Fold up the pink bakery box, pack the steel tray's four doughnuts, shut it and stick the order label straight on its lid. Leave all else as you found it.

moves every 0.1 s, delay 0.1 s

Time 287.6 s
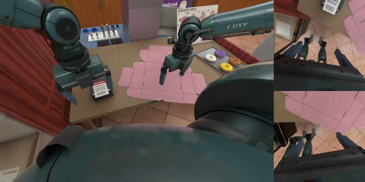C553 R541593340500600501587500549110e606515311 L464576304500600501587500549110e433475253 E471552

hold
E510494
E535479
E566460
E590446
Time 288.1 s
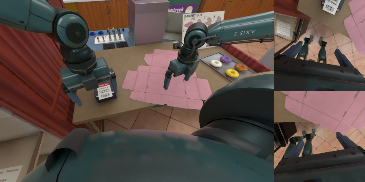C548 R554595333500600501593500538110e615516296 L473577307500600501592500538110e436477260 E478548

E595443
E578453
E548471
hold
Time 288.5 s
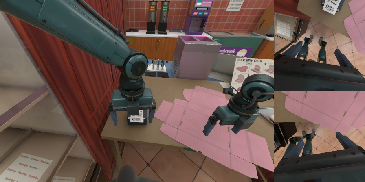C536 R586599307500600501600500503110e631520250 L501582310500600501600500504110e450481279 E498536

hold
hold
hold
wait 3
B500498500
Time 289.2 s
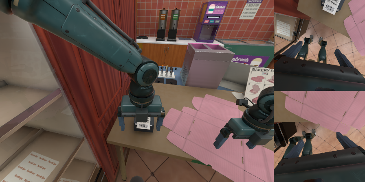C535 R588599304500600501600500501110e632521247 L504582310500600501600500501110e452481280 E500535

B501495499
B501492498
B501489497
B502486497
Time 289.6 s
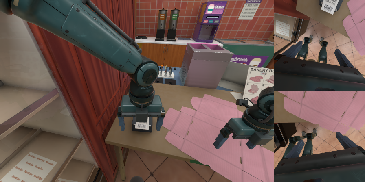C535 R588599304500600501600500501110e632521247 L504582310500600501600500501110e452481280 E500535

B502483496
B503481495
B503478495
B503476495
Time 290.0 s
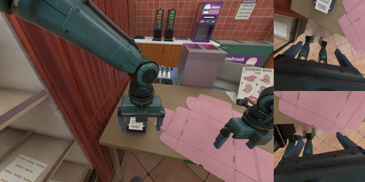C535 R588599304500600501600500501110e632521247 L504582310500600501600500501110e452481280 E500535

B503473494
B504471493
B504469493
B504468493
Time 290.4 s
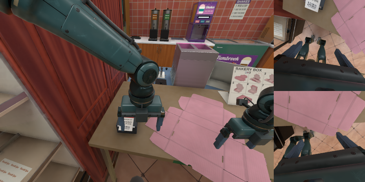C535 R588599304500600501600500501110e630521247 L504582310500600501600500501110e450481280 E500535

B504466492
B504465491
B504464491
B505463492
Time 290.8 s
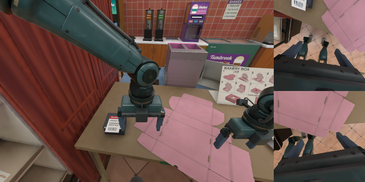C535 R588599304500600501600500501110e631521247 L504582310500600501600500501110e452481280 E500535

B505461492
B505461491
B505461490
B505462491
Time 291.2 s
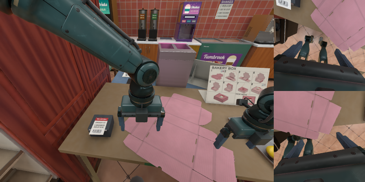C535 R588599304500600501600500501110e631521247 L504582310500600501600500501110e452481280 E500535

B505462492
B504462491
B504463491
B504464492
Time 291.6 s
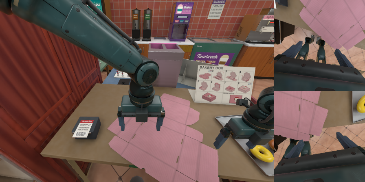C535 R588599304500600501600500501110e631521247 L504582310500600501600500501110e452481280 E500535

B505465492
B505466492
B504467492
B504469493
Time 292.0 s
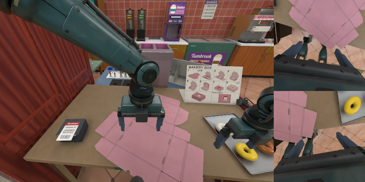C535 R588599304500600501600500501110e630521247 L504582310500600501600500501110e450481279 E500535

B503472494
B503474494
B503476494
B503478495
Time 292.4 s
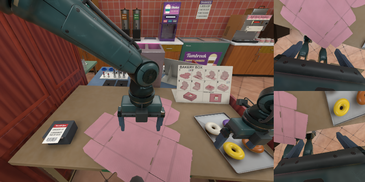C535 R588599304500600501600500501110e632521247 L504582310500600501600500501110e452481280 E500535

B503481496
B502484496
B501487497
B501490498
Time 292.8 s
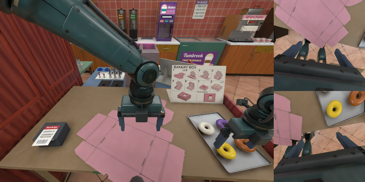C535 R588599304500600501600500501110e631521247 L504582310500600501600500501110e452481280 E500535

B501493498
B501496499
hold
hold
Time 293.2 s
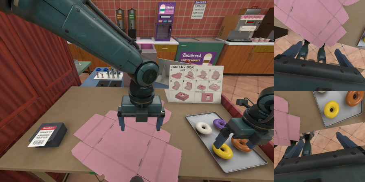C535 R588599304500600501600500501110e631521247 L504582310500600501600500501110e452481280 E500535

hold
R500502500 L500502500
R500508500e500508500 L500508500e500508500
R500515500e500517499 L500516500e500516499
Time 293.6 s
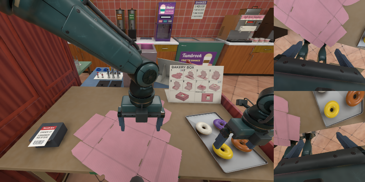C535 R588600304500600501600500501110e632521247 L504582310500600501600500501110e452482280 E500535

R500521500e500521500 L500522500e500521500
R500527500e500522502 L500526500e502523502
R500526500e500521502 L500525500e501522502
R500521500e500520500 L500521500e500521501
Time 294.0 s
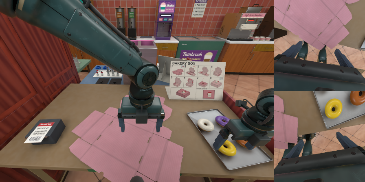C535 R588601304500600501600500501110e632521247 L504584310500600501600500501110e453482281 E500535

R500518500e500520499 L500519500e499520500
R500519500e500520500 L500519500e500520500
R500520500e500520500 L500519500e500520499
R500520500e500520500 L500519500e500520499
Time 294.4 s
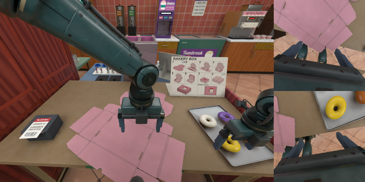C535 R588601304500600501600500501110e631521247 L504584310500600501600500501110e452482281 E500535

R500519500e500521499 L500519500e499520499
R500514500e500520498 L500514500e498518498
L500507500e498510498
R500501500
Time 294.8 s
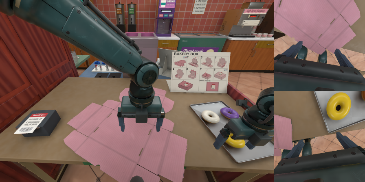C535 R588599304500600501600500501110e632521246 L504582310500600500600500501110e452481280 E500535

hold
hold
hold
hold
hold
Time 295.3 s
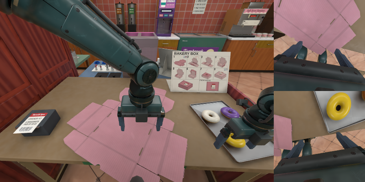C535 R588599304500600501600500501110e632521247 L504582310500600501600500501110e452481280 E500535

L501500502501502499500
L503500505503505499500
L504500508504508498500
L505499511505511497500
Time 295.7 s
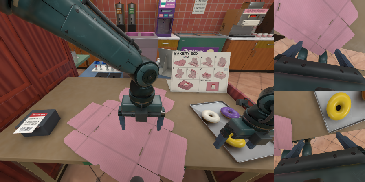C535 R588599304500600501600500501110e632521247 L505582312502600504600498494110e451482280 E500535

L507498514507514497500
L509498517509516496500
L511497518510519496500
L512495520511522496500
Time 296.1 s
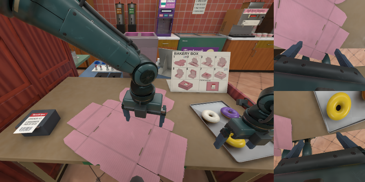C535 R588599304500600501600500501110e632521247 L508581319510598515595496469110e449483282 E500535

L515493521513524495500
L518491522515527495500
L519489522517529495500
L521486521519531496500
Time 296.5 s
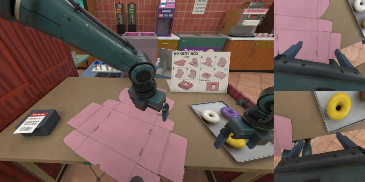C535 R588599304500600501600500501110e632521247 L515578327523593528578499437110e447484284 E500535

L524483520522533496500e489507507
L526481518524535496500
L526478515526536497500
L526475511528537498500
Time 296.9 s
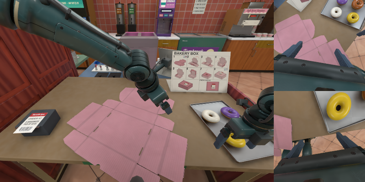C535 R588599304500600501600500501110e632521246 L525570336546580540537523410110e442487287 E500535

R500500500 L526473507530538498500e486509508
L525472503533539498500e485511509
L521472498535538498500e486510508
L519472492538539499500
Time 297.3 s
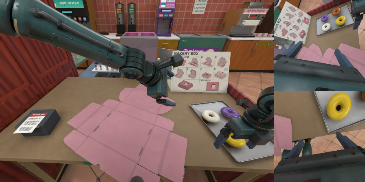C535 R588599304500600501600500501110e632521246 L536558338571559539488564424110e436491291 E500535

L515474488540538500500
L511477484542537499500
L506481480543537499500
L501487478544536499500
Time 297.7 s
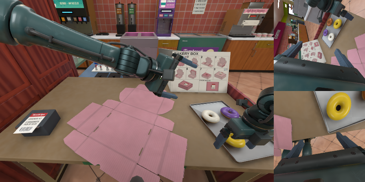C535 R588599304500600501600500501110e632521247 L542548332589540521461592492110e430496294 E500535

L496492475545536499500
L490498476545535499500
L486504477545534500500
L482510478544534500500
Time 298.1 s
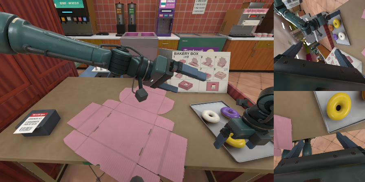C535 R588599304500600501600500501110e632521247 L539546320594534492483563576110e422504296 E500535

L477516481544534500500
L473522486543533501500e484515502
L469526489542533501500e485516502
L466529494539532502500e486514501
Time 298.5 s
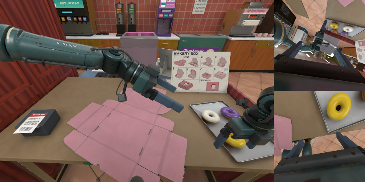C535 R588599304500600501600500501110e632521247 L527554313583548473529504596110e415510297 E500535

L464530499537531504500e488513501
L462532504535531505500e489512500
L461532509532530506500e490512500
L460531512529528508500e490512500
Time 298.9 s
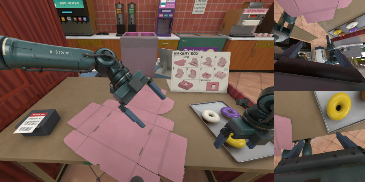C535 R588599304500600501600500501110e632521247 L510568314565569468569463562110e409515297 E500535

L459530515527527509500e490511499
L459526517525526509500e491511499
L460523519522524510500e491509498
L461521519519522511500e493509499
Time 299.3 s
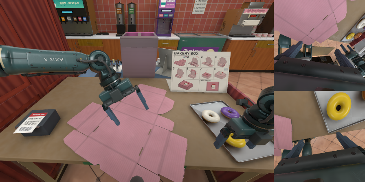C535 R588599304500600501600500501110e632521247 L492580321542588477591460514110e405520297 E500535

L462518519517520512500e492508498
L463516519514519512500e493507498
L466512518512517511500e494506498
L468510517511515511500e494506498
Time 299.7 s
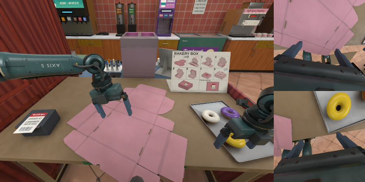C535 R588599304500600501600500501110e632521247 L478586329523596487595475483110e402523296 E500535

L472508514509512510500e495505498
L475506512507510509500e496504498
L479504510505508508500e497504499
L483502509504507507500e497503499
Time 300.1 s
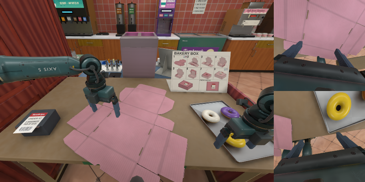C535 R588599304500600501600500501110e632521247 L464589335506600497592493462110e399526295 E500535

L487502507503506505500e498502499
L491502504502504503500e498502499
L495500502501501502500
L498500501
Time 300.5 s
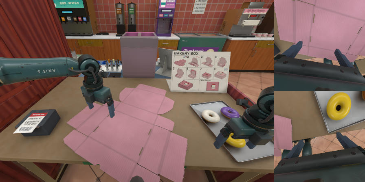C535 R588599304500600501600500501110e632521247 L460590337500600500590500456110e399527295 E500535

hold
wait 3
R500500500500501500500
R501500500500503501500
R501501500500504502500
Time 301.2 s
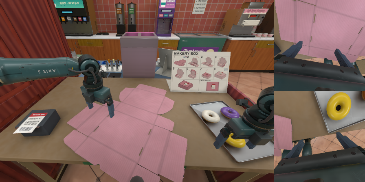C535 R588599304500600501600500499110e632521246 L460590337500600500590500456110e399527295 E500535

R502501500501506503500
R502501500501507504500
R501502500501509505500e503510491
R500503501500510505500
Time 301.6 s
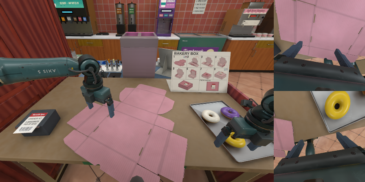C535 R589600304495600502600505492110e633525243 L460590337500600500590500456110e399527295 E500535

R498503501500510506500e504516492
R495505502500511508500e505525492
R492506503500512509500e504527494
R489506504499512509500e503526496 L500500500
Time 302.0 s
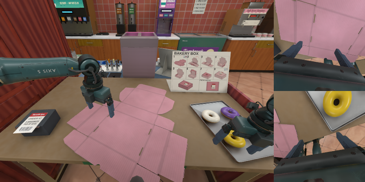C535 R588601305486599504596515476110e635532240 L460590337500600500590500456110e399527295 E500535

R486505505499511510500e502527499
R481505506498510511500e501530501
R476504508498509512500e499530506
R472505509497508512500e496532512
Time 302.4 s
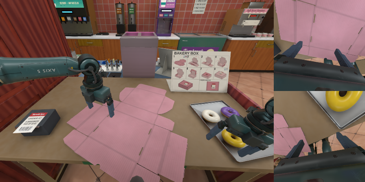C535 R580604307469595505586530458110e635548240 L460590337500600500590500457110e399527295 E500535

R467502511496506511500e495531517
R463500512496504511500e492528523
R459498512496502510500e490524528
R457495511495501508500e488521532
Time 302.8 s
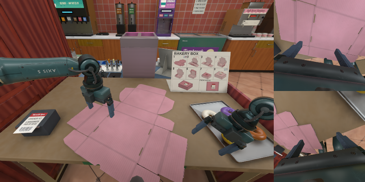C535 R565605312454589503575541449110e632561250 L460590337500600500590500457110e399527295 E500535

R455492510495499507500e486517535
R454491508496498505500e484511537
R455489506496497503500e482505539
R456488505496495501500e480500541
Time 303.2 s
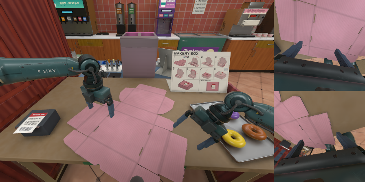C535 R545601316446584495573544447110e625566267 L460590337500600500590500456110e399527295 E500535

R459488503497495498500e479494540
R462488500498495496500e477488539
R465488499498495494500e476482538
R469490498499495492500e476478535
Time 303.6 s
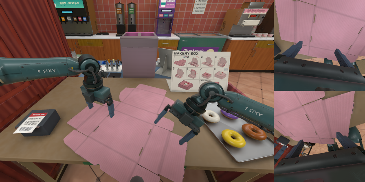C535 R529597317449585488577539450110e617563280 L460590337500600500590500456110e399527295 E500535

R473491498500495491500e476477531
R478492498502496490500e476473527
R483493498503498489500e477470523
R487495500503499488500e477468520
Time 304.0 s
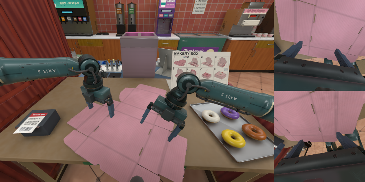C535 R516592315464592485586526457110e604549297 L460590337500600500590500457110e399527295 E500535

R491496501503499488500e477470516
R494496502504500488500e480471512
R496496502505500489500e482473509
R498496503505501490500e482476507
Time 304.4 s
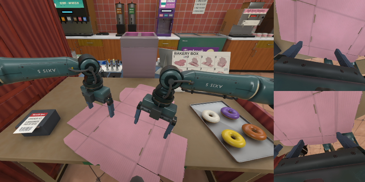C535 R512590316482598490590512458110e594536303 L460590337500600500590500457110e399527295 E500535

R500496504504501491500e483477505
R501497504504501492500e486479503
R501498503504501493500e488483502
R501498502503501495500
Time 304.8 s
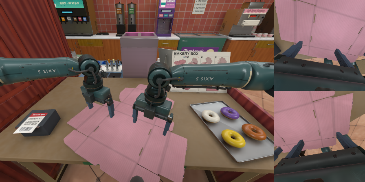C535 R512589317495600497590503457110e588527304 L460590337500600500590500456110e399527295 E500535

R501498502502501496500e495490500
R501499502
hold
hold
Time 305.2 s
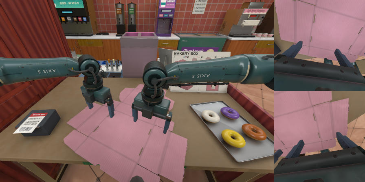C535 R513588318500600500590500456110e586525304 L460590337500600500590500456110e399527295 E500535

R486518500501500500460 L500517500500501500460
R472535501501500500460 L500533500500501500460
R468540502500500500460 L500538501500500500460
R473534502500501500460 L501531501501500500460
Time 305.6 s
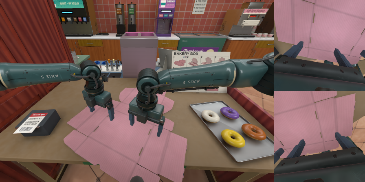C535 R505598318500600500590500456094e576531308 L460599337500600500590500456096e399532296 E500535

R483522500500500500460 L501520500501500500460
R490513500501500501460 L500512499500500500460
R495505501501500501460 L500506500500500500460
R499501500500500500460 L501502500500500500460
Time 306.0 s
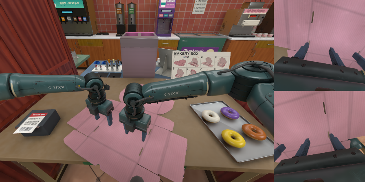C535 R498607319500600500590500456062e571535310 L460607337500600500590500456064e399535297 E500535

R500500500500500500460 L500500500500500500460
R500500500500500500460 L500499500500500500460
R500500500500500500465 L500499500500500500463
hold
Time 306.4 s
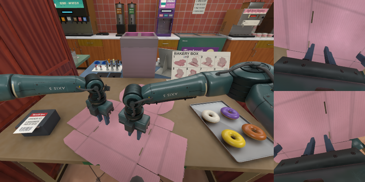C535 R498607319500600500590500456022e570535310 L460608337500600500590500456024e400535297 E500535

hold
hold
R500520500 L499521500
R501538500 L498540499
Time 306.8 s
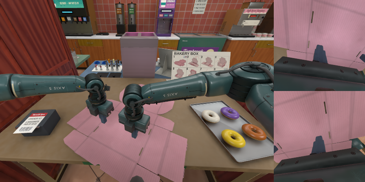C535 R498608319500600501590500456000e570537311 L460608338500600501590500456000e400537297 E500535

R501536500 L498537499
R500522500 L499521500e504507503
R500510500 L500510499
hold
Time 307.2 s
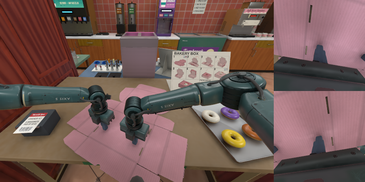C535 R498621319500600501590500456000e569543311 L459621337500600500590501456000e401541298 E500535

hold
R505504502499497500500 L503504498500497500500
R510504504500494500500 L507503497500494500500
R518504507500492499500 L512503494499492499500
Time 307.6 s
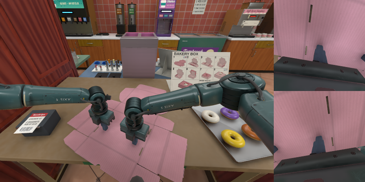C535 R499621319499600500591501459000e571543311 L460621337499600501591501459000e402541299 E500535

R522504509500490499500 L515503491499490499500
R524504510500489499500 L516503490499488500500
R523503510500488500500 L517503490499488500500
R523503510500488499500e515497496 L517503490499488500500
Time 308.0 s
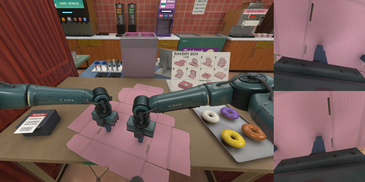C535 R507621323499600500596501473000e578542309 L466621334499600501596501473000e405541301 E500535

R522503510500488499500e513497496 L517503490499488500500
R521503511500489500500e515499495 L517503490499488499500
R520503511500489500500e514500495 L517503490499489499500
R517503510500491499500 L515504491499491500500
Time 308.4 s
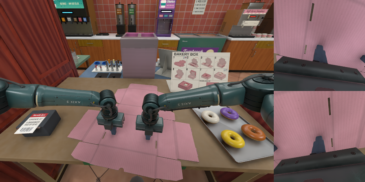C535 R515621327499600500600501491000e585541307 L473621331500600501600500491000e409542303 E500535

R513502507500494499500 L511502493499493500500
R508493504500497499500 L507493495
R506484505 L500484500
R515483516 L485483516
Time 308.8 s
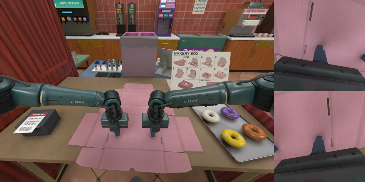C535 R520618329500600500600500499000e587538306 L477619329500600500600500499000e410540303 E500535

R530489530 L470490531
R537494537 L465494538
R537495538 L464495539e491498495
R537495537 L464495538e494496496
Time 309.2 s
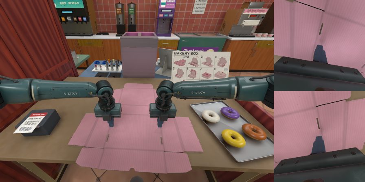C535 R533614342500600500600500499000e594538303 L465614342500600500600500499000e405539300 E500535

R538495538 L463495539e497499498
R537495537 L463494539
R536494537 L464494538
R533496533 L468496534
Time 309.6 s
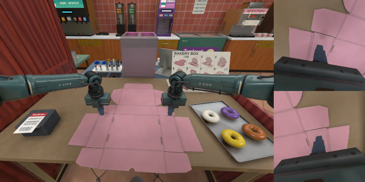C535 R547612357500600500600500499000e595539302 L450612357500600500600500499000e404539300 E500535

R529496529 L472497530
R520497520 L481498520
R511498512 L489498512
L496499505
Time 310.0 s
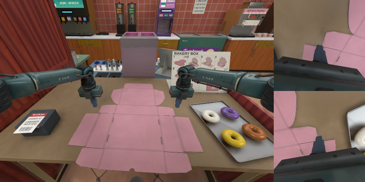C535 R560610369500600500600500499000e593541303 L438611370500600500600500499000e408541302 E500535

R501500501
hold
hold
R501518495500502500500 L503518505500502500500
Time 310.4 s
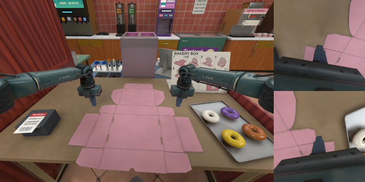C535 R560610370500600500600500499000e593541304 L437610370500600500600500499000e408541303 E500535

R503534491500504500500 L505534508500504500500
R502533494 L505533506500503500500
R500519498 L502520502
R499509499 L500509500
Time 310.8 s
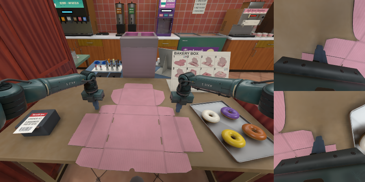C535 R561621368500600500600500496000e593546303 L439622373500600500600500495000e413548305 E500535

hold
hold
R493503500 L506504499
R488501500 L511501499
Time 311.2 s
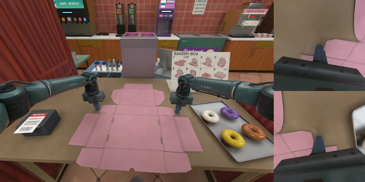C535 R561621368501600501600499495000e593546304 L439622373499600500600501495000e414548305 E500535

R487501500500500501500 L512500499
L506500500
hold
hold
R496497500 L505497500
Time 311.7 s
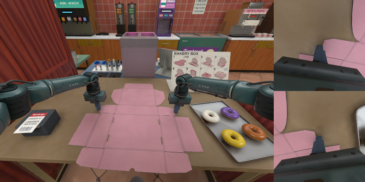C535 R559621368501600501600499495000e592546304 L441622373499600500600501495000e414548305 E500535

R497492501 L505491500
R494482503500499501500e498488502 L505482497500499499500
R490474504500497501500 L507475494500498499500
R486472505500497501500 L510473493500498499500
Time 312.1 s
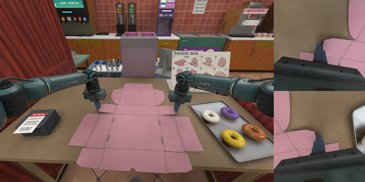C535 R558614369501600500600499497000e592542304 L441615372499600500600501497000e412544305 E500535

R485476505500497501500 L512476494500498499500
R488486504 L510485496
R493495502
L503500499
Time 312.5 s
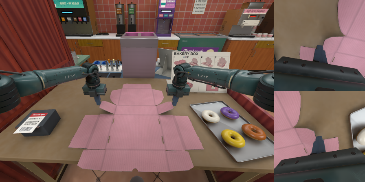C535 R555608370501600500600499499000e589539305 L444608370499600500600501499000e411540304 E500535

hold
R498502500 L501502499
R506512500 L493512499
R514523500 L485523499
R512529500 L487529500
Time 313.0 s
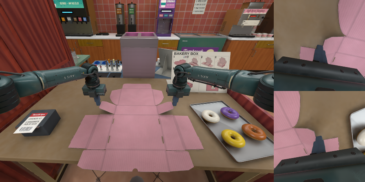C535 R556611370501600500600499499000e590542305 L442612370499600500600501499000e410543303 E500535

R506527500 L494527500
R498517500 L502516500
R493502500 L507502500
R491488500 L509489500
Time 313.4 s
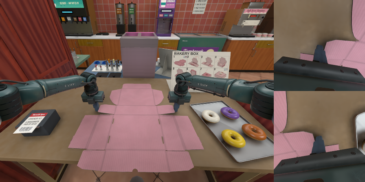C535 R558620370500600500600500499000e590546305 L440621370500600500600500499000e411547303 E500535

R490481500 L510481500
R485477500 L515477500500500499500
R480476500e497494501 L520476499e507485503
R473478500e487487505 L527478499
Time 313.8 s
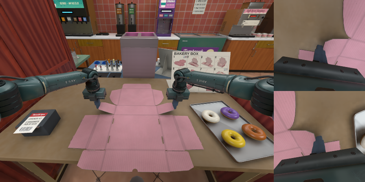C535 R554612370501600501600499499000e589542306 L444612370499600500600501500000e412542304 E500535

R466483501 L535482499
R457490501500500503500 L543490499500500498500
R455495501500500504500 L544495500500500496500
R459501500500500507500 L542501499499500492500
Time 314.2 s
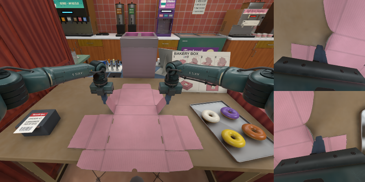C535 R539604370498600501600502499000e580538309 L459605370501600501600499499000e420539307 E500535

R462509500500500511500 L538509499499500489500
R465519500500500514500 L535518499500501487500
R470525500500500514500 L529522501500500486500
R477526500500500514500 L522525500500500486500
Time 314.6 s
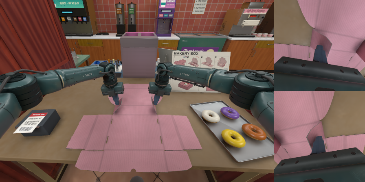C535 R523609370482598500598518499000e576545309 L475610370518598500598482499000e423545308 E500535

R485527500500500513500 L515526500500500487500
R492522500500500508500 L508521500500500492500
R498511501 L503511500
R503493500501500496500 L497494500500500504500
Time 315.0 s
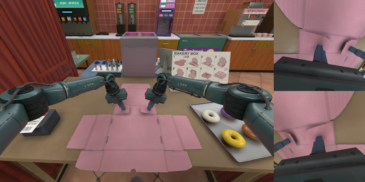C535 R518618370468595500595532499000e576552309 L480618370532595500595468499000e423552308 E500535

R509479500500500491500 L491480500500500509500
R522468500500500487500 L479469500500500513500
R532467500500499484500 L468468500500500516500
R541477500500500484500 L458478501500500516500
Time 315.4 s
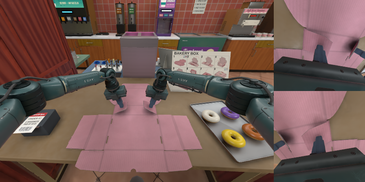C535 R524608370482598501598518499000e577542309 L474609370518598500598482499000e422543308 E500535

R542489496499500486500 L457489497500501514540e486483495
R527496479499500492500 L472493479500505508540e474484490
R509499460 L490492460500510503540
R499500451e533490485 L499492451500513501540
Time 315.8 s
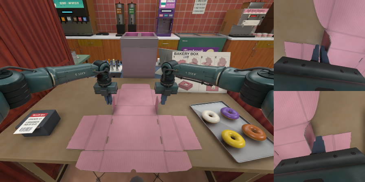C535 R538604364499600500600501500000e588537305 L460604363501600500600499494015e411536304 E500535

R494500451e525490487 L505492454500514500540
R490501452e519492489 L517495466500515500540
R488501453e513494492 L530497480500516500540
R487502453e511496493 L540499489499517501534
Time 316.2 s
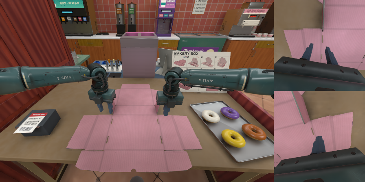C535 R535604343499600501600501500000e597533300 L465601347501600501596499472051e407533301 E500535

R486502452e507496495 L543501494499517501500
R486502453e503495497 L537509499500517500500
R486502453 L527519504500517500500
R484502455 L514533511500516500500
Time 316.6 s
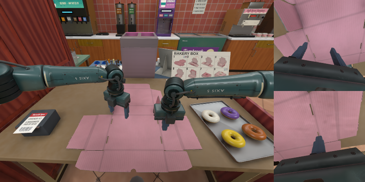C535 R529605322499600501600501500000e599531299 L481603345500600500585500448080e420536307 E500535

R481503457500500500500 L505540514500515500500
R476506463504500500500 L500528510501509500500
R470508470509500500500 L499509503501503499500
R464510475512500499500
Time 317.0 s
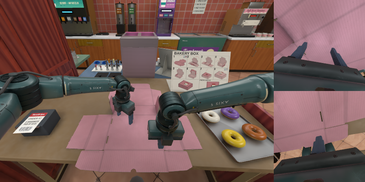C535 R520607304499600506600501500000e590531303 L484616349499600500575501434080e423542308 E500535

R460512479513500499500
R459513481513500500500 L500500501
R459512480514501500500
R459512480514501500500
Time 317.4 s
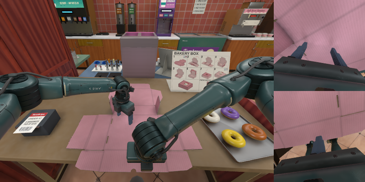C535 R505612295500597523600500500000e570532310 L483616349500600500575500434080e423542308 E500535

R462510482513500500500
R477506489
R492502496502500500500
hold
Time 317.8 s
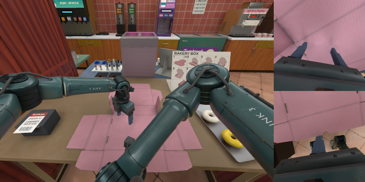C535 R490616288501592539600500499000e544537310 L483616349500600500575500434080e423542308 E500535

hold
hold
hold
R499510500 L497508500
R498520501 L494516500
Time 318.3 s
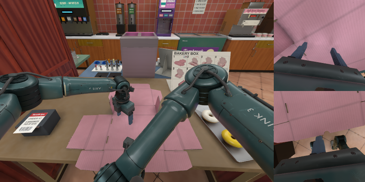C535 R490616288500592539600500499000e543538310 L483616349500600501575500434080e423543308 E500535

R498524501500499500500 L494519500
R498521501 L498517499
R498514505 L499514500
R498510510 L499515500
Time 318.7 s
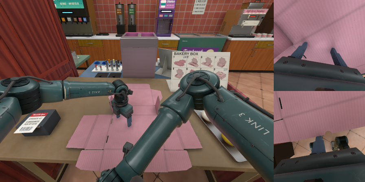C535 R489623289501591541600500499000e541542311 L482621350501600500575499434080e422546309 E500535

R498507511
R498504511
R498501512
R498497513
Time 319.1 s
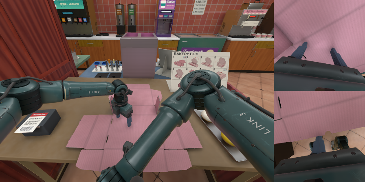C535 R489622289501592539600499500000e542540311 L482621350501600500575499434080e422546309 E500535

R498493515
R499489516
R499483519
R500480516
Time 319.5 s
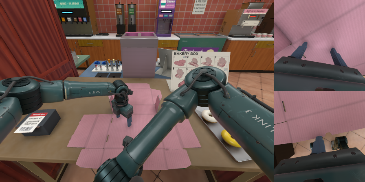C535 R489618293500592539600500500000e546537311 L482621350500600501575501434080e422545309 E500535

R500478520
R500479525501500500500
R500485529502500500500
R500492530504500500500
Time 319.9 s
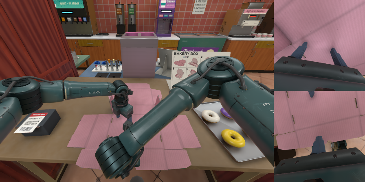C535 R489609302500592540600500500000e552531311 L482621350500600501575501434080e422545309 E500535

R500498532505500500500
R500506530505500500500
R500513527505500500500
R500517524504500500500
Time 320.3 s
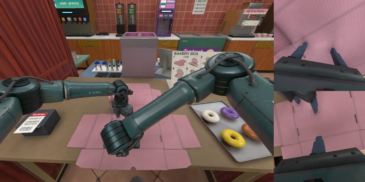C535 R489609314500589546600500500000e554530311 L482621350500600501575501434080e422545309 E500535

R500515517503500500500
R500510508
R500496493499500500500
R500482479496500500500
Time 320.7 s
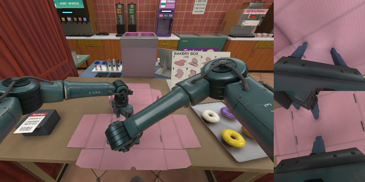C535 R489615321500587550600500500000e553534311 L482621350500600501575501434080e422545309 E500535

R500482464494500500500
R503491455493500500500
R519497467
R537500485e529492500
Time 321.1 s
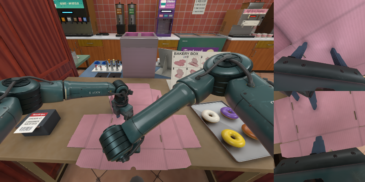C535 R490608304500590543600500500000e555530311 L482621350500600501575501434080e423545309 E500535

R546502494e539492498
R547503494498500500500e543494495
R545504495496500500500
R543506496493500500500
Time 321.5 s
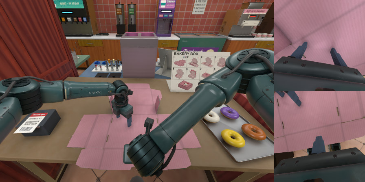C535 R510609301500591541600500500000e574527309 L482621350500600501575501434080e422545309 E500535

R542508496489501499500
R541509497485501499500
R540509497483500500500
R540509497483500500500
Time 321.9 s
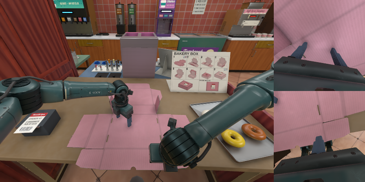C535 R526612299500596527600500500000e592527303 L482621350500600501575501434080e422545309 E500535

R540508497484500500500
R536508497485500500500
R522505499490500500500
hold
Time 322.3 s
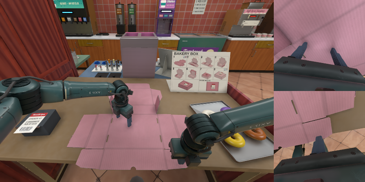C535 R545615297499600502600501500000e613530288 L482621350500600501575501434080e422545309 E500535

hold
hold
R500501501
hold
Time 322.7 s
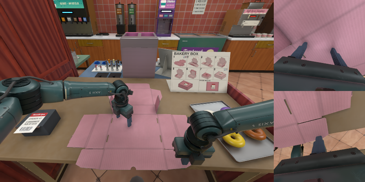C535 R545615297500600501600500500000e613530288 L482621350500600501575501434080e422545309 E500535

R492497494
R477490484
R463491482503500500500
R456499488508500499500 L500512498499499500500
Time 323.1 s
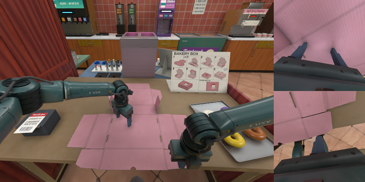C535 R536612292500600503600500500000e605528295 L482621350500600501575501434080e422545309 E500535

R454505494512500499500
R453507496513500500500
R452507496512500501500
R451507496512500501500
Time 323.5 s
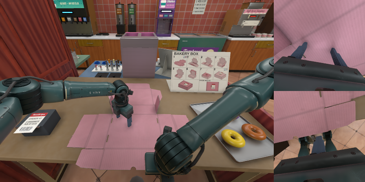C535 R515615289501598521600499500000e576531309 L482621350500600501575501434080e423545309 E500535

R451507497513500501500
R453508497513500500500
R456515499510500500500
R463526504505500501500
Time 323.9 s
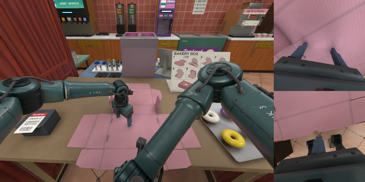C535 R494619287501592538600499499000e546538311 L482621350500600501575501434080e423545309 E500535

R476523510
R490507515
R499497514
R501497507
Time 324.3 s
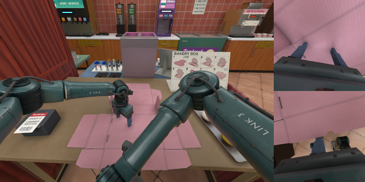C535 R488624291500592539600500500000e542541310 L482621350500600501575501434080e423545309 E500535

hold
hold
R500497506
R499493506
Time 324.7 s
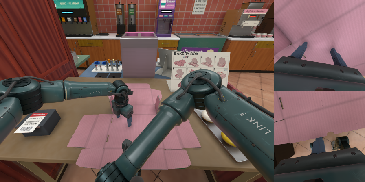C535 R488623291500592538600500500000e543541311 L482621350500600501575501434080e423545309 E500535

R499490506501500500500
R499489507
R499487509
R499486512
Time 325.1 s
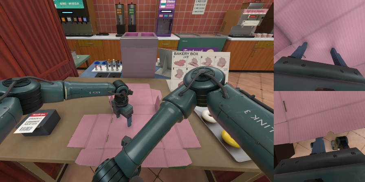C535 R488619292500592538600500500000e544538311 L482621350500600501575501434080e423545309 E500535

R499485517
R500485522
R500484528
R500484531502500500500
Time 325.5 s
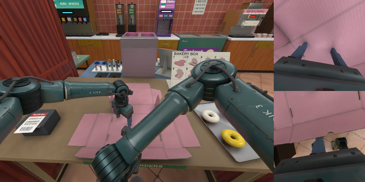C535 R487613297500592538600500500000e547534311 L482621350500600501575501434080e423545309 E500535

R501488533503500500500
R501493535505500500500
R501500535505500500500
R501506535505500500500
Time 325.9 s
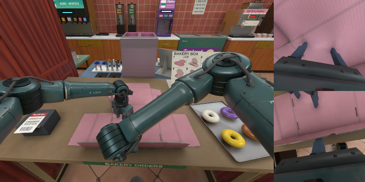C535 R487608311500590543600500500000e553530311 L482621350500600501575501434080e423545309 E500535

R502512531505500500500
R502516526505500500500
R502517520504500500500
R502513511
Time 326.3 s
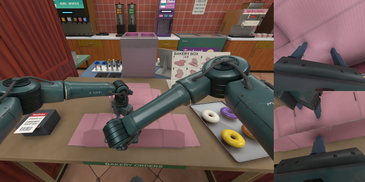C535 R487613321499587549600501500000e553532311 L482621350500600501575501434080e423545309 E500535

R501499496499501499500
R501488485496501499500e499487498
R501488476494500500500e500489498
R501493474495500500500
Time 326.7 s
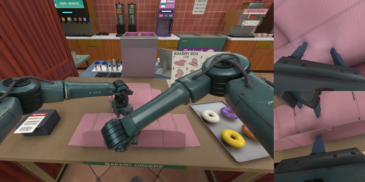C535 R487609315500589546600500500000e553529311 L482621350500600501575501434080e423545309 E500535

R501497473496500500500
R504498474497500500500
R520500481498500500500
R537501490
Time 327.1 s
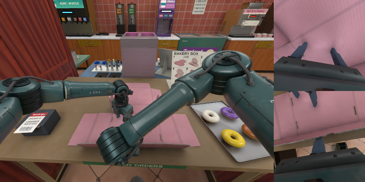C535 R491608304500590543600500500000e554529311 L482621350500600501575501434080e423545309 E500535

R546502494499500500500
R546503494
R544504494496500500500
R544505495493500499500
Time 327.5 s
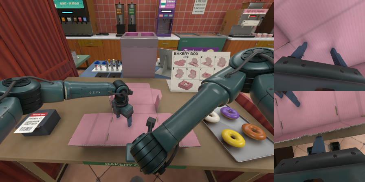C535 R511609301499591540600501500000e573527309 L482621350500600501575501434080e423545309 E500535

R542507496488500499500
R541509497485500500500
R540510497484500500500
R539509497483500499500
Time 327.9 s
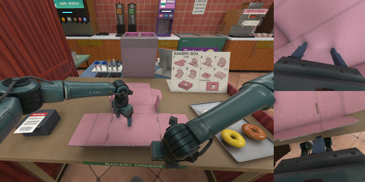C535 R530612300500598521600500500000e597527300 L482621350500600501575501434080e422545309 E500535

R539508497483501500500e539500471
R536508498485500500500
R523505499491500500500
hold
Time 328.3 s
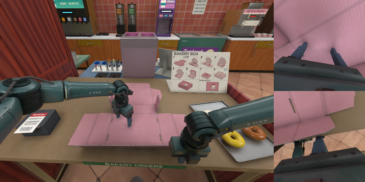C535 R543615299500600502600500500000e610528290 L482621350500600501575501434080e423545309 E500535

R500501501499500499500
hold
hold
hold
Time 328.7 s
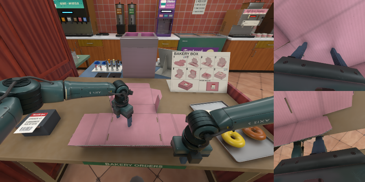C535 R544616298500600500600500500000e611528289 L482621350500600501575501434080e423545309 E500535

hold
hold
R500501502
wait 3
R505498514
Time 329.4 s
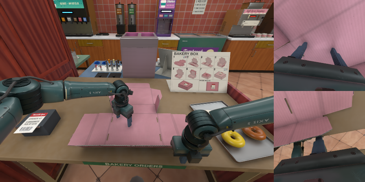C535 R544616299500600500600500500000e611529289 L482621350500600501575501434080e423545309 E500535

R509495527
R508492530
R503490529
R496488531
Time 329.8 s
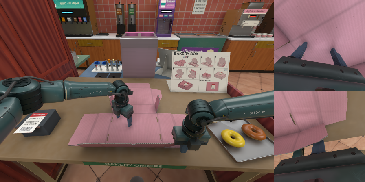C535 R547612310500600500600500500000e612527288 L482621350500600501575501434080e423545309 E500535

R489488533
R479488532e477492518
R471489528e471492521
R464492521500500502500e471496520
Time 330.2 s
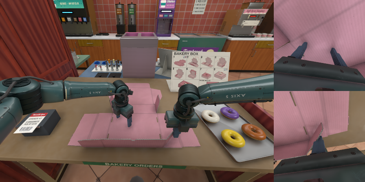C535 R538607323500600500600500500000e602525295 L482621350500600501575501434080e423545309 E500535

R462497512500500505500e476501516
R463501503501500509500e484506511
R464503496501500511500e491507507
R468506488500500509500
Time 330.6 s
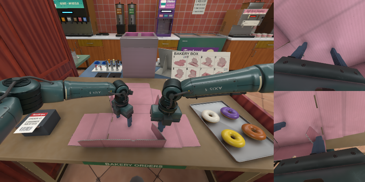C535 R524606325491600501600509500000e596525300 L482621350500600501575501434080e423545309 E500535

R470510481500500507500
R477512477500500504500
R485510479 L498509497499499500460
R501501500 L492493488499493500460
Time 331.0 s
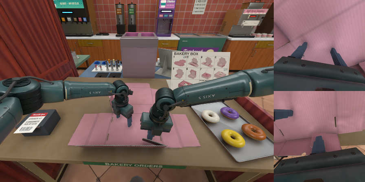C535 R512610316483599501599517500000e590528303 L482621350500600501575501434075e422545308 E500535

R517491523e506500496 L485475478499487500460e475479492
R530488528500500495500e512493492 L483458476500484500460
R538491520500500491500e511490491 L483457475500484500460
R543496510500500489500 L481463472500484500460
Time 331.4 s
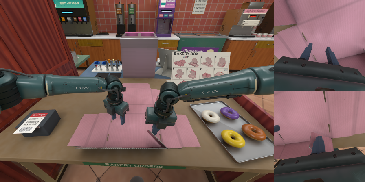C535 R523606325490599500599510500000e595526300 L475607339500600500588500452038e411536303 E500535

R546500504500500489540 L479470468500484500462
R545507509500500493540 L476482462499485500500e468485478
R541511519500500498540 L473493459499486500500
R541514524500500499540 L471497456499486500500
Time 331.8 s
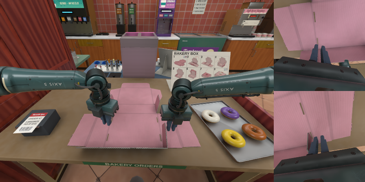C535 R541607329499600501600501500015e602525296 L466598326500600501596500471007e400530297 E500535

R537516524500500499540 L471499456499486500500
R527524524500500500536 L472500456499486500500
R517531524e495514507 L473503458499487501500
R508528515 L480515469500490501500
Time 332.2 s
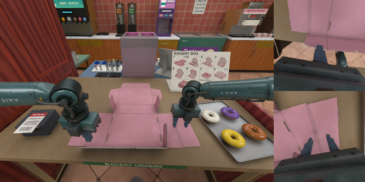C535 R555618340500600500600500500055e606533294 L452598304500600500600500493000e382531280 E500535

R502520505 L487529479500494500500
R500512500 L494541490499497500500
L498545501e503517507
R500512500 L495525513e502506504
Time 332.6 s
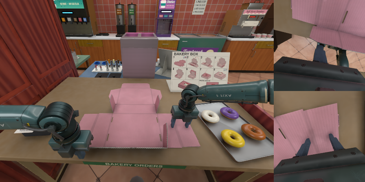C535 R556621342500600501600500500064e606534295 L449614299500600500600500500000e380538278 E500535

L491502523
L493490529
L498488530
L504487531
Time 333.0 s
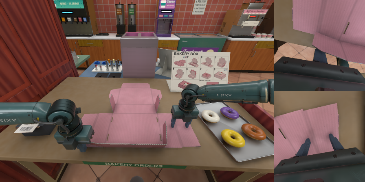C535 R556620342500600501600500500064e606534296 L446612310500600500600500500000e381537279 E500535

L512487533
L522488531
L531489528
L536492520500500498500e527493525
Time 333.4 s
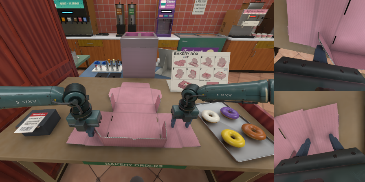C535 R556620342500600501600500500064e606534295 L453607322500600500600500499000e387535286 E500535

L539496511500500495500e522496519
L538500503500500491500e514503512
L536504495500500489500e508507507
L532507488500500491500
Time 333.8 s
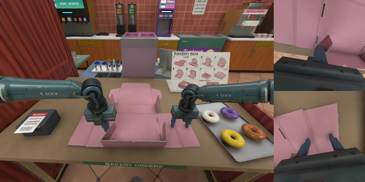C535 R556621342500600501600500500064e606534296 L471606324511599500599489499000e398535296 E500535

L529509481500500493500
L523511477
L516512476
L509507485
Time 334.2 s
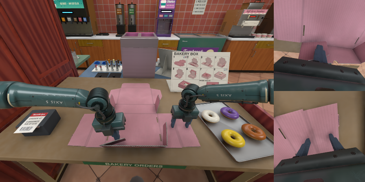C535 R556620342500600501600500500064e606534296 L481610315517599501599483499000e401538299 E500535

L503503496
hold
hold
hold
hold
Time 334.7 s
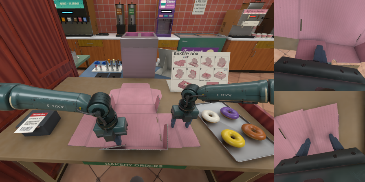C535 R556620342500600501600500500064e606534296 L482611313517599501599483499000e401538299 E500535

L500501502
L501502503
hold
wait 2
R507500499500500500460 L491494517
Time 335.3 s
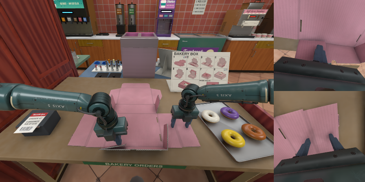C535 R556620342500600501600500500064e606534296 L482611314517599501599483499000e401538299 E500535

R515489498500500500460 L480488531
R525482497500500500460 L470488531500500505500
R533482495500500500460 L463491521500500510500
R538486494500500500460 L457496512500500512500e488489490
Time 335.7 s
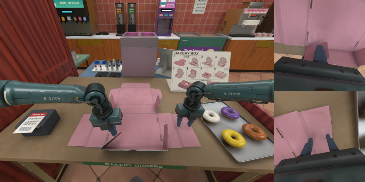C535 R565615341500600500600500500036e613532288 L472607324512599500599488499000e397535295 E500535

R535488495 L454501504500500511500e484491486
R521492497 L453503506e480498482
L454505513501500502500e478504480
R500500501 L454507517e481504481
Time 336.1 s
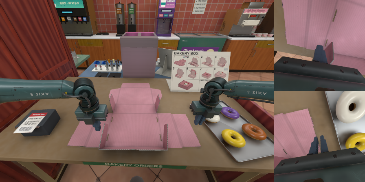C535 R576611339499600501600501500000e618531282 L452607327501600500600499499000e388534287 E500535

L454507517
L454506517
L455506516
L458507515
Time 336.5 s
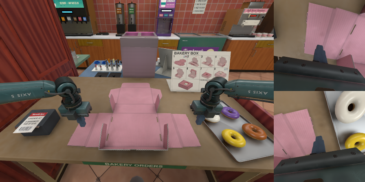C535 R576611339500600500600500500000e618531282 L431609335500600500600500499000e382536279 E500535

L464505513
L476503509
L486502505
hold
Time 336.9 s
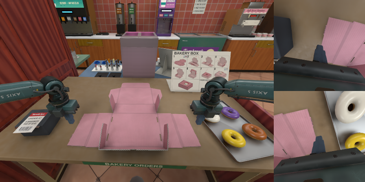C535 R576611339500600501600500500000e618531282 L418611339500600500600500499000e379538277 E500535

L499501501
hold
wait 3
R500500499 L500499499
hold
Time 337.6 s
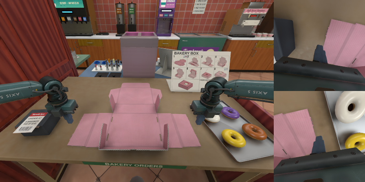C535 R576611339500600500600500500000e618531282 L417611340500600500600500499000e379538277 E500535

L500499499
hold
hold
R502514500 L501515499
R503527500 L502528498
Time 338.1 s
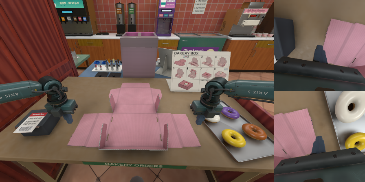C535 R576611339500600501600500500000e618532282 L417611339500600501600500499000e379539277 E500535

R501526500 L502526499e503506505
R499517500 L502516499e504502506
R493508500e498508504 L507508499
R489503500 L511503500
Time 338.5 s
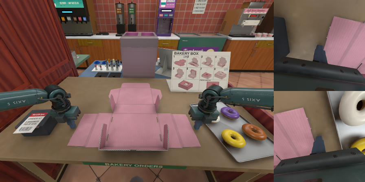C535 R577621339500600500600500500000e617536284 L418622338500600500600500499000e381541279 E500535

R491501500 L509500501
hold
hold
R497497500 L505497501
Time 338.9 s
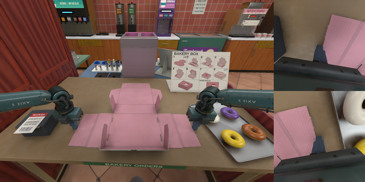C535 R575621339501600501600499499000e617537285 L420622339499600500600501499000e381541280 E500535

R499492500 L506492501
R498482500 L510481501
R493473500 L514473501
R485469500 L521469500
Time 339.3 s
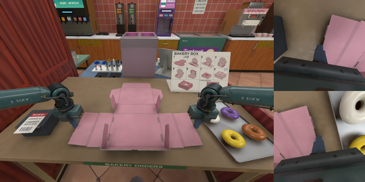C535 R575615339501600500600499499000e618534283 L422615339499600500600501500000e382538280 E500535

R482472500 L523472500
R499496499 L504496500
R518522499 L481522500
R518534499 L480534500
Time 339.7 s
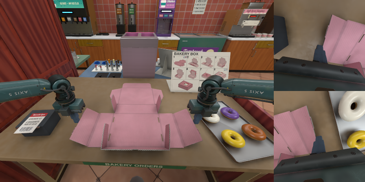C535 R575613339500600500600500500000e619534282 L423613339499600500600501499000e381538279 E500535

R508531499 L491532500
R502519500 L498519500500500500500
R500506500 L500506500
hold
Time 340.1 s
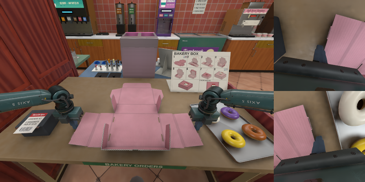C535 R577621339500600500600500500000e619538282 L421622339500600500600500499000e381542280 E500535

hold
R496499501e497496503 L505499500
R493498501500500501500 L510498501500500499500
R491493501500500507500 L511493501500500493500
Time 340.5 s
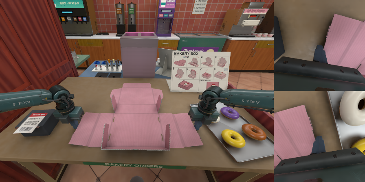C535 R576621339500600501600500500000e618537283 L422621339500600500600500499000e382541280 E500535

R490488500500500513500 L511487501500500487500
R487482500500500516500 L513482500500500483500
R484479500500500517500 L515479500500501483500e493497489
R480474500500500518500 L519475500500501483500
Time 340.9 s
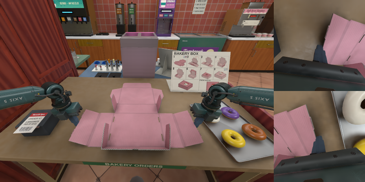C535 R573613339479598500598521499000e622537278 L426614339521598500598479499000e379541276 E500535

R476470500500500517500 L524470500500500483500
R470467501500500516500 L529466499500500484500
R465465501500500514500 L535465499500500486500
R461468500500500509500e495490506 L539468499500500491500
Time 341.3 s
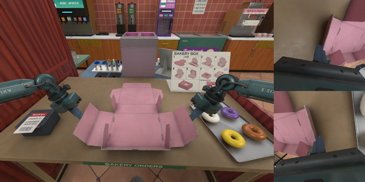C535 R561599339457590500590543499000e623537276 L438600339542591500591458500000e378540274 E500535

R457471500501500505500 L543471499500501495500
R454478501 L547478499e515488520
R454485501500500501500 L546486499499500499500
R460493501 L540494499
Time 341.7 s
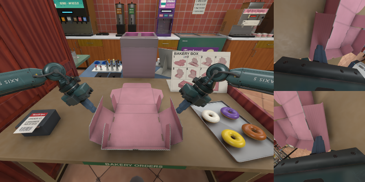C535 R541589339454589501589546500000e617532284 L457590339546589500589454499000e383536282 E500535

R469501500 L531500499500500499500
R473504500 L528503499
R471505500e484497515 L529506499
R465511501e478496519 L534512499
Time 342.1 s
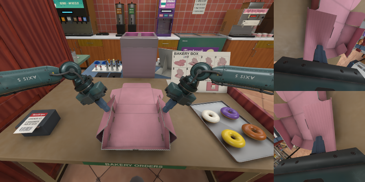C535 R528590339453588501588547500000e610531290 L471590339547588500588453499000e389535289 E500535

R460517501 L539519500
R466520501 L534521500e523503519
R476519500 L524519500
R488513500 L512513500
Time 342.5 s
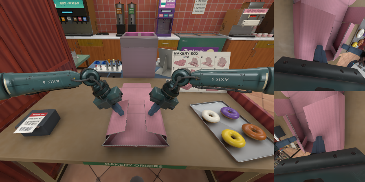C535 R514595339453588501588547500000e602531297 L484596339547588500588453499000e397536295 E500535

hold
hold
hold
hold
R508498500500500499500 L490495501500500501500
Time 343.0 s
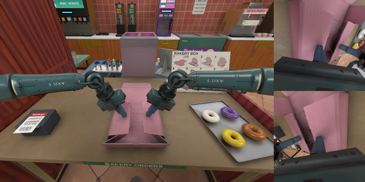C535 R513596339453588501588547500000e599531299 L486598339547588500588453499000e399537297 E500535

R518491500500500497500 L480488501500500503500
R524486500500500497500 L475484501500500504500
R526485500499500497500 L475485501500500504500
R529487500499500495500 L472488501500500505500
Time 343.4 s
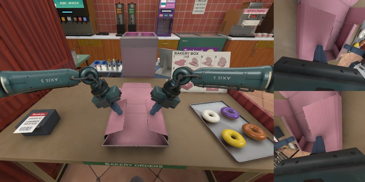C535 R520592339456590501590544500000e605529295 L479592339543590500590457499000e395533293 E500535

R531490500500500494500e512490488 L469490501500500506500
R532491500500500494500 L468492501500500506500
R532492500500500494500 L467493501500500506500
R532495500500500493500 L467495501500500506500e490492488
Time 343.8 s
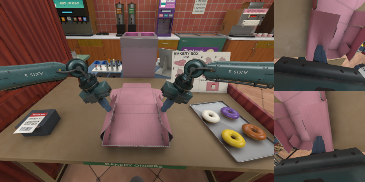C535 R533587339464593501593536499000e610526289 L466588339536593500593464499000e390531288 E500535

R532498500500500493500 L468498502500500507500e491493489
R533500500500500493500 L468500502500500507500
R531498502500500494500 L470498501500500506500
R520486511500500496500 L485485503
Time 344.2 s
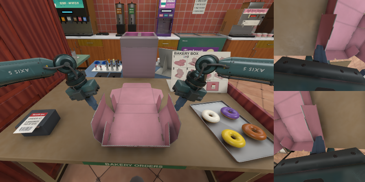C535 R547587339474596501596526500000e614525285 L451587339527596500596473499000e386529283 E500535

R509477523501500498500 L504475506500500498500
R496485533504500496500e480488516 L528483507500500493500
R488499539508501494500 L547499507500500489500
R483506543510501493500 L556507506500500488500
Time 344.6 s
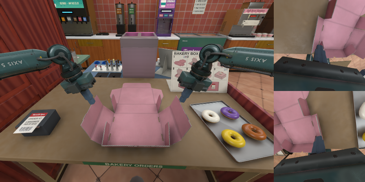C535 R549580350479598505598521500000e607522291 L457580341532595500595468499000e390529287 E500535

R482509544511501492500 L557508506500500487500e520508520
R482510543511502492500 L554510505500500488500e521508519
R481510543511502493500 L552515504500500489500e522512519
R481510544511501493500 L550521503500500490500
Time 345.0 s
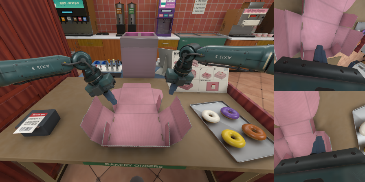C535 R542584369490597520600510500000e592522301 L481584344548588500588452499000e399533296 E500535

R482511543510501493500 L548525502500500492500
R486518536508501495500 L547528502500499493500
R491523528506500497500 L547529501500499493500
R496517516504500498500 L546530501500500493500
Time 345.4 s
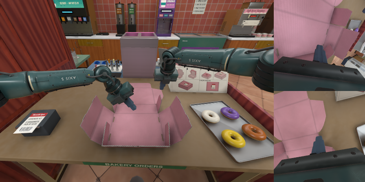C535 R535590386499595532600501500000e577528308 L503596345558581499581442500000e411542304 E500535

L543531502500500493500e529522511
L533533502
R500500500 L522533501501500499500
L513526501
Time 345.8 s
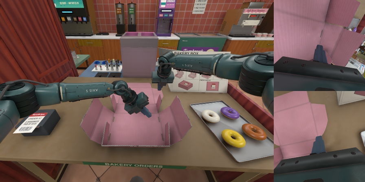C535 R534593388500594534600500500000e576529308 L518607346564577499577436500000e421549307 E500535

L507516501
L503506500
hold
hold
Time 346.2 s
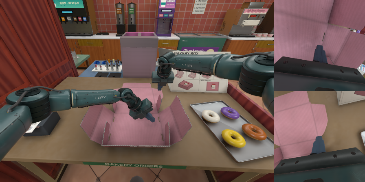C535 R534593388500594535600500500000e576529308 L522615346564577499577436499000e425553308 E500535

hold
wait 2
R500509499 L499508501
R500519498 L499515502500499500500
R500524497 L499517501
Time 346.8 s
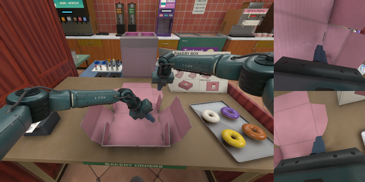C535 R534596388500594535600500500000e576531309 L522617346564577500577436499000e425555308 E500535

R501522496e501504500 L500514500
R501513493e504500499 L500509499
R500504492e507496497
R500501494
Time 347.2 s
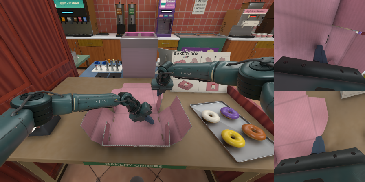C535 R534603386500594535600500500000e578532309 L522620347565576501576435499000e426557308 E500535

hold
hold
hold
R500501496
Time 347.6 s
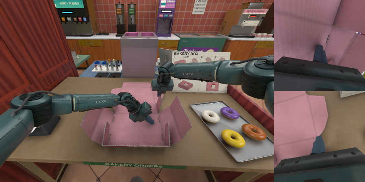C535 R534602385500593536600500500000e578531308 L522620347565576501576435499000e426557308 E500535

R500498492498500500500
R500495489497500500500
R499494486
R499492482496500500500
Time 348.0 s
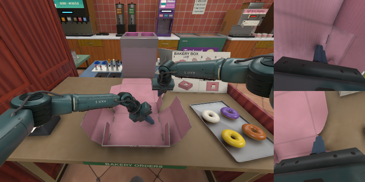C535 R534599382500594534600500499000e580528307 L522620347565576501576435499000e425557308 E500535

R498491477495500500500
R497492473495499500500
R496494469495499500500
R495499468495500500500
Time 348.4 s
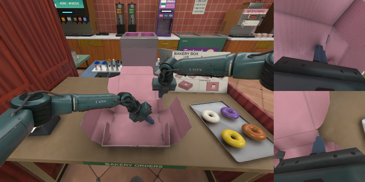C535 R533595371500595530600500500000e585523304 L522620347565576501576435499000e426557308 E500535

R494503468495500500500
R495508469495500500500
R495512471496500500500
R497514476496500500500
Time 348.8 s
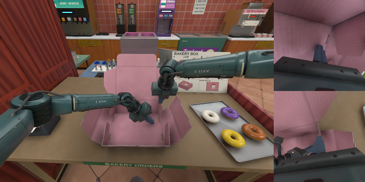C535 R531596359500597526600500500000e589521302 L522620347565576501576435499000e426557308 E500535

R499514481496500500500e502500499
R500513486
R501511491498500500500 L499505499
R501508495 L494489499499500502500
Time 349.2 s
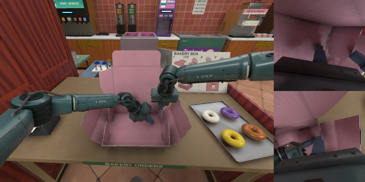C535 R530599352500597523600500500000e590521302 L522620347565576501576435499000e425557308 E500535

R501506499 L487470497499500503500
L484456498500500502500
L483456498500500502500
Re500503501 L479461498501500502500e480472494
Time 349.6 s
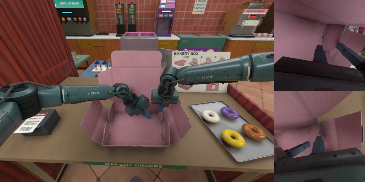C535 R530600351500598522600500500000e590521301 L515604345562578501578438500000e418546307 E500535

L473465498502499502500
L467470498502498503500
L462474497503498503500
L461475497504497502500
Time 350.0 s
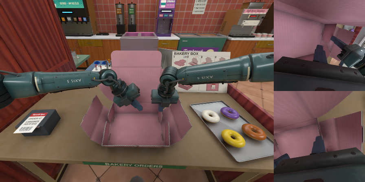C535 R530600351500598522600500500000e590521301 L501590344559581506581441499000e406536301 E500535

L459475498504497502500
L460476498504498503500e472484477
L460477499504497503540
L457482501504497503540
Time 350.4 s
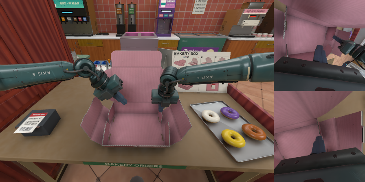C535 R530600351500598522600500500000e590521302 L483579343556582514583444499000e392530291 E500535

L454487505505497503540
L454490506505497503540
L455491506505497503540
L454493506505497503540
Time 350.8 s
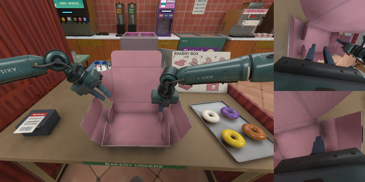C535 R530600351500598522600500500000e590521301 L463573344551583523585447499036e382531279 E500535

L453496505504497503532e483503475
L452498503504497503500e483502472
L452500502504498503500
L455503503504498503500
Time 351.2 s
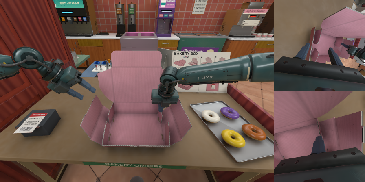C535 R530600351500598522600500500000e590521302 L442572346547583530587451499068e374533267 E500535

L458508504503497503500
L470520505
L482532506
L492537506501500500500
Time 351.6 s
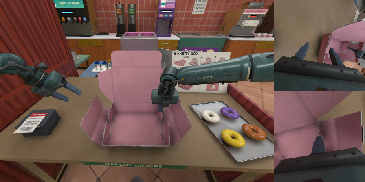C535 R530600351500598522600500500000e590521302 L428580347544583534588453500068e371537261 E500535

L496535506
L497525505
L499514503
L500506501
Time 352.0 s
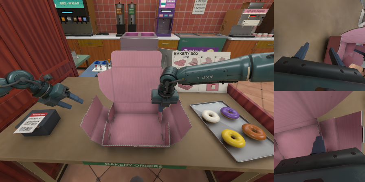C535 R530600351500598522600500500000e590521301 L427591349544583535588453499068e371540262 E500535

L500502501
hold
hold
L518506504499500497500e504497509
L533513507499500495500
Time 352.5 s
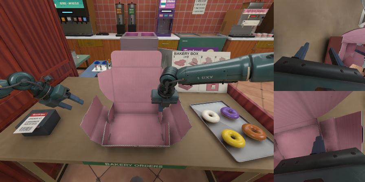C535 R530600351500598522600500500000e590521302 L427592349545582535588452500068e372540264 E500535

L529527506500500494500
L519537502500500493500
L524521500500500491500
L534500500500500491500
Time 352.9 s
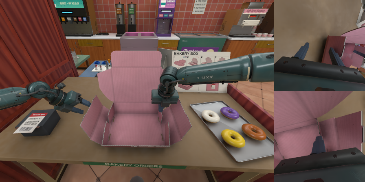C535 R530600351500598522600500500000e590521301 L439604351553578534583444500068e375544269 E500535

R501510500 L533492500500500493500
R502515499 L529495500500500494500
R502513499499500500500 L534499500500500493500e508499514
R501507501 L541500500500500493500
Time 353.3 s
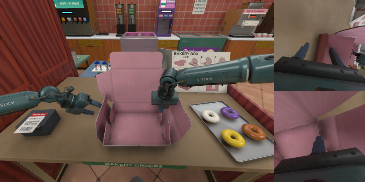C535 R530602351500598522600500500000e590522302 L452601351560572534577436499068e377545273 E500535

L539498500500500495500
L532495500500501497500
L522496500500501498500
L515498500
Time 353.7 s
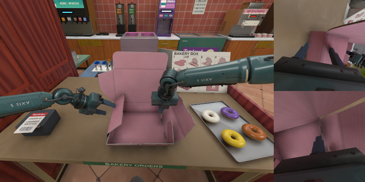C535 R530602351500598522600500500000e590522302 L468600351566567534571430499068e382544280 E500535

L508499500
hold
hold
L490505500499499500500
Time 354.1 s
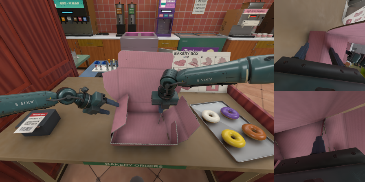C535 R531602351500598522600500499000e590522302 L470599351567566534571429499068e382544281 E500535

L477508500499498501500
L469506500500498502500
R501506500 L471498501501499504500
L484485500500500504500
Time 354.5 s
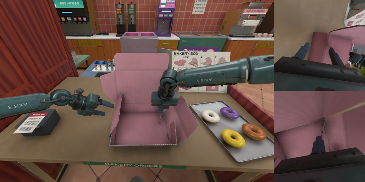C535 R530602351500598522600500500000e590522302 L461601350565567536572430501068e378545275 E500535

L500475501e500485498
L517483501
L531498501500500499500
L536507501500500498500
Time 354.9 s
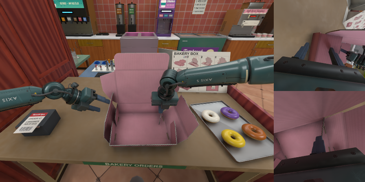C535 R530602351500598522600500500000e590522302 L463594351563569536574432501068e380540278 E500535

L533511500500500498500
L525512500500500498500
L516511500500500498500
L509508500
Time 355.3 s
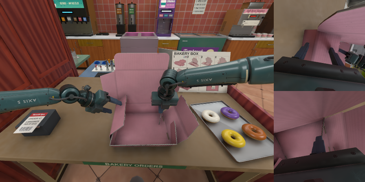C535 R530602351500598522600500500000e590522302 L476598351565567536571430501068e385541284 E500535

hold
hold
L502500500499501500500
hold
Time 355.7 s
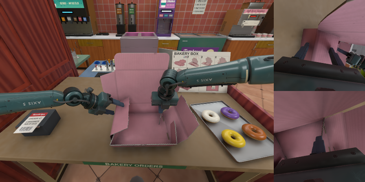C535 R530602351500598522600500500000e590522302 L477599351565566536571430501068e385542285 E500535

hold
L502501501500500504500
L503501500500500508500
L504501500500500510500
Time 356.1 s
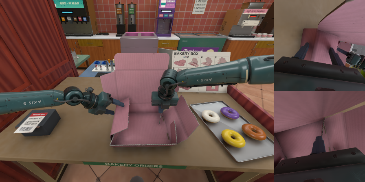C535 R530602351500598522600500500000e590522302 L477599351563569536573432502068e387540286 E500535

L505501500500500510500
L504502500500500510500
L503503500500500510500e514486511
L503504500499500510500
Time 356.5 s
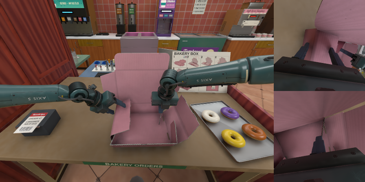C535 R530602351500598522600500500000e590522302 L478600351552577536582443502068e391534290 E500535

L503504500499501510500
L503505500499501510500
L503505500500500510500
L503506500500500511500
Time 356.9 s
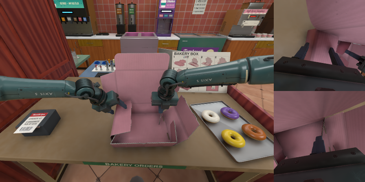C535 R530603351500598522600500500000e590522302 L478600351542583536589454502068e395531293 E500535

L503506500499501511500
L503507500499501510500
L503508500499500510500
L503508500499500511500
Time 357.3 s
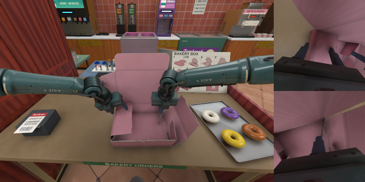C535 R530603351500598522600500500000e590523302 L478601351528589536595469502068e402527297 E500535

L503510500499500511497
L503513500499500511500
L502517500498500512500
L501521500497500512500
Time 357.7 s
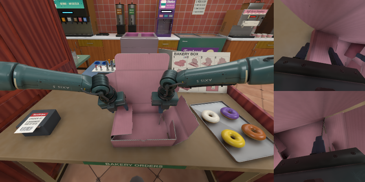C535 R531603352500597522600500500000e590523303 L479601351515592537598482502064e408524301 E500535

L501524500497500512500
hold
L501525500497500506500
hold
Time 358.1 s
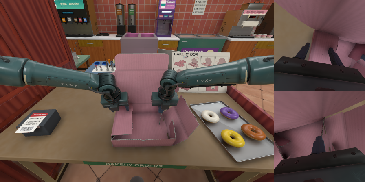C535 R531603352500597523600500500000e590523303 L479600352508593537600491502064e412523302 E500535

hold
hold
hold
L501516500497500502500
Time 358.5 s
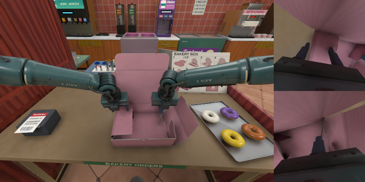C535 R531603352500597523600500500000e590523303 L479600352508593537600491502064e412523302 E500535

L502509500498500499500
L502507500
hold
L502514500499500505500
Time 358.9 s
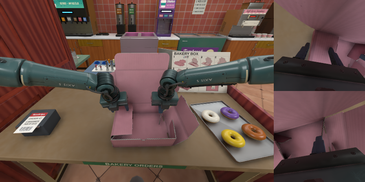C535 R531602351500598522600500500000e590522302 L479600351510593536599488502064e410523301 E500535

L501522500498500507500
L500523500
L500524500
hold
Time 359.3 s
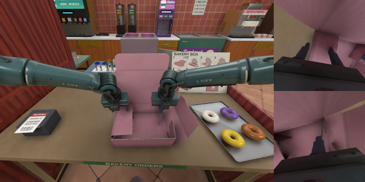C535 R531603352500597522600500500000e590523303 L479601352507593537600491502064e412523302 E500535

hold
L501515500498500502500e506502503
L502507500498500499500e501499500
L502506500
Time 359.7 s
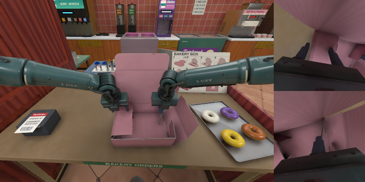C535 R530602351500598522600500500000e590522302 L479600351509593536599489502064e411522301 E500535

L502506500
L501513500499500505500
L501521500499500506500
L500522500498500505500
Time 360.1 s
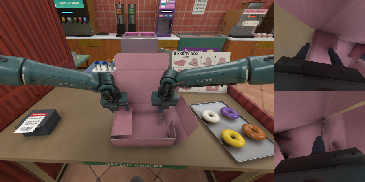C535 R531602351500598522600500500000e590523303 L479601351508593536600491502064e412522302 E500535

L500523500
hold
hold
L501514500498500502500
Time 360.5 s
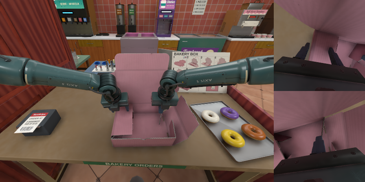C535 R531603351500597522600500500000e590523303 L479601352508593537600491502064e412522302 E500535

L502506500498500499500
L502505500
L502506500
L501513500499500504500
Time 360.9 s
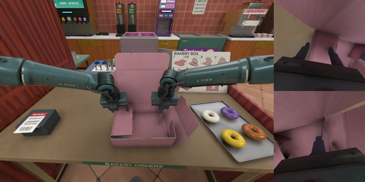C535 R530602351500598522600500500000e590522302 L479601351510593536599489503064e411522301 E500535

L501520500499500506500
L500521500498500506500
L500522500
hold
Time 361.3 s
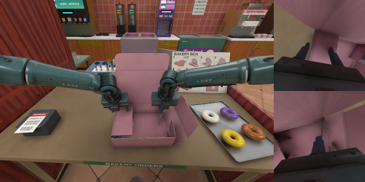C535 R531603351500598522600500500000e590523303 L479602351506593536600493503064e413523303 E500535

hold
hold
hold
L500516500498500502500
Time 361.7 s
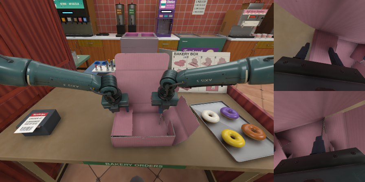C535 R531602351500598522600500500000e590523303 L479602351506593536600492502064e413523303 E500535

R501503500 L500512501498500496500
R503500500 L500506501498500489500
R508500499 L500499501499500485500
R513500498 L500492502500500486500
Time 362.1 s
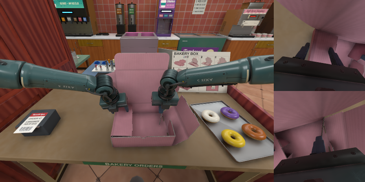C535 R531602350500598521600500500000e591522302 L479603351515592535598483502065e408525300 E500535

R510501498 L499492501501500491500
hold
hold
hold
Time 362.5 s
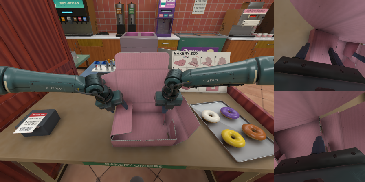C535 R534602350500598521600500500000e594522300 L479600351529589536595469502065e401527296 E500535

hold
R500501500
R500501499
R502493492 L501504501499500503500
R505482481e511484488 L502507501499500507500
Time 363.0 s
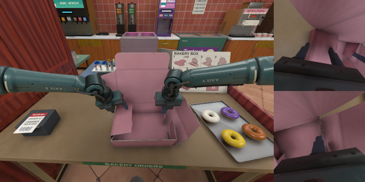C535 R535602349500598521600500500000e595521299 L479600351528589535595469502065e402527297 E500535

R508482470500499500500 L502508502500500509500
R512491462500498500500 L501509501500500508500
R512504465 L501510501500500506500
R509514473499499500500
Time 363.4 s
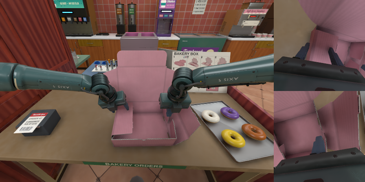C535 R539596335499598522600500502000e603517292 L479601352519591536598479502065e406525300 E500535

R505516486
R502512497
R497509502
R493511503
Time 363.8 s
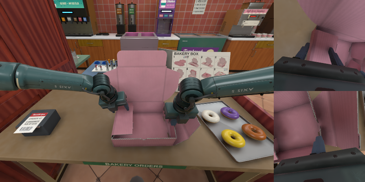C535 R540600330499598522600500502000e605519292 L479602351519592536598480502065e407526300 E500535

R493510501
hold
R499503500
hold
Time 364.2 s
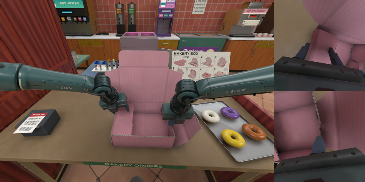C535 R538602331499598521600500502000e603519293 L480603351518592535598480502065e407526300 E500535

hold
hold
R499502500 L500505501499501505497
R499501500 L500507502499502508500
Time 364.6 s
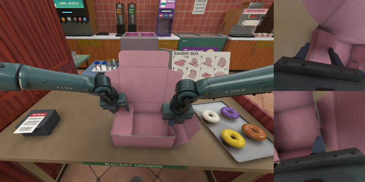C535 R538602331499598521600500502000e603519293 L480603351517592535598481502065e408526301 E500535

L501508503500503510500e519495508
L500509504501503511496e521495508
R500502501 L499512503501501513500
L496514502500500514500
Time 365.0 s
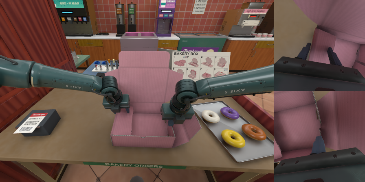C535 R538602331499598521600500502000e603519293 L480606352504594534600496498058e417524304 E500535

L497511502500500509500
L499506501500500504500
hold
hold
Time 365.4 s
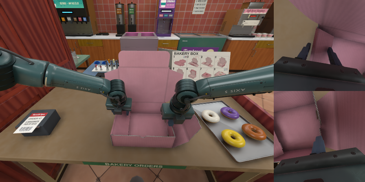C535 R538602331499598521600500502000e603519293 L479608352494594535600507498058e421524305 E500535

L497508500500500504497
L494514500500500507491
L493514500500500506500
L493511500500500503460
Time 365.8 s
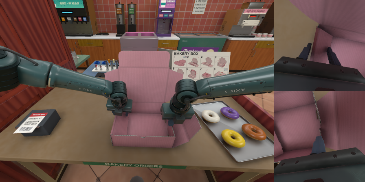C535 R538602331499598521600500502000e602519293 L478611352489593535599513498049e423525306 E500535

L494509500500500500460
L493507501499500500460
L494508501499500500500
L495510501499500499500
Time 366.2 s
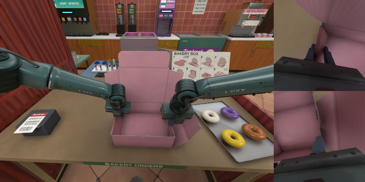C535 R538602331499598521600500502000e603519294 L475612353489593535599512498021e421525306 E500535

L499510500499500496500
L501511500499500493500
L502511500499500493500
L503510500499499492500
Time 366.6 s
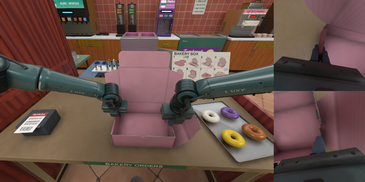C535 R538602331499598521600500502000e603519294 L475612353500594535600501497009e415527304 E500535

L503510500499500492500
hold
hold
hold
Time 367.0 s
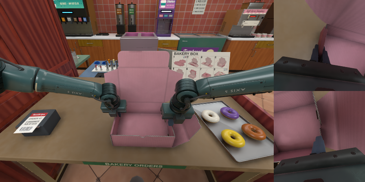C535 R538602331499598521600500502000e602519294 L475612353502594535600499498009e414527304 E500535

R500481501 L501511501499501500510
R502460503500500501540e506482487 L499511502500501507508
R513457513502501506540 L497512503503501510500
R524463522504502512540 L496509502505501510500
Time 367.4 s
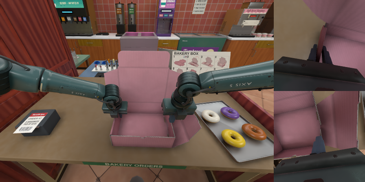C535 R539591332498598522600502502006e607515287 L474615353494593535600508497017e419527305 E500535

R529469527504502514540 L498509501504500506500
R531471528504502515540 L500510500
R535477522504502515540 L501516500500500500500
R540485514504503514500 L501523500
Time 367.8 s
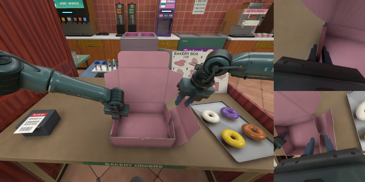C535 R552577343478593528597523500042e621522275 L474616354488591540599514498018e421528307 E500535

R545493508504503514500 L500526499
R547500504503502513500 L500527499499500502505
R539513504502502510500 L498527499499500504500
R529525506502501507500 L497524499500500506500
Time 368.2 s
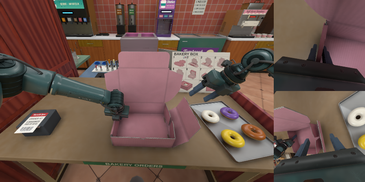C535 R572574346461585534590543498068e630532261 L473619354488591539599514497023e422530308 E500535

R518539509501501504500e503511495
R510545510e499505504
R504530507e499503504 L499522501
R501511504 L499522501503499503500
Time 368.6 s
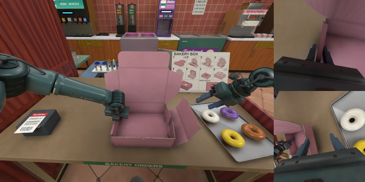C535 R579590348456583536588547498068e631535260 L473619354486592537599517496023e423530308 E500535

hold
hold
hold
hold
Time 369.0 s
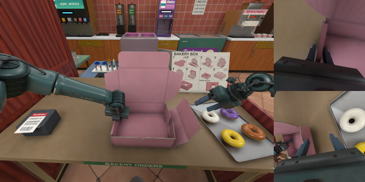C535 R579591349457583536588547498068e631535261 L473619354486592537598517496023e423530308 E500535

R500502504
R500503505
hold
hold
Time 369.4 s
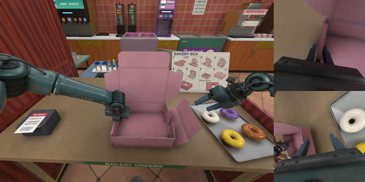C535 R579591349457583536588547498068e631535261 L473619354486592537598517496023e423530308 E500535

R499503503
R491513507500499503500 L500523501503499501500
R483524510500499506500 L500524500
R483532508499500507500
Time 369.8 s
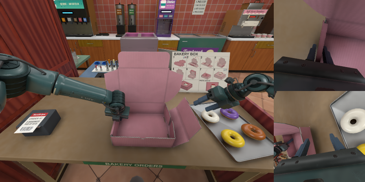C535 R576594351454581536587550499068e630537265 L473620354486592537599516496023e423530308 E500535

R485532504500500506500 L500522500503498501500
R482515503500500505500 L500514500
R477496503500500505500 L500506500504499500500
R474487502500500505500 L500504500
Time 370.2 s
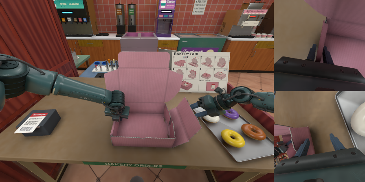C535 R568603351447577536582557499068e628539268 L473619353487592536599515496023e422529307 E500535

R474486500500500505500 L500505500
R475484501500500506500e496494507
R474483501500500508500e496494507
R470489501500500506500
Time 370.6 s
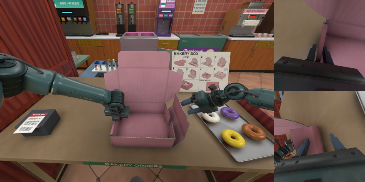C535 R557596351440572536577564499068e627537270 L473618353487591538599515497023e422529307 E500535

R467498501500500504500
R466506501500500503500
R469511501500500502500
R476513501500500502500
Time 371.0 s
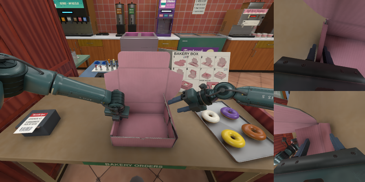C535 R542596352436568536572569499068e622536277 L473619353487591539599515497023e422529307 E500535

R484512501500500502500
R492507500
hold
hold
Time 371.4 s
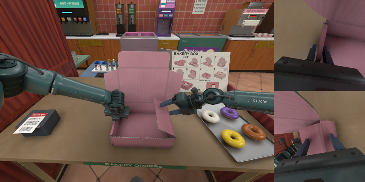C535 R537599352435566536571571499068e621538280 L473619353487591539599515497023e422529307 E500535

hold
R498502500500500496496
R498502500500500492500e491483509
R499502500499500490500
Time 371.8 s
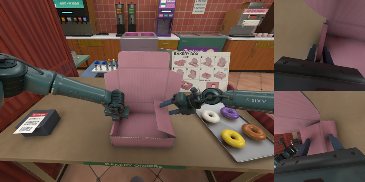C535 R536599352437569537573568499064e620536281 L473619353487591539599515497023e422529307 E500535

R500502500499500490500
R499503500499500490500e491491508
R499504500500500489500e493497507
R499504500500500490497e491495508
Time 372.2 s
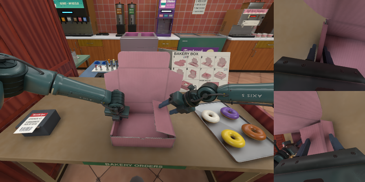C535 R536600352448577536582556498064e616529284 L473619353487591539599515497023e422529307 E500535

R499504500499499490500e490494509
R500505500499499490500e490495509
R500505500499500490500e489494509
R500506500499500489500e490497509
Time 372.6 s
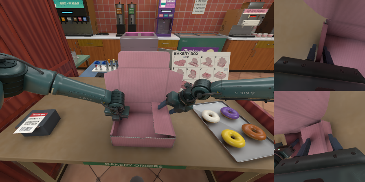C535 R535601352459584536590544498061e612527288 L473619353487591539599515497023e422529307 E500535

R500506500499500490500e491501509
R500506500499500490497e490499509
R500505500499499490500
R501506500499499490500
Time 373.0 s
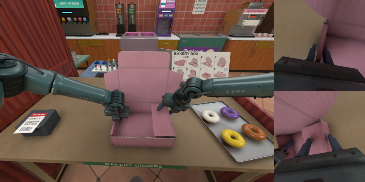C535 R535603352474590535596529497058e606525292 L473619353487591539599515497023e422529307 E500535

R501506500500500490500
R501507500500500489500
R501507500499500489500
R501507500499500490497
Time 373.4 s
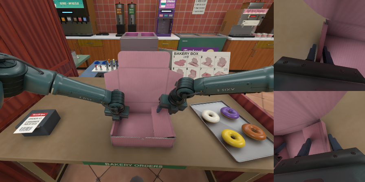C535 R535605352488593535599514497058e600523296 L473619353487591539599515497023e422529307 E500535

R501507501499500491500
R502506501499500494500
hold
hold
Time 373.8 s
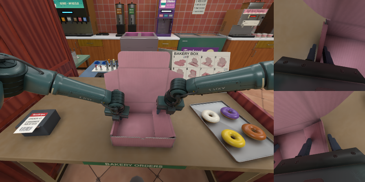C535 R536606352495594535600506497055e596522299 L473619353487591539599515497023e422529307 E500535

hold
hold
hold
R502507500500500492497
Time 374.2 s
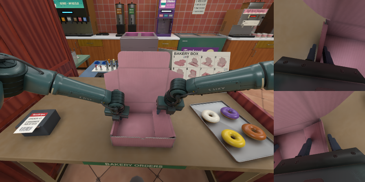C535 R536606352495594535600506497055e596522299 L473619353487591539599515497023e422529307 E500535

R504511500499500486500
R505514501499500486500e483507511
R507515501499500489500e489512509
R508513500
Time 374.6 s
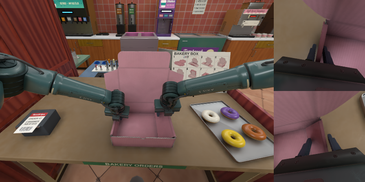C535 R537611352512593535599488498053e589524303 L473619353487591539599515497023e422529307 E500535

R507510500500501498460
R507508500500501499460
R508505500499500500460
R508504501499500500466
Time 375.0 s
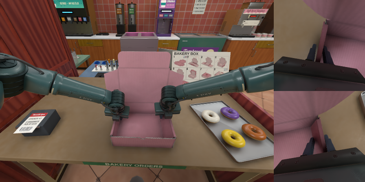C535 R539613352511593535599489497029e591525303 L474618353487591539599515497023e422529307 E500535

R509506500499500500500
R506507500499500501500
R501507500499501503500
R501507500499501505500
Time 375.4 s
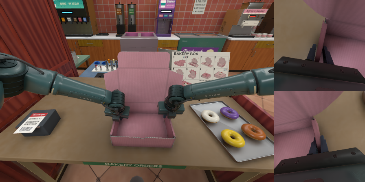C535 R540613352501593535600500498008e597527300 L474619353487591539599515498023e422529307 E500535

R500507500499501507500
R499507501499501507500
R499507501499500506500
hold
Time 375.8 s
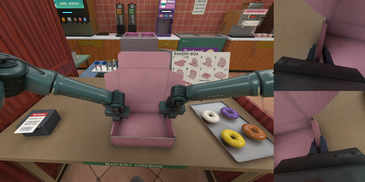C535 R540613352500593536600501497008e598527300 L474619353487591539599516498023e422529307 E500535

hold
R502507501499500500510
R504508501499500493509
R505511502501500489500e486505509
R504509503504499489500e488508508
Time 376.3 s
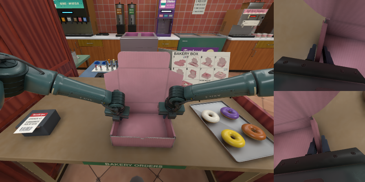C535 R540614352506594535600495497018e595527301 L474619353486591539599516498023e422529307 E500535

R504508502504500493500e496509504
R504508502
R503514501
R503521501
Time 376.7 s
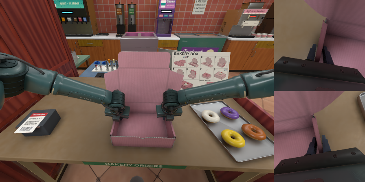C535 R541616353514591539599486497018e592530303 L474619353487591539599516498023e422529307 E500535

R504526501499500499500
R504528500499500498504
R505527500498500495500
R506526500498500493500
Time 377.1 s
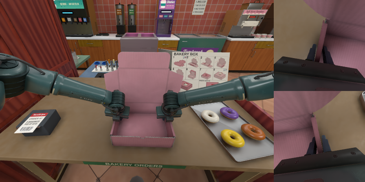C535 R541618353513591540599486498023e592532304 L474619354487591539599516498023e422530308 E500535

R500502503501500501500 L500502502499500500500
hold
hold
R501504502 L500502502502500500500
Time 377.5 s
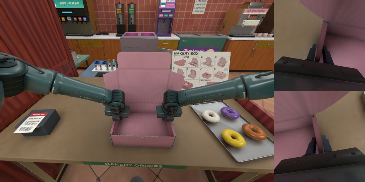C535 R541618353512592538599487498023e593531303 L473618353487592537599515498023e422529307 E500535

hold
R501504501501501499509 L500501502501500500509
R502502499 L500496502501501499500
R502496497 L501487503500501498500
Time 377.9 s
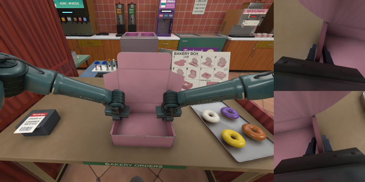C535 R541618353513591539599486498031e592531303 L474618353487592538599515498028e422529307 E500535

R501478493497501502500 L501470499496500496500
R500459492493502505500 L501456493492499495500
R499450491491501506500 L501450491490499495500
R502455489491501505500 L500455492490498495468
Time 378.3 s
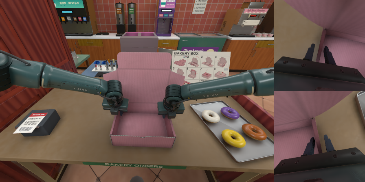C535 R541606350510594532600491497032e598524298 L474604352492595531600509497032e416521303 E500535

R518470486493502503500 L497468495495492494500
R534485482496504502500 L493480497500487493500
R544495482496506502500e534500471 L492484497502485493500
R546499484495507502500e532502470 L491485498503484494500
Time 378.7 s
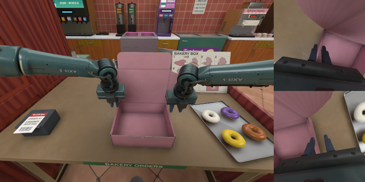C535 R551594342506597523600495493032e610521288 L472590349499597525599499510006e409517298 E500535

R546501485495508502500 L491485498503484494500
R546502485495508502540 L491485498502484493500
R546503485495507502540 L491485498502484493500e489492489
R547503484495507502540 L491485498502484493500
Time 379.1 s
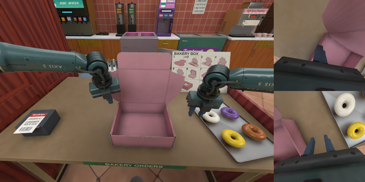C535 R572594336505599515598498482040e622526274 L468583348502596529593488534000e404514294 E500535

R546504483495507502540 L491484498503484494500
R545506484495507501540 L491484498503484494500
R545506484496507501540 L491485498502484493500
R545506484496506502533 L491485498502485493500
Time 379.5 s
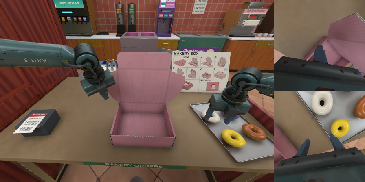C535 R592596329503600507596499472076e631533260 L464576347504594534580477555000e399512289 E500535

R545505484496506502500 L491484498502485494500
R541505484496506501500 L491483498503484494500
R524503491497504500500 L491484498503484493500
R507501498 L490485498502484493500
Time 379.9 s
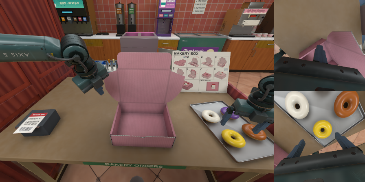C535 R610598322500600502593500463104e634538250 L460569346504592539562467571000e394510284 E500535

L490485498502484493500e493494489
L491484498502485494500e493493489
L491484498502485494500e493495489
L490484498503484493500
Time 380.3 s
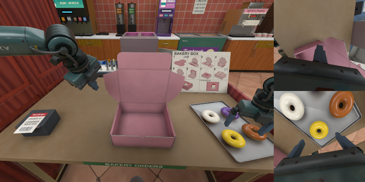C535 R611599322501600501593500463104e634538250 L456562345504590543539459582000e391508279 E500535

L490484498503484493500
L490484498502484493500
L490484498502484494500
L491486498502486494500
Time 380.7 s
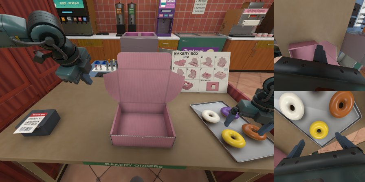C535 R611598322501600501593500463104e634538250 L452556345503588547517453587000e389507275 E500535

L495491499502492496500
hold
hold
hold
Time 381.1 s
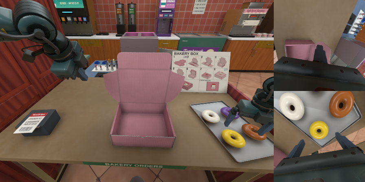C535 R611598322501600501593500463104e634537250 L450552344502587550503450587000e388507273 E500535

hold
hold
R500500499
R500499497
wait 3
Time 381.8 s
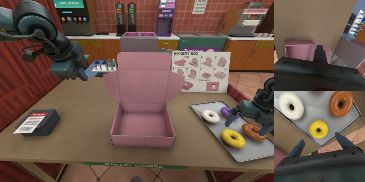C535 R611598321501600501593500463104e634538250 L450552344502587549503450587000e388507273 E500535

R500519502500500500496
R500537503499500501500
R501537502
R500530501
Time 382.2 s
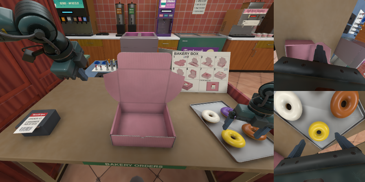C535 R611606322500600500593500463100e634538252 L450552344502587549503450587000e388507273 E500535

R500526500
R500522500
R500513500
R500504500
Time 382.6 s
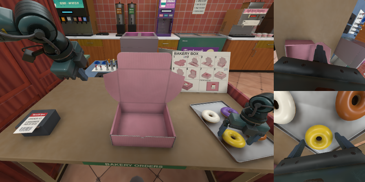C535 R611619322500600500593500463100e633540255 L450552344502587549503451587000e388507273 E500535

hold
R500500500500500500476
hold
hold
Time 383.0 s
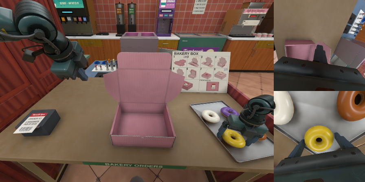C535 R611619322500600500593500463089e633540255 L450552344502587549503450587000e388507273 E500535

hold
hold
hold
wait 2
R500487500
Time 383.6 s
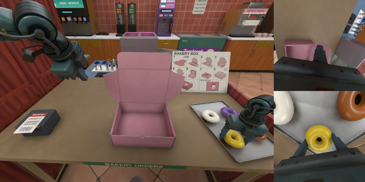C535 R611619322500600500593500463076e633540255 L450552344502587549503450587000e388507273 E500535

R500472500
R497461500
R494455500
R489453501
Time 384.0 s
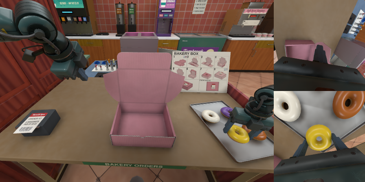C535 R610603322500600500593500463076e634539252 L450552344502587549503451587000e388507273 E500535

R485457501
R489473501
hold
R500500500
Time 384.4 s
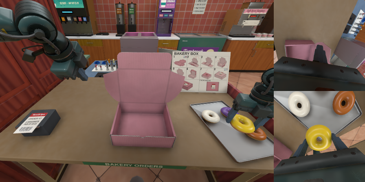C535 R606592322500600500593500463076e633536253 L450552344502587549503451587000e388507273 E500535

hold
hold
hold
hold
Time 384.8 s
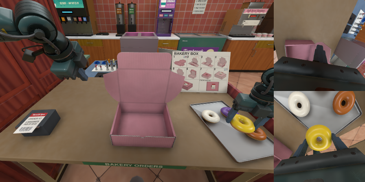C535 R606592322500600500593500463076e633536253 L450552344502587549503451587000e388507273 E500535

hold
R479500502500498500500
R457501503500496500500
R449501504500496500500
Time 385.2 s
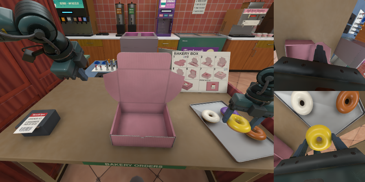C535 R596592323500600500594500466076e632535257 L450552344502587549503450587000e388507273 E500535

R450500504500496500500e489487527
R450500503500496500500e485486531
R450500503500496500500e483489532
R450501504500495501500e480489532
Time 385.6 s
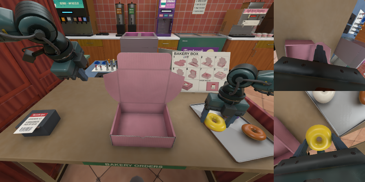C535 R574592325500600500596499472076e625530271 L450552344502587550503450587000e388507273 E500535

R451501504500495501500
R450500503501495500500
R451500503501496500500
R450500504500496500500
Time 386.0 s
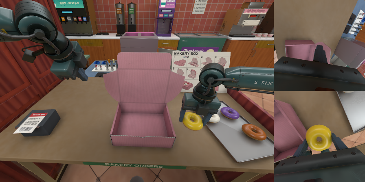C535 R552592326500600500598500479076e614526285 L450552344502587549503451587000e388507273 E500535

R450500504500496501500
R449501504500495501500e463492528
R450501504500495500500
R451500504500496500500
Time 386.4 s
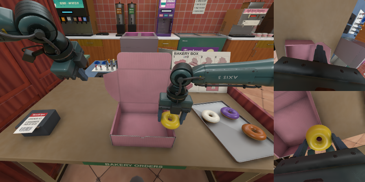C535 R530593328501600500599499486076e597523298 L450552344502587550503450587000e388507273 E500535

R450500503500496501500
R451500503501495501500
R451500504501495500500
R451502504500495500500
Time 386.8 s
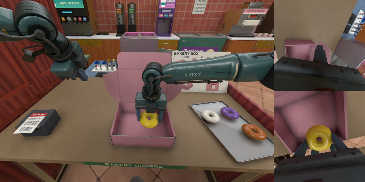C535 R508593329500600500600500492076e578524307 L450552344502587549503450587000e388507273 E500535

R456506503500496501500e459503509
R471520502
R485535501501499500500
R495544501500499500500
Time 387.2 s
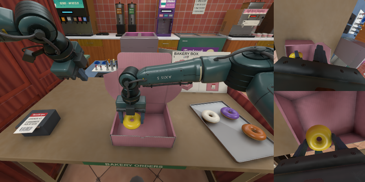C535 R494599330500600500600500496076e566526310 L450552344502587549503450587000e388507273 E500535

R499545500
R500536500
R500526500501500500519
R501513500
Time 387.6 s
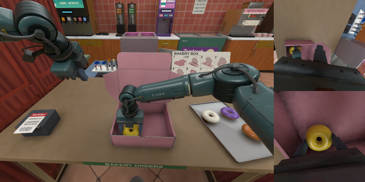C535 R493618330500600500600500497081e561538311 L450552344502587549503451587000e388507273 E500535

hold
hold
R500500501
hold
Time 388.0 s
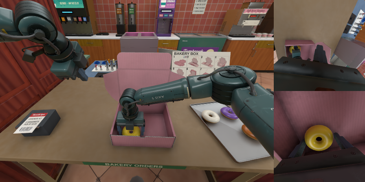C535 R493619330500600500600500497095e562538311 L450552344502587549503450587000e388507273 E500535

hold
hold
R500478500
R501456500
R504451500
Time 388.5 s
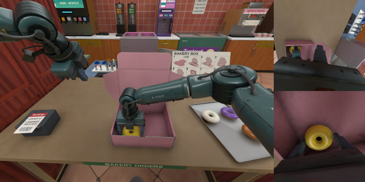C535 R493612330500600501600500497095e563533311 L450552344502587549503451587000e388507273 E500535

R510457499
R524470499e525481493
R537484498499500500509e535486491
R546492498
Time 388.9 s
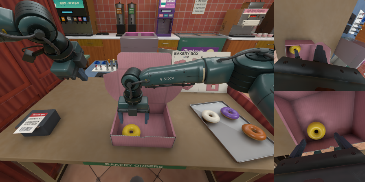C535 R501596330500600501600500497095e574525308 L450552344502587549503451587000e388507273 E500535

R551496498
R552498498500500500500
R551498498
R551498498
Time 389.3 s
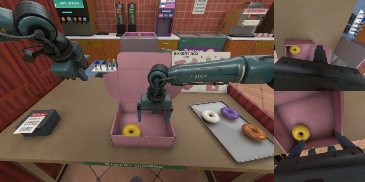C535 R523594329500600500600501497104e594525300 L450552344502587549503450587000e388507273 E500535

R551498500e538500475
R548498503500505500500
R543499507500510500500
R539500511499514499500
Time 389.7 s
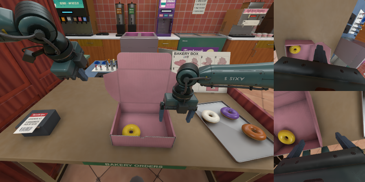C535 R545593330499600501600501492104e610526289 L450552344502587549503450587000e388507273 E500535

R537500514499516499500
R536500515500518500500
R536500515500518500500
R535501516500518499500e508501491
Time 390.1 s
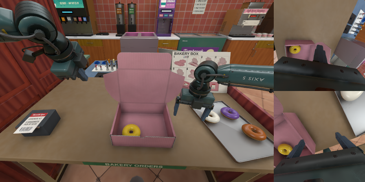C535 R562593336499600500594501467104e616528284 L450552344502587549503450587000e388507273 E500535

R536502517500517499500e507499491
R540502518500514500500
R545504520500511500500
R547506522500509499500
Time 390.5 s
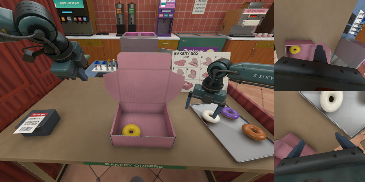C535 R576594342499600500585500448104e618529281 L450552344502587549503451587000e388507273 E500535

R546507522501508499500
R546507522501508500500
R543506520500508500500
R526504512500505499500
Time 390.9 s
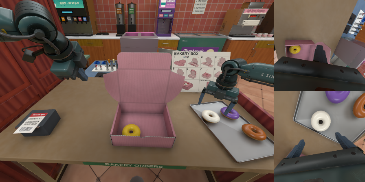C535 R600597353499600500576501435104e619533282 L450552344502587550503450587000e388507273 E500535

hold
R500499501
hold
R499503501500500500496
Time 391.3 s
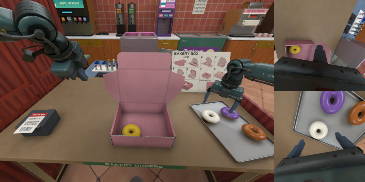C535 R604598355500600500574500433104e618533282 L450552344502587550503450587000e388507273 E500535

R498519501
R498536502e496509506
R499538502
R500531501
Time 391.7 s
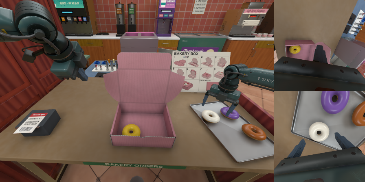C535 R603608356500600500574500433100e617537285 L450552344502587549503451587000e388507273 E500535

R500526500
R500523500
R499514500
hold
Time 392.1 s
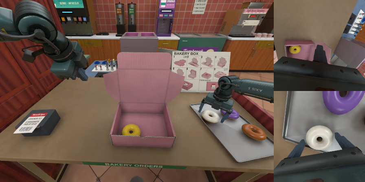C535 R603619356500600500574500433100e616541286 L450552344502587549503451587000e388507273 E500535

hold
R501499500501500500476
R501500500
R500500500500500500500
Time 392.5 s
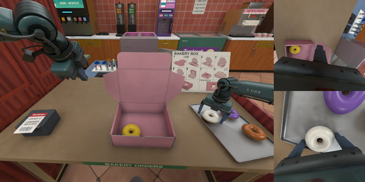C535 R603619356500600501574500433091e616541286 L450552344502587549503450587000e388507273 E500535

hold
hold
hold
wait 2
R500487500
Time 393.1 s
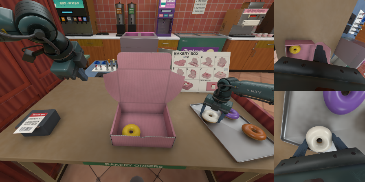C535 R603619356500600500574500433076e616541286 L450552344502587549503450587000e388507273 E500535

R500473500
R498460500
R494455500
R488453501
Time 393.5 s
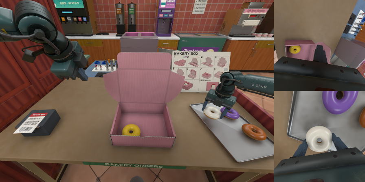C535 R602606356500600501574500433076e617535284 L450552344502587549503451587000e388507273 E500535

R485457501
R489473500
hold
hold
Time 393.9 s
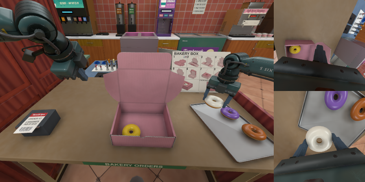C535 R598591356500600501574500433076e617531284 L450552344502587549503450587000e388507273 E500535

hold
hold
R481500488500495500500e502494497
R462501477500490500500
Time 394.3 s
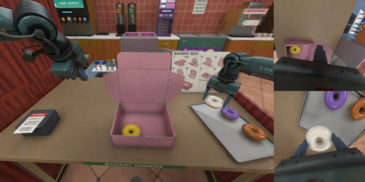C535 R598592356500600500574500433076e617531284 L450552344502587549503451587000e388507273 E500535

R455500472500489500500
R454501472500488500500
R454501476500488500500
R452500480499488501500
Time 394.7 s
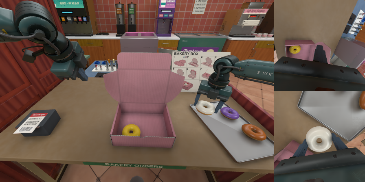C535 R577592344501600501586500448076e618528282 L450552344502587549503451587000e388507273 E500535

R450500485499488501500e485492515
R448501488500487500500
R448500489500487500500
R449501489500487501500
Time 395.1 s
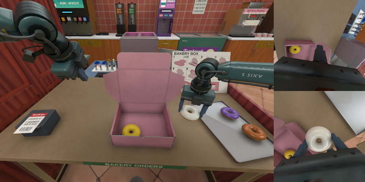C535 R555593337501600500594500465076e609526290 L450552344502587549503451587000e388507273 E500535

R450501489500487501500
R450501490500487500500
R449501489500486500500e464495522
R452504490500487501500e465496519
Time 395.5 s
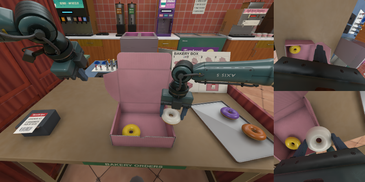C535 R535593333500600500598500482076e600525297 L450552344502587549503451587000e388507273 E500535

R466517493500491501500
R481532496500495500500
R493543499
R498546499
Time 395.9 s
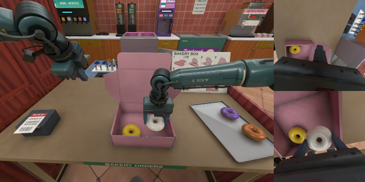C535 R520601329500600500600500497076e588527304 L450552344502587549503450587000e388507273 E500535

R500540499
R501528500500500501519
R500513501
R500504500
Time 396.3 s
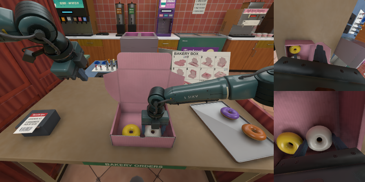C535 R519618329500600500600500497082e586537306 L450552344502587549503451587000e388507273 E500535

hold
hold
hold
hold
R500477500
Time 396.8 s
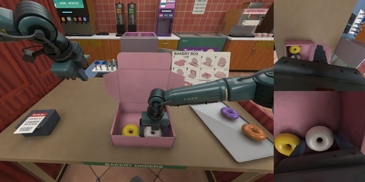C535 R519619329500600500600500497095e586537306 L450552344502587549503450587000e388507273 E500535

R501454500e506474494
R506449500e510471491
R513458499
R527471499
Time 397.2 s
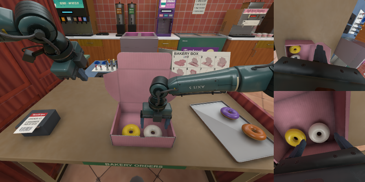C535 R521601329500600501600501497095e591526303 L450552344502587549503450587000e388507273 E500535

R540483499500500500510
R548491499
R553495499499501499500
R553498500499506499500e535502471
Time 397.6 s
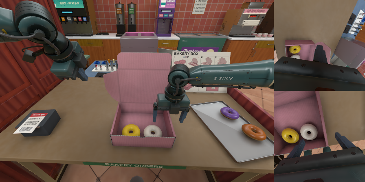C535 R539594329499600501600501497105e607526292 L450552344502587549503450587000e388507273 E500535

R554499502500510500500e532502469
R554500503500512500500
R553500503500513499500
R553501504500511499500 L500500500
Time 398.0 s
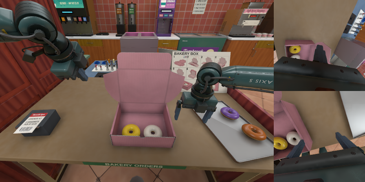C535 R563593330499600500598501482105e620528279 L450552344502587549503451587000e387507273 E500535

R555502503500510500500
R554503502500508500500
R553503501500507499500
R553504501500507499500e511506478
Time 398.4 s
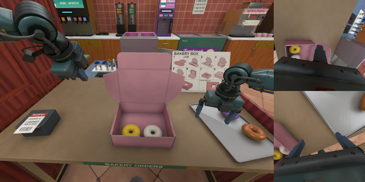C535 R587594331499600501595501468105e628533266 L450552344502587549503450587000e387507273 E500535

R553504501500507500500e508504482
R555503502500507500500
R554504501500506499500
R554504501500506499500
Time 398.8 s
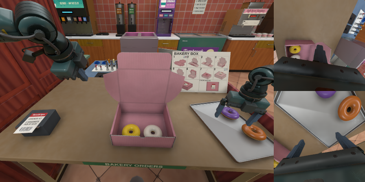C535 R608595332499600500591501459105e631535260 L450552344502587549503451587000e388507273 E500535

R553503502500507500500
R553504502500507500500
R549504501500506499500
R530502501500504499500
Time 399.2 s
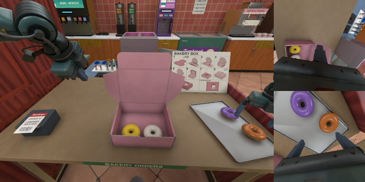C535 R635597332499600500586501449105e632537257 L450552344502587549503450587000e388507273 E500535

R509500501
hold
hold
hold
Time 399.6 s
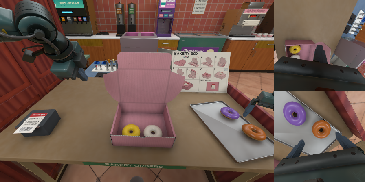C535 R640598332500600500585500447105e632537258 L450552344502587549503450587000e388507273 E500535

hold
R504519499500500500494
R507537497e499503502
R506538497e499503503
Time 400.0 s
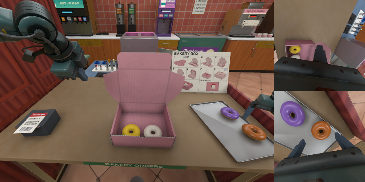C535 R641606332500600500585500447099e632538258 L450552344502587549503450587000e388507273 E500535

R503531499e499506504
R501527499
R500523500
R500513500
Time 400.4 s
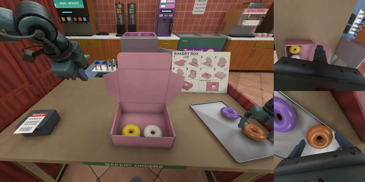C535 R642618332500600500585500447100e631541261 L450552344502587550503450587000e388507273 E500535

R500506500
R500506500500500501476
hold
hold
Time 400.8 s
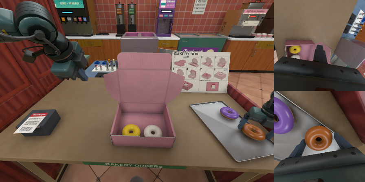C535 R643618332502600500585498447085e631541261 L450552344502587550503450587000e388507273 E500535

hold
hold
hold
hold
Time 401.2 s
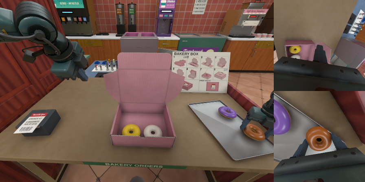C535 R643618332502600500585498447076e631541261 L450552344502587550503450587000e388507273 E500535

hold
hold
hold
R498493499
R498478500
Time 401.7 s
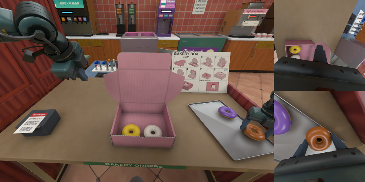C535 R643618332502600499585498447076e631541261 L450552344502587550503450587000e388507273 E500535

R497461501
R494453500
R488452500
R485458501
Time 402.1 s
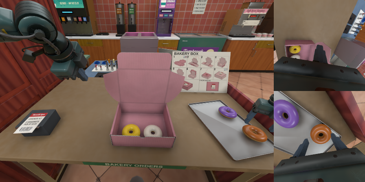C535 R640601332500600500585500447076e632538257 L450552344502587549503450587000e388507273 E500535

R490475500
R496492500
hold
hold
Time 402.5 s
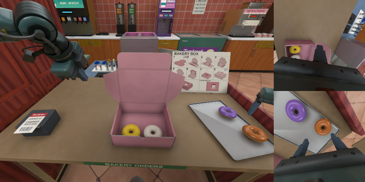C535 R637592332500600500585500447076e632536256 L450552344502587549503450587000e388507273 E500535

hold
hold
hold
hold
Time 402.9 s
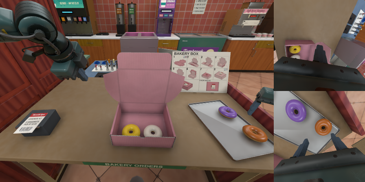C535 R636592332500600500585500447076e632536257 L450552344502587549503450587000e388507273 E500535

hold
hold
hold
hold
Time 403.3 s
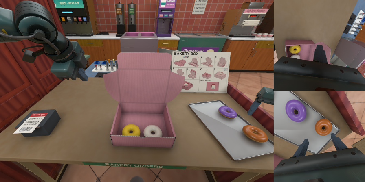C535 R636592332500600500585500447076e632536257 L450552344502587549503450587000e388507273 E500535

hold
R478500502501497500500
R456500504501495500500e499496502
R448500505501495500500e497493507
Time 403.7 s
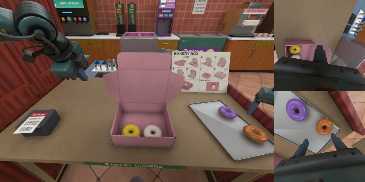C535 R630592332500600501586501450076e632536257 L450552344502587549503450587000e387507273 E500535

R448500506501495500500
R448501505501494500500
R448500505501494500500
R448501505500495500500
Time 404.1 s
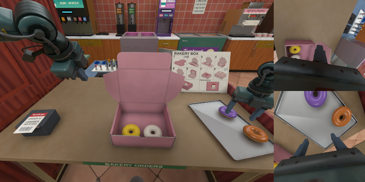C535 R607592334500600502590501457076e630533263 L450552344502587549503451587000e388507273 E500535

R448501505501495500500
R448500505501494500500e486491525
R448500505501494500500e483488527
R447500507501494500500
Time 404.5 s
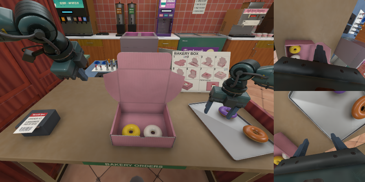C535 R587592336501600503593500464076e625531271 L450552344502587549503450587000e388507273 E500535

R449501507501493500500
R449500509501492500500
R449500510502491500500
R449500511502491500500e469493529
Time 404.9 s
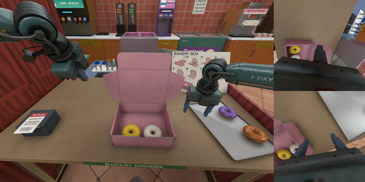C535 R561592340501600505597500476076e612527287 L450552344502587549503450587000e388507273 E500535

R449500511502491500500e466493528
R448500510501493500500e463495527
R450501510501496500500e461498525
R450501511501497500500e460501523
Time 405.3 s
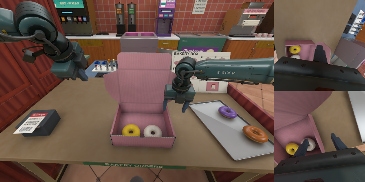C535 R541592344501600507599500486076e600525297 L450552344502587549503451587000e388507273 E500535

R450500510501496501500e459501520
R448500510501496501500
R449501510501497500500
R449502510501496500500
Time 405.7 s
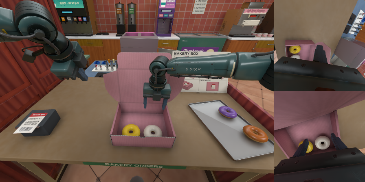C535 R515592349500600508600500492076e576526307 L450552344502587549503451587000e388507273 E500535

R453505510501496500500
R465518507
R480533504501499500500
R493543502
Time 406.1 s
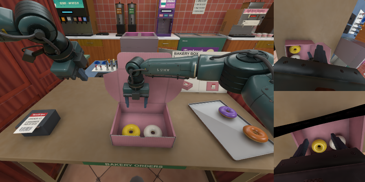C535 R497598352501600509600500496076e561532311 L450552344502587549503450587000e388507273 E500535

R499547501
R500540500
R501527500500500501519
R501513500
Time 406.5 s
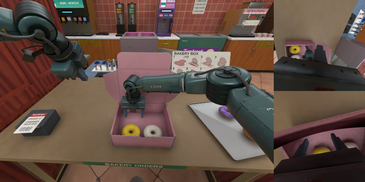C535 R496616352500600509600500497076e559541311 L450552344502587549503451587000e388507273 E500535

R501504500500500500500
hold
R500500500
hold
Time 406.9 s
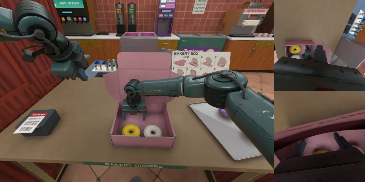C535 R496618352500600509600500497095e559542312 L450552344502587549503451587000e388507273 E500535

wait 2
R500477500e503484499
R501455500e505471498
R505450499
R511458498
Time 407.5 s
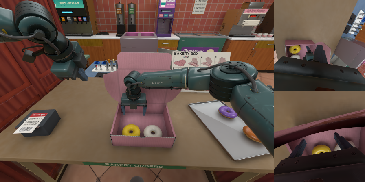C535 R498603352500600509600500497095e561532311 L450552344502587549503451587000e388507273 E500535

R525471495
R539484492500500500509
R547492491
R551496491
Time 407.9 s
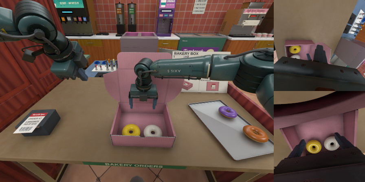C535 R513594349500600510600501497104e577526307 L450552344502587549503450587000e388507273 E500535

R552498490
R552498489
R552498490e541497478
R553498491499501499500e539496475
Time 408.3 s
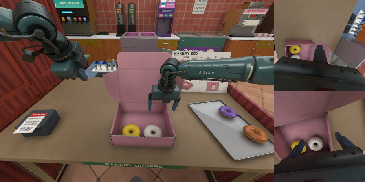C535 R536593345500600510600501497104e597525299 L450552344502587549503450587000e388507273 E500535

R553499493500506499500
R553499495501511499500
R553500496501514500500
R554500497501515500500
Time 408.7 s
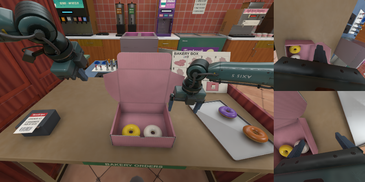C535 R559593343501599511598500483104e613527286 L450552344502587549503451587000e388507273 E500535

R553501500501514499500
R552502504501512499500
R551503509500509499500e513504483
R552504512500506499500e509502487
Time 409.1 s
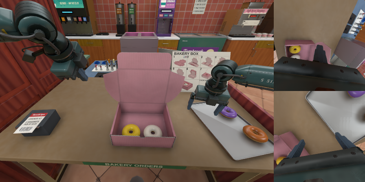C535 R583594344504599511594500465104e622530276 L450552344502587549503450587000e388507273 E500535

R551503514501505500500
R552504514501506500500
R551504514500506499500
R552504514500505499500
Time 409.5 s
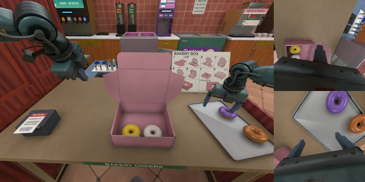C535 R606596351505599511590500457104e624532273 L450552344502587549503450587000e388507273 E500535

R551503514501505499500
R551504514501506499500
R551504515501506499500
R547503514501505499500
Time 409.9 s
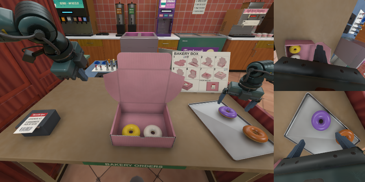C535 R629597357507599512586500450104e623535276 L450552344502587550503450587000e388507273 E500535

R528502508
R509500503
R500499501
hold
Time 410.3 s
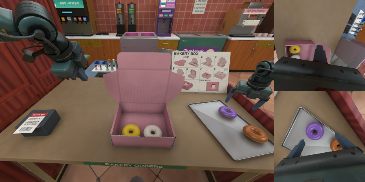C535 R636598359507599512585500448104e622536278 L450552344502587550503450587000e388507273 E500535

hold
hold
R494518507500501500496e494504508
R488535513e488509518
R490538512
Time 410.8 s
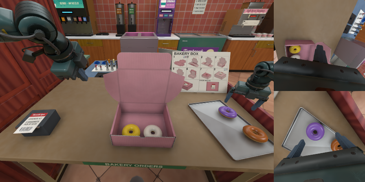C535 R634603361507599512585500447100e619538282 L450552344502587550503450587000e388507273 E500535

R495532508
R499527505
R501524504
R501515502
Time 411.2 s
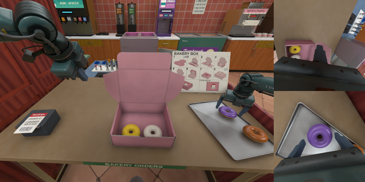C535 R632617364507599512585500447100e615544287 L450552344502587549503450587000e388507273 E500535

hold
hold
R500499500500500500476
hold
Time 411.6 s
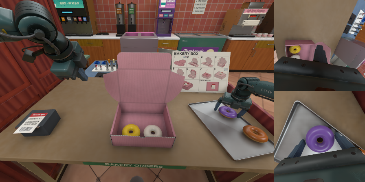C535 R632619365508599512585500447099e615545287 L450552344502587549503450587000e388507273 E500535

hold
hold
hold
hold
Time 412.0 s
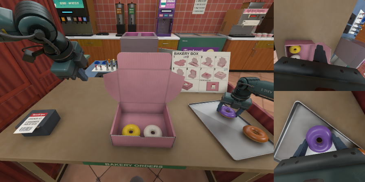C535 R632619365507599512585500447076e615545287 L450552344502587549503450587000e388507273 E500535

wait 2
R499487498
R497473497
R495460495
R491456495
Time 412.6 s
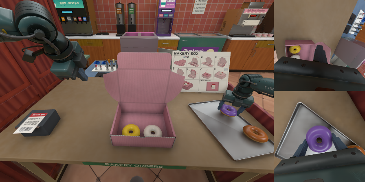C535 R631611364508599512585500447076e618539284 L450552344502587549503450587000e388507273 E500535

R485454495
R481458496
R488475497
R496492499
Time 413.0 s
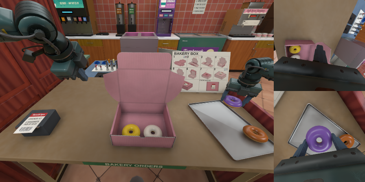C535 R626594362508599512585500447076e620533280 L450552344502587549503451587000e388507273 E500535

hold
hold
hold
hold
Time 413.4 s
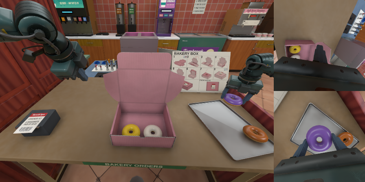C535 R625592361508599512585500447076e620532280 L450552344502587549503451587000e388507273 E500535

hold
R479500492500497500500
R457500484500493500500
R449499480500492500500e507493488
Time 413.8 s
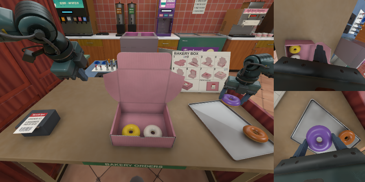C535 R616592358507599512587500452076e622532277 L450552344502587549503451587000e388507273 E500535

R450500481500493500500
R449501482500493501500
R449500481500493501500
R450499481500493501500
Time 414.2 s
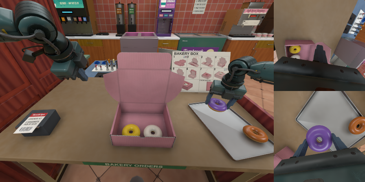C535 R596592351506599513592500460076e623530275 L450552344502587549503451587000e388507273 E500535

R450500482500493500500e494493507
R449500485500493500500e489491513
R449500489499492501500
R448500495499492501500
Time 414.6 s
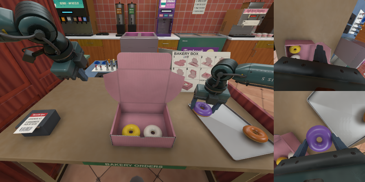C535 R571592343504599514596500472076e619527280 L450552344502587549503451587000e388507273 E500535

R448500501500492500500
R446500504500491500500
R447500506500491500500e466493529
R448501510500492501500e463494528
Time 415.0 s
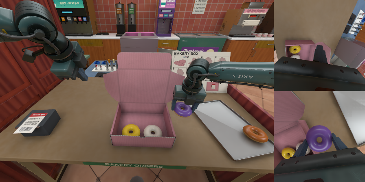C535 R548592344503599514599499485076e606524292 L450552344502587549503451587000e388507273 E500535

R449501514500493501500
R450502517500494500500
R454505518500494500500
R466518513500495501500
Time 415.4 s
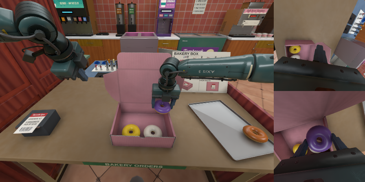C535 R526594351501599514600499494076e587525304 L450552344502587549503450587000e388507273 E500535

R480532507501497501500
R492544504501499500500
R498548501
R500540500e494517504
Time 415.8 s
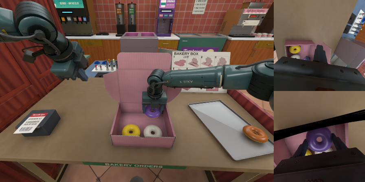C535 R520611353501599514600500497076e581535308 L450552344502587549503451587000e388507273 E500535

R501528500500500500519
R500513500
R500504499
hold
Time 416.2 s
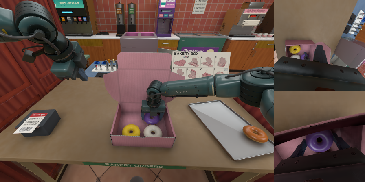C535 R520619353501599514600500497095e580538308 L450552344502587549503451587000e388507273 E500535

hold
hold
R500477500
R501455500
R505450499
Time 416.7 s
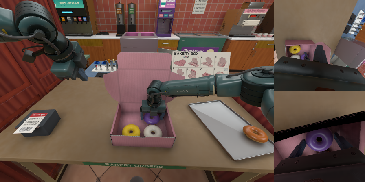C535 R520615352501599514600500497095e580536308 L450552344502587549503451587000e388507273 E500535

R510458496
R523469492
R536482487500500500514
R544491484
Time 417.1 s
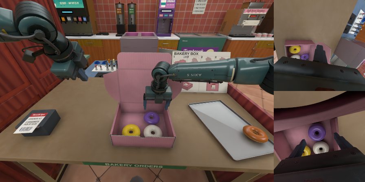C535 R528595350501599514600500497095e592526302 L450552344502587549503451587000e388507273 E500535

R547495484500501500500e541496474
R544497487499506501500e535498475
R539498492498512501500e526499479
R536500495498516501500
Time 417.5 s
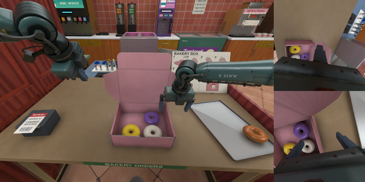C535 R545593344500599514600501493109e605525293 L450552344502587549503450587000e387507273 E500535

R535500496498518501500
R534500497498518501500
R534500497498519501500
R534501497498519501500
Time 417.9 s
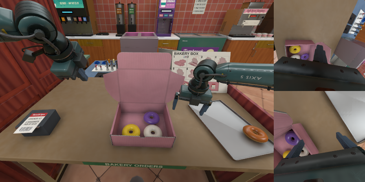C535 R563593342501599511594502465109e616527284 L450552344502587549503450587000e388507273 E500535

R536501496498518501500
R541502495498516501500
R549502493498515501500e518505475
R553503491498515500500
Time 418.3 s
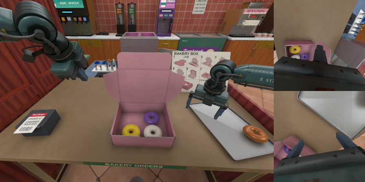C535 R577594341502600508583503444109e621529277 L450552344502587549503450587000e388507273 E500535

R551504491499515500500
R551504491499515501500
R552504491498515501500
R552504491498515501500
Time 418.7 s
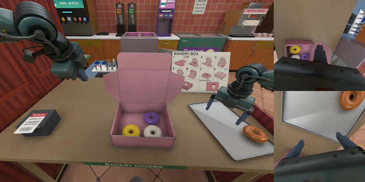C535 R603595336502600505565502424109e630534263 L450552344502587549503450587000e388507273 E500535

R552504491499515501500
R551503491499515500500
R552503490498514500500
R551504491498514501500e502502492
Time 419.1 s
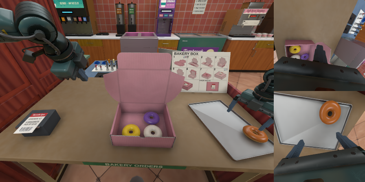C535 R626597333501600502546501411109e632537256 L450552344502587549503450587000e387507273 E500535

R548504492499514501500e501500496
R530501495500509500500e501500498
R510500498
hold
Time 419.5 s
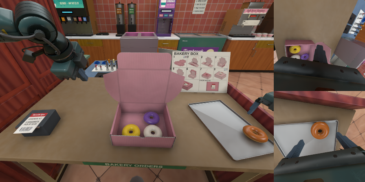C535 R643599330499600501531501405109e633538255 L450552344502587550503450587000e387507273 E500535

hold
hold
hold
R498519500500500500491
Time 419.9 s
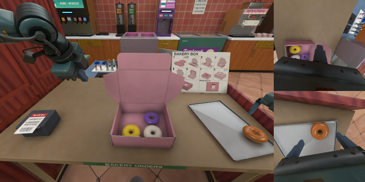C535 R643599330500600501531501405109e633538255 L450553344502587549503450587000e387507273 E500535

R497537499
R498539499
R498530500500500500500
R499525500
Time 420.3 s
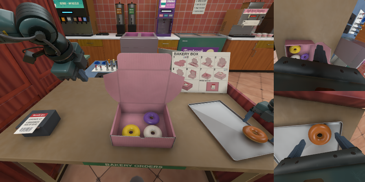C535 R641614330500600500531500405100e632540257 L450553344502587549503450587000e387507273 E500535

R500523500
R500514500
R500504500
hold
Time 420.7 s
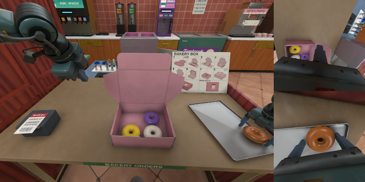C535 R641620330500600500531500405100e632542259 L450553344502587549503450587000e387507273 E500535

R500500499500500500476
hold
hold
hold
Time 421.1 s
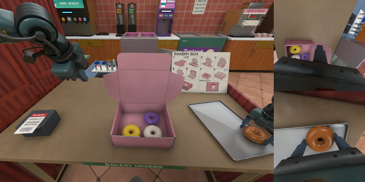C535 R641620329500600500531500405078e632542258 L450553344502587549503450587000e388507273 E500535

hold
hold
hold
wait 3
R500487501
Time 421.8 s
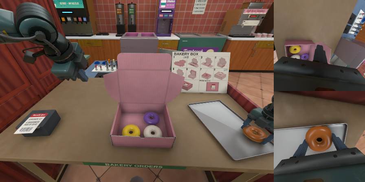C535 R641620329500600500531500405076e632542258 L450553344502587549503450587000e388507273 E500535

R500472501
R498460501
R494455500
R488453500e500488494
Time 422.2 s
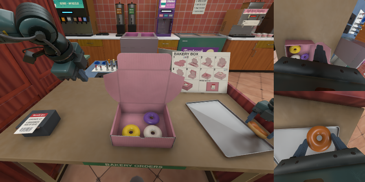C535 R640604330500600501531501405076e633539255 L450553344502587549503451587000e387507273 E500535

R484457501
R490474501
R497491500
hold
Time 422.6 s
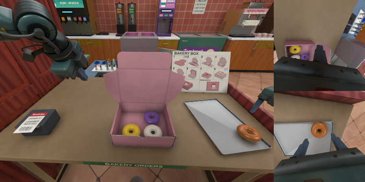C535 R636591330500600500531500405076e633535254 L450551344502587549503451587000e388507273 E500535

R500501500
hold
hold
hold
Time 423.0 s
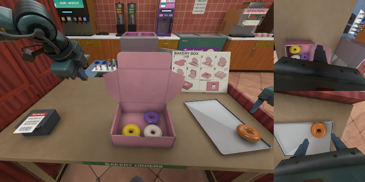C535 R636591330500600500531500405076e633535254 L450551344502587549503450587000e388507273 E500535

hold
hold
hold
hold
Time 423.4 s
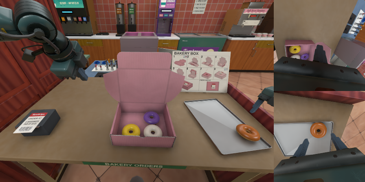C535 R636591330500600500531500405076e633535254 L450551344502587549503451587000e388507273 E500535

hold
hold
hold
hold
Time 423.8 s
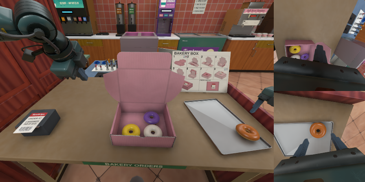C535 R636591330500600500531500405076e633535254 L450551344502587549503451587000e388507273 E500535

hold
hold
R499503501500501500526
R497518503500504500500
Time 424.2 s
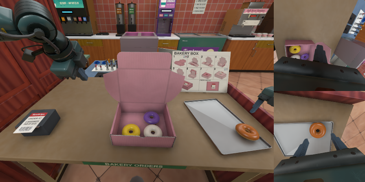C535 R636591330500600500531500405076e633535254 L450551344502587549503450587000e388507273 E500535

R495534505500507500500
R496538505500507500500
R497534503500505500500
R498528501
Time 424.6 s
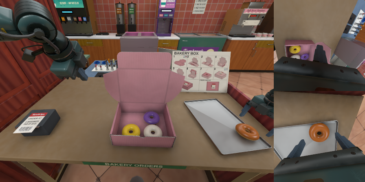C535 R634607332500600500522500402102e632537258 L450551344502587549503451587000e388507273 E500535

R500525500
R500524500
R500522500
R500519500
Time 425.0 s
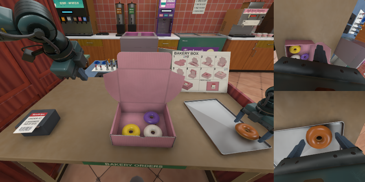C535 R634618332500600500522500402102e631540260 L450551344502587549503450587000e388507273 E500535

R501514499
R506508494
R513507488
R517507485499501500500
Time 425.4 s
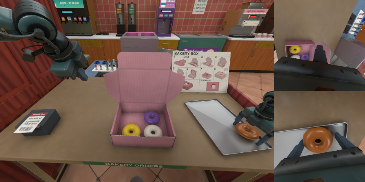C535 R636620330500600501522501402102e632541259 L450552344502587550503450587000e388507273 E500535

R516506485
R511502489
R505498494
R502497498
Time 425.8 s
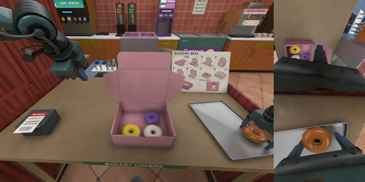C535 R640620326500600500521500402102e633541255 L450552344502587549503451587000e388507273 E500535

hold
hold
hold
hold
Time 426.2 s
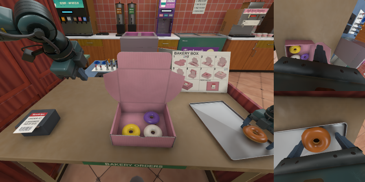C535 R641619326500600500521500402102e633541255 L450551344502587549503451587000e388507273 E500535

hold
hold
hold
hold
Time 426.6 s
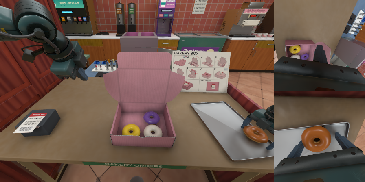C535 R641619326500600500521500402102e633541255 L450551344502587549503450587000e388507273 E500535

hold
hold
R500500504500500500473
R499500507
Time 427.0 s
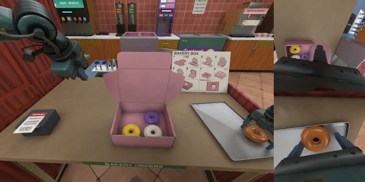C535 R641619327500600500521500402099e633541256 L450551344502587549503450587000e388507273 E500535

R499500506
hold
hold
R501501499500500500497
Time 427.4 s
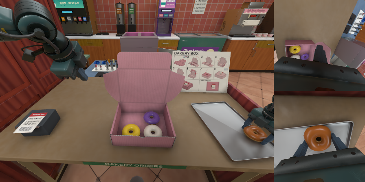C535 R640619328500600500521500402075e632541257 L450551344502587549503450587000e388507273 E500535

hold
R500500500
hold
hold
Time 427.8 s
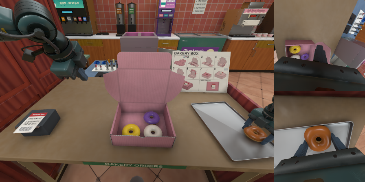C535 R640619328500600500521500402072e632541257 L450551344502587549503451587000e388507273 E500535

hold
R500500500500500500503
hold
R500496500
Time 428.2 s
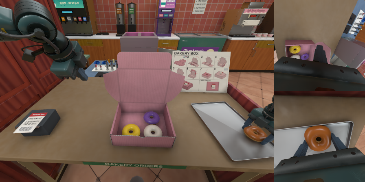C535 R640619328500600500521500402076e632541257 L450551344502587549503451587000e388507273 E500535

R501492500500500500497
R501488500e500494497
R500486500
R499489499
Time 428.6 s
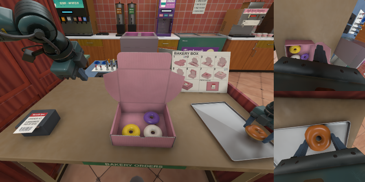C535 R641615328500600500521500402073e632540256 L450552344502587550503450587000e388507273 E500535

R500496499
hold
hold
hold
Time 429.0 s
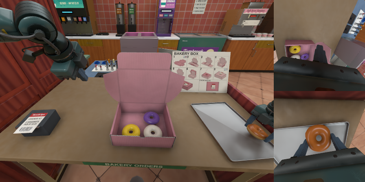C535 R641614328500600500521500402073e633540256 L450552344502587549503451587000e388507273 E500535

hold
hold
hold
hold
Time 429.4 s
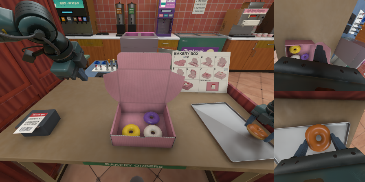C535 R641614328500600500521500402073e633540256 L450552344502587549503451587000e388507273 E500535

hold
hold
R500507500
R500514500500500500523
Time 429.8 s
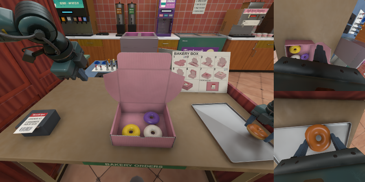C535 R641615328500600500521500402073e633540256 L450552344502587549503450587000e388507273 E500535

R500514500
R500509500
R501505500
R502501500
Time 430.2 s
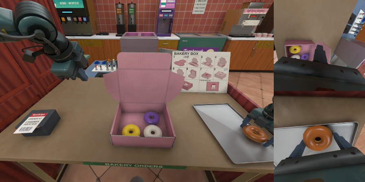C535 R641619328500600500521500402096e632541257 L450552344502587549503450587000e388507273 E500535

R504500501
R506500502500500500478
hold
R502500500501500500500
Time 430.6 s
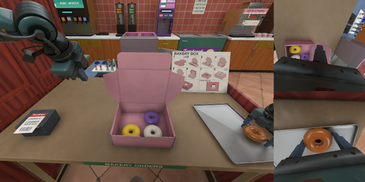C535 R642620329500600500521500402084e632541258 L450552344502587549503451587000e388507273 E500535

R501501499502500500500
R501501500504500501500
R500501500508500502497
R499502499512499502500
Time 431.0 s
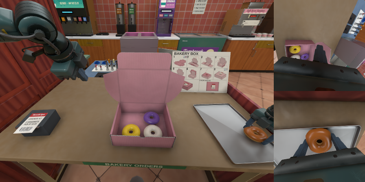C535 R643620329498600507521507403071e633541254 L450552344502587549503451587000e388507273 E500535

R498500498512494503500
R496501497511489504500
R495502497508485503500
R494503496506482503500
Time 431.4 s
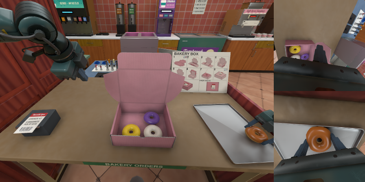C535 R641618328492597522534523409071e635543245 L450552344502587550503450587000e388507273 E500535

R493504496505481503503
R493504495504481503500
R494504495503481503500
R494505494502481503497
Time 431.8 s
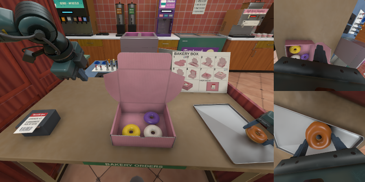C535 R639617327483596524557530423074e636544243 L450552344502587550503450587000e388507273 E500535

R495505493502481502500
R495504494502481502500
R497504496501488502500
R499505498501495501500
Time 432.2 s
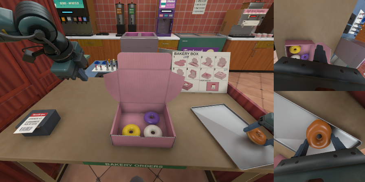C535 R637617325476595521571532438071e636544243 L450552344502587550503450587000e388507273 E500535

hold
R500505499500498500503
hold
hold
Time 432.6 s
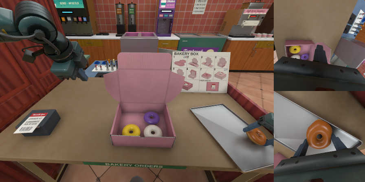C535 R637617325476595521572532439074e636544243 L450552344502587550503450587000e388507273 E500535

hold
R500505499
hold
hold
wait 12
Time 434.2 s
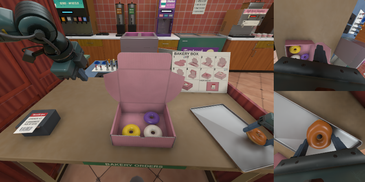C535 R637617325476595521572532439074e636544243 L450552344502587550503450587000e388507273 E500535

hold
hold
hold
hold
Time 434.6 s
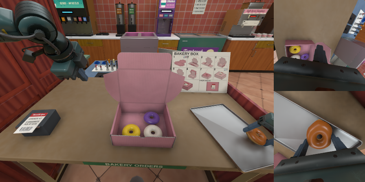C535 R637617325476595521572532439074e636544243 L450552344502587550503450587000e388507273 E500535

hold
hold
hold
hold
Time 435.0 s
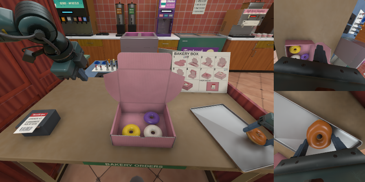C535 R637617325476595521572532439074e636544243 L450552344502587550503450587000e388507273 E500535

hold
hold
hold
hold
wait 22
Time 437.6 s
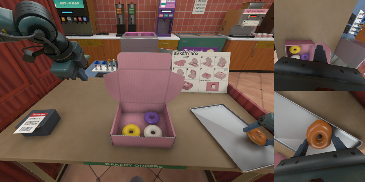C535 R637617325476595521572532439074e636544243 L450552344502587550503450587000e388507273 E500535

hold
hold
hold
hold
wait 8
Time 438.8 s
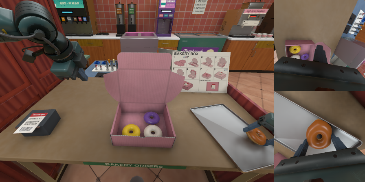C535 R637617325476595521572532439074e636544243 L450552344502587550503450587000e388507273 E500535

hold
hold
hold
R500505508
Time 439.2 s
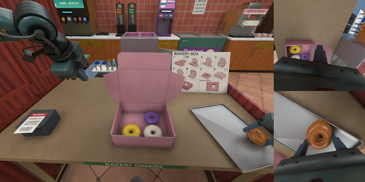C535 R637617325476595521572532439074e636544243 L450552344502587550503450587000e388507273 E500535

R500504515
R500501512
R500497504501499501536
R500494501
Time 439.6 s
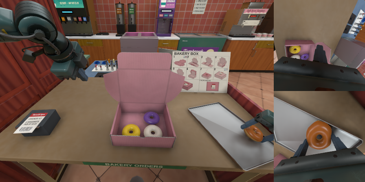C535 R637616329475595520572532439079e635543247 L450552344502587549503451587000e388507273 E500535

R499494501500498500500
R503495501498494495500
R506496502496490491500
R507496502495487489500
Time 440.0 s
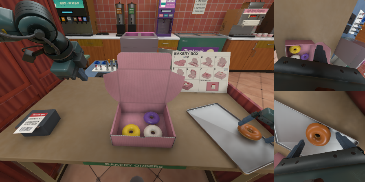C535 R638614329480597516579525445110e634543249 L450552344502587549503450587000e388507273 E500535

R506497502495487489500e496493514
R505499502495487488500e496493513
R503500501495487488500e497495512
R501501500494487489500
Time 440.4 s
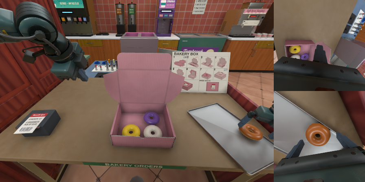C535 R640613330496600506592506461110e633540255 L450552344502587549503451587000e388507273 E500535

R501501500494487489500
R501501501495487489500
R501501501495488490500
R500500501497493494500
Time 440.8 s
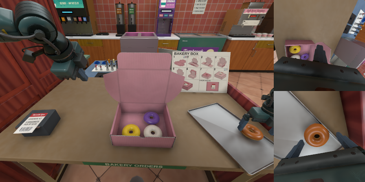C535 R641614330510600499597490477110e632539258 L450552344502587549503450587000e388507273 E500535

R500500500499498498500
hold
R500501500500500500500
hold
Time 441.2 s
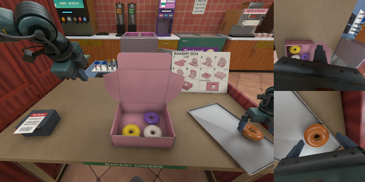C535 R641614330513599498597486482110e631539259 L450552344502587549503450587000e388507273 E500535

R500500500
hold
hold
hold
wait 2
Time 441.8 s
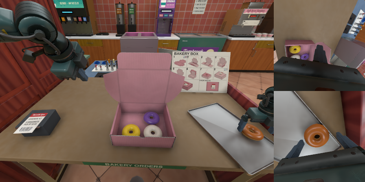C535 R641614330513599498597486482110e631539259 L450552344502587549503451587000e388507273 E500535

hold
hold
hold
hold
hold
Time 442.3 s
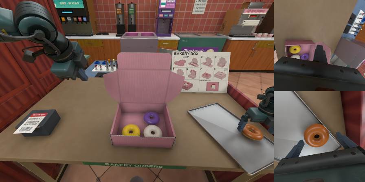C535 R641614330513599498597486482110e631539259 L450552344502587549503450587000e388507273 E500535

hold
hold
hold
hold
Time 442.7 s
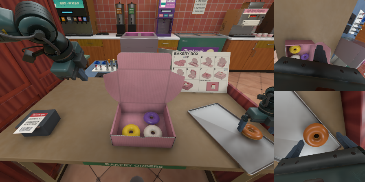C535 R641614330513599498597486482110e631539259 L450552344502587549503450587000e388507273 E500535

hold
hold
R496506508500499498500
R492512515499498497500
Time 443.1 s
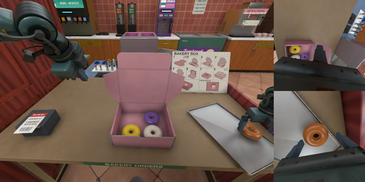C535 R641614331514599498597486482110e631539261 L450552344502587549503450587000e388507273 E500535

R494514511
R498513504
R500508500
hold
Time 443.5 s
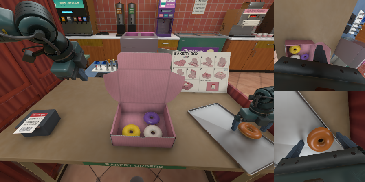C535 R639618335515599498597484483109e629540266 L450552344502587550503450587000e388507274 E500535

hold
hold
hold
hold
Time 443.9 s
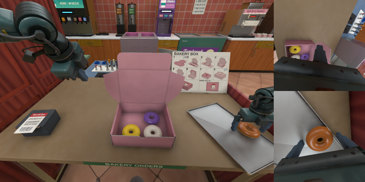C535 R638618335514599498598485483109e629540266 L450552344502587550503450587000e388507274 E500535

hold
R504506498499500498476
R507506498
R510506497
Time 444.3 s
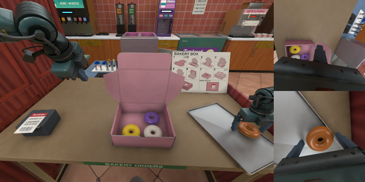C535 R639619335514599498598486484099e629540265 L450552344502587550503450587000e388507273 E500535

R509505497
R506505497
hold
hold
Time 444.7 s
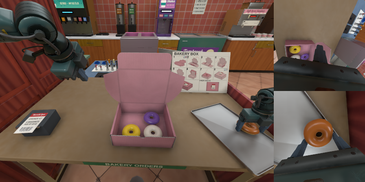C535 R641619335514599498598485484086e630540265 L450552344502587550503450587000e388507273 E500535

hold
hold
hold
hold
hold
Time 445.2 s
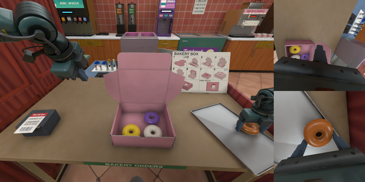C535 R641619335514599498598485483086e630540265 L450552344502587550503450587000e388507273 E500535

hold
R503500498
R503496498499500498524
R502492504
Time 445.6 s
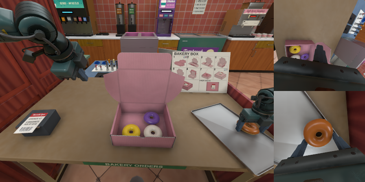C535 R641618334515599497597485483087e630540264 L450552344502587549503451587000e388507273 E500535

R501490510500501499500
R501490511501507500500
R501491509502514501500
R501494506502517502500
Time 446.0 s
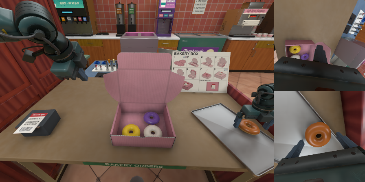C535 R642614338515599497596485476110e628539268 L450552344502587549503451587000e388507273 E500535

R502497503502517502500
R501499502502517502500
R501500501502517502500
R501500501501516502500
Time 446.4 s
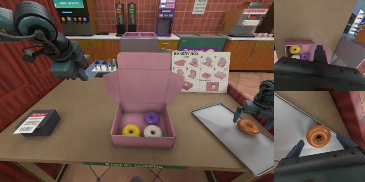C535 R642613339511599497587489451110e627539269 L450552344502587549503450587000e388507273 E500535

R501500501501516502500
R501500501502517502500
R502500500502517502500
R502500500502517502500
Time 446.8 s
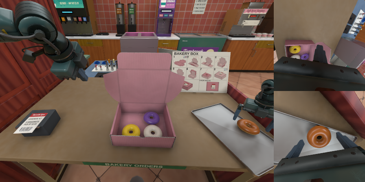C535 R642613340507600496574492433110e627540270 L450552344502587549503451587000e388507273 E500535

R501500500502517502500
R501500501502517502500
R502501501502516502490
R504506502502513502500
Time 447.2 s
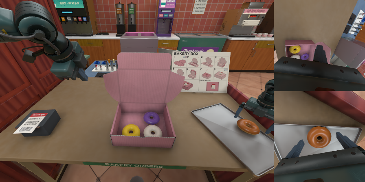C535 R643613340503600498551497414110e627540269 L450552344502587549503450587000e388507273 E500535

R505510502501511501500
R505512502501510501500
R505512502501509501500
R504514501
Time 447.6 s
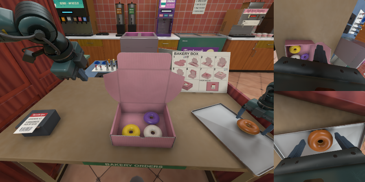C535 R645617341500600500537500407100e627542270 L450552344502587549503451587000e388507273 E500535

R500514501500502500500e497502505
R495510505500503500500
R491507509500505500500
R489507512499506500500
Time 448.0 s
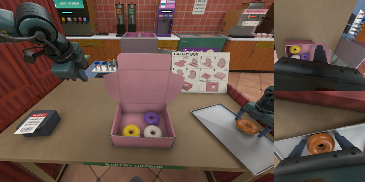C535 R645621343500600501530501405099e625544274 L450553344502587550503450587000e388507274 E500535

R490506512499507500500
R494502506
R498498502
R500497500
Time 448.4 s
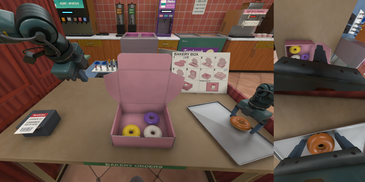C535 R641621346500600500523500403100e623544277 L450553344502587549503451587000e388507273 E500535

hold
hold
hold
hold
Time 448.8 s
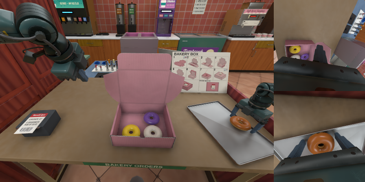C535 R641620346500600500523500403100e623544277 L450553344502587549503450587000e388507273 E500535

hold
hold
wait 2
R499500500500500500471
R498500500
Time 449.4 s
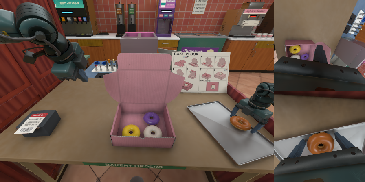C535 R641620346500600500524500403100e623544277 L450553344502587549503450587000e388507273 E500535

hold
hold
hold
hold
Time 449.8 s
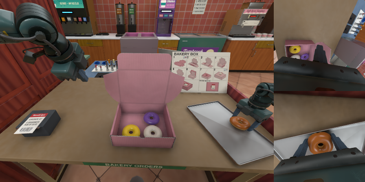C535 R641620346500600500524500403071e623543277 L450553344502587549503450587000e388507273 E500535

R503499500
R505498501
R506496501
R506493501
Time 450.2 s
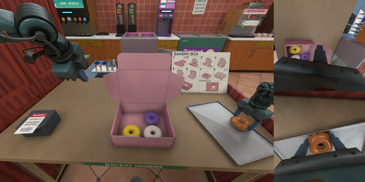C535 R642620347500600500523500403071e623544277 L450553344502587549503450587000e387507273 E500535

R506491502
R505491502
R505490501
R505489501
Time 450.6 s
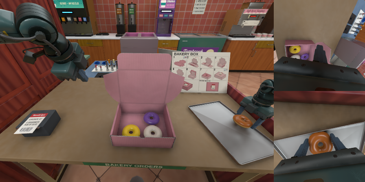C535 R645616347500600500524500403071e622543278 L450553344502587549503451587000e388507273 E500535

R504493501
hold
R500500500
hold
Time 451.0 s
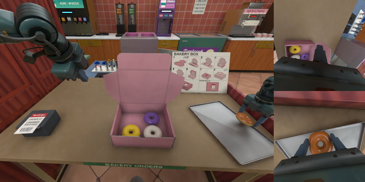C535 R646614347500600500524500403071e622542278 L450553344502587549503451587000e387507273 E500535

hold
hold
hold
hold
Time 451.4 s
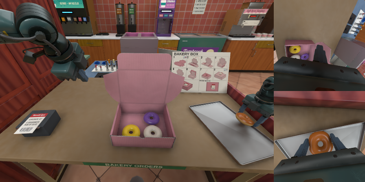C535 R646614347500600500524500403071e622542278 L450553344502587549503451587000e387507273 E500535

hold
hold
hold
hold
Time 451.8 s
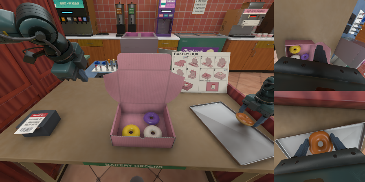C535 R646614347500600500524500403071e622542278 L450553344502587549503451587000e387507273 E500535

hold
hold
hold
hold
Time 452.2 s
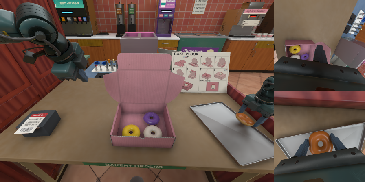C535 R646614347500600500524500403071e622542278 L450553344502587549503451587000e387507273 E500535

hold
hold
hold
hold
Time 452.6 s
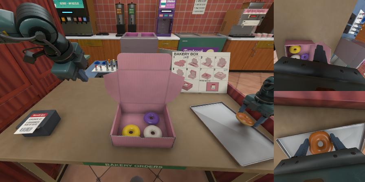C535 R646614347500600500524500403071e622542278 L450553344502587549503451587000e387507273 E500535

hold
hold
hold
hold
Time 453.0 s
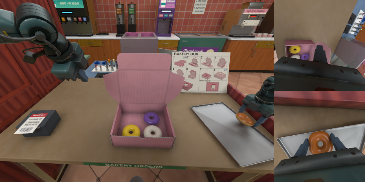C535 R646614347500600500524500403071e622542278 L450553344502587549503451587000e387507273 E500535

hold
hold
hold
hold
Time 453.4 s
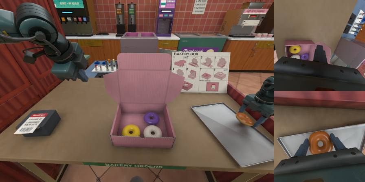C535 R646614347500600500524500403071e622542278 L450553344502587549503451587000e387507273 E500535

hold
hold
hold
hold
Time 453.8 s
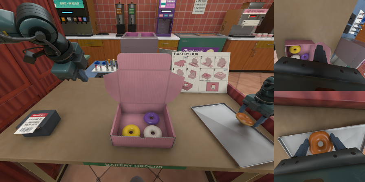C535 R646614347500600500524500403071e622542278 L450553344502587549503451587000e387507273 E500535

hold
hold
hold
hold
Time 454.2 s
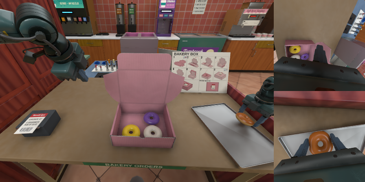C535 R646614347500600500524500403071e622542278 L450553344502587549503451587000e387507273 E500535

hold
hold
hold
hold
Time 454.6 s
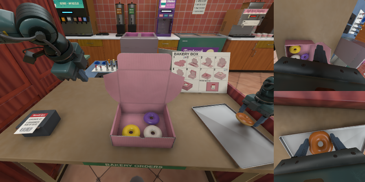C535 R646614347500600500524500403071e622542278 L450553344502587549503451587000e387507273 E500535

R503498500
R507496501
R508495502
R508495502
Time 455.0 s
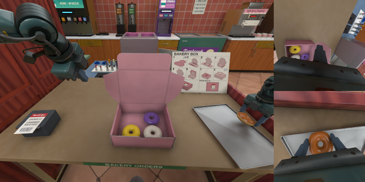C535 R648613348500600500523500403071e621543280 L450553344502587549503450587000e387507273 E500535

R508496502
R507496502
R504498501
hold
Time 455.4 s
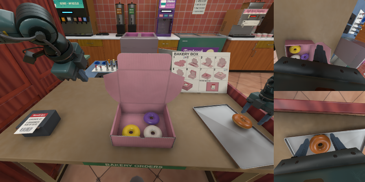C535 R651611349500600500523500403071e619543282 L450553344502587549503450587000e388507273 E500535

R500500500
hold
hold
hold
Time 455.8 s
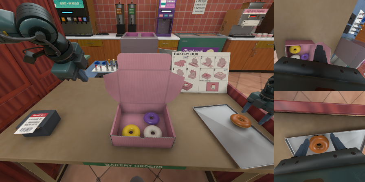C535 R651611349500600500523500403071e619543282 L450553344502587549503450587000e388507273 E500535

hold
hold
hold
hold
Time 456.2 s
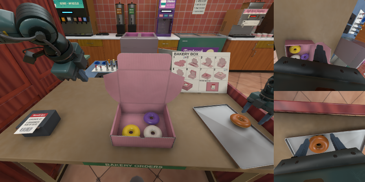C535 R651611349500600500524500403071e619543282 L450553344502587549503450587000e388507273 E500535

hold
hold
hold
hold
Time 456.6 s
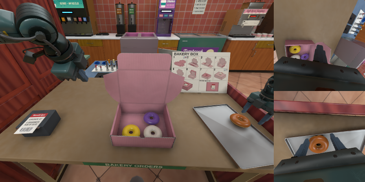C535 R651611349500600500524500403071e619543282 L450553344502587549503450587000e388507273 E500535

hold
hold
hold
R499500500501508500539
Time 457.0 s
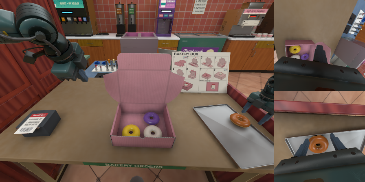C535 R651611349500600500523500403071e619543282 L450553344502587549503450587000e388507273 E500535

R497500500502515499500
R495499501502518498500
R495499501502518499500
R495500500502518499500
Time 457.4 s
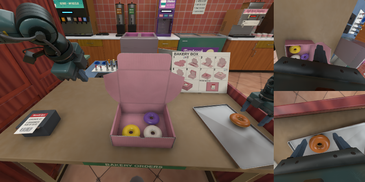C535 R649611349502600502502502400097e622542279 L450553344502587549503450587000e387507273 E500535

R496500500501518499500
R495499500501518499500
R495499501502517499500e502494496
R496500500502518499500
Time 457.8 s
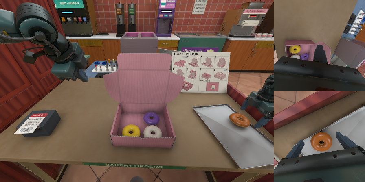C535 R647611349504600504475504403110e623540277 L450553344502587549503451587000e388507273 E500535

R495499500502518499500
R495500500501518499500
R496500500501517499500
R495499501502518499500
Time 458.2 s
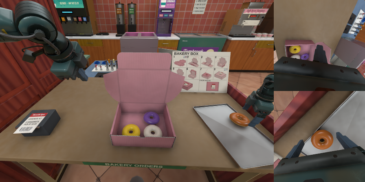C535 R645610349507600505450507414110e624538276 L450552344502587549503450587000e388507273 E500535

R495499500502518498500
R496500500501517498500
R496500500501517499500
R495499500502518499500
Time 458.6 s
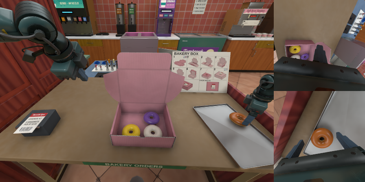C535 R643610349510599505429511430110e624537275 L450552344502587549503450587000e388507273 E500535

R495499500502518499500
R496499500502517499500
R495500500501518499500
R495500500501518499500
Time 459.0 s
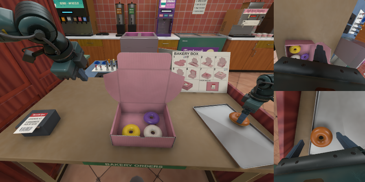C535 R641609349513599505413513453110e624536275 L450552344502587549503451587000e388507273 E500535

R495500500502518499500
R496500500502517499500
R497502499501516499500
R497508500501512499500
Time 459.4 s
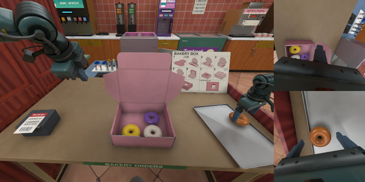C535 R639610349515599503404515478110e624536275 L450552344502587549503450587000e388507273 E500535

R497514500501506499500
R498511500500502500500
R500504500
R500500500500500500500
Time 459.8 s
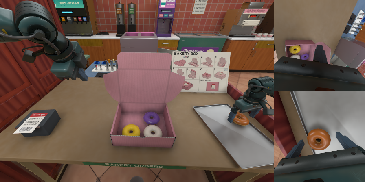C535 R638614349516599502402516487110e623537276 L450552344502587549503451587000e388507273 E500535

hold
hold
hold
hold
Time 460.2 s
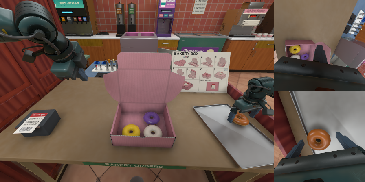C535 R638614349516599502402516487110e623537276 L450552344502587549503450587000e388507273 E500535

hold
hold
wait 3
R500504506
R500508512500501500500
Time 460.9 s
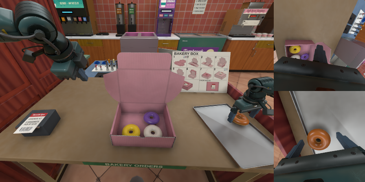C535 R639614349516599502402516487110e622538277 L450552344502587549503450587000e388507273 E500535

R499510509
R500509503
R500509501
R500508501500500500493
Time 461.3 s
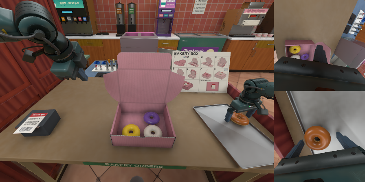C535 R638618352516599502402516487109e620540281 L450552344502587549503450587000e388507273 E500535

R498508500
R497507499500500499487
R497507499
R498507499500500499494
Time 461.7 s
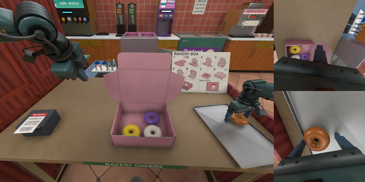C535 R637618353516599503402516488096e621540281 L450552344502587550503450587000e388507274 E500535

R497508499
R498507499
R498507498
hold
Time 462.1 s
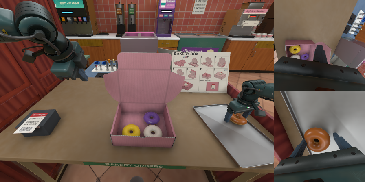C535 R636619353515599503402515488091e621540280 L450552344502587550503450587000e388507273 E500535

hold
hold
hold
hold
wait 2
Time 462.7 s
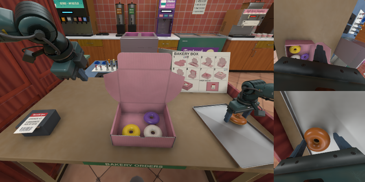C535 R636619353515599503402515488091e621540280 L450552344502587550503450587000e388507273 E500535

hold
hold
hold
hold
hold
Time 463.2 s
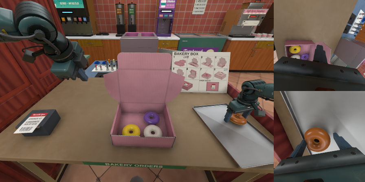C535 R636619353515599503402515488091e621540280 L450552344502587550503450587000e388507273 E500535

hold
hold
hold
hold
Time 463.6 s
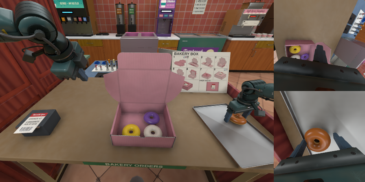C535 R636619353515599503402515488090e621540280 L450552344502587550503450587000e388507273 E500535

hold
R500507499
hold
hold
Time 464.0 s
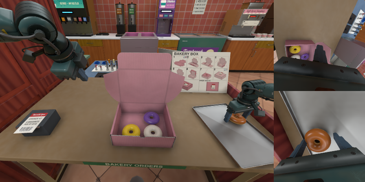C535 R636618353515599503402516489091e621540281 L450552344502587550503450587000e388507274 E500535

hold
hold
hold
hold
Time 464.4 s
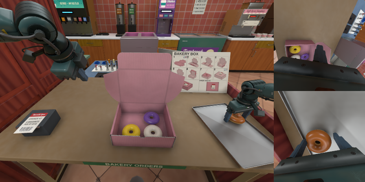C535 R636619353515599503402515489091e621540281 L450552344502587550503450587000e388507273 E500535

hold
hold
hold
hold
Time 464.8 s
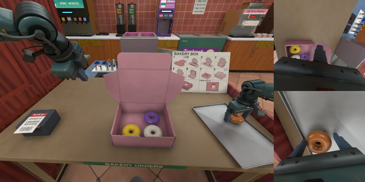C535 R636619353515599503402515489091e621540281 L450552344502587550503450587000e388507273 E500535

hold
hold
hold
hold
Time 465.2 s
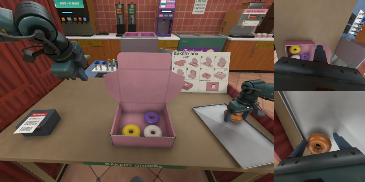C535 R636619353515599503402515489091e621540281 L450552344502587550503450587000e388507273 E500535

hold
hold
hold
hold
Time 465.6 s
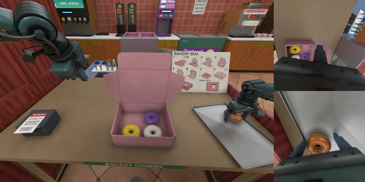C535 R636619353515599503402515489091e621540281 L450552344502587550503450587000e388507273 E500535

hold
R501507498499499499493
R500507498
R499507498499498498491
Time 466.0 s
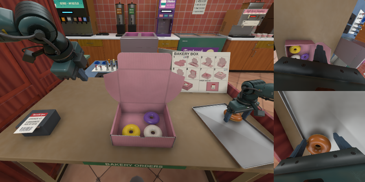C535 R636619353515599503402515489084e621540280 L450552344502587550503450587000e388507273 E500535

R498507498
R498507498
hold
R500507498
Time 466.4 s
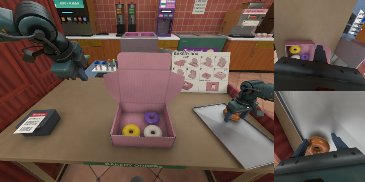C535 R635619353515599503402516488079e621540280 L450552344502587550503450587000e388507273 E500535

hold
hold
hold
hold
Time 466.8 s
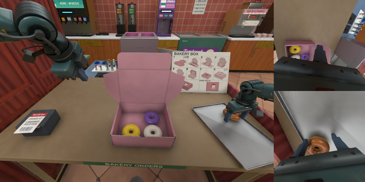C535 R635619353516599503402516488079e621540280 L450552344502587550503450587000e388507273 E500535

hold
hold
hold
hold
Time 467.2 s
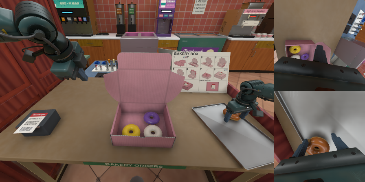C535 R635619353516599503402516488079e621540280 L450552344502587550503450587000e388507273 E500535

hold
hold
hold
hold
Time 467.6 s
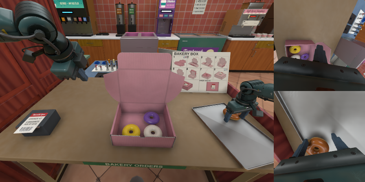C535 R635619353516599503402516489079e621540280 L450552344502587550503450587000e388507273 E500535

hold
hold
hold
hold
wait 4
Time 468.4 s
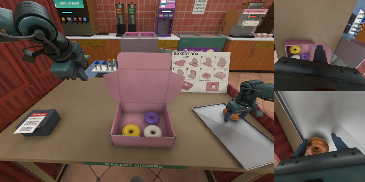C535 R635619353516599503402516489079e621540280 L450552344502587550503450587000e388507273 E500535

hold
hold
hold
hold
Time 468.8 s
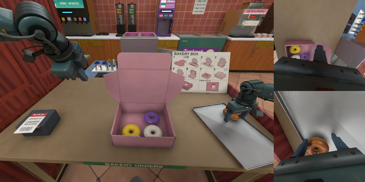C535 R635619353516599503402516489079e621540280 L450552344502587550503450587000e388507273 E500535

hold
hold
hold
R501501497499499499505
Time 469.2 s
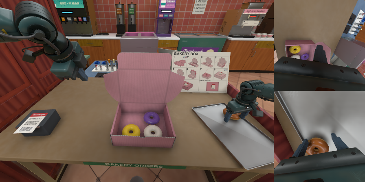C535 R635619353516599503402516489079e621540280 L450552344502587550503450587000e388507273 E500535

R501492496499500499521
R501479498500506500500
R502468500501513501500
R502476501501517502500
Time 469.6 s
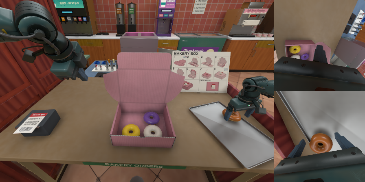C535 R635610351515599502401516498100e622537278 L450552344502587549503451587000e388507273 E500535

R502491501501518502500
R501499501501517502500
R501499502501517501500
R501499502501517501500
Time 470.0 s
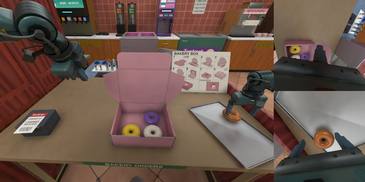C535 R636608352513599500404512525100e621536279 L450552344502587549503450587000e388507273 E500535

R501499502501517502500
R502499502501517502500
R502500502501518502500
R502500502501518501500
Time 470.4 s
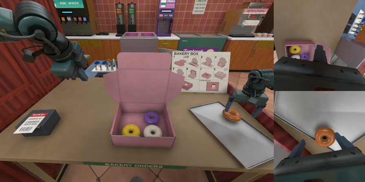C535 R636608353509600498414509550100e619537281 L450552344502587549503450587000e388507273 E500535

R501499502501517501500
R501499502502517502500
R502500503502517502500
R503500503501517501500
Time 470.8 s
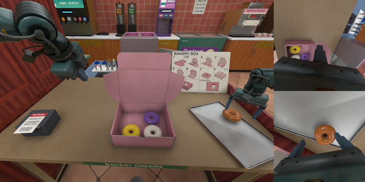C535 R637607354506600498430505571100e619538283 L450552344502587549503450587000e388507273 E500535

R502500503501517501500
R501499502501517502500
R502499502501518502500
R502499503501518502500
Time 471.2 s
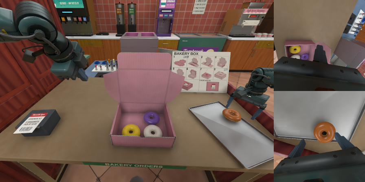C535 R638607355503600498452503588100e617539284 L450552344502587549503450587000e388507273 E500535

R502500503501517501500
R501500502502517501500
R501500502502516502500
R501499502501510501500
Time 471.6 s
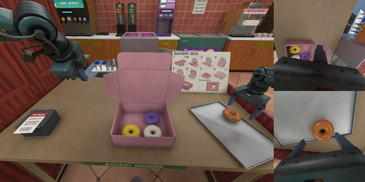C535 R639607356500600500476500597100e617539285 L450552344502587549503450587000e388507273 E500535

R501500501
hold
hold
R495507504500505500500
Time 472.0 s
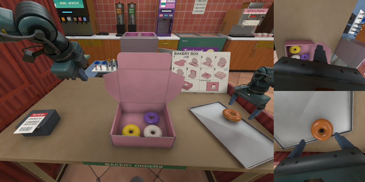C535 R639607356500600500479500598100e616539285 L450552344502587549503450587000e388507273 E500535

R490514508500509500500
R492518507500507500500
R497519503
R500520500
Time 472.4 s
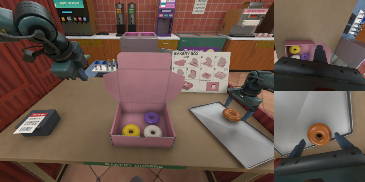C535 R636614359500600500488500599100e614543288 L450552344502587549503451587000e388507273 E500535

R500519500
R499512500
hold
hold
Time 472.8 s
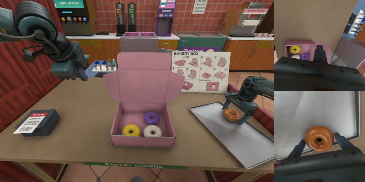C535 R636619359500600500488500599100e613546289 L450552344502587549503450587000e388507273 E500535

R501499500500500500475
hold
hold
hold
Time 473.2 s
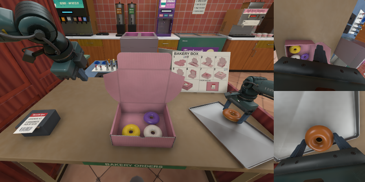C535 R636619359500600500488500599081e613546289 L450552344502587549503450587000e388507273 E500535

hold
hold
hold
hold
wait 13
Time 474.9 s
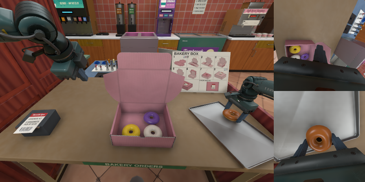C535 R636619359500600500488500599075e613546289 L450552344502587549503450587000e388507273 E500535

hold
hold
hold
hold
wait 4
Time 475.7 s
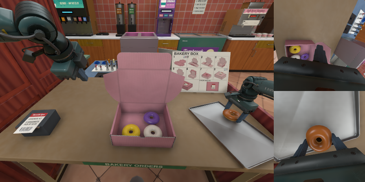C535 R636619358500600500488500599075e613546289 L450552344502587549503450587000e388507273 E500535

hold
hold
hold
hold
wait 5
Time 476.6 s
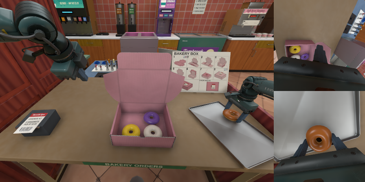C535 R636619359500600500488500599075e613546289 L450552344502587549503450587000e388507273 E500535

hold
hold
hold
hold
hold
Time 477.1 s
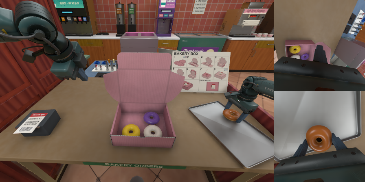C535 R636619359500600500488500599075e613546289 L450552344502587549503450587000e388507273 E500535

R500496501
R501492501
R502490501
R502491500
R501495500
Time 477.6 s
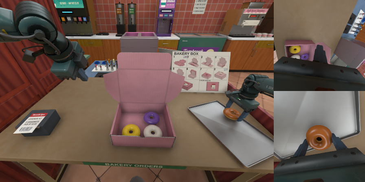C535 R636616359500600500488500599075e613544289 L450552344502587549503451587000e388507273 E500535

R500498500
hold
hold
hold
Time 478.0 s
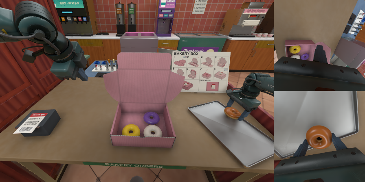C535 R636615359500600500488500599075e613544289 L450552344502587549503451587000e388507273 E500535

hold
hold
hold
hold
hold
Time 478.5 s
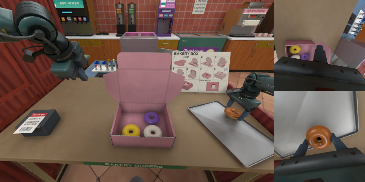C535 R636615359500600500488500599075e613544289 L450552344502587549503451587000e388507273 E500535

hold
R501499498500493500500
R502498495500485500500
R503498494500483500500e506494494
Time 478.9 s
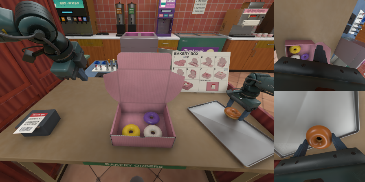C535 R637615358500600500484500599075e613544289 L450552344502587549503451587000e388507273 E500535

R503499494500483500500
R502499494500483500500
R503499493500483500500
R503498493500483500500
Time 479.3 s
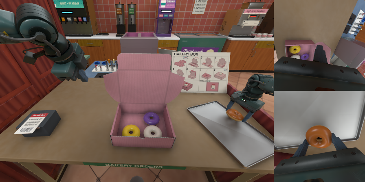C535 R638615356500600501456499590075e617543285 L450553344502587549503450587000e387507273 E500535

R502498494499483500500
R504498495499483500500
R504499496500483500500
R505500496500483500500
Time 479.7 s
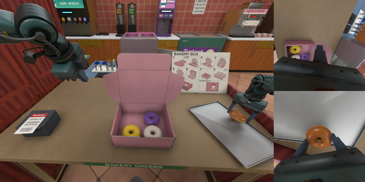C535 R639615353500600500436500577075e618542283 L450553344502587549503451587000e387507273 E500535

R505500496500484500500
R506500496500483500500
R506499496500483500500
R505499496500483500500
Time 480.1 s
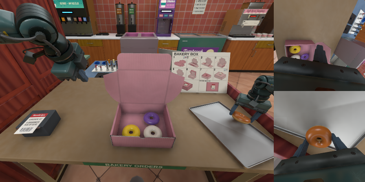C535 R642615351500600500417500555075e620543281 L450553344502587549503450587000e387507273 E500535

R504500496500484500500
R503500498500490500500
hold
hold
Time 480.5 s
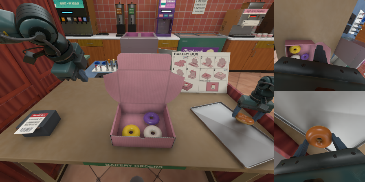C535 R643615350500600500408500539075e620543280 L450553344502587549503450587000e387507273 E500535

hold
hold
hold
hold
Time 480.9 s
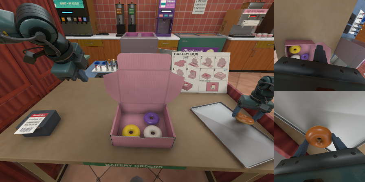C535 R643615350500600500408500539075e620543280 L450553344502587549503450587000e387507273 E500535

hold
hold
hold
hold
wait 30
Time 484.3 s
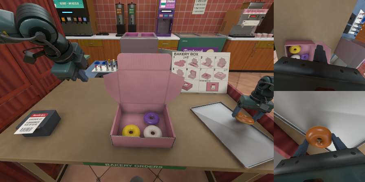C535 R643615350500600500408500539075e620543280 L450553344502587549503451587000e387507273 E500535

hold
hold
hold
hold
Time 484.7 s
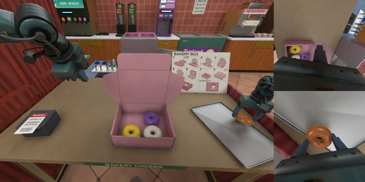C535 R643615350500600500408500539075e620543280 L450553344502587549503450587000e387507273 E500535

hold
hold
hold
hold
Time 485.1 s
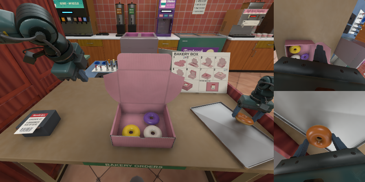C535 R643615350500600500408500539075e620543280 L450553344502587549503450587000e387507273 E500535

hold
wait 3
R502499499500492500500
R505499498500484500500
R507500497500482500500
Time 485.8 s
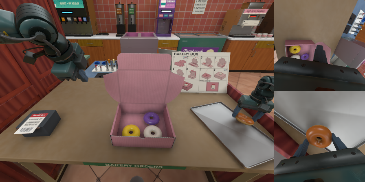C535 R644614350500600500405500531075e621543280 L450553344502587549503450587000e388507273 E500535

R506500497500481500500
R506500498500481500500
R506499498500481500500
R506499499500481500500
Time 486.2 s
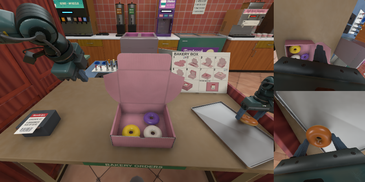C535 R647614349500600500400500503075e621544280 L450553344502587549503450587000e387507273 E500535

R506499500500482500500
R506499500500482500500
R506499500500482500500
R506500500500481500500
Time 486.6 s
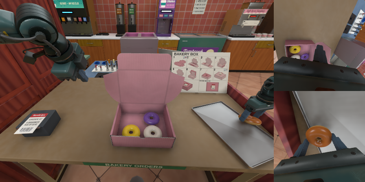C535 R649614349500600500403500475075e620545281 L450553344502587549503451587000e387507273 E500535

R507500501500481500500
R507500501500481500500
R506500502500482500500
R506500501500482500500
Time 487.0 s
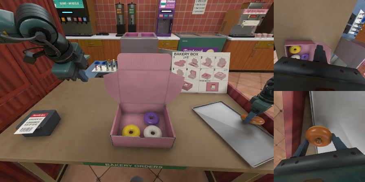C535 R652614349500600500414500448075e618546283 L450553344502587549503450587000e387507273 E500535

R506500502500481500500
R506500502500481500500
R505500502500481500500
R506500503500481500500
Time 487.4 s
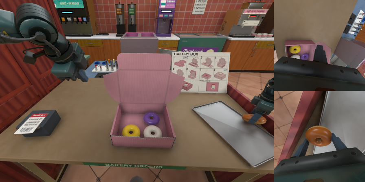C535 R655614350500600500432500426075e614549288 L450553344502587549503450587000e388507273 E500535

R504500503500483500500
R501501501500489500500
hold
hold
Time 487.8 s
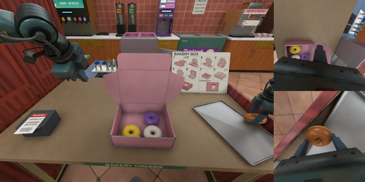C535 R656614350499600501449500414075e609551292 L450553344502587549503450587000e387507273 E500535

hold
hold
hold
hold
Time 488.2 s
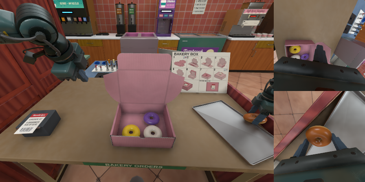C535 R656614350500600500449500414075e609551292 L450553344502587549503450587000e387507273 E500535

hold
hold
hold
hold
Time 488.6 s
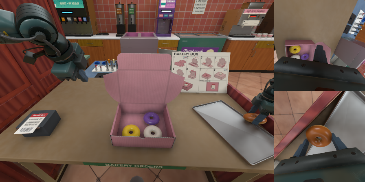C535 R656614350500600500449500414075e609551292 L450553344502587549503450587000e387507273 E500535

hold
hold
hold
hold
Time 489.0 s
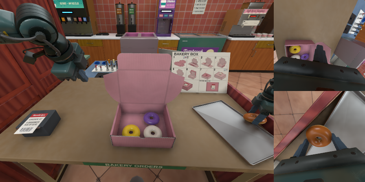C535 R656614350500600500448500414075e609551292 L450553344502587549503450587000e387507273 E500535

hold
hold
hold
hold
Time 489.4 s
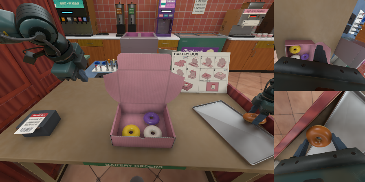C535 R656614350500600501448500414075e609551292 L450553344502587549503450587000e387507273 E500535

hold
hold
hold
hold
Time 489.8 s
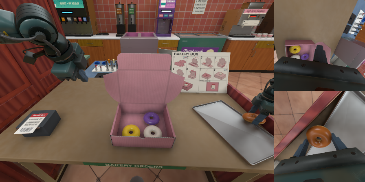C535 R656614350500600500448500414075e609551292 L450553344502587549503450587000e387507273 E500535

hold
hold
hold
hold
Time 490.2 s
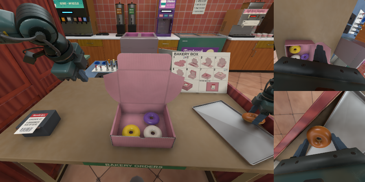C535 R656614350500600501448500414075e609551292 L450553344502587549503451587000e387507273 E500535

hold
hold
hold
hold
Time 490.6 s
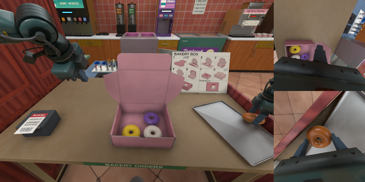C535 R656614350500600500448500414075e609551292 L450553344502587549503450587000e387507273 E500535

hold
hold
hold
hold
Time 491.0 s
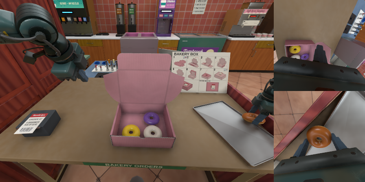C535 R656614350500600500448500414075e609551292 L450553344502587549503451587000e387507273 E500535

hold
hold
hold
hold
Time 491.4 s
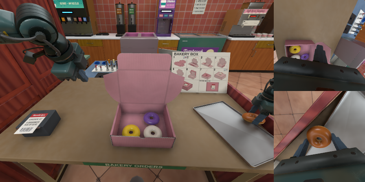C535 R656614350500600500448500414075e609551292 L450553344502587549503450587000e387507273 E500535

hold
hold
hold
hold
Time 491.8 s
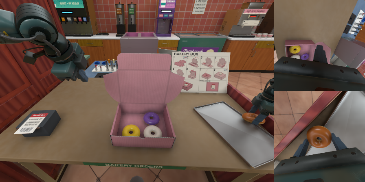C535 R656614350500600500448500414075e609551292 L450553344502587549503451587000e387507273 E500535

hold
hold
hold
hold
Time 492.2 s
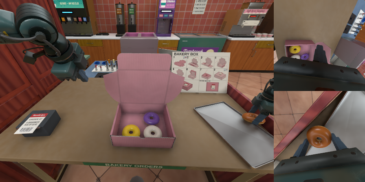C535 R656614350500600500448500414075e609551292 L450553344502587549503450587000e387507273 E500535

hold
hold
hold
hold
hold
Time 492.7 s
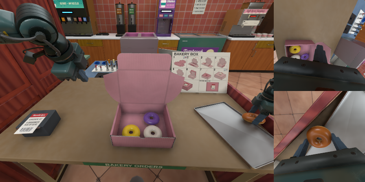C535 R656614350500600500448500414075e609551292 L450553344502587549503450587000e387507273 E500535

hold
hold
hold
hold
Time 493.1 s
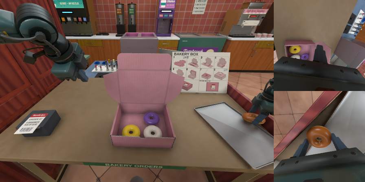C535 R656614350500600500448500414075e609551292 L450553344502587549503450587000e387507273 E500535

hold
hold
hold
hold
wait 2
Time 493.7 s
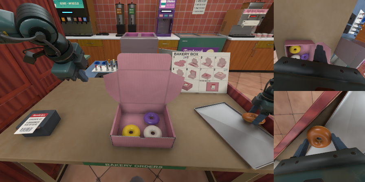C535 R656614350500600501448500414075e609551292 L450553344502587549503451587000e387507273 E500535

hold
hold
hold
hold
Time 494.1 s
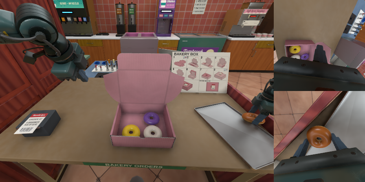C535 R656614350500600501448500414075e609551292 L450553344502587549503450587000e387507273 E500535

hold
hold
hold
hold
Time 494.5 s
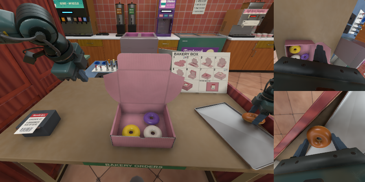C535 R656614350500600501448500414075e609551292 L450553344502587549503451587000e387507273 E500535

R500495500e507495494
R500492499
R499490497
R498491497
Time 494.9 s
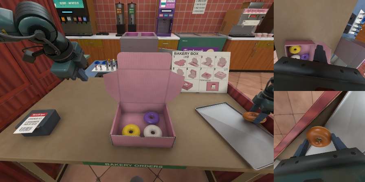C535 R656611350500600500448500414075e613547288 L450552344502587549503451587000e388507273 E500535

R499495498
hold
R500499500
hold
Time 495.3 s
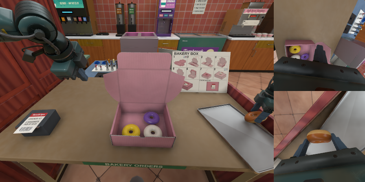C535 R655609349500600500449500414075e615545286 L450552344502587549503451587000e388507273 E500535

hold
hold
hold
hold
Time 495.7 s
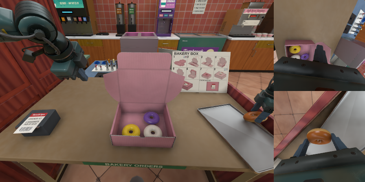C535 R655609349500600500449500414075e615545286 L450552344502587549503451587000e388507273 E500535

hold
R496503501500508500500
R492506501500515500500
R490507501500517500500
R490506501500518500500
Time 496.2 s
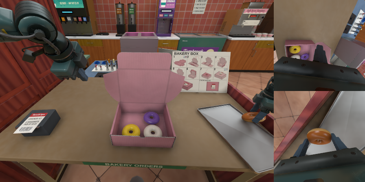C535 R653611350500600500437500423075e617545284 L450552344502587549503451587000e388507273 E500535

R491504502500518499500
R491503503500517500500
R490502504500517500500
R490502504500518500500
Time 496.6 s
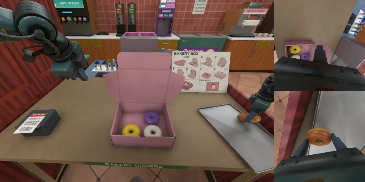C535 R649613351500600501418500442075e618544284 L450552344502587549503450587000e388507273 E500535

R491501504500518500500
R491501503500517500500
R490501504500517500500
R491502503500518500500
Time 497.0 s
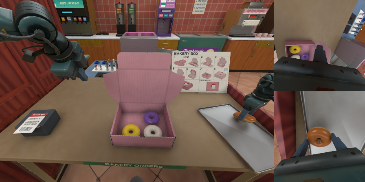C535 R645613352500600500406500466075e618544284 L450552344502587549503451587000e388507273 E500535

R491502504500518500500
R492502504500517500500
R493502505500517500500
R494502505500517500500e496497506
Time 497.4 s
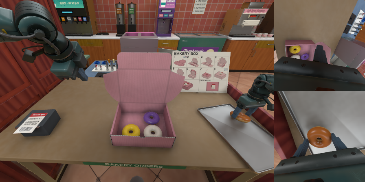C535 R641614354500600500400500492075e617544285 L450552344502587549503450587000e388507273 E500535

R494502505500518500500
R493502505500518500500
R493503505500517500500
R494503505500517500500
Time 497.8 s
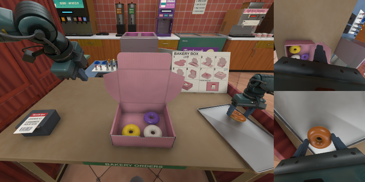C535 R638615356500600500402500520075e615544287 L450552344502587549503450587000e388507273 E500535

R494503505500517500500
R494503505500516500525
R496502503500510500500
hold
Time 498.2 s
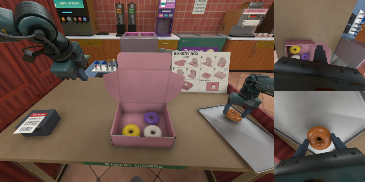C535 R636616359500600500410500543079e613544289 L450552344502587549503450587000e388507273 E500535

hold
hold
hold
hold
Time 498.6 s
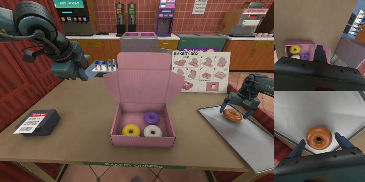C535 R636617359500600500410500544100e613544289 L450552344502587549503450587000e388507273 E500535

hold
R500498500
R500490500
R500480500
R500476500
R500478500
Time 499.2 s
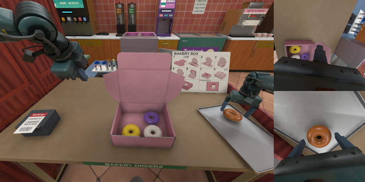C535 R636612359500600500410500543100e614542288 L450552344502587549503451587000e388507273 E500535

R500486500
R500496500
hold
hold
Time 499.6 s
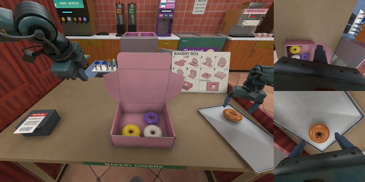C535 R636606359500600500410500544100e614539287 L450552344502587549503450587000e388507273 E500535

R500500500500487500500
R500500500500473500500
R500500500500462501500
R500500500500455501500
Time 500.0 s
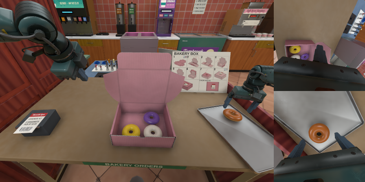C535 R636606359500600500402500517100e615540287 L450552344502587549503450587000e388507273 E500535

R500500500500452500500
R500500500500451500500
R500500500500451500500
R500500500500451500500
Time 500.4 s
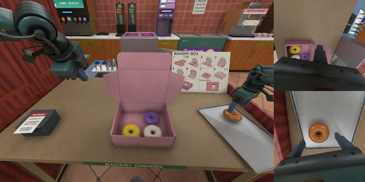C535 R636606359500600500415500447100e615541287 L450552344502587549503450587000e388507273 E500535

R500500500500451500500
R500500500500451500500e500499501
R500500500500451501500
R500500500500453501500
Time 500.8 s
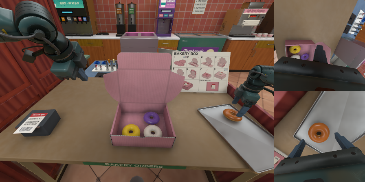C535 R636606359500600500474500403100e615541287 L450552344502587550503450587000e388507273 E500535

R500501500500459500500
R500500500500467500500
R500500500500482500500
R500500500500494500500
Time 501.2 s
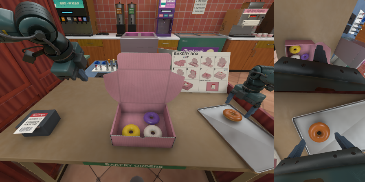C535 R636606359500600500526501404100e615541287 L450552344502587549503450587000e388507273 E500535

hold
hold
R502515500
R503529501
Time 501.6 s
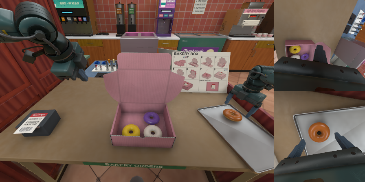C535 R636607359500600501531501405100e615543287 L450552344502587549503450587000e388507273 E500535

R502531501
R501526500
R501519500
R499512501
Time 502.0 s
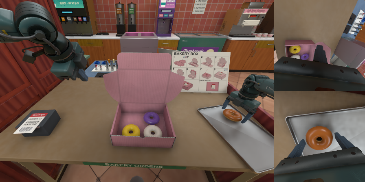C535 R637620359500600500531500405100e612549290 L450552344502587549503450587000e388507273 E500535

R493506506
R487504510
R484504512
R484504512
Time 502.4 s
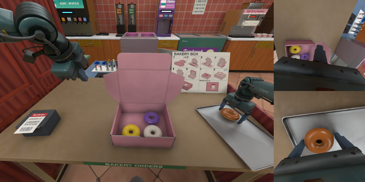C535 R633621362500600501531501405100e608550293 L450552344502587550503450587000e388507273 E500535

R483504512
R484504511
R490504507
hold
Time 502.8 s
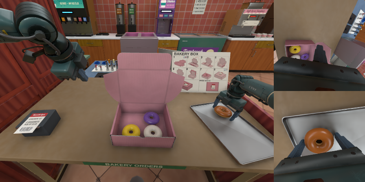C535 R627621367500600501531501405100e603551297 L450552344502587550503450587000e388507273 E500535

hold
hold
R498499500
R497495501500500500476
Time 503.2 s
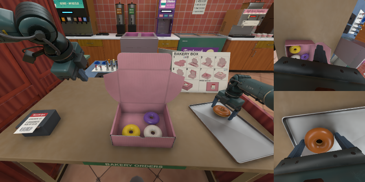C535 R626621367500600500531501405100e603551297 L450552344502587549503450587000e388507273 E500535

R498495501
hold
hold
hold
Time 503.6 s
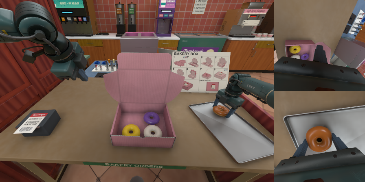C535 R626619367500600501531501405076e604550296 L450552344502587549503450587000e388507273 E500535

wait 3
R500486500
R499472500
R498460499500498500500
R495455497499496500500
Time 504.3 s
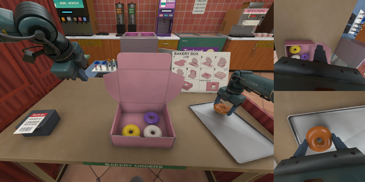C535 R625611367500600501532501405076e607544294 L450552344502587549503450587000e388507273 E500535

R489454495500492500500e512471489
R484458494500489500500
R489474494499492500500
R496491498
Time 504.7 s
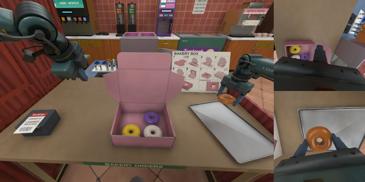C535 R620592365500600501543501410076e611534290 L450552344502587549503451587000e388507273 E500535

hold
hold
R500500500
R497500499501499500500
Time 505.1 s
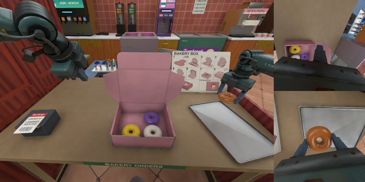C535 R620592365500600500544500410076e611534290 L450552344502587549503450587000e388507273 E500535

R481501491501495500500
R463500481500491500500
R455500477500489500500
R454500477501489500500
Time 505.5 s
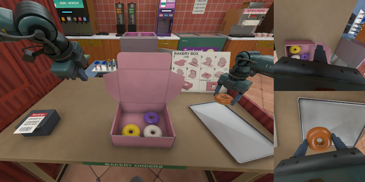C535 R612592360500600501551500414076e615532285 L450552344502587549503451587000e388507273 E500535

R454501477501489500500
R454500477501489500500e504494494
R454500477500489500500
R454500478500489500500
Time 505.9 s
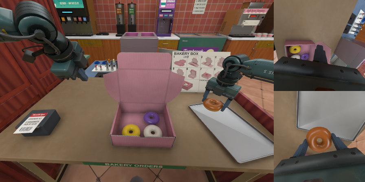C535 R589592349501600503566501425076e620530280 L450552344502587549503450587000e388507273 E500535

R455500481501488500500
R456500486501486500500
R456500494500484499500
R456500500500483499500e480493521
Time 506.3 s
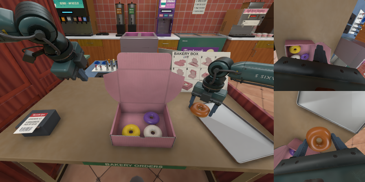C535 R569592342501600504580502439076e616529284 L450552344502587549503451587000e388507273 E500535

R457500503501483500500e478493521
R458500504501483500500e477494520
R457500504501484500500
R454500505501485500500
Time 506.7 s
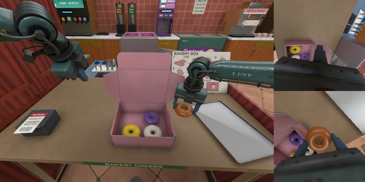C535 R550592343501600506593501462076e605526293 L450552344502587549503451587000e388507273 E500535

R452501508501488500500
R451501510501491500500
R450501510501492500500
R451500510501493500500
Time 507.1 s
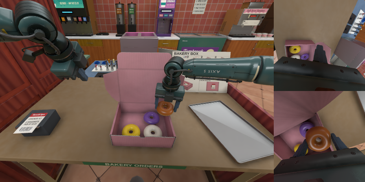C535 R531592346501600507597501477076e593526301 L450552344502587549503451587000e388507273 E500535

R451500510501493500500
R450501511501492500500e454501513
R451502511501492500500
R454505509501492499500
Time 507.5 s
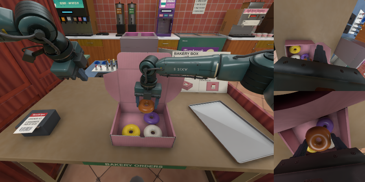C535 R507593351500600508600500490076e568528309 L450552344502587550503450587000e388507273 E500535

R469519506501495500500
R484533504501498500500
R494544502
R498546501
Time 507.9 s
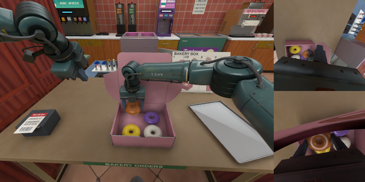C535 R495601353501600509600500497076e559533311 L450552344502587549503450587000e388507273 E500535

R500538500
R501526500500499501518
R501513500
hold
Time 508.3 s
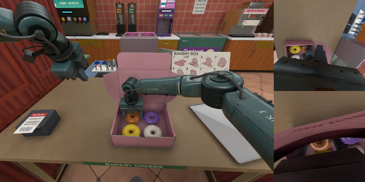C535 R494618353500600508600500498082e557543312 L450552344502587549503451587000e388507273 E500535

hold
hold
R500500500
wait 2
R500479498 L520492502502499500500
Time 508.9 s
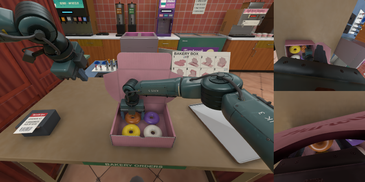C535 R495619353500600509600500497094e557543312 L450552344502587549503450587000e388507273 E500535

R500458495500502500497 L540485505503499500500
R500453489497507503500 L549481505504500500500e536476518
R498460482494512506497 L547482505505500500500
R498461480493514507500e518480496 L547482505505500500500
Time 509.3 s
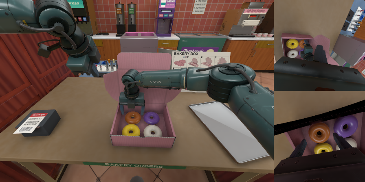C535 R494602349497600506599503490088e562533311 L466546346501584554502446584000e402498281 E500535

R500462480492514508497e518482496 L547482506504500500500
R506464483492514508500 L547482507505500500500
R513469487492514508497 L546482509505501499500
R521474492492515508500 L544483515
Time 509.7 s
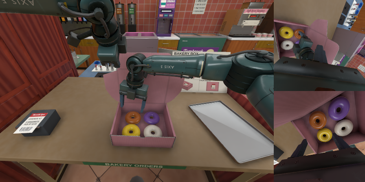C535 R496586341486599497594513468082e572527309 L487538349501580560502440580000e420492287 E500535

R527478496492515507497 L541484520501500500500
R531480499492514507500 L539484524
R533481500492514508497 L539484527
R533481500493514508500 L538485528
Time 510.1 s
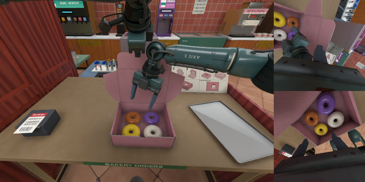C535 R508576340473596490583518447076e588527304 L505530358501580561502439580000e440492292 E500535

R534481500493514507497 L535486527
R534481500492514507500e530498482 L521490517
R533481500492514508497 L507496506
R533480500493515508500
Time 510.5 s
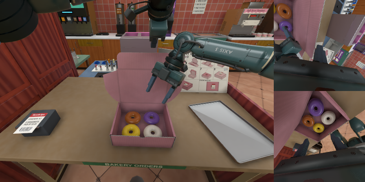C535 R523568340459590487566520428070e602527296 L517525367501580561502439580000e454496294 E500535

R533480500492515507497
R534480501492514507500
R533481502493514507497
R531482505493514507500
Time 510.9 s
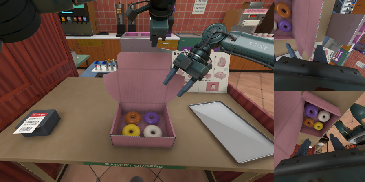C535 R538559340446583488546517413064e613528287 L517525367501579561502439579000e454496294 E500535

R526485509493514508497
R518490517492514508500
R510495523492514507497
R503498530493514507500e492500509
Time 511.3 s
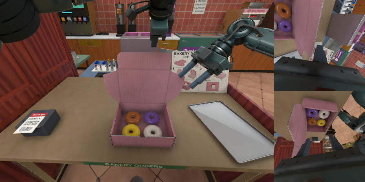C535 R548553346434575491524511404058e615530285 L517525367501579561502439579000e454496294 E500535

R499501535493514507497
R497502538493515507500
R494504536493514507497
R485512523496509505500
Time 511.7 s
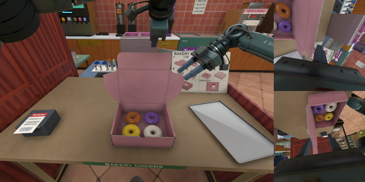C535 R548553361425566499502501400052e609532292 L517526367501579561502439579000e454496294 E500535

R476520507499503501497
R474522500
R477519500501500500497
R487511500
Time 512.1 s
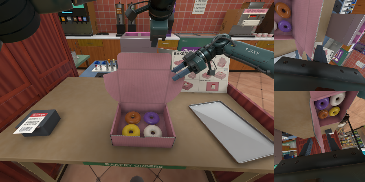C535 R538561365423564501497498400046e606535295 L517525367501579561502439579000e454496294 E500535

R496504500500500500497
L500500500
R500500499500500500497
hold
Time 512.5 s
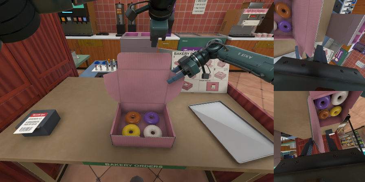C535 R536563365423564501497498400040e606536295 L517526367501579561502439579000e454496294 E500535

R500499500500500500497
hold
R500500500500500500497
hold
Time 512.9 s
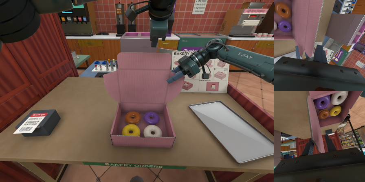C535 R536563365423564501497498400034e606536295 L517526367501579561502439579000e454496294 E500535

R500500500500500500497
hold
R500500500500500500497
hold
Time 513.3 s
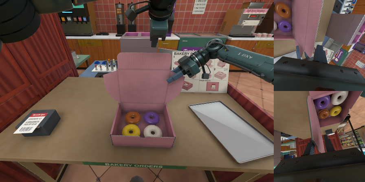C535 R536563365423564501497498400028e606536295 L517526367501579561502439579000e454496294 E500535

R500500500500500500497
hold
R500500500500500500497
hold
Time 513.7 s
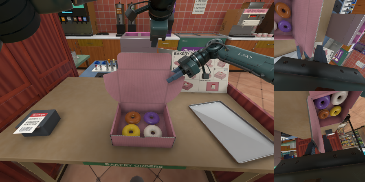C535 R536563365423564501497498400022e606536295 L517526367501579561502439579000e454496294 E500535

R500500500500500500497
hold
R500500500500500500497
hold
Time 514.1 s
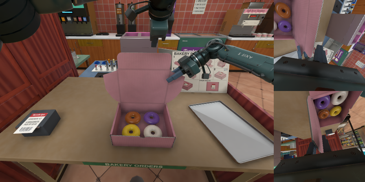C535 R536563365423564501497498400016e606536295 L517526367501579561502439579000e454496294 E500535

R500500500500500500497
hold
R500500500500500500497
hold
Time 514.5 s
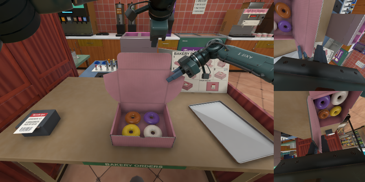C535 R536563365423564501497498400010e606536295 L517526367501579561502439579000e454496294 E500535

R500500500500500500497
hold
R500500500500500500497
hold
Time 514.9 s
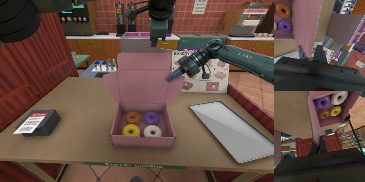C535 R536563365423564502497498400003e606536295 L517526367501579561502439579000e454496294 E500535

hold
hold
hold
R500500500500500500506
hold
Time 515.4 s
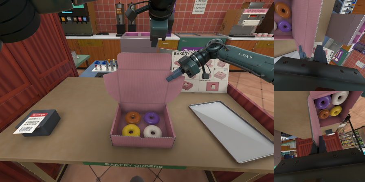C535 R536563365423564502497499400002e606536295 L517526367501579561502439579000e454496294 E500535

hold
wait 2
L500518512
L501533520
L501527507
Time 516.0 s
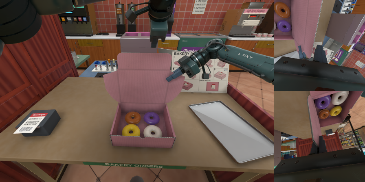C535 R536563365423564502497499400002e606536295 L517528370501579561502439579000e454497296 E500535

L499512486e489494497
L498506476e485488493
L499510475
L499515476499500500500
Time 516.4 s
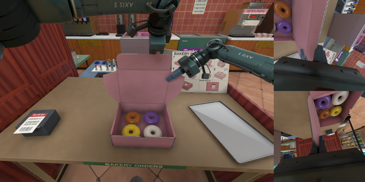C535 R536563365423564502497500400002e606536295 L517536367502579562502438579000e451497296 E500535

L499519478
R500500501 L499523483
L499526486
L500528492
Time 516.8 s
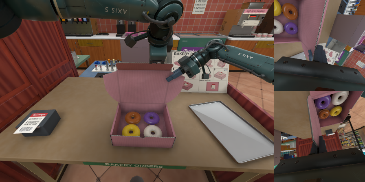C535 R536563365423564502497499400002e606536295 L517543357502579562502438579000e446495295 E500535

L500529498
L500529504
L500527508
R500500499500499500500 L500522511
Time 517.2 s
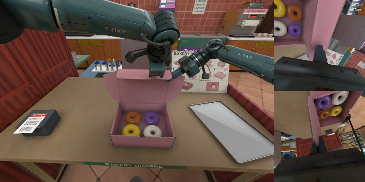C535 R536563365423564502496499400002e606536295 L516554356502579561502439579000e446499297 E500535

L500516511
L500503503
L500491495
L500481492
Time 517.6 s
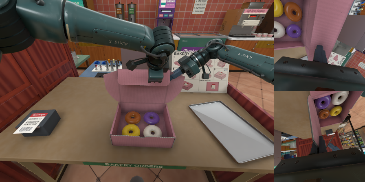C535 R536563365423564502496499400002e606536295 L517558358502579561502439579000e446499298 E500535

R500500499500499500521 L500474494
L500469500e500488491
L497468504500500500536
L484476495497501499500
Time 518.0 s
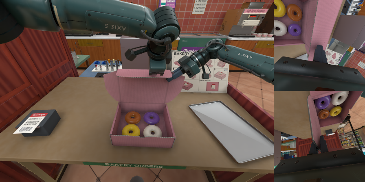C535 R536563365423564502497499400012e606536295 L516548356502579561502439579000e446496295 E500535

R501500500500500499500 L468487484493501497500
R506498500499500493500 L460493484491501496500
R513495500499500487500 L460497491489501496500
R517495500500500485500 L460501502487502496500
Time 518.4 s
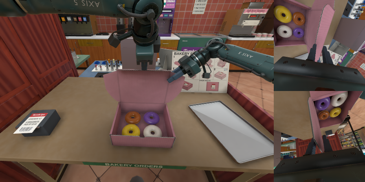C535 R538562365428569501497498400023e605532295 L503540351506585552501448585030e428495292 E500535

R518496500500500485500e494481501 L460503510486502495500
R518498500499500484500e492481501 L459504514485502495500
R517500500499500484500e492484501 L458504516485502495500
R516502500499500484500 L459504516485502495500
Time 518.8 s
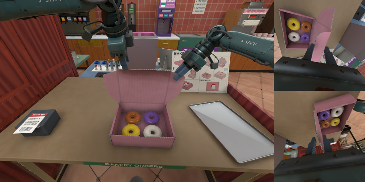C535 R546560365446584500497498400023e602525295 L485541355515593532501467594036e416503294 E500535

R516504500499500484500 L460505516485502495500
R515505499500500485500 L463509516486501495500
R514504499500499486500 L466514518487501496500
R509503499499499491500 L473519518488502497500
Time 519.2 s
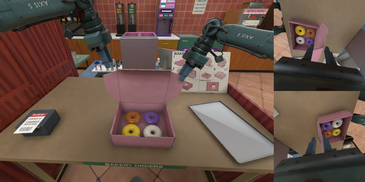C535 R553562365467594500496499400023e599520296 L468545362523597511501489599036e413511297 E500535

L479522516490502497500
L487517511494501498500
L493509506497500499500
L497503503
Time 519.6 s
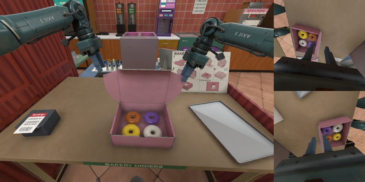C535 R554563364472596499497498400023e598520296 L460552367527596497503502600036e417517301 E500535

hold
hold
L500500500
L500501500
R500500499501500500500 L502510500
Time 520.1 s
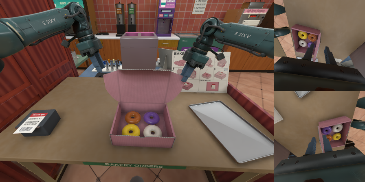C535 R554563364472596499497498400023e598520296 L459553368527596497503502600036e417517302 E500535

R500500498 L505521500500501500500
R500500498501500500500 L506525500501502500500
L505523501501502500500e497506501
R500500500 L503514500
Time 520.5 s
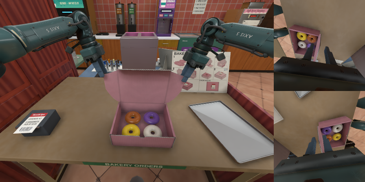C535 R554563364472596500497500400023e600520295 L461562368527596497505501600036e415520302 E500535

hold
hold
R500500500500500500497 L499500500500500499497
hold
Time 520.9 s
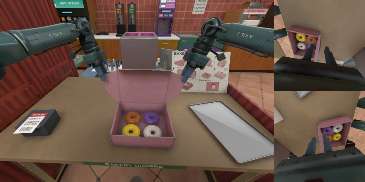C535 R554563364472596500497500400023e600520296 L462564368527596497506501600036e415520302 E500535

R500500500500500500497 L500500500500500500497
hold
R500500500500500500497 L501500500500500500497
L500500500
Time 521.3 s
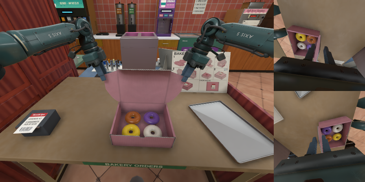C535 R554563364472596500497500400015e600520296 L462564368528596497506501600027e415521302 E500535

R500500500500500500497 L500500500500500500497
hold
R500500500500500500497 L500500500500500500497
hold
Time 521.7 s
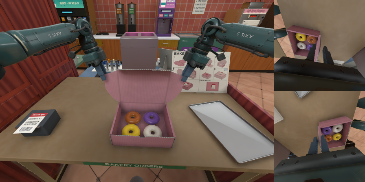C535 R554563364472596500497500400008e600520296 L462564368528596497506501600021e415521302 E500535

R500500500500500500497 L500500500500500500497
hold
L500500500500500500497
hold
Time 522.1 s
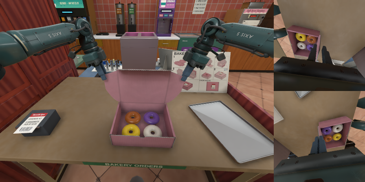C535 R554563364472596500497500400002e600520295 L462564368528596497506501600015e415521302 E500535

R500500500500500500497 L500500500500500500497
hold
L500500500500500500497
R500500500500500500506
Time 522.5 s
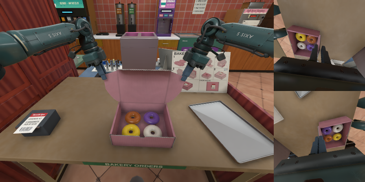C535 R554563364472596501497500400001e600520295 L462564368528596497506501600009e415521302 E500535

L500500500500500500497
hold
L500500501500500500497
R500500500500500500506
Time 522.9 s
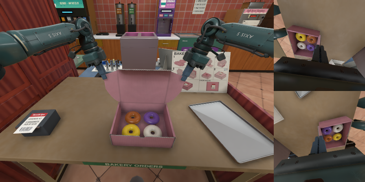C535 R554563364472596501497500400002e600520295 L462564368528596497506501600002e415521302 E500535

L500500500
L500500500500500500506
hold
hold
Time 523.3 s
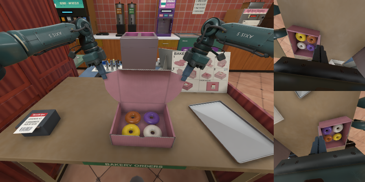C535 R554563364472596501496500400002e600520295 L462564368528596497506501600002e415521302 E500535

hold
L500500500500500500506
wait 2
R499500495500508500500 L500500495500492500500
R498500490500516500500 L500500490500484500500
R498500489500518500500 L501500489500481500500
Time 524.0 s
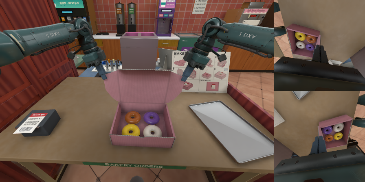C535 R554563362472596505484500401002e603519293 L462564366528596501494500600002e411520300 E500535

R497500491500518500500 L502500490500481500500
R496500492500518500500 L503500491500481500500
R495500493500519500500 L503500492499481500500
R495500494499519500500e503491493 L504500493499481500500
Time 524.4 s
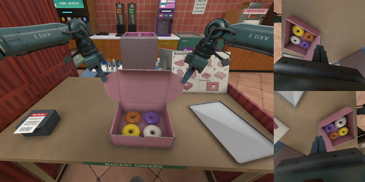C535 R553563358475596512458500409002e607518289 L462564362526596509466500594002e405517296 E500535

R494501495500519500500 L504500494500480500500
R493501497500519500500 L505500496500481500500
R492501498501519500500 L506500497500481500500
R492501499501519500500 L506500498501480500500e502489496
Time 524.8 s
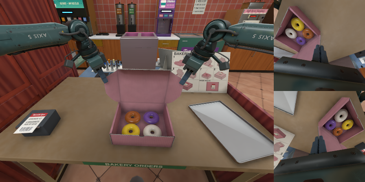C535 R550563356479596519434500425002e608514287 L464564360522596516440500580002e404514294 E500535

R492502500502518500500 L506501498502481500500e503488496
R491502501503518500500 L506501499502481500500
R490503502504518500500 L507502500503481499500
R490503502504519501500 L507502500503481499500
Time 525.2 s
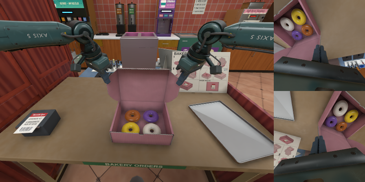C535 R546563355485595527416502446002e606511286 L467564359516595525420498559002e405510292 E500535

R490503502504518501500 L507503500504482499500
R490504504506518501500 L507504502505482498500
R489505505507518502500 L507505503505482498500
R489506506507518502500e488490503 L507505503506481498500
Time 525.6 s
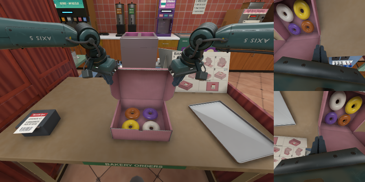C535 R542564356491593535405503468002e604509287 L470565359511593534408497539002e407507292 E500535

R489506506508517502500 L507506503506482497500
R490508505509516502500 L507507503507483497500
R490510506511515503500 L506509503509484496500e511490500
R491512506513514503500 L505511503511485496500e510491499
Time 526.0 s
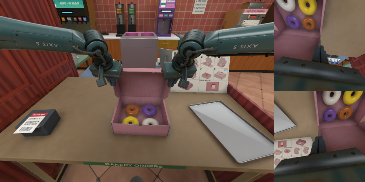C535 R537567357499587549400501496002e598504288 L473568360504587549401498510002e412502291 E500535

R492514506514512503500 L504513503512487496500
R493517506516509503500 L502516503514489496500e506503505
R495519506517506502500e495511511 L500518503515491497500e500513509
R497521505518504501500e500521514 L499520503516494498500e498518511
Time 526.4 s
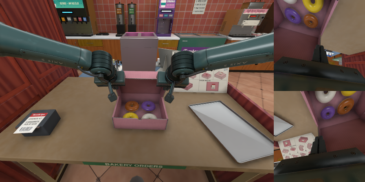C535 R534573359504574568400497509002e594505291 L475574361499574567400503495002e414503293 E500535

R498522505518502501500 L497522504517497498500e500520512
R499523504518500500500 L497523502517499499500
R500523502518499499500 L496523501517500500500
R501522500516499498500 L497522500516500501500
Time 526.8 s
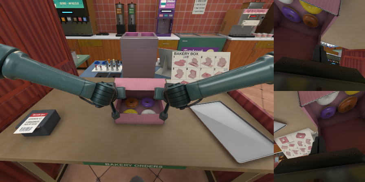C535 R533583360503552585400494508002e593516298 L474584362499553585400505496002e414513299 E500535

R501519500514499498500 L497520499514501501500
R501513500510499498500e490510508 L498513499509501501500e505515508
R501507500505499499500e488498505 L498507499505500500500e505507504
R501502500502500500500e493496502 L499503500
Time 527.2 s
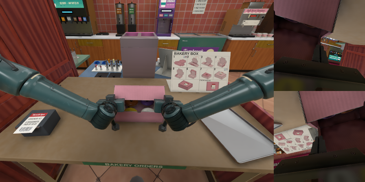C535 R533589359503538593400496504002e589521302 L473590361500538592400504498002e416521302 E500535

hold
L499500500500500500500
hold
hold
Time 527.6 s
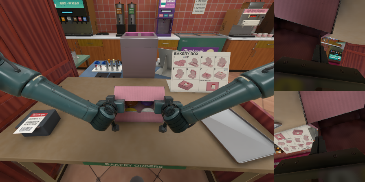C535 R533589359503538593400496504002e589520302 L473590361500538593400503499002e416521303 E500535

R501500500500501500516
hold
L500501500
R499500500
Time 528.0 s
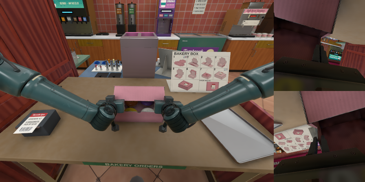C535 R533589360503538593400496505018e588520302 L473590361500538593400504498002e416521303 E500535

R499499498
R501496487
R507492477499500500500
R524495481494501496500e531499483
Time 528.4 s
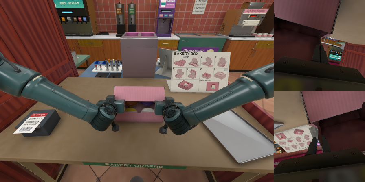C535 R535588354503538592400496505018e591519300 L473590361500538593400504498002e416521303 E500535

R538499492489501492540e545505474
R529489498489496490540e542502471
R509475499491490490537e532496473 L500500500
R500469499492487490500e524494475
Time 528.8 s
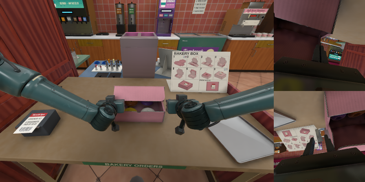C535 R545583352505549587400509501038e605520292 L473590361500538593400504498002e416521303 E500535

R500469499493486490500e519493477
R501469500493486489500e514488479
R501470500493487490500e507482481
R499470499493487490500
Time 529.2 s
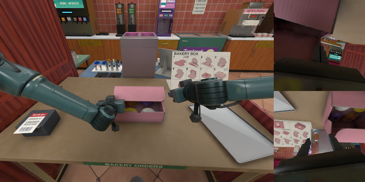C535 R546568351495560580406524477061e614514279 L473590361500538593400504498002e416521303 E500535

R497473499493487490500
R491480500493486490500
R485487501493486489500
R479495502493487489500
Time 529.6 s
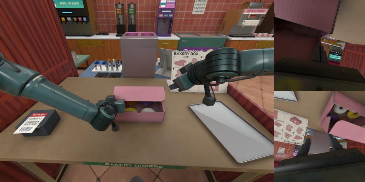C535 R542559351490569572418535455061e612507277 L473590361500538593400504498002e416521303 E500535

R475501502493487490500
R473504502492487490500e475487515
R473505502493487490500e473488516
R473504502493487490500
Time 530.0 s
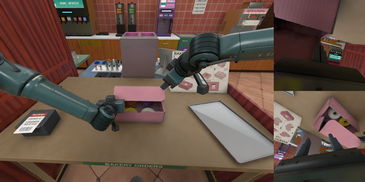C535 R530560352488578562434540436061e601501283 L473590361500538593400504498002e416521303 E500535

R472505502493486490500
R472505502493486490500
R473505502493487490500
R473504502493487491500
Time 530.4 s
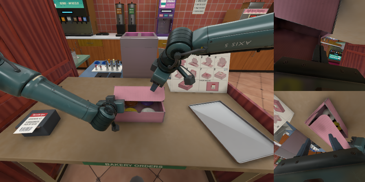C535 R518562353490586550456541420061e589500291 L473590361500538593400504498002e416521303 E500535

R473504502493487491500
R473504502493487490500
R473504502493487490500
R473504502494487490500
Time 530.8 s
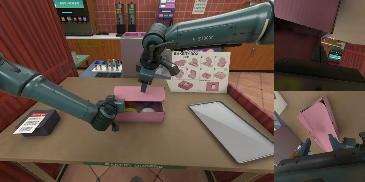C535 R506564354494592538479536409061e575502298 L473590361500538593400504498002e416521303 E500535

R474505502494487491500
R477508503495489492500
R481513505496493495500
R485518506498496497500
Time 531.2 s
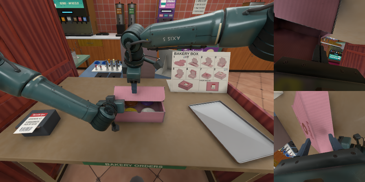C535 R497567354500595531496531405061e564505301 L473590361500538593400504498002e416521303 E500535

R489520507e485509505 L500500500500500499512
R494514505e492504502
hold
hold
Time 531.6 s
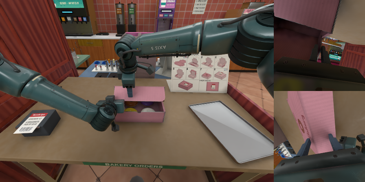C535 R493573357501595530499530405061e557509304 L473590361500538593400504498014e416521303 E500535

L500500498
L497496487
L495492477499500501500
L492495484493503502500e483493489
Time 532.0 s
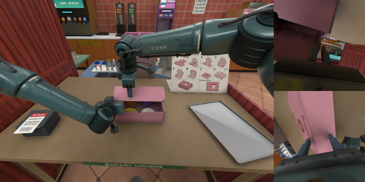C535 R493573357500595530499530405061e557509304 L472589357500538592400504499014e415521302 E500535

L492500496488506503500e475494485
L495502501e481497490
L498501501497502500500
hold
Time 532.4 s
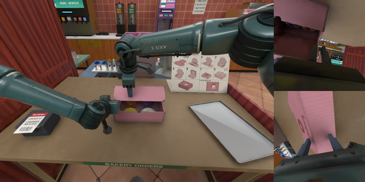C535 R493573357500595530499530405061e557509304 L470589354504549587400502504014e407518297 E500535

hold
L496502501493503502500e491500494
L492504503488507503497e478501487
L487506509492513502500e466512481
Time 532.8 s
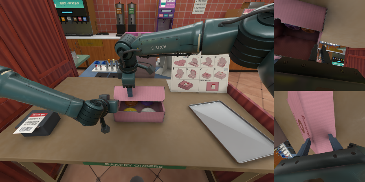C535 R493573357500595530499530405061e557509304 L468590355507557582400500509011e402519294 E500535

L484509517498517500497e462524479
L489511523501518499500e469529483
L496511527504519499497e479529489
L504509524505519498500e490527496
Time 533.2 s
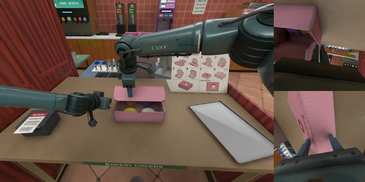C535 R493573357500595530499530405061e557509304 L463594363526558577405500532002e391527288 E500535

L510508518504518498500e496523500
L515507511504518498500e499521502
L517507506504517497500e501519503
L511511502503511498500e499520501
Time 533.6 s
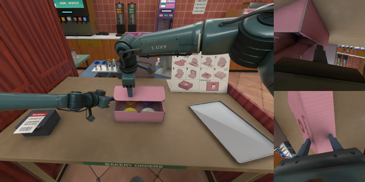C535 R493573357500595530499530405061e557509304 L469598370551551569419500559000e389539288 E500535

L504516500e499520501
Re500503500 L501512499e499514499
hold
hold
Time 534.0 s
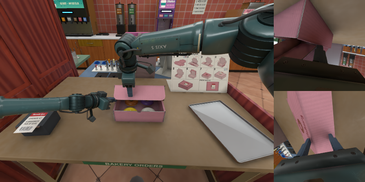C535 R493572357500595530499530405061e557509304 L470599371554549569421499562000e388544288 E500535

hold
hold
hold
R500501502
R500502503
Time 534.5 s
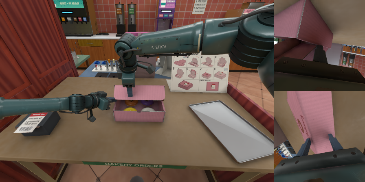C535 R493572357500595530499530405061e557509304 L470599371554548569421499562000e388544288 E500535

hold
hold
hold
R499504502507500500497
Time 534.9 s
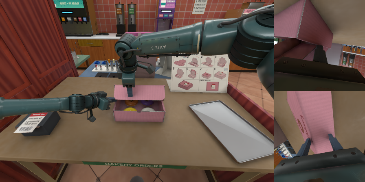C535 R493573357500595530499530405061e557509304 L470599371554548569421499562000e388544288 E500535

R498506503513500500500
R498508503513500500497
R499509505511500500500
R499512506508500500497
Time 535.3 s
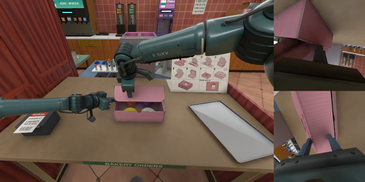C535 R492575358501588547499547412055e558506303 L470599371554548569421499562000e388544288 E500535

R499514507506500500500
R500514508505500500500e494500501
R500513507504500500497e495501501
R500515504504500500500
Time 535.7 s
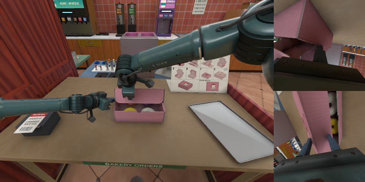C535 R492580360500584554499554416049e556507303 L470599371554548569421499562000e388544288 E500535

R500519501504500500497
R501513501
R501507502
hold
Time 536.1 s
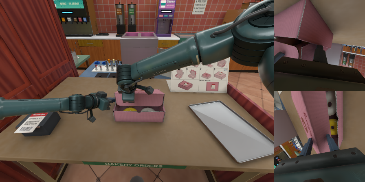C535 R492585360500581558499558419047e555508304 L470599371554548569421499562000e388544288 E500535

hold
R500512502500500499500
R500521500501500499500
R500522498503500500500
R500518498504500500500
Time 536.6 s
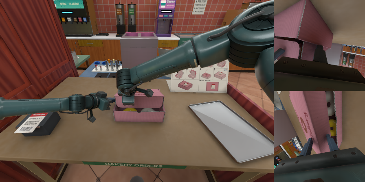C535 R492589359500580560499560420047e553510304 L470599371554548569421499562000e388544288 E500535

R500511499
hold
R500503502
hold
R501502501499500500517 L500509499
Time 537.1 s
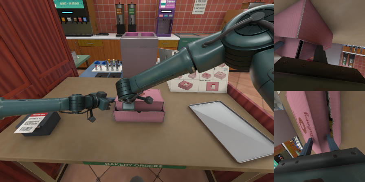C535 R492593358500578562499562422047e552510305 L470599371554548569421499562000e388544288 E500535

R504502494501500500500 L495499499e497494498
R507502486503501500500 L488488497497499501540e493486492
R506505485501501500500 L474481489495495504540e486477483
R501510488497500500500 L464481480492492506540
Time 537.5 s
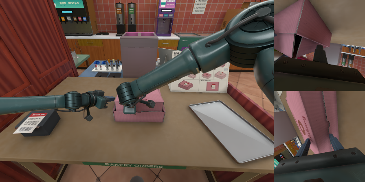C535 R494594353500577564498564423064e553508303 L464595368550553568419500559007e384539283 E500535

R500516492493500500500 L462479479490491506540
R500519495491500500500 L464476480490490506534e485478473
R500518497491500500500 L466475480490490507500e486486473
R500516499493500500500 L469476481490491506500
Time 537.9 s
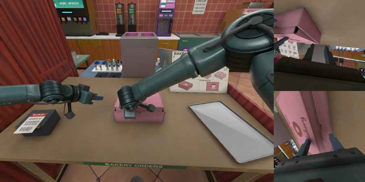C535 R494601350501583555498555417064e554513305 L448585359535566566412500547043e377529271 E500535

R500516500495500500500 L481485488493494504500
R500516501496500500500
R500513501 L499501501
hold
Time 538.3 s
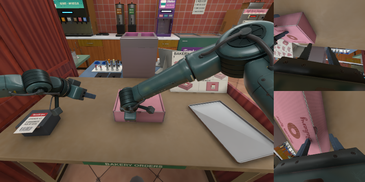C535 R494605350500586551498551414064e554516307 L443581356530571564409500542050e375527267 E500535

hold
hold
L499501501
L498501502
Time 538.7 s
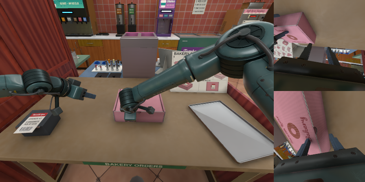C535 R494605350500586552498552414064e553516307 L443580356530571564409500542050e376527268 E500535

hold
L500501502
hold
hold
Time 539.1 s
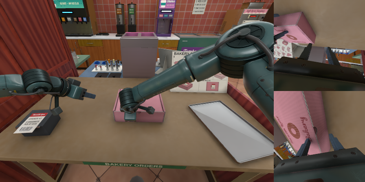C535 R494605350500586552498552415064e553516307 L443581356530571564409500542050e376527268 E500535

R500502501 L487501492502503507497
R500497501e499496499 L474502482505506513500
R500493501 L469502478506507516500e483517467
R499490500 L470501479506507516497
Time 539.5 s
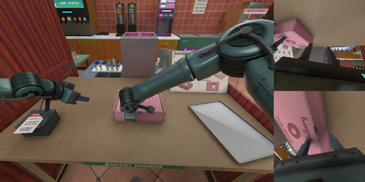C535 R494604350501586551498551414064e554514306 L434581349523571566414483548047e371532258 E500535

R500486500 L470501479506507516500
R501480500 L470500479506508516497
R502468500 L469501478505508516500
R506460499 L470501479505507516497
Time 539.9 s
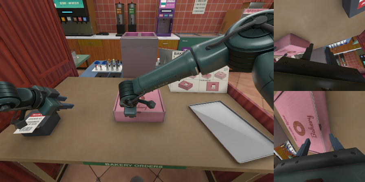C535 R494594350500586550498550414064e556510304 L421581340514570570427459555041e367541242 E500535

R520466495 L470500479506507516500
R534479492 L471500479506507516496
R543487490e539484485 L471500479506507516500
R548491489 L470500479506508516500
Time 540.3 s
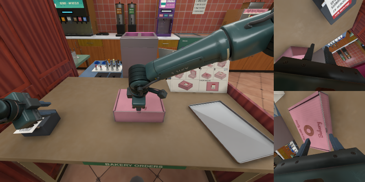C535 R505584348500586551498551414064e566503300 L409581331506566575444440557034e366549229 E500535

R548492488 L470500480506508516500e512524459
R549493488 L471501480506507516500
R549493488e549504478 L472501480506507516500
R549493488e553514476 L472504480505507516500
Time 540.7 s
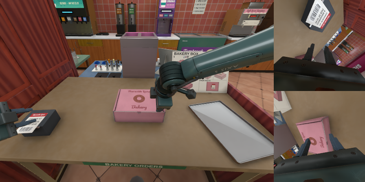C535 R529580342500586551498551414064e592500289 L395582321499559581470423556034e373560206 E500535

R549492488e556523473 L472511480505507515500
R549492488e552524469 L473519480505506514500
R549492489e548528466 L474530481504505512500
R549492489e544529461 L477537483503504510500
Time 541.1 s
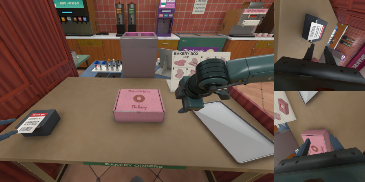C535 R551576337500586551498551414064e616511275 L383590312496552585492415552034e382562190 E500535

R548493488499500500500e537531459 L487525490502503506500
R546493489e531533460 L495509496
R529496494e517521476
R509499498e504505493
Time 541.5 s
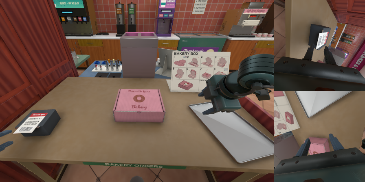C535 R569573333500586550498550414064e628523260 L379596310495550586498414550034e384561187 E500535

Re499500501
hold
hold
hold
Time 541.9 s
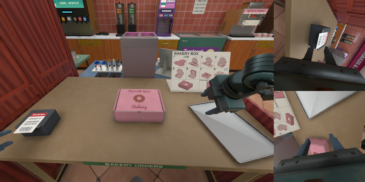C535 R569573332500586550498550414064e629523260 L379596310495551586498414550034e384561187 E500535

hold
hold
R500499499 L501500499
hold
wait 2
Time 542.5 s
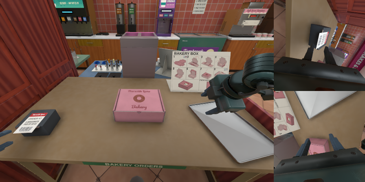C535 R569573332500586550498550414064e629523260 L380596309495551586498414551034e384561187 E500535

L500511512500499500500
L501521523
R499500501 L500517527500499500500
L499507523500499500497
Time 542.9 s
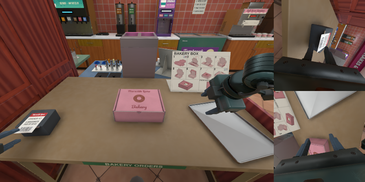C535 R569573332500586550498550414064e629523260 L380602317494551586497414550034e381567195 E500535

L499500514
L500498504500500500497
L500496501500500500497
L500494501500500500497
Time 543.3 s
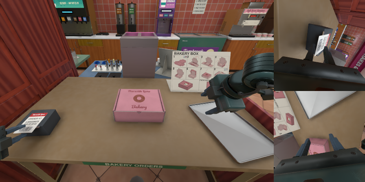C535 R569573332500586550498550414064e629523260 L379602321494550586497414550028e379568199 E500535

L500494501500500500497
L500496501500500500497
L500498501500500500497
L500500500500500500497
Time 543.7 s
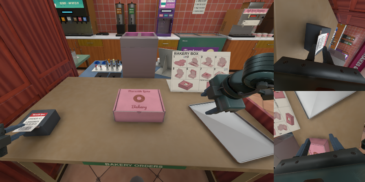C535 R569573332500586550498550414064e629523260 L379600322494551586497414550022e378567199 E500535

L500500500500500500497
L500500500500500500497
L500500500500500500497
L500500500500500500497
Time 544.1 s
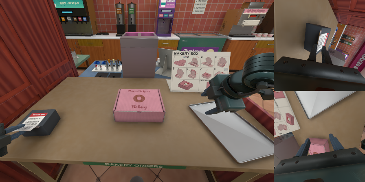C535 R569573332500586550498550414064e629523260 L379600322494551586497414550016e378567199 E500535

L500500500500500500497
L500500500500500500497
L500500500500500500497
L500500500500500500497
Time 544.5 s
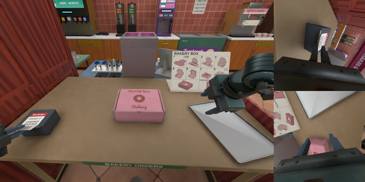C535 R569573332500586550498550414064e629523260 L379600322494551586497414550010e378567199 E500535

hold
L500500500500500500497
hold
hold
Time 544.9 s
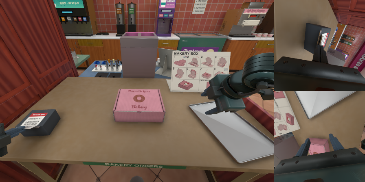C535 R569573332500586550498550414064e629523260 L379600322494551586497414550000e378567199 E500535

hold
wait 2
L500484503e498498503
L500468506e495494506
L500460506e494492507
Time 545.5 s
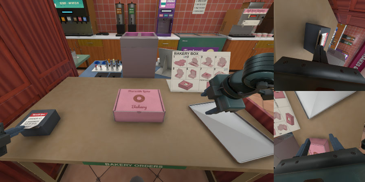C535 R569573332500586550498550414064e629523260 L379595322494551586497414550000e377566200 E500535

L501458504e494491507
L506463504e494493509
L514469507e492493513
L528481512500501500500e490494520
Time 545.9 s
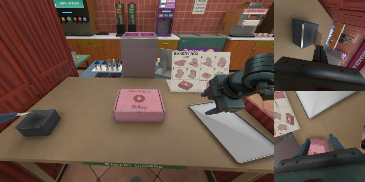C535 R569573332500586550498550414064e629523260 L381578325494551586496414551000e374563205 E500535

L542493516e487491527
L548499517501501500500e487485535
L550500518e486478542
L550499518500501500500e487467550
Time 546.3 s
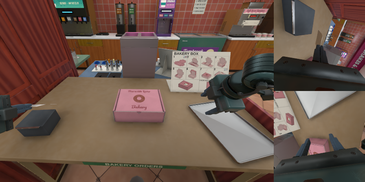C535 R569573332500586550498550414064e629523260 L399575331495550586498414550000e368556220 E500535

L550500518e491460557
L550501517500501499500e497459562
L549501517500501499500e506465564
L551500518500502499500e516467567
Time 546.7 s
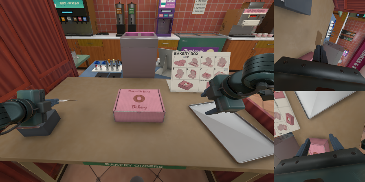C535 R569573332500586550498550414064e629523260 L418575338495550586498414550000e366543239 E500535

L550501518
L549499518500501500500
L550500517
L550500517499501500500
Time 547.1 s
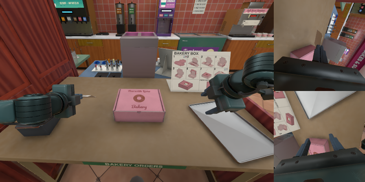C535 R569572332501586550498550414064e629523260 L443574348497550586499413550000e379528274 E500535

L550500517e541488548
L550500517500502500500e543489542
L549500517e545491536
L550500518e548491532
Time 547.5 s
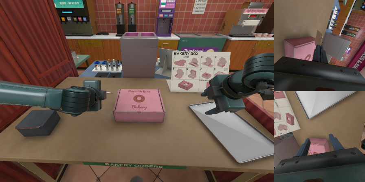C535 R569573332500586550498550414064e629523260 L465575356499551586500414551000e399524294 E500535

L549500517500501499500e546494526
L550499517500502499500e545497522
L549500517
L549500518
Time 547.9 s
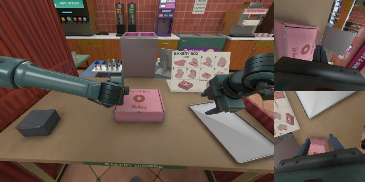C535 R569573332501586550498550414064e629523260 L486575364500551586500414551000e420522304 E500535

L547501517500501500500
L536508514
L523516510
L512515507501501500500
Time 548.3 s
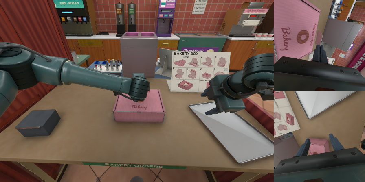C535 R569573332500586550498550414064e629523260 L504577370500551586500414551000e435527309 E500535

L506508504
L503503501500501500500
hold
hold
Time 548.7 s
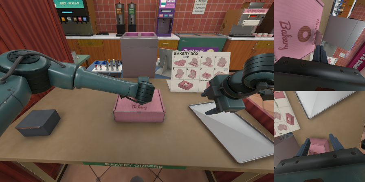C535 R569573332500586550498550414064e629523260 L507581372501550586501414550000e437528309 E500535

hold
hold
L499511497
L498522493
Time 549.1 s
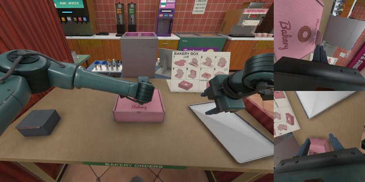C535 R569573332500586550498550414064e629523260 L507582371501550586501414550000e437529310 E500535

L498524491
L499521490
L500519490e503506501
L500519492
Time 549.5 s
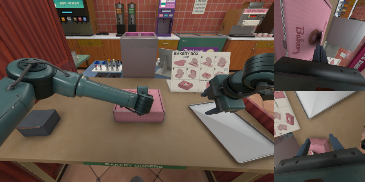C535 R569573332500586550498550414064e629523260 L506592367501550586501414550000e438534310 E500535

L500517494
L500515496500500500516
L500506497
L500498499
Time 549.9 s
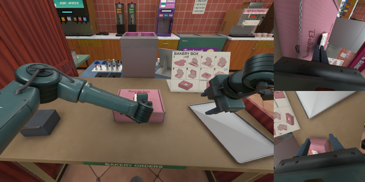C535 R569573332500586550498550414064e629523260 L506598365501550586501413550007e439537311 E500535

L500497500
L500498498
L500497489
L499495481
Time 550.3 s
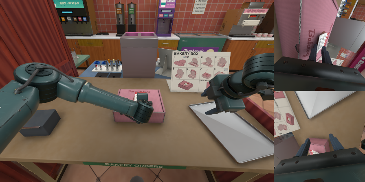C535 R569573332500586550498550414064e629523260 L506597363501550586501414550016e438536311 E500535

L499496483
L500498490
hold
L500500499
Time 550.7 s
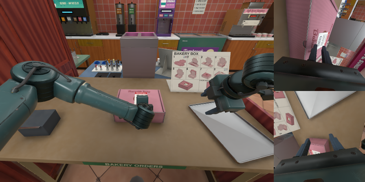C535 R569573332500586550498550414064e629523260 L506595358501550587501413550016e438535310 E500535

hold
hold
L501496517495500500497
L501493534491500500500
L501497542491500500497
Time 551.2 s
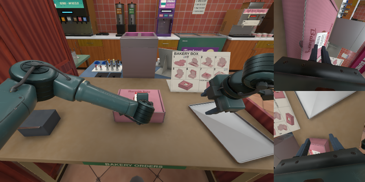C535 R569573332500586550498550414064e629523260 L506594365501556583501417556013e437534310 E500535

L501504543493500500500
L501507544494500500497
L501508541494501500500
L501513525496501500497
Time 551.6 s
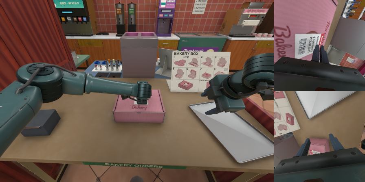C535 R569573332500586550498550414064e629523260 L507596384501564577501423564005e442538311 E500535

L500518508
L500508498
L500497494500500500500
L500496481e493489499
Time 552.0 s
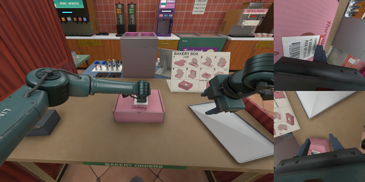C535 R569573332500586550498550414064e629523260 L507599386501565576501424565000e443540311 E500535

L499497471
L499505478
L500511491
L500503497
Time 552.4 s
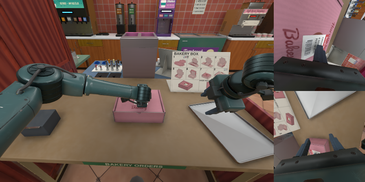C535 R569573332500586550498550414064e629523260 L507599377501564577501423564000e440537311 E500535

L500496494
L500495481
L499497472
L499505479
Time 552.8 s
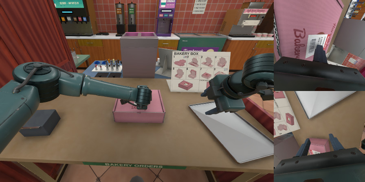C535 R569573332500586550498550414064e629523260 L506598369501565576501424565000e438536311 E500535

L500511492
L500509498
hold
hold
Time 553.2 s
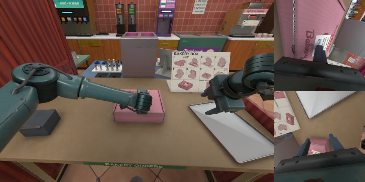C535 R569573332500586550498550414064e629523260 L506600367501564577501423564000e438537311 E500535

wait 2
L501503499
L501500499
L501496499
L499490498499500500540
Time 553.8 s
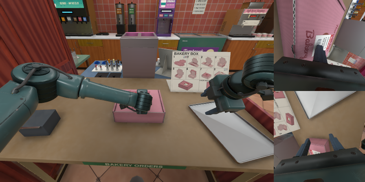C535 R569573332500586550498550414064e629523260 L506599367501564577501423564000e438536311 E500535

L491476496500500500540
L482467491500500500540
L472470488500500500537
L465478488e465479488
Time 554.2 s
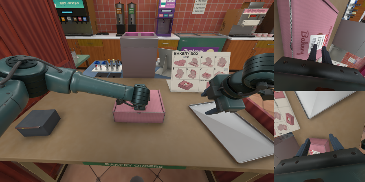C535 R569573332500586550498550414064e629523260 L501589364501565576501424565027e428528308 E500535

L461484488e462484486
L458487487e459489483
L457488487
L457489487
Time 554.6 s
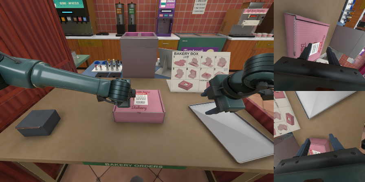C535 R569573332500586550498550414064e629523260 L483581358501565576501424565050e410523300 E500535

L461490489
L467491491
L476494493
L487496496
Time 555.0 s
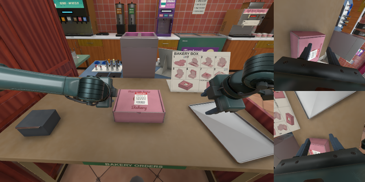C535 R569573332500586550498550414064e629523260 L467577353501565576501424565050e396522291 E500535

L494499499
L499500500
hold
hold
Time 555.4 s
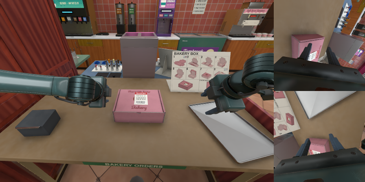C535 R569573332500586550498550414064e629523260 L465576352501565576501424565050e395522290 E500535

L500500500
hold
hold
hold
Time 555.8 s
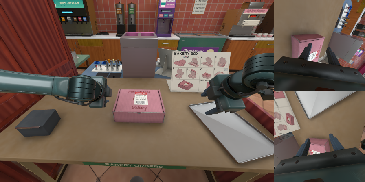C535 R569573332500586550498550414064e629523260 L465576352501565576501424565050e395522290 E500535

hold
hold
hold
hold
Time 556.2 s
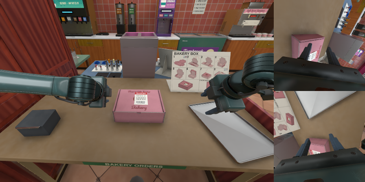C535 R569573332500586550498550414064e629523260 L465576352501565576501424565050e395522290 E500535

done
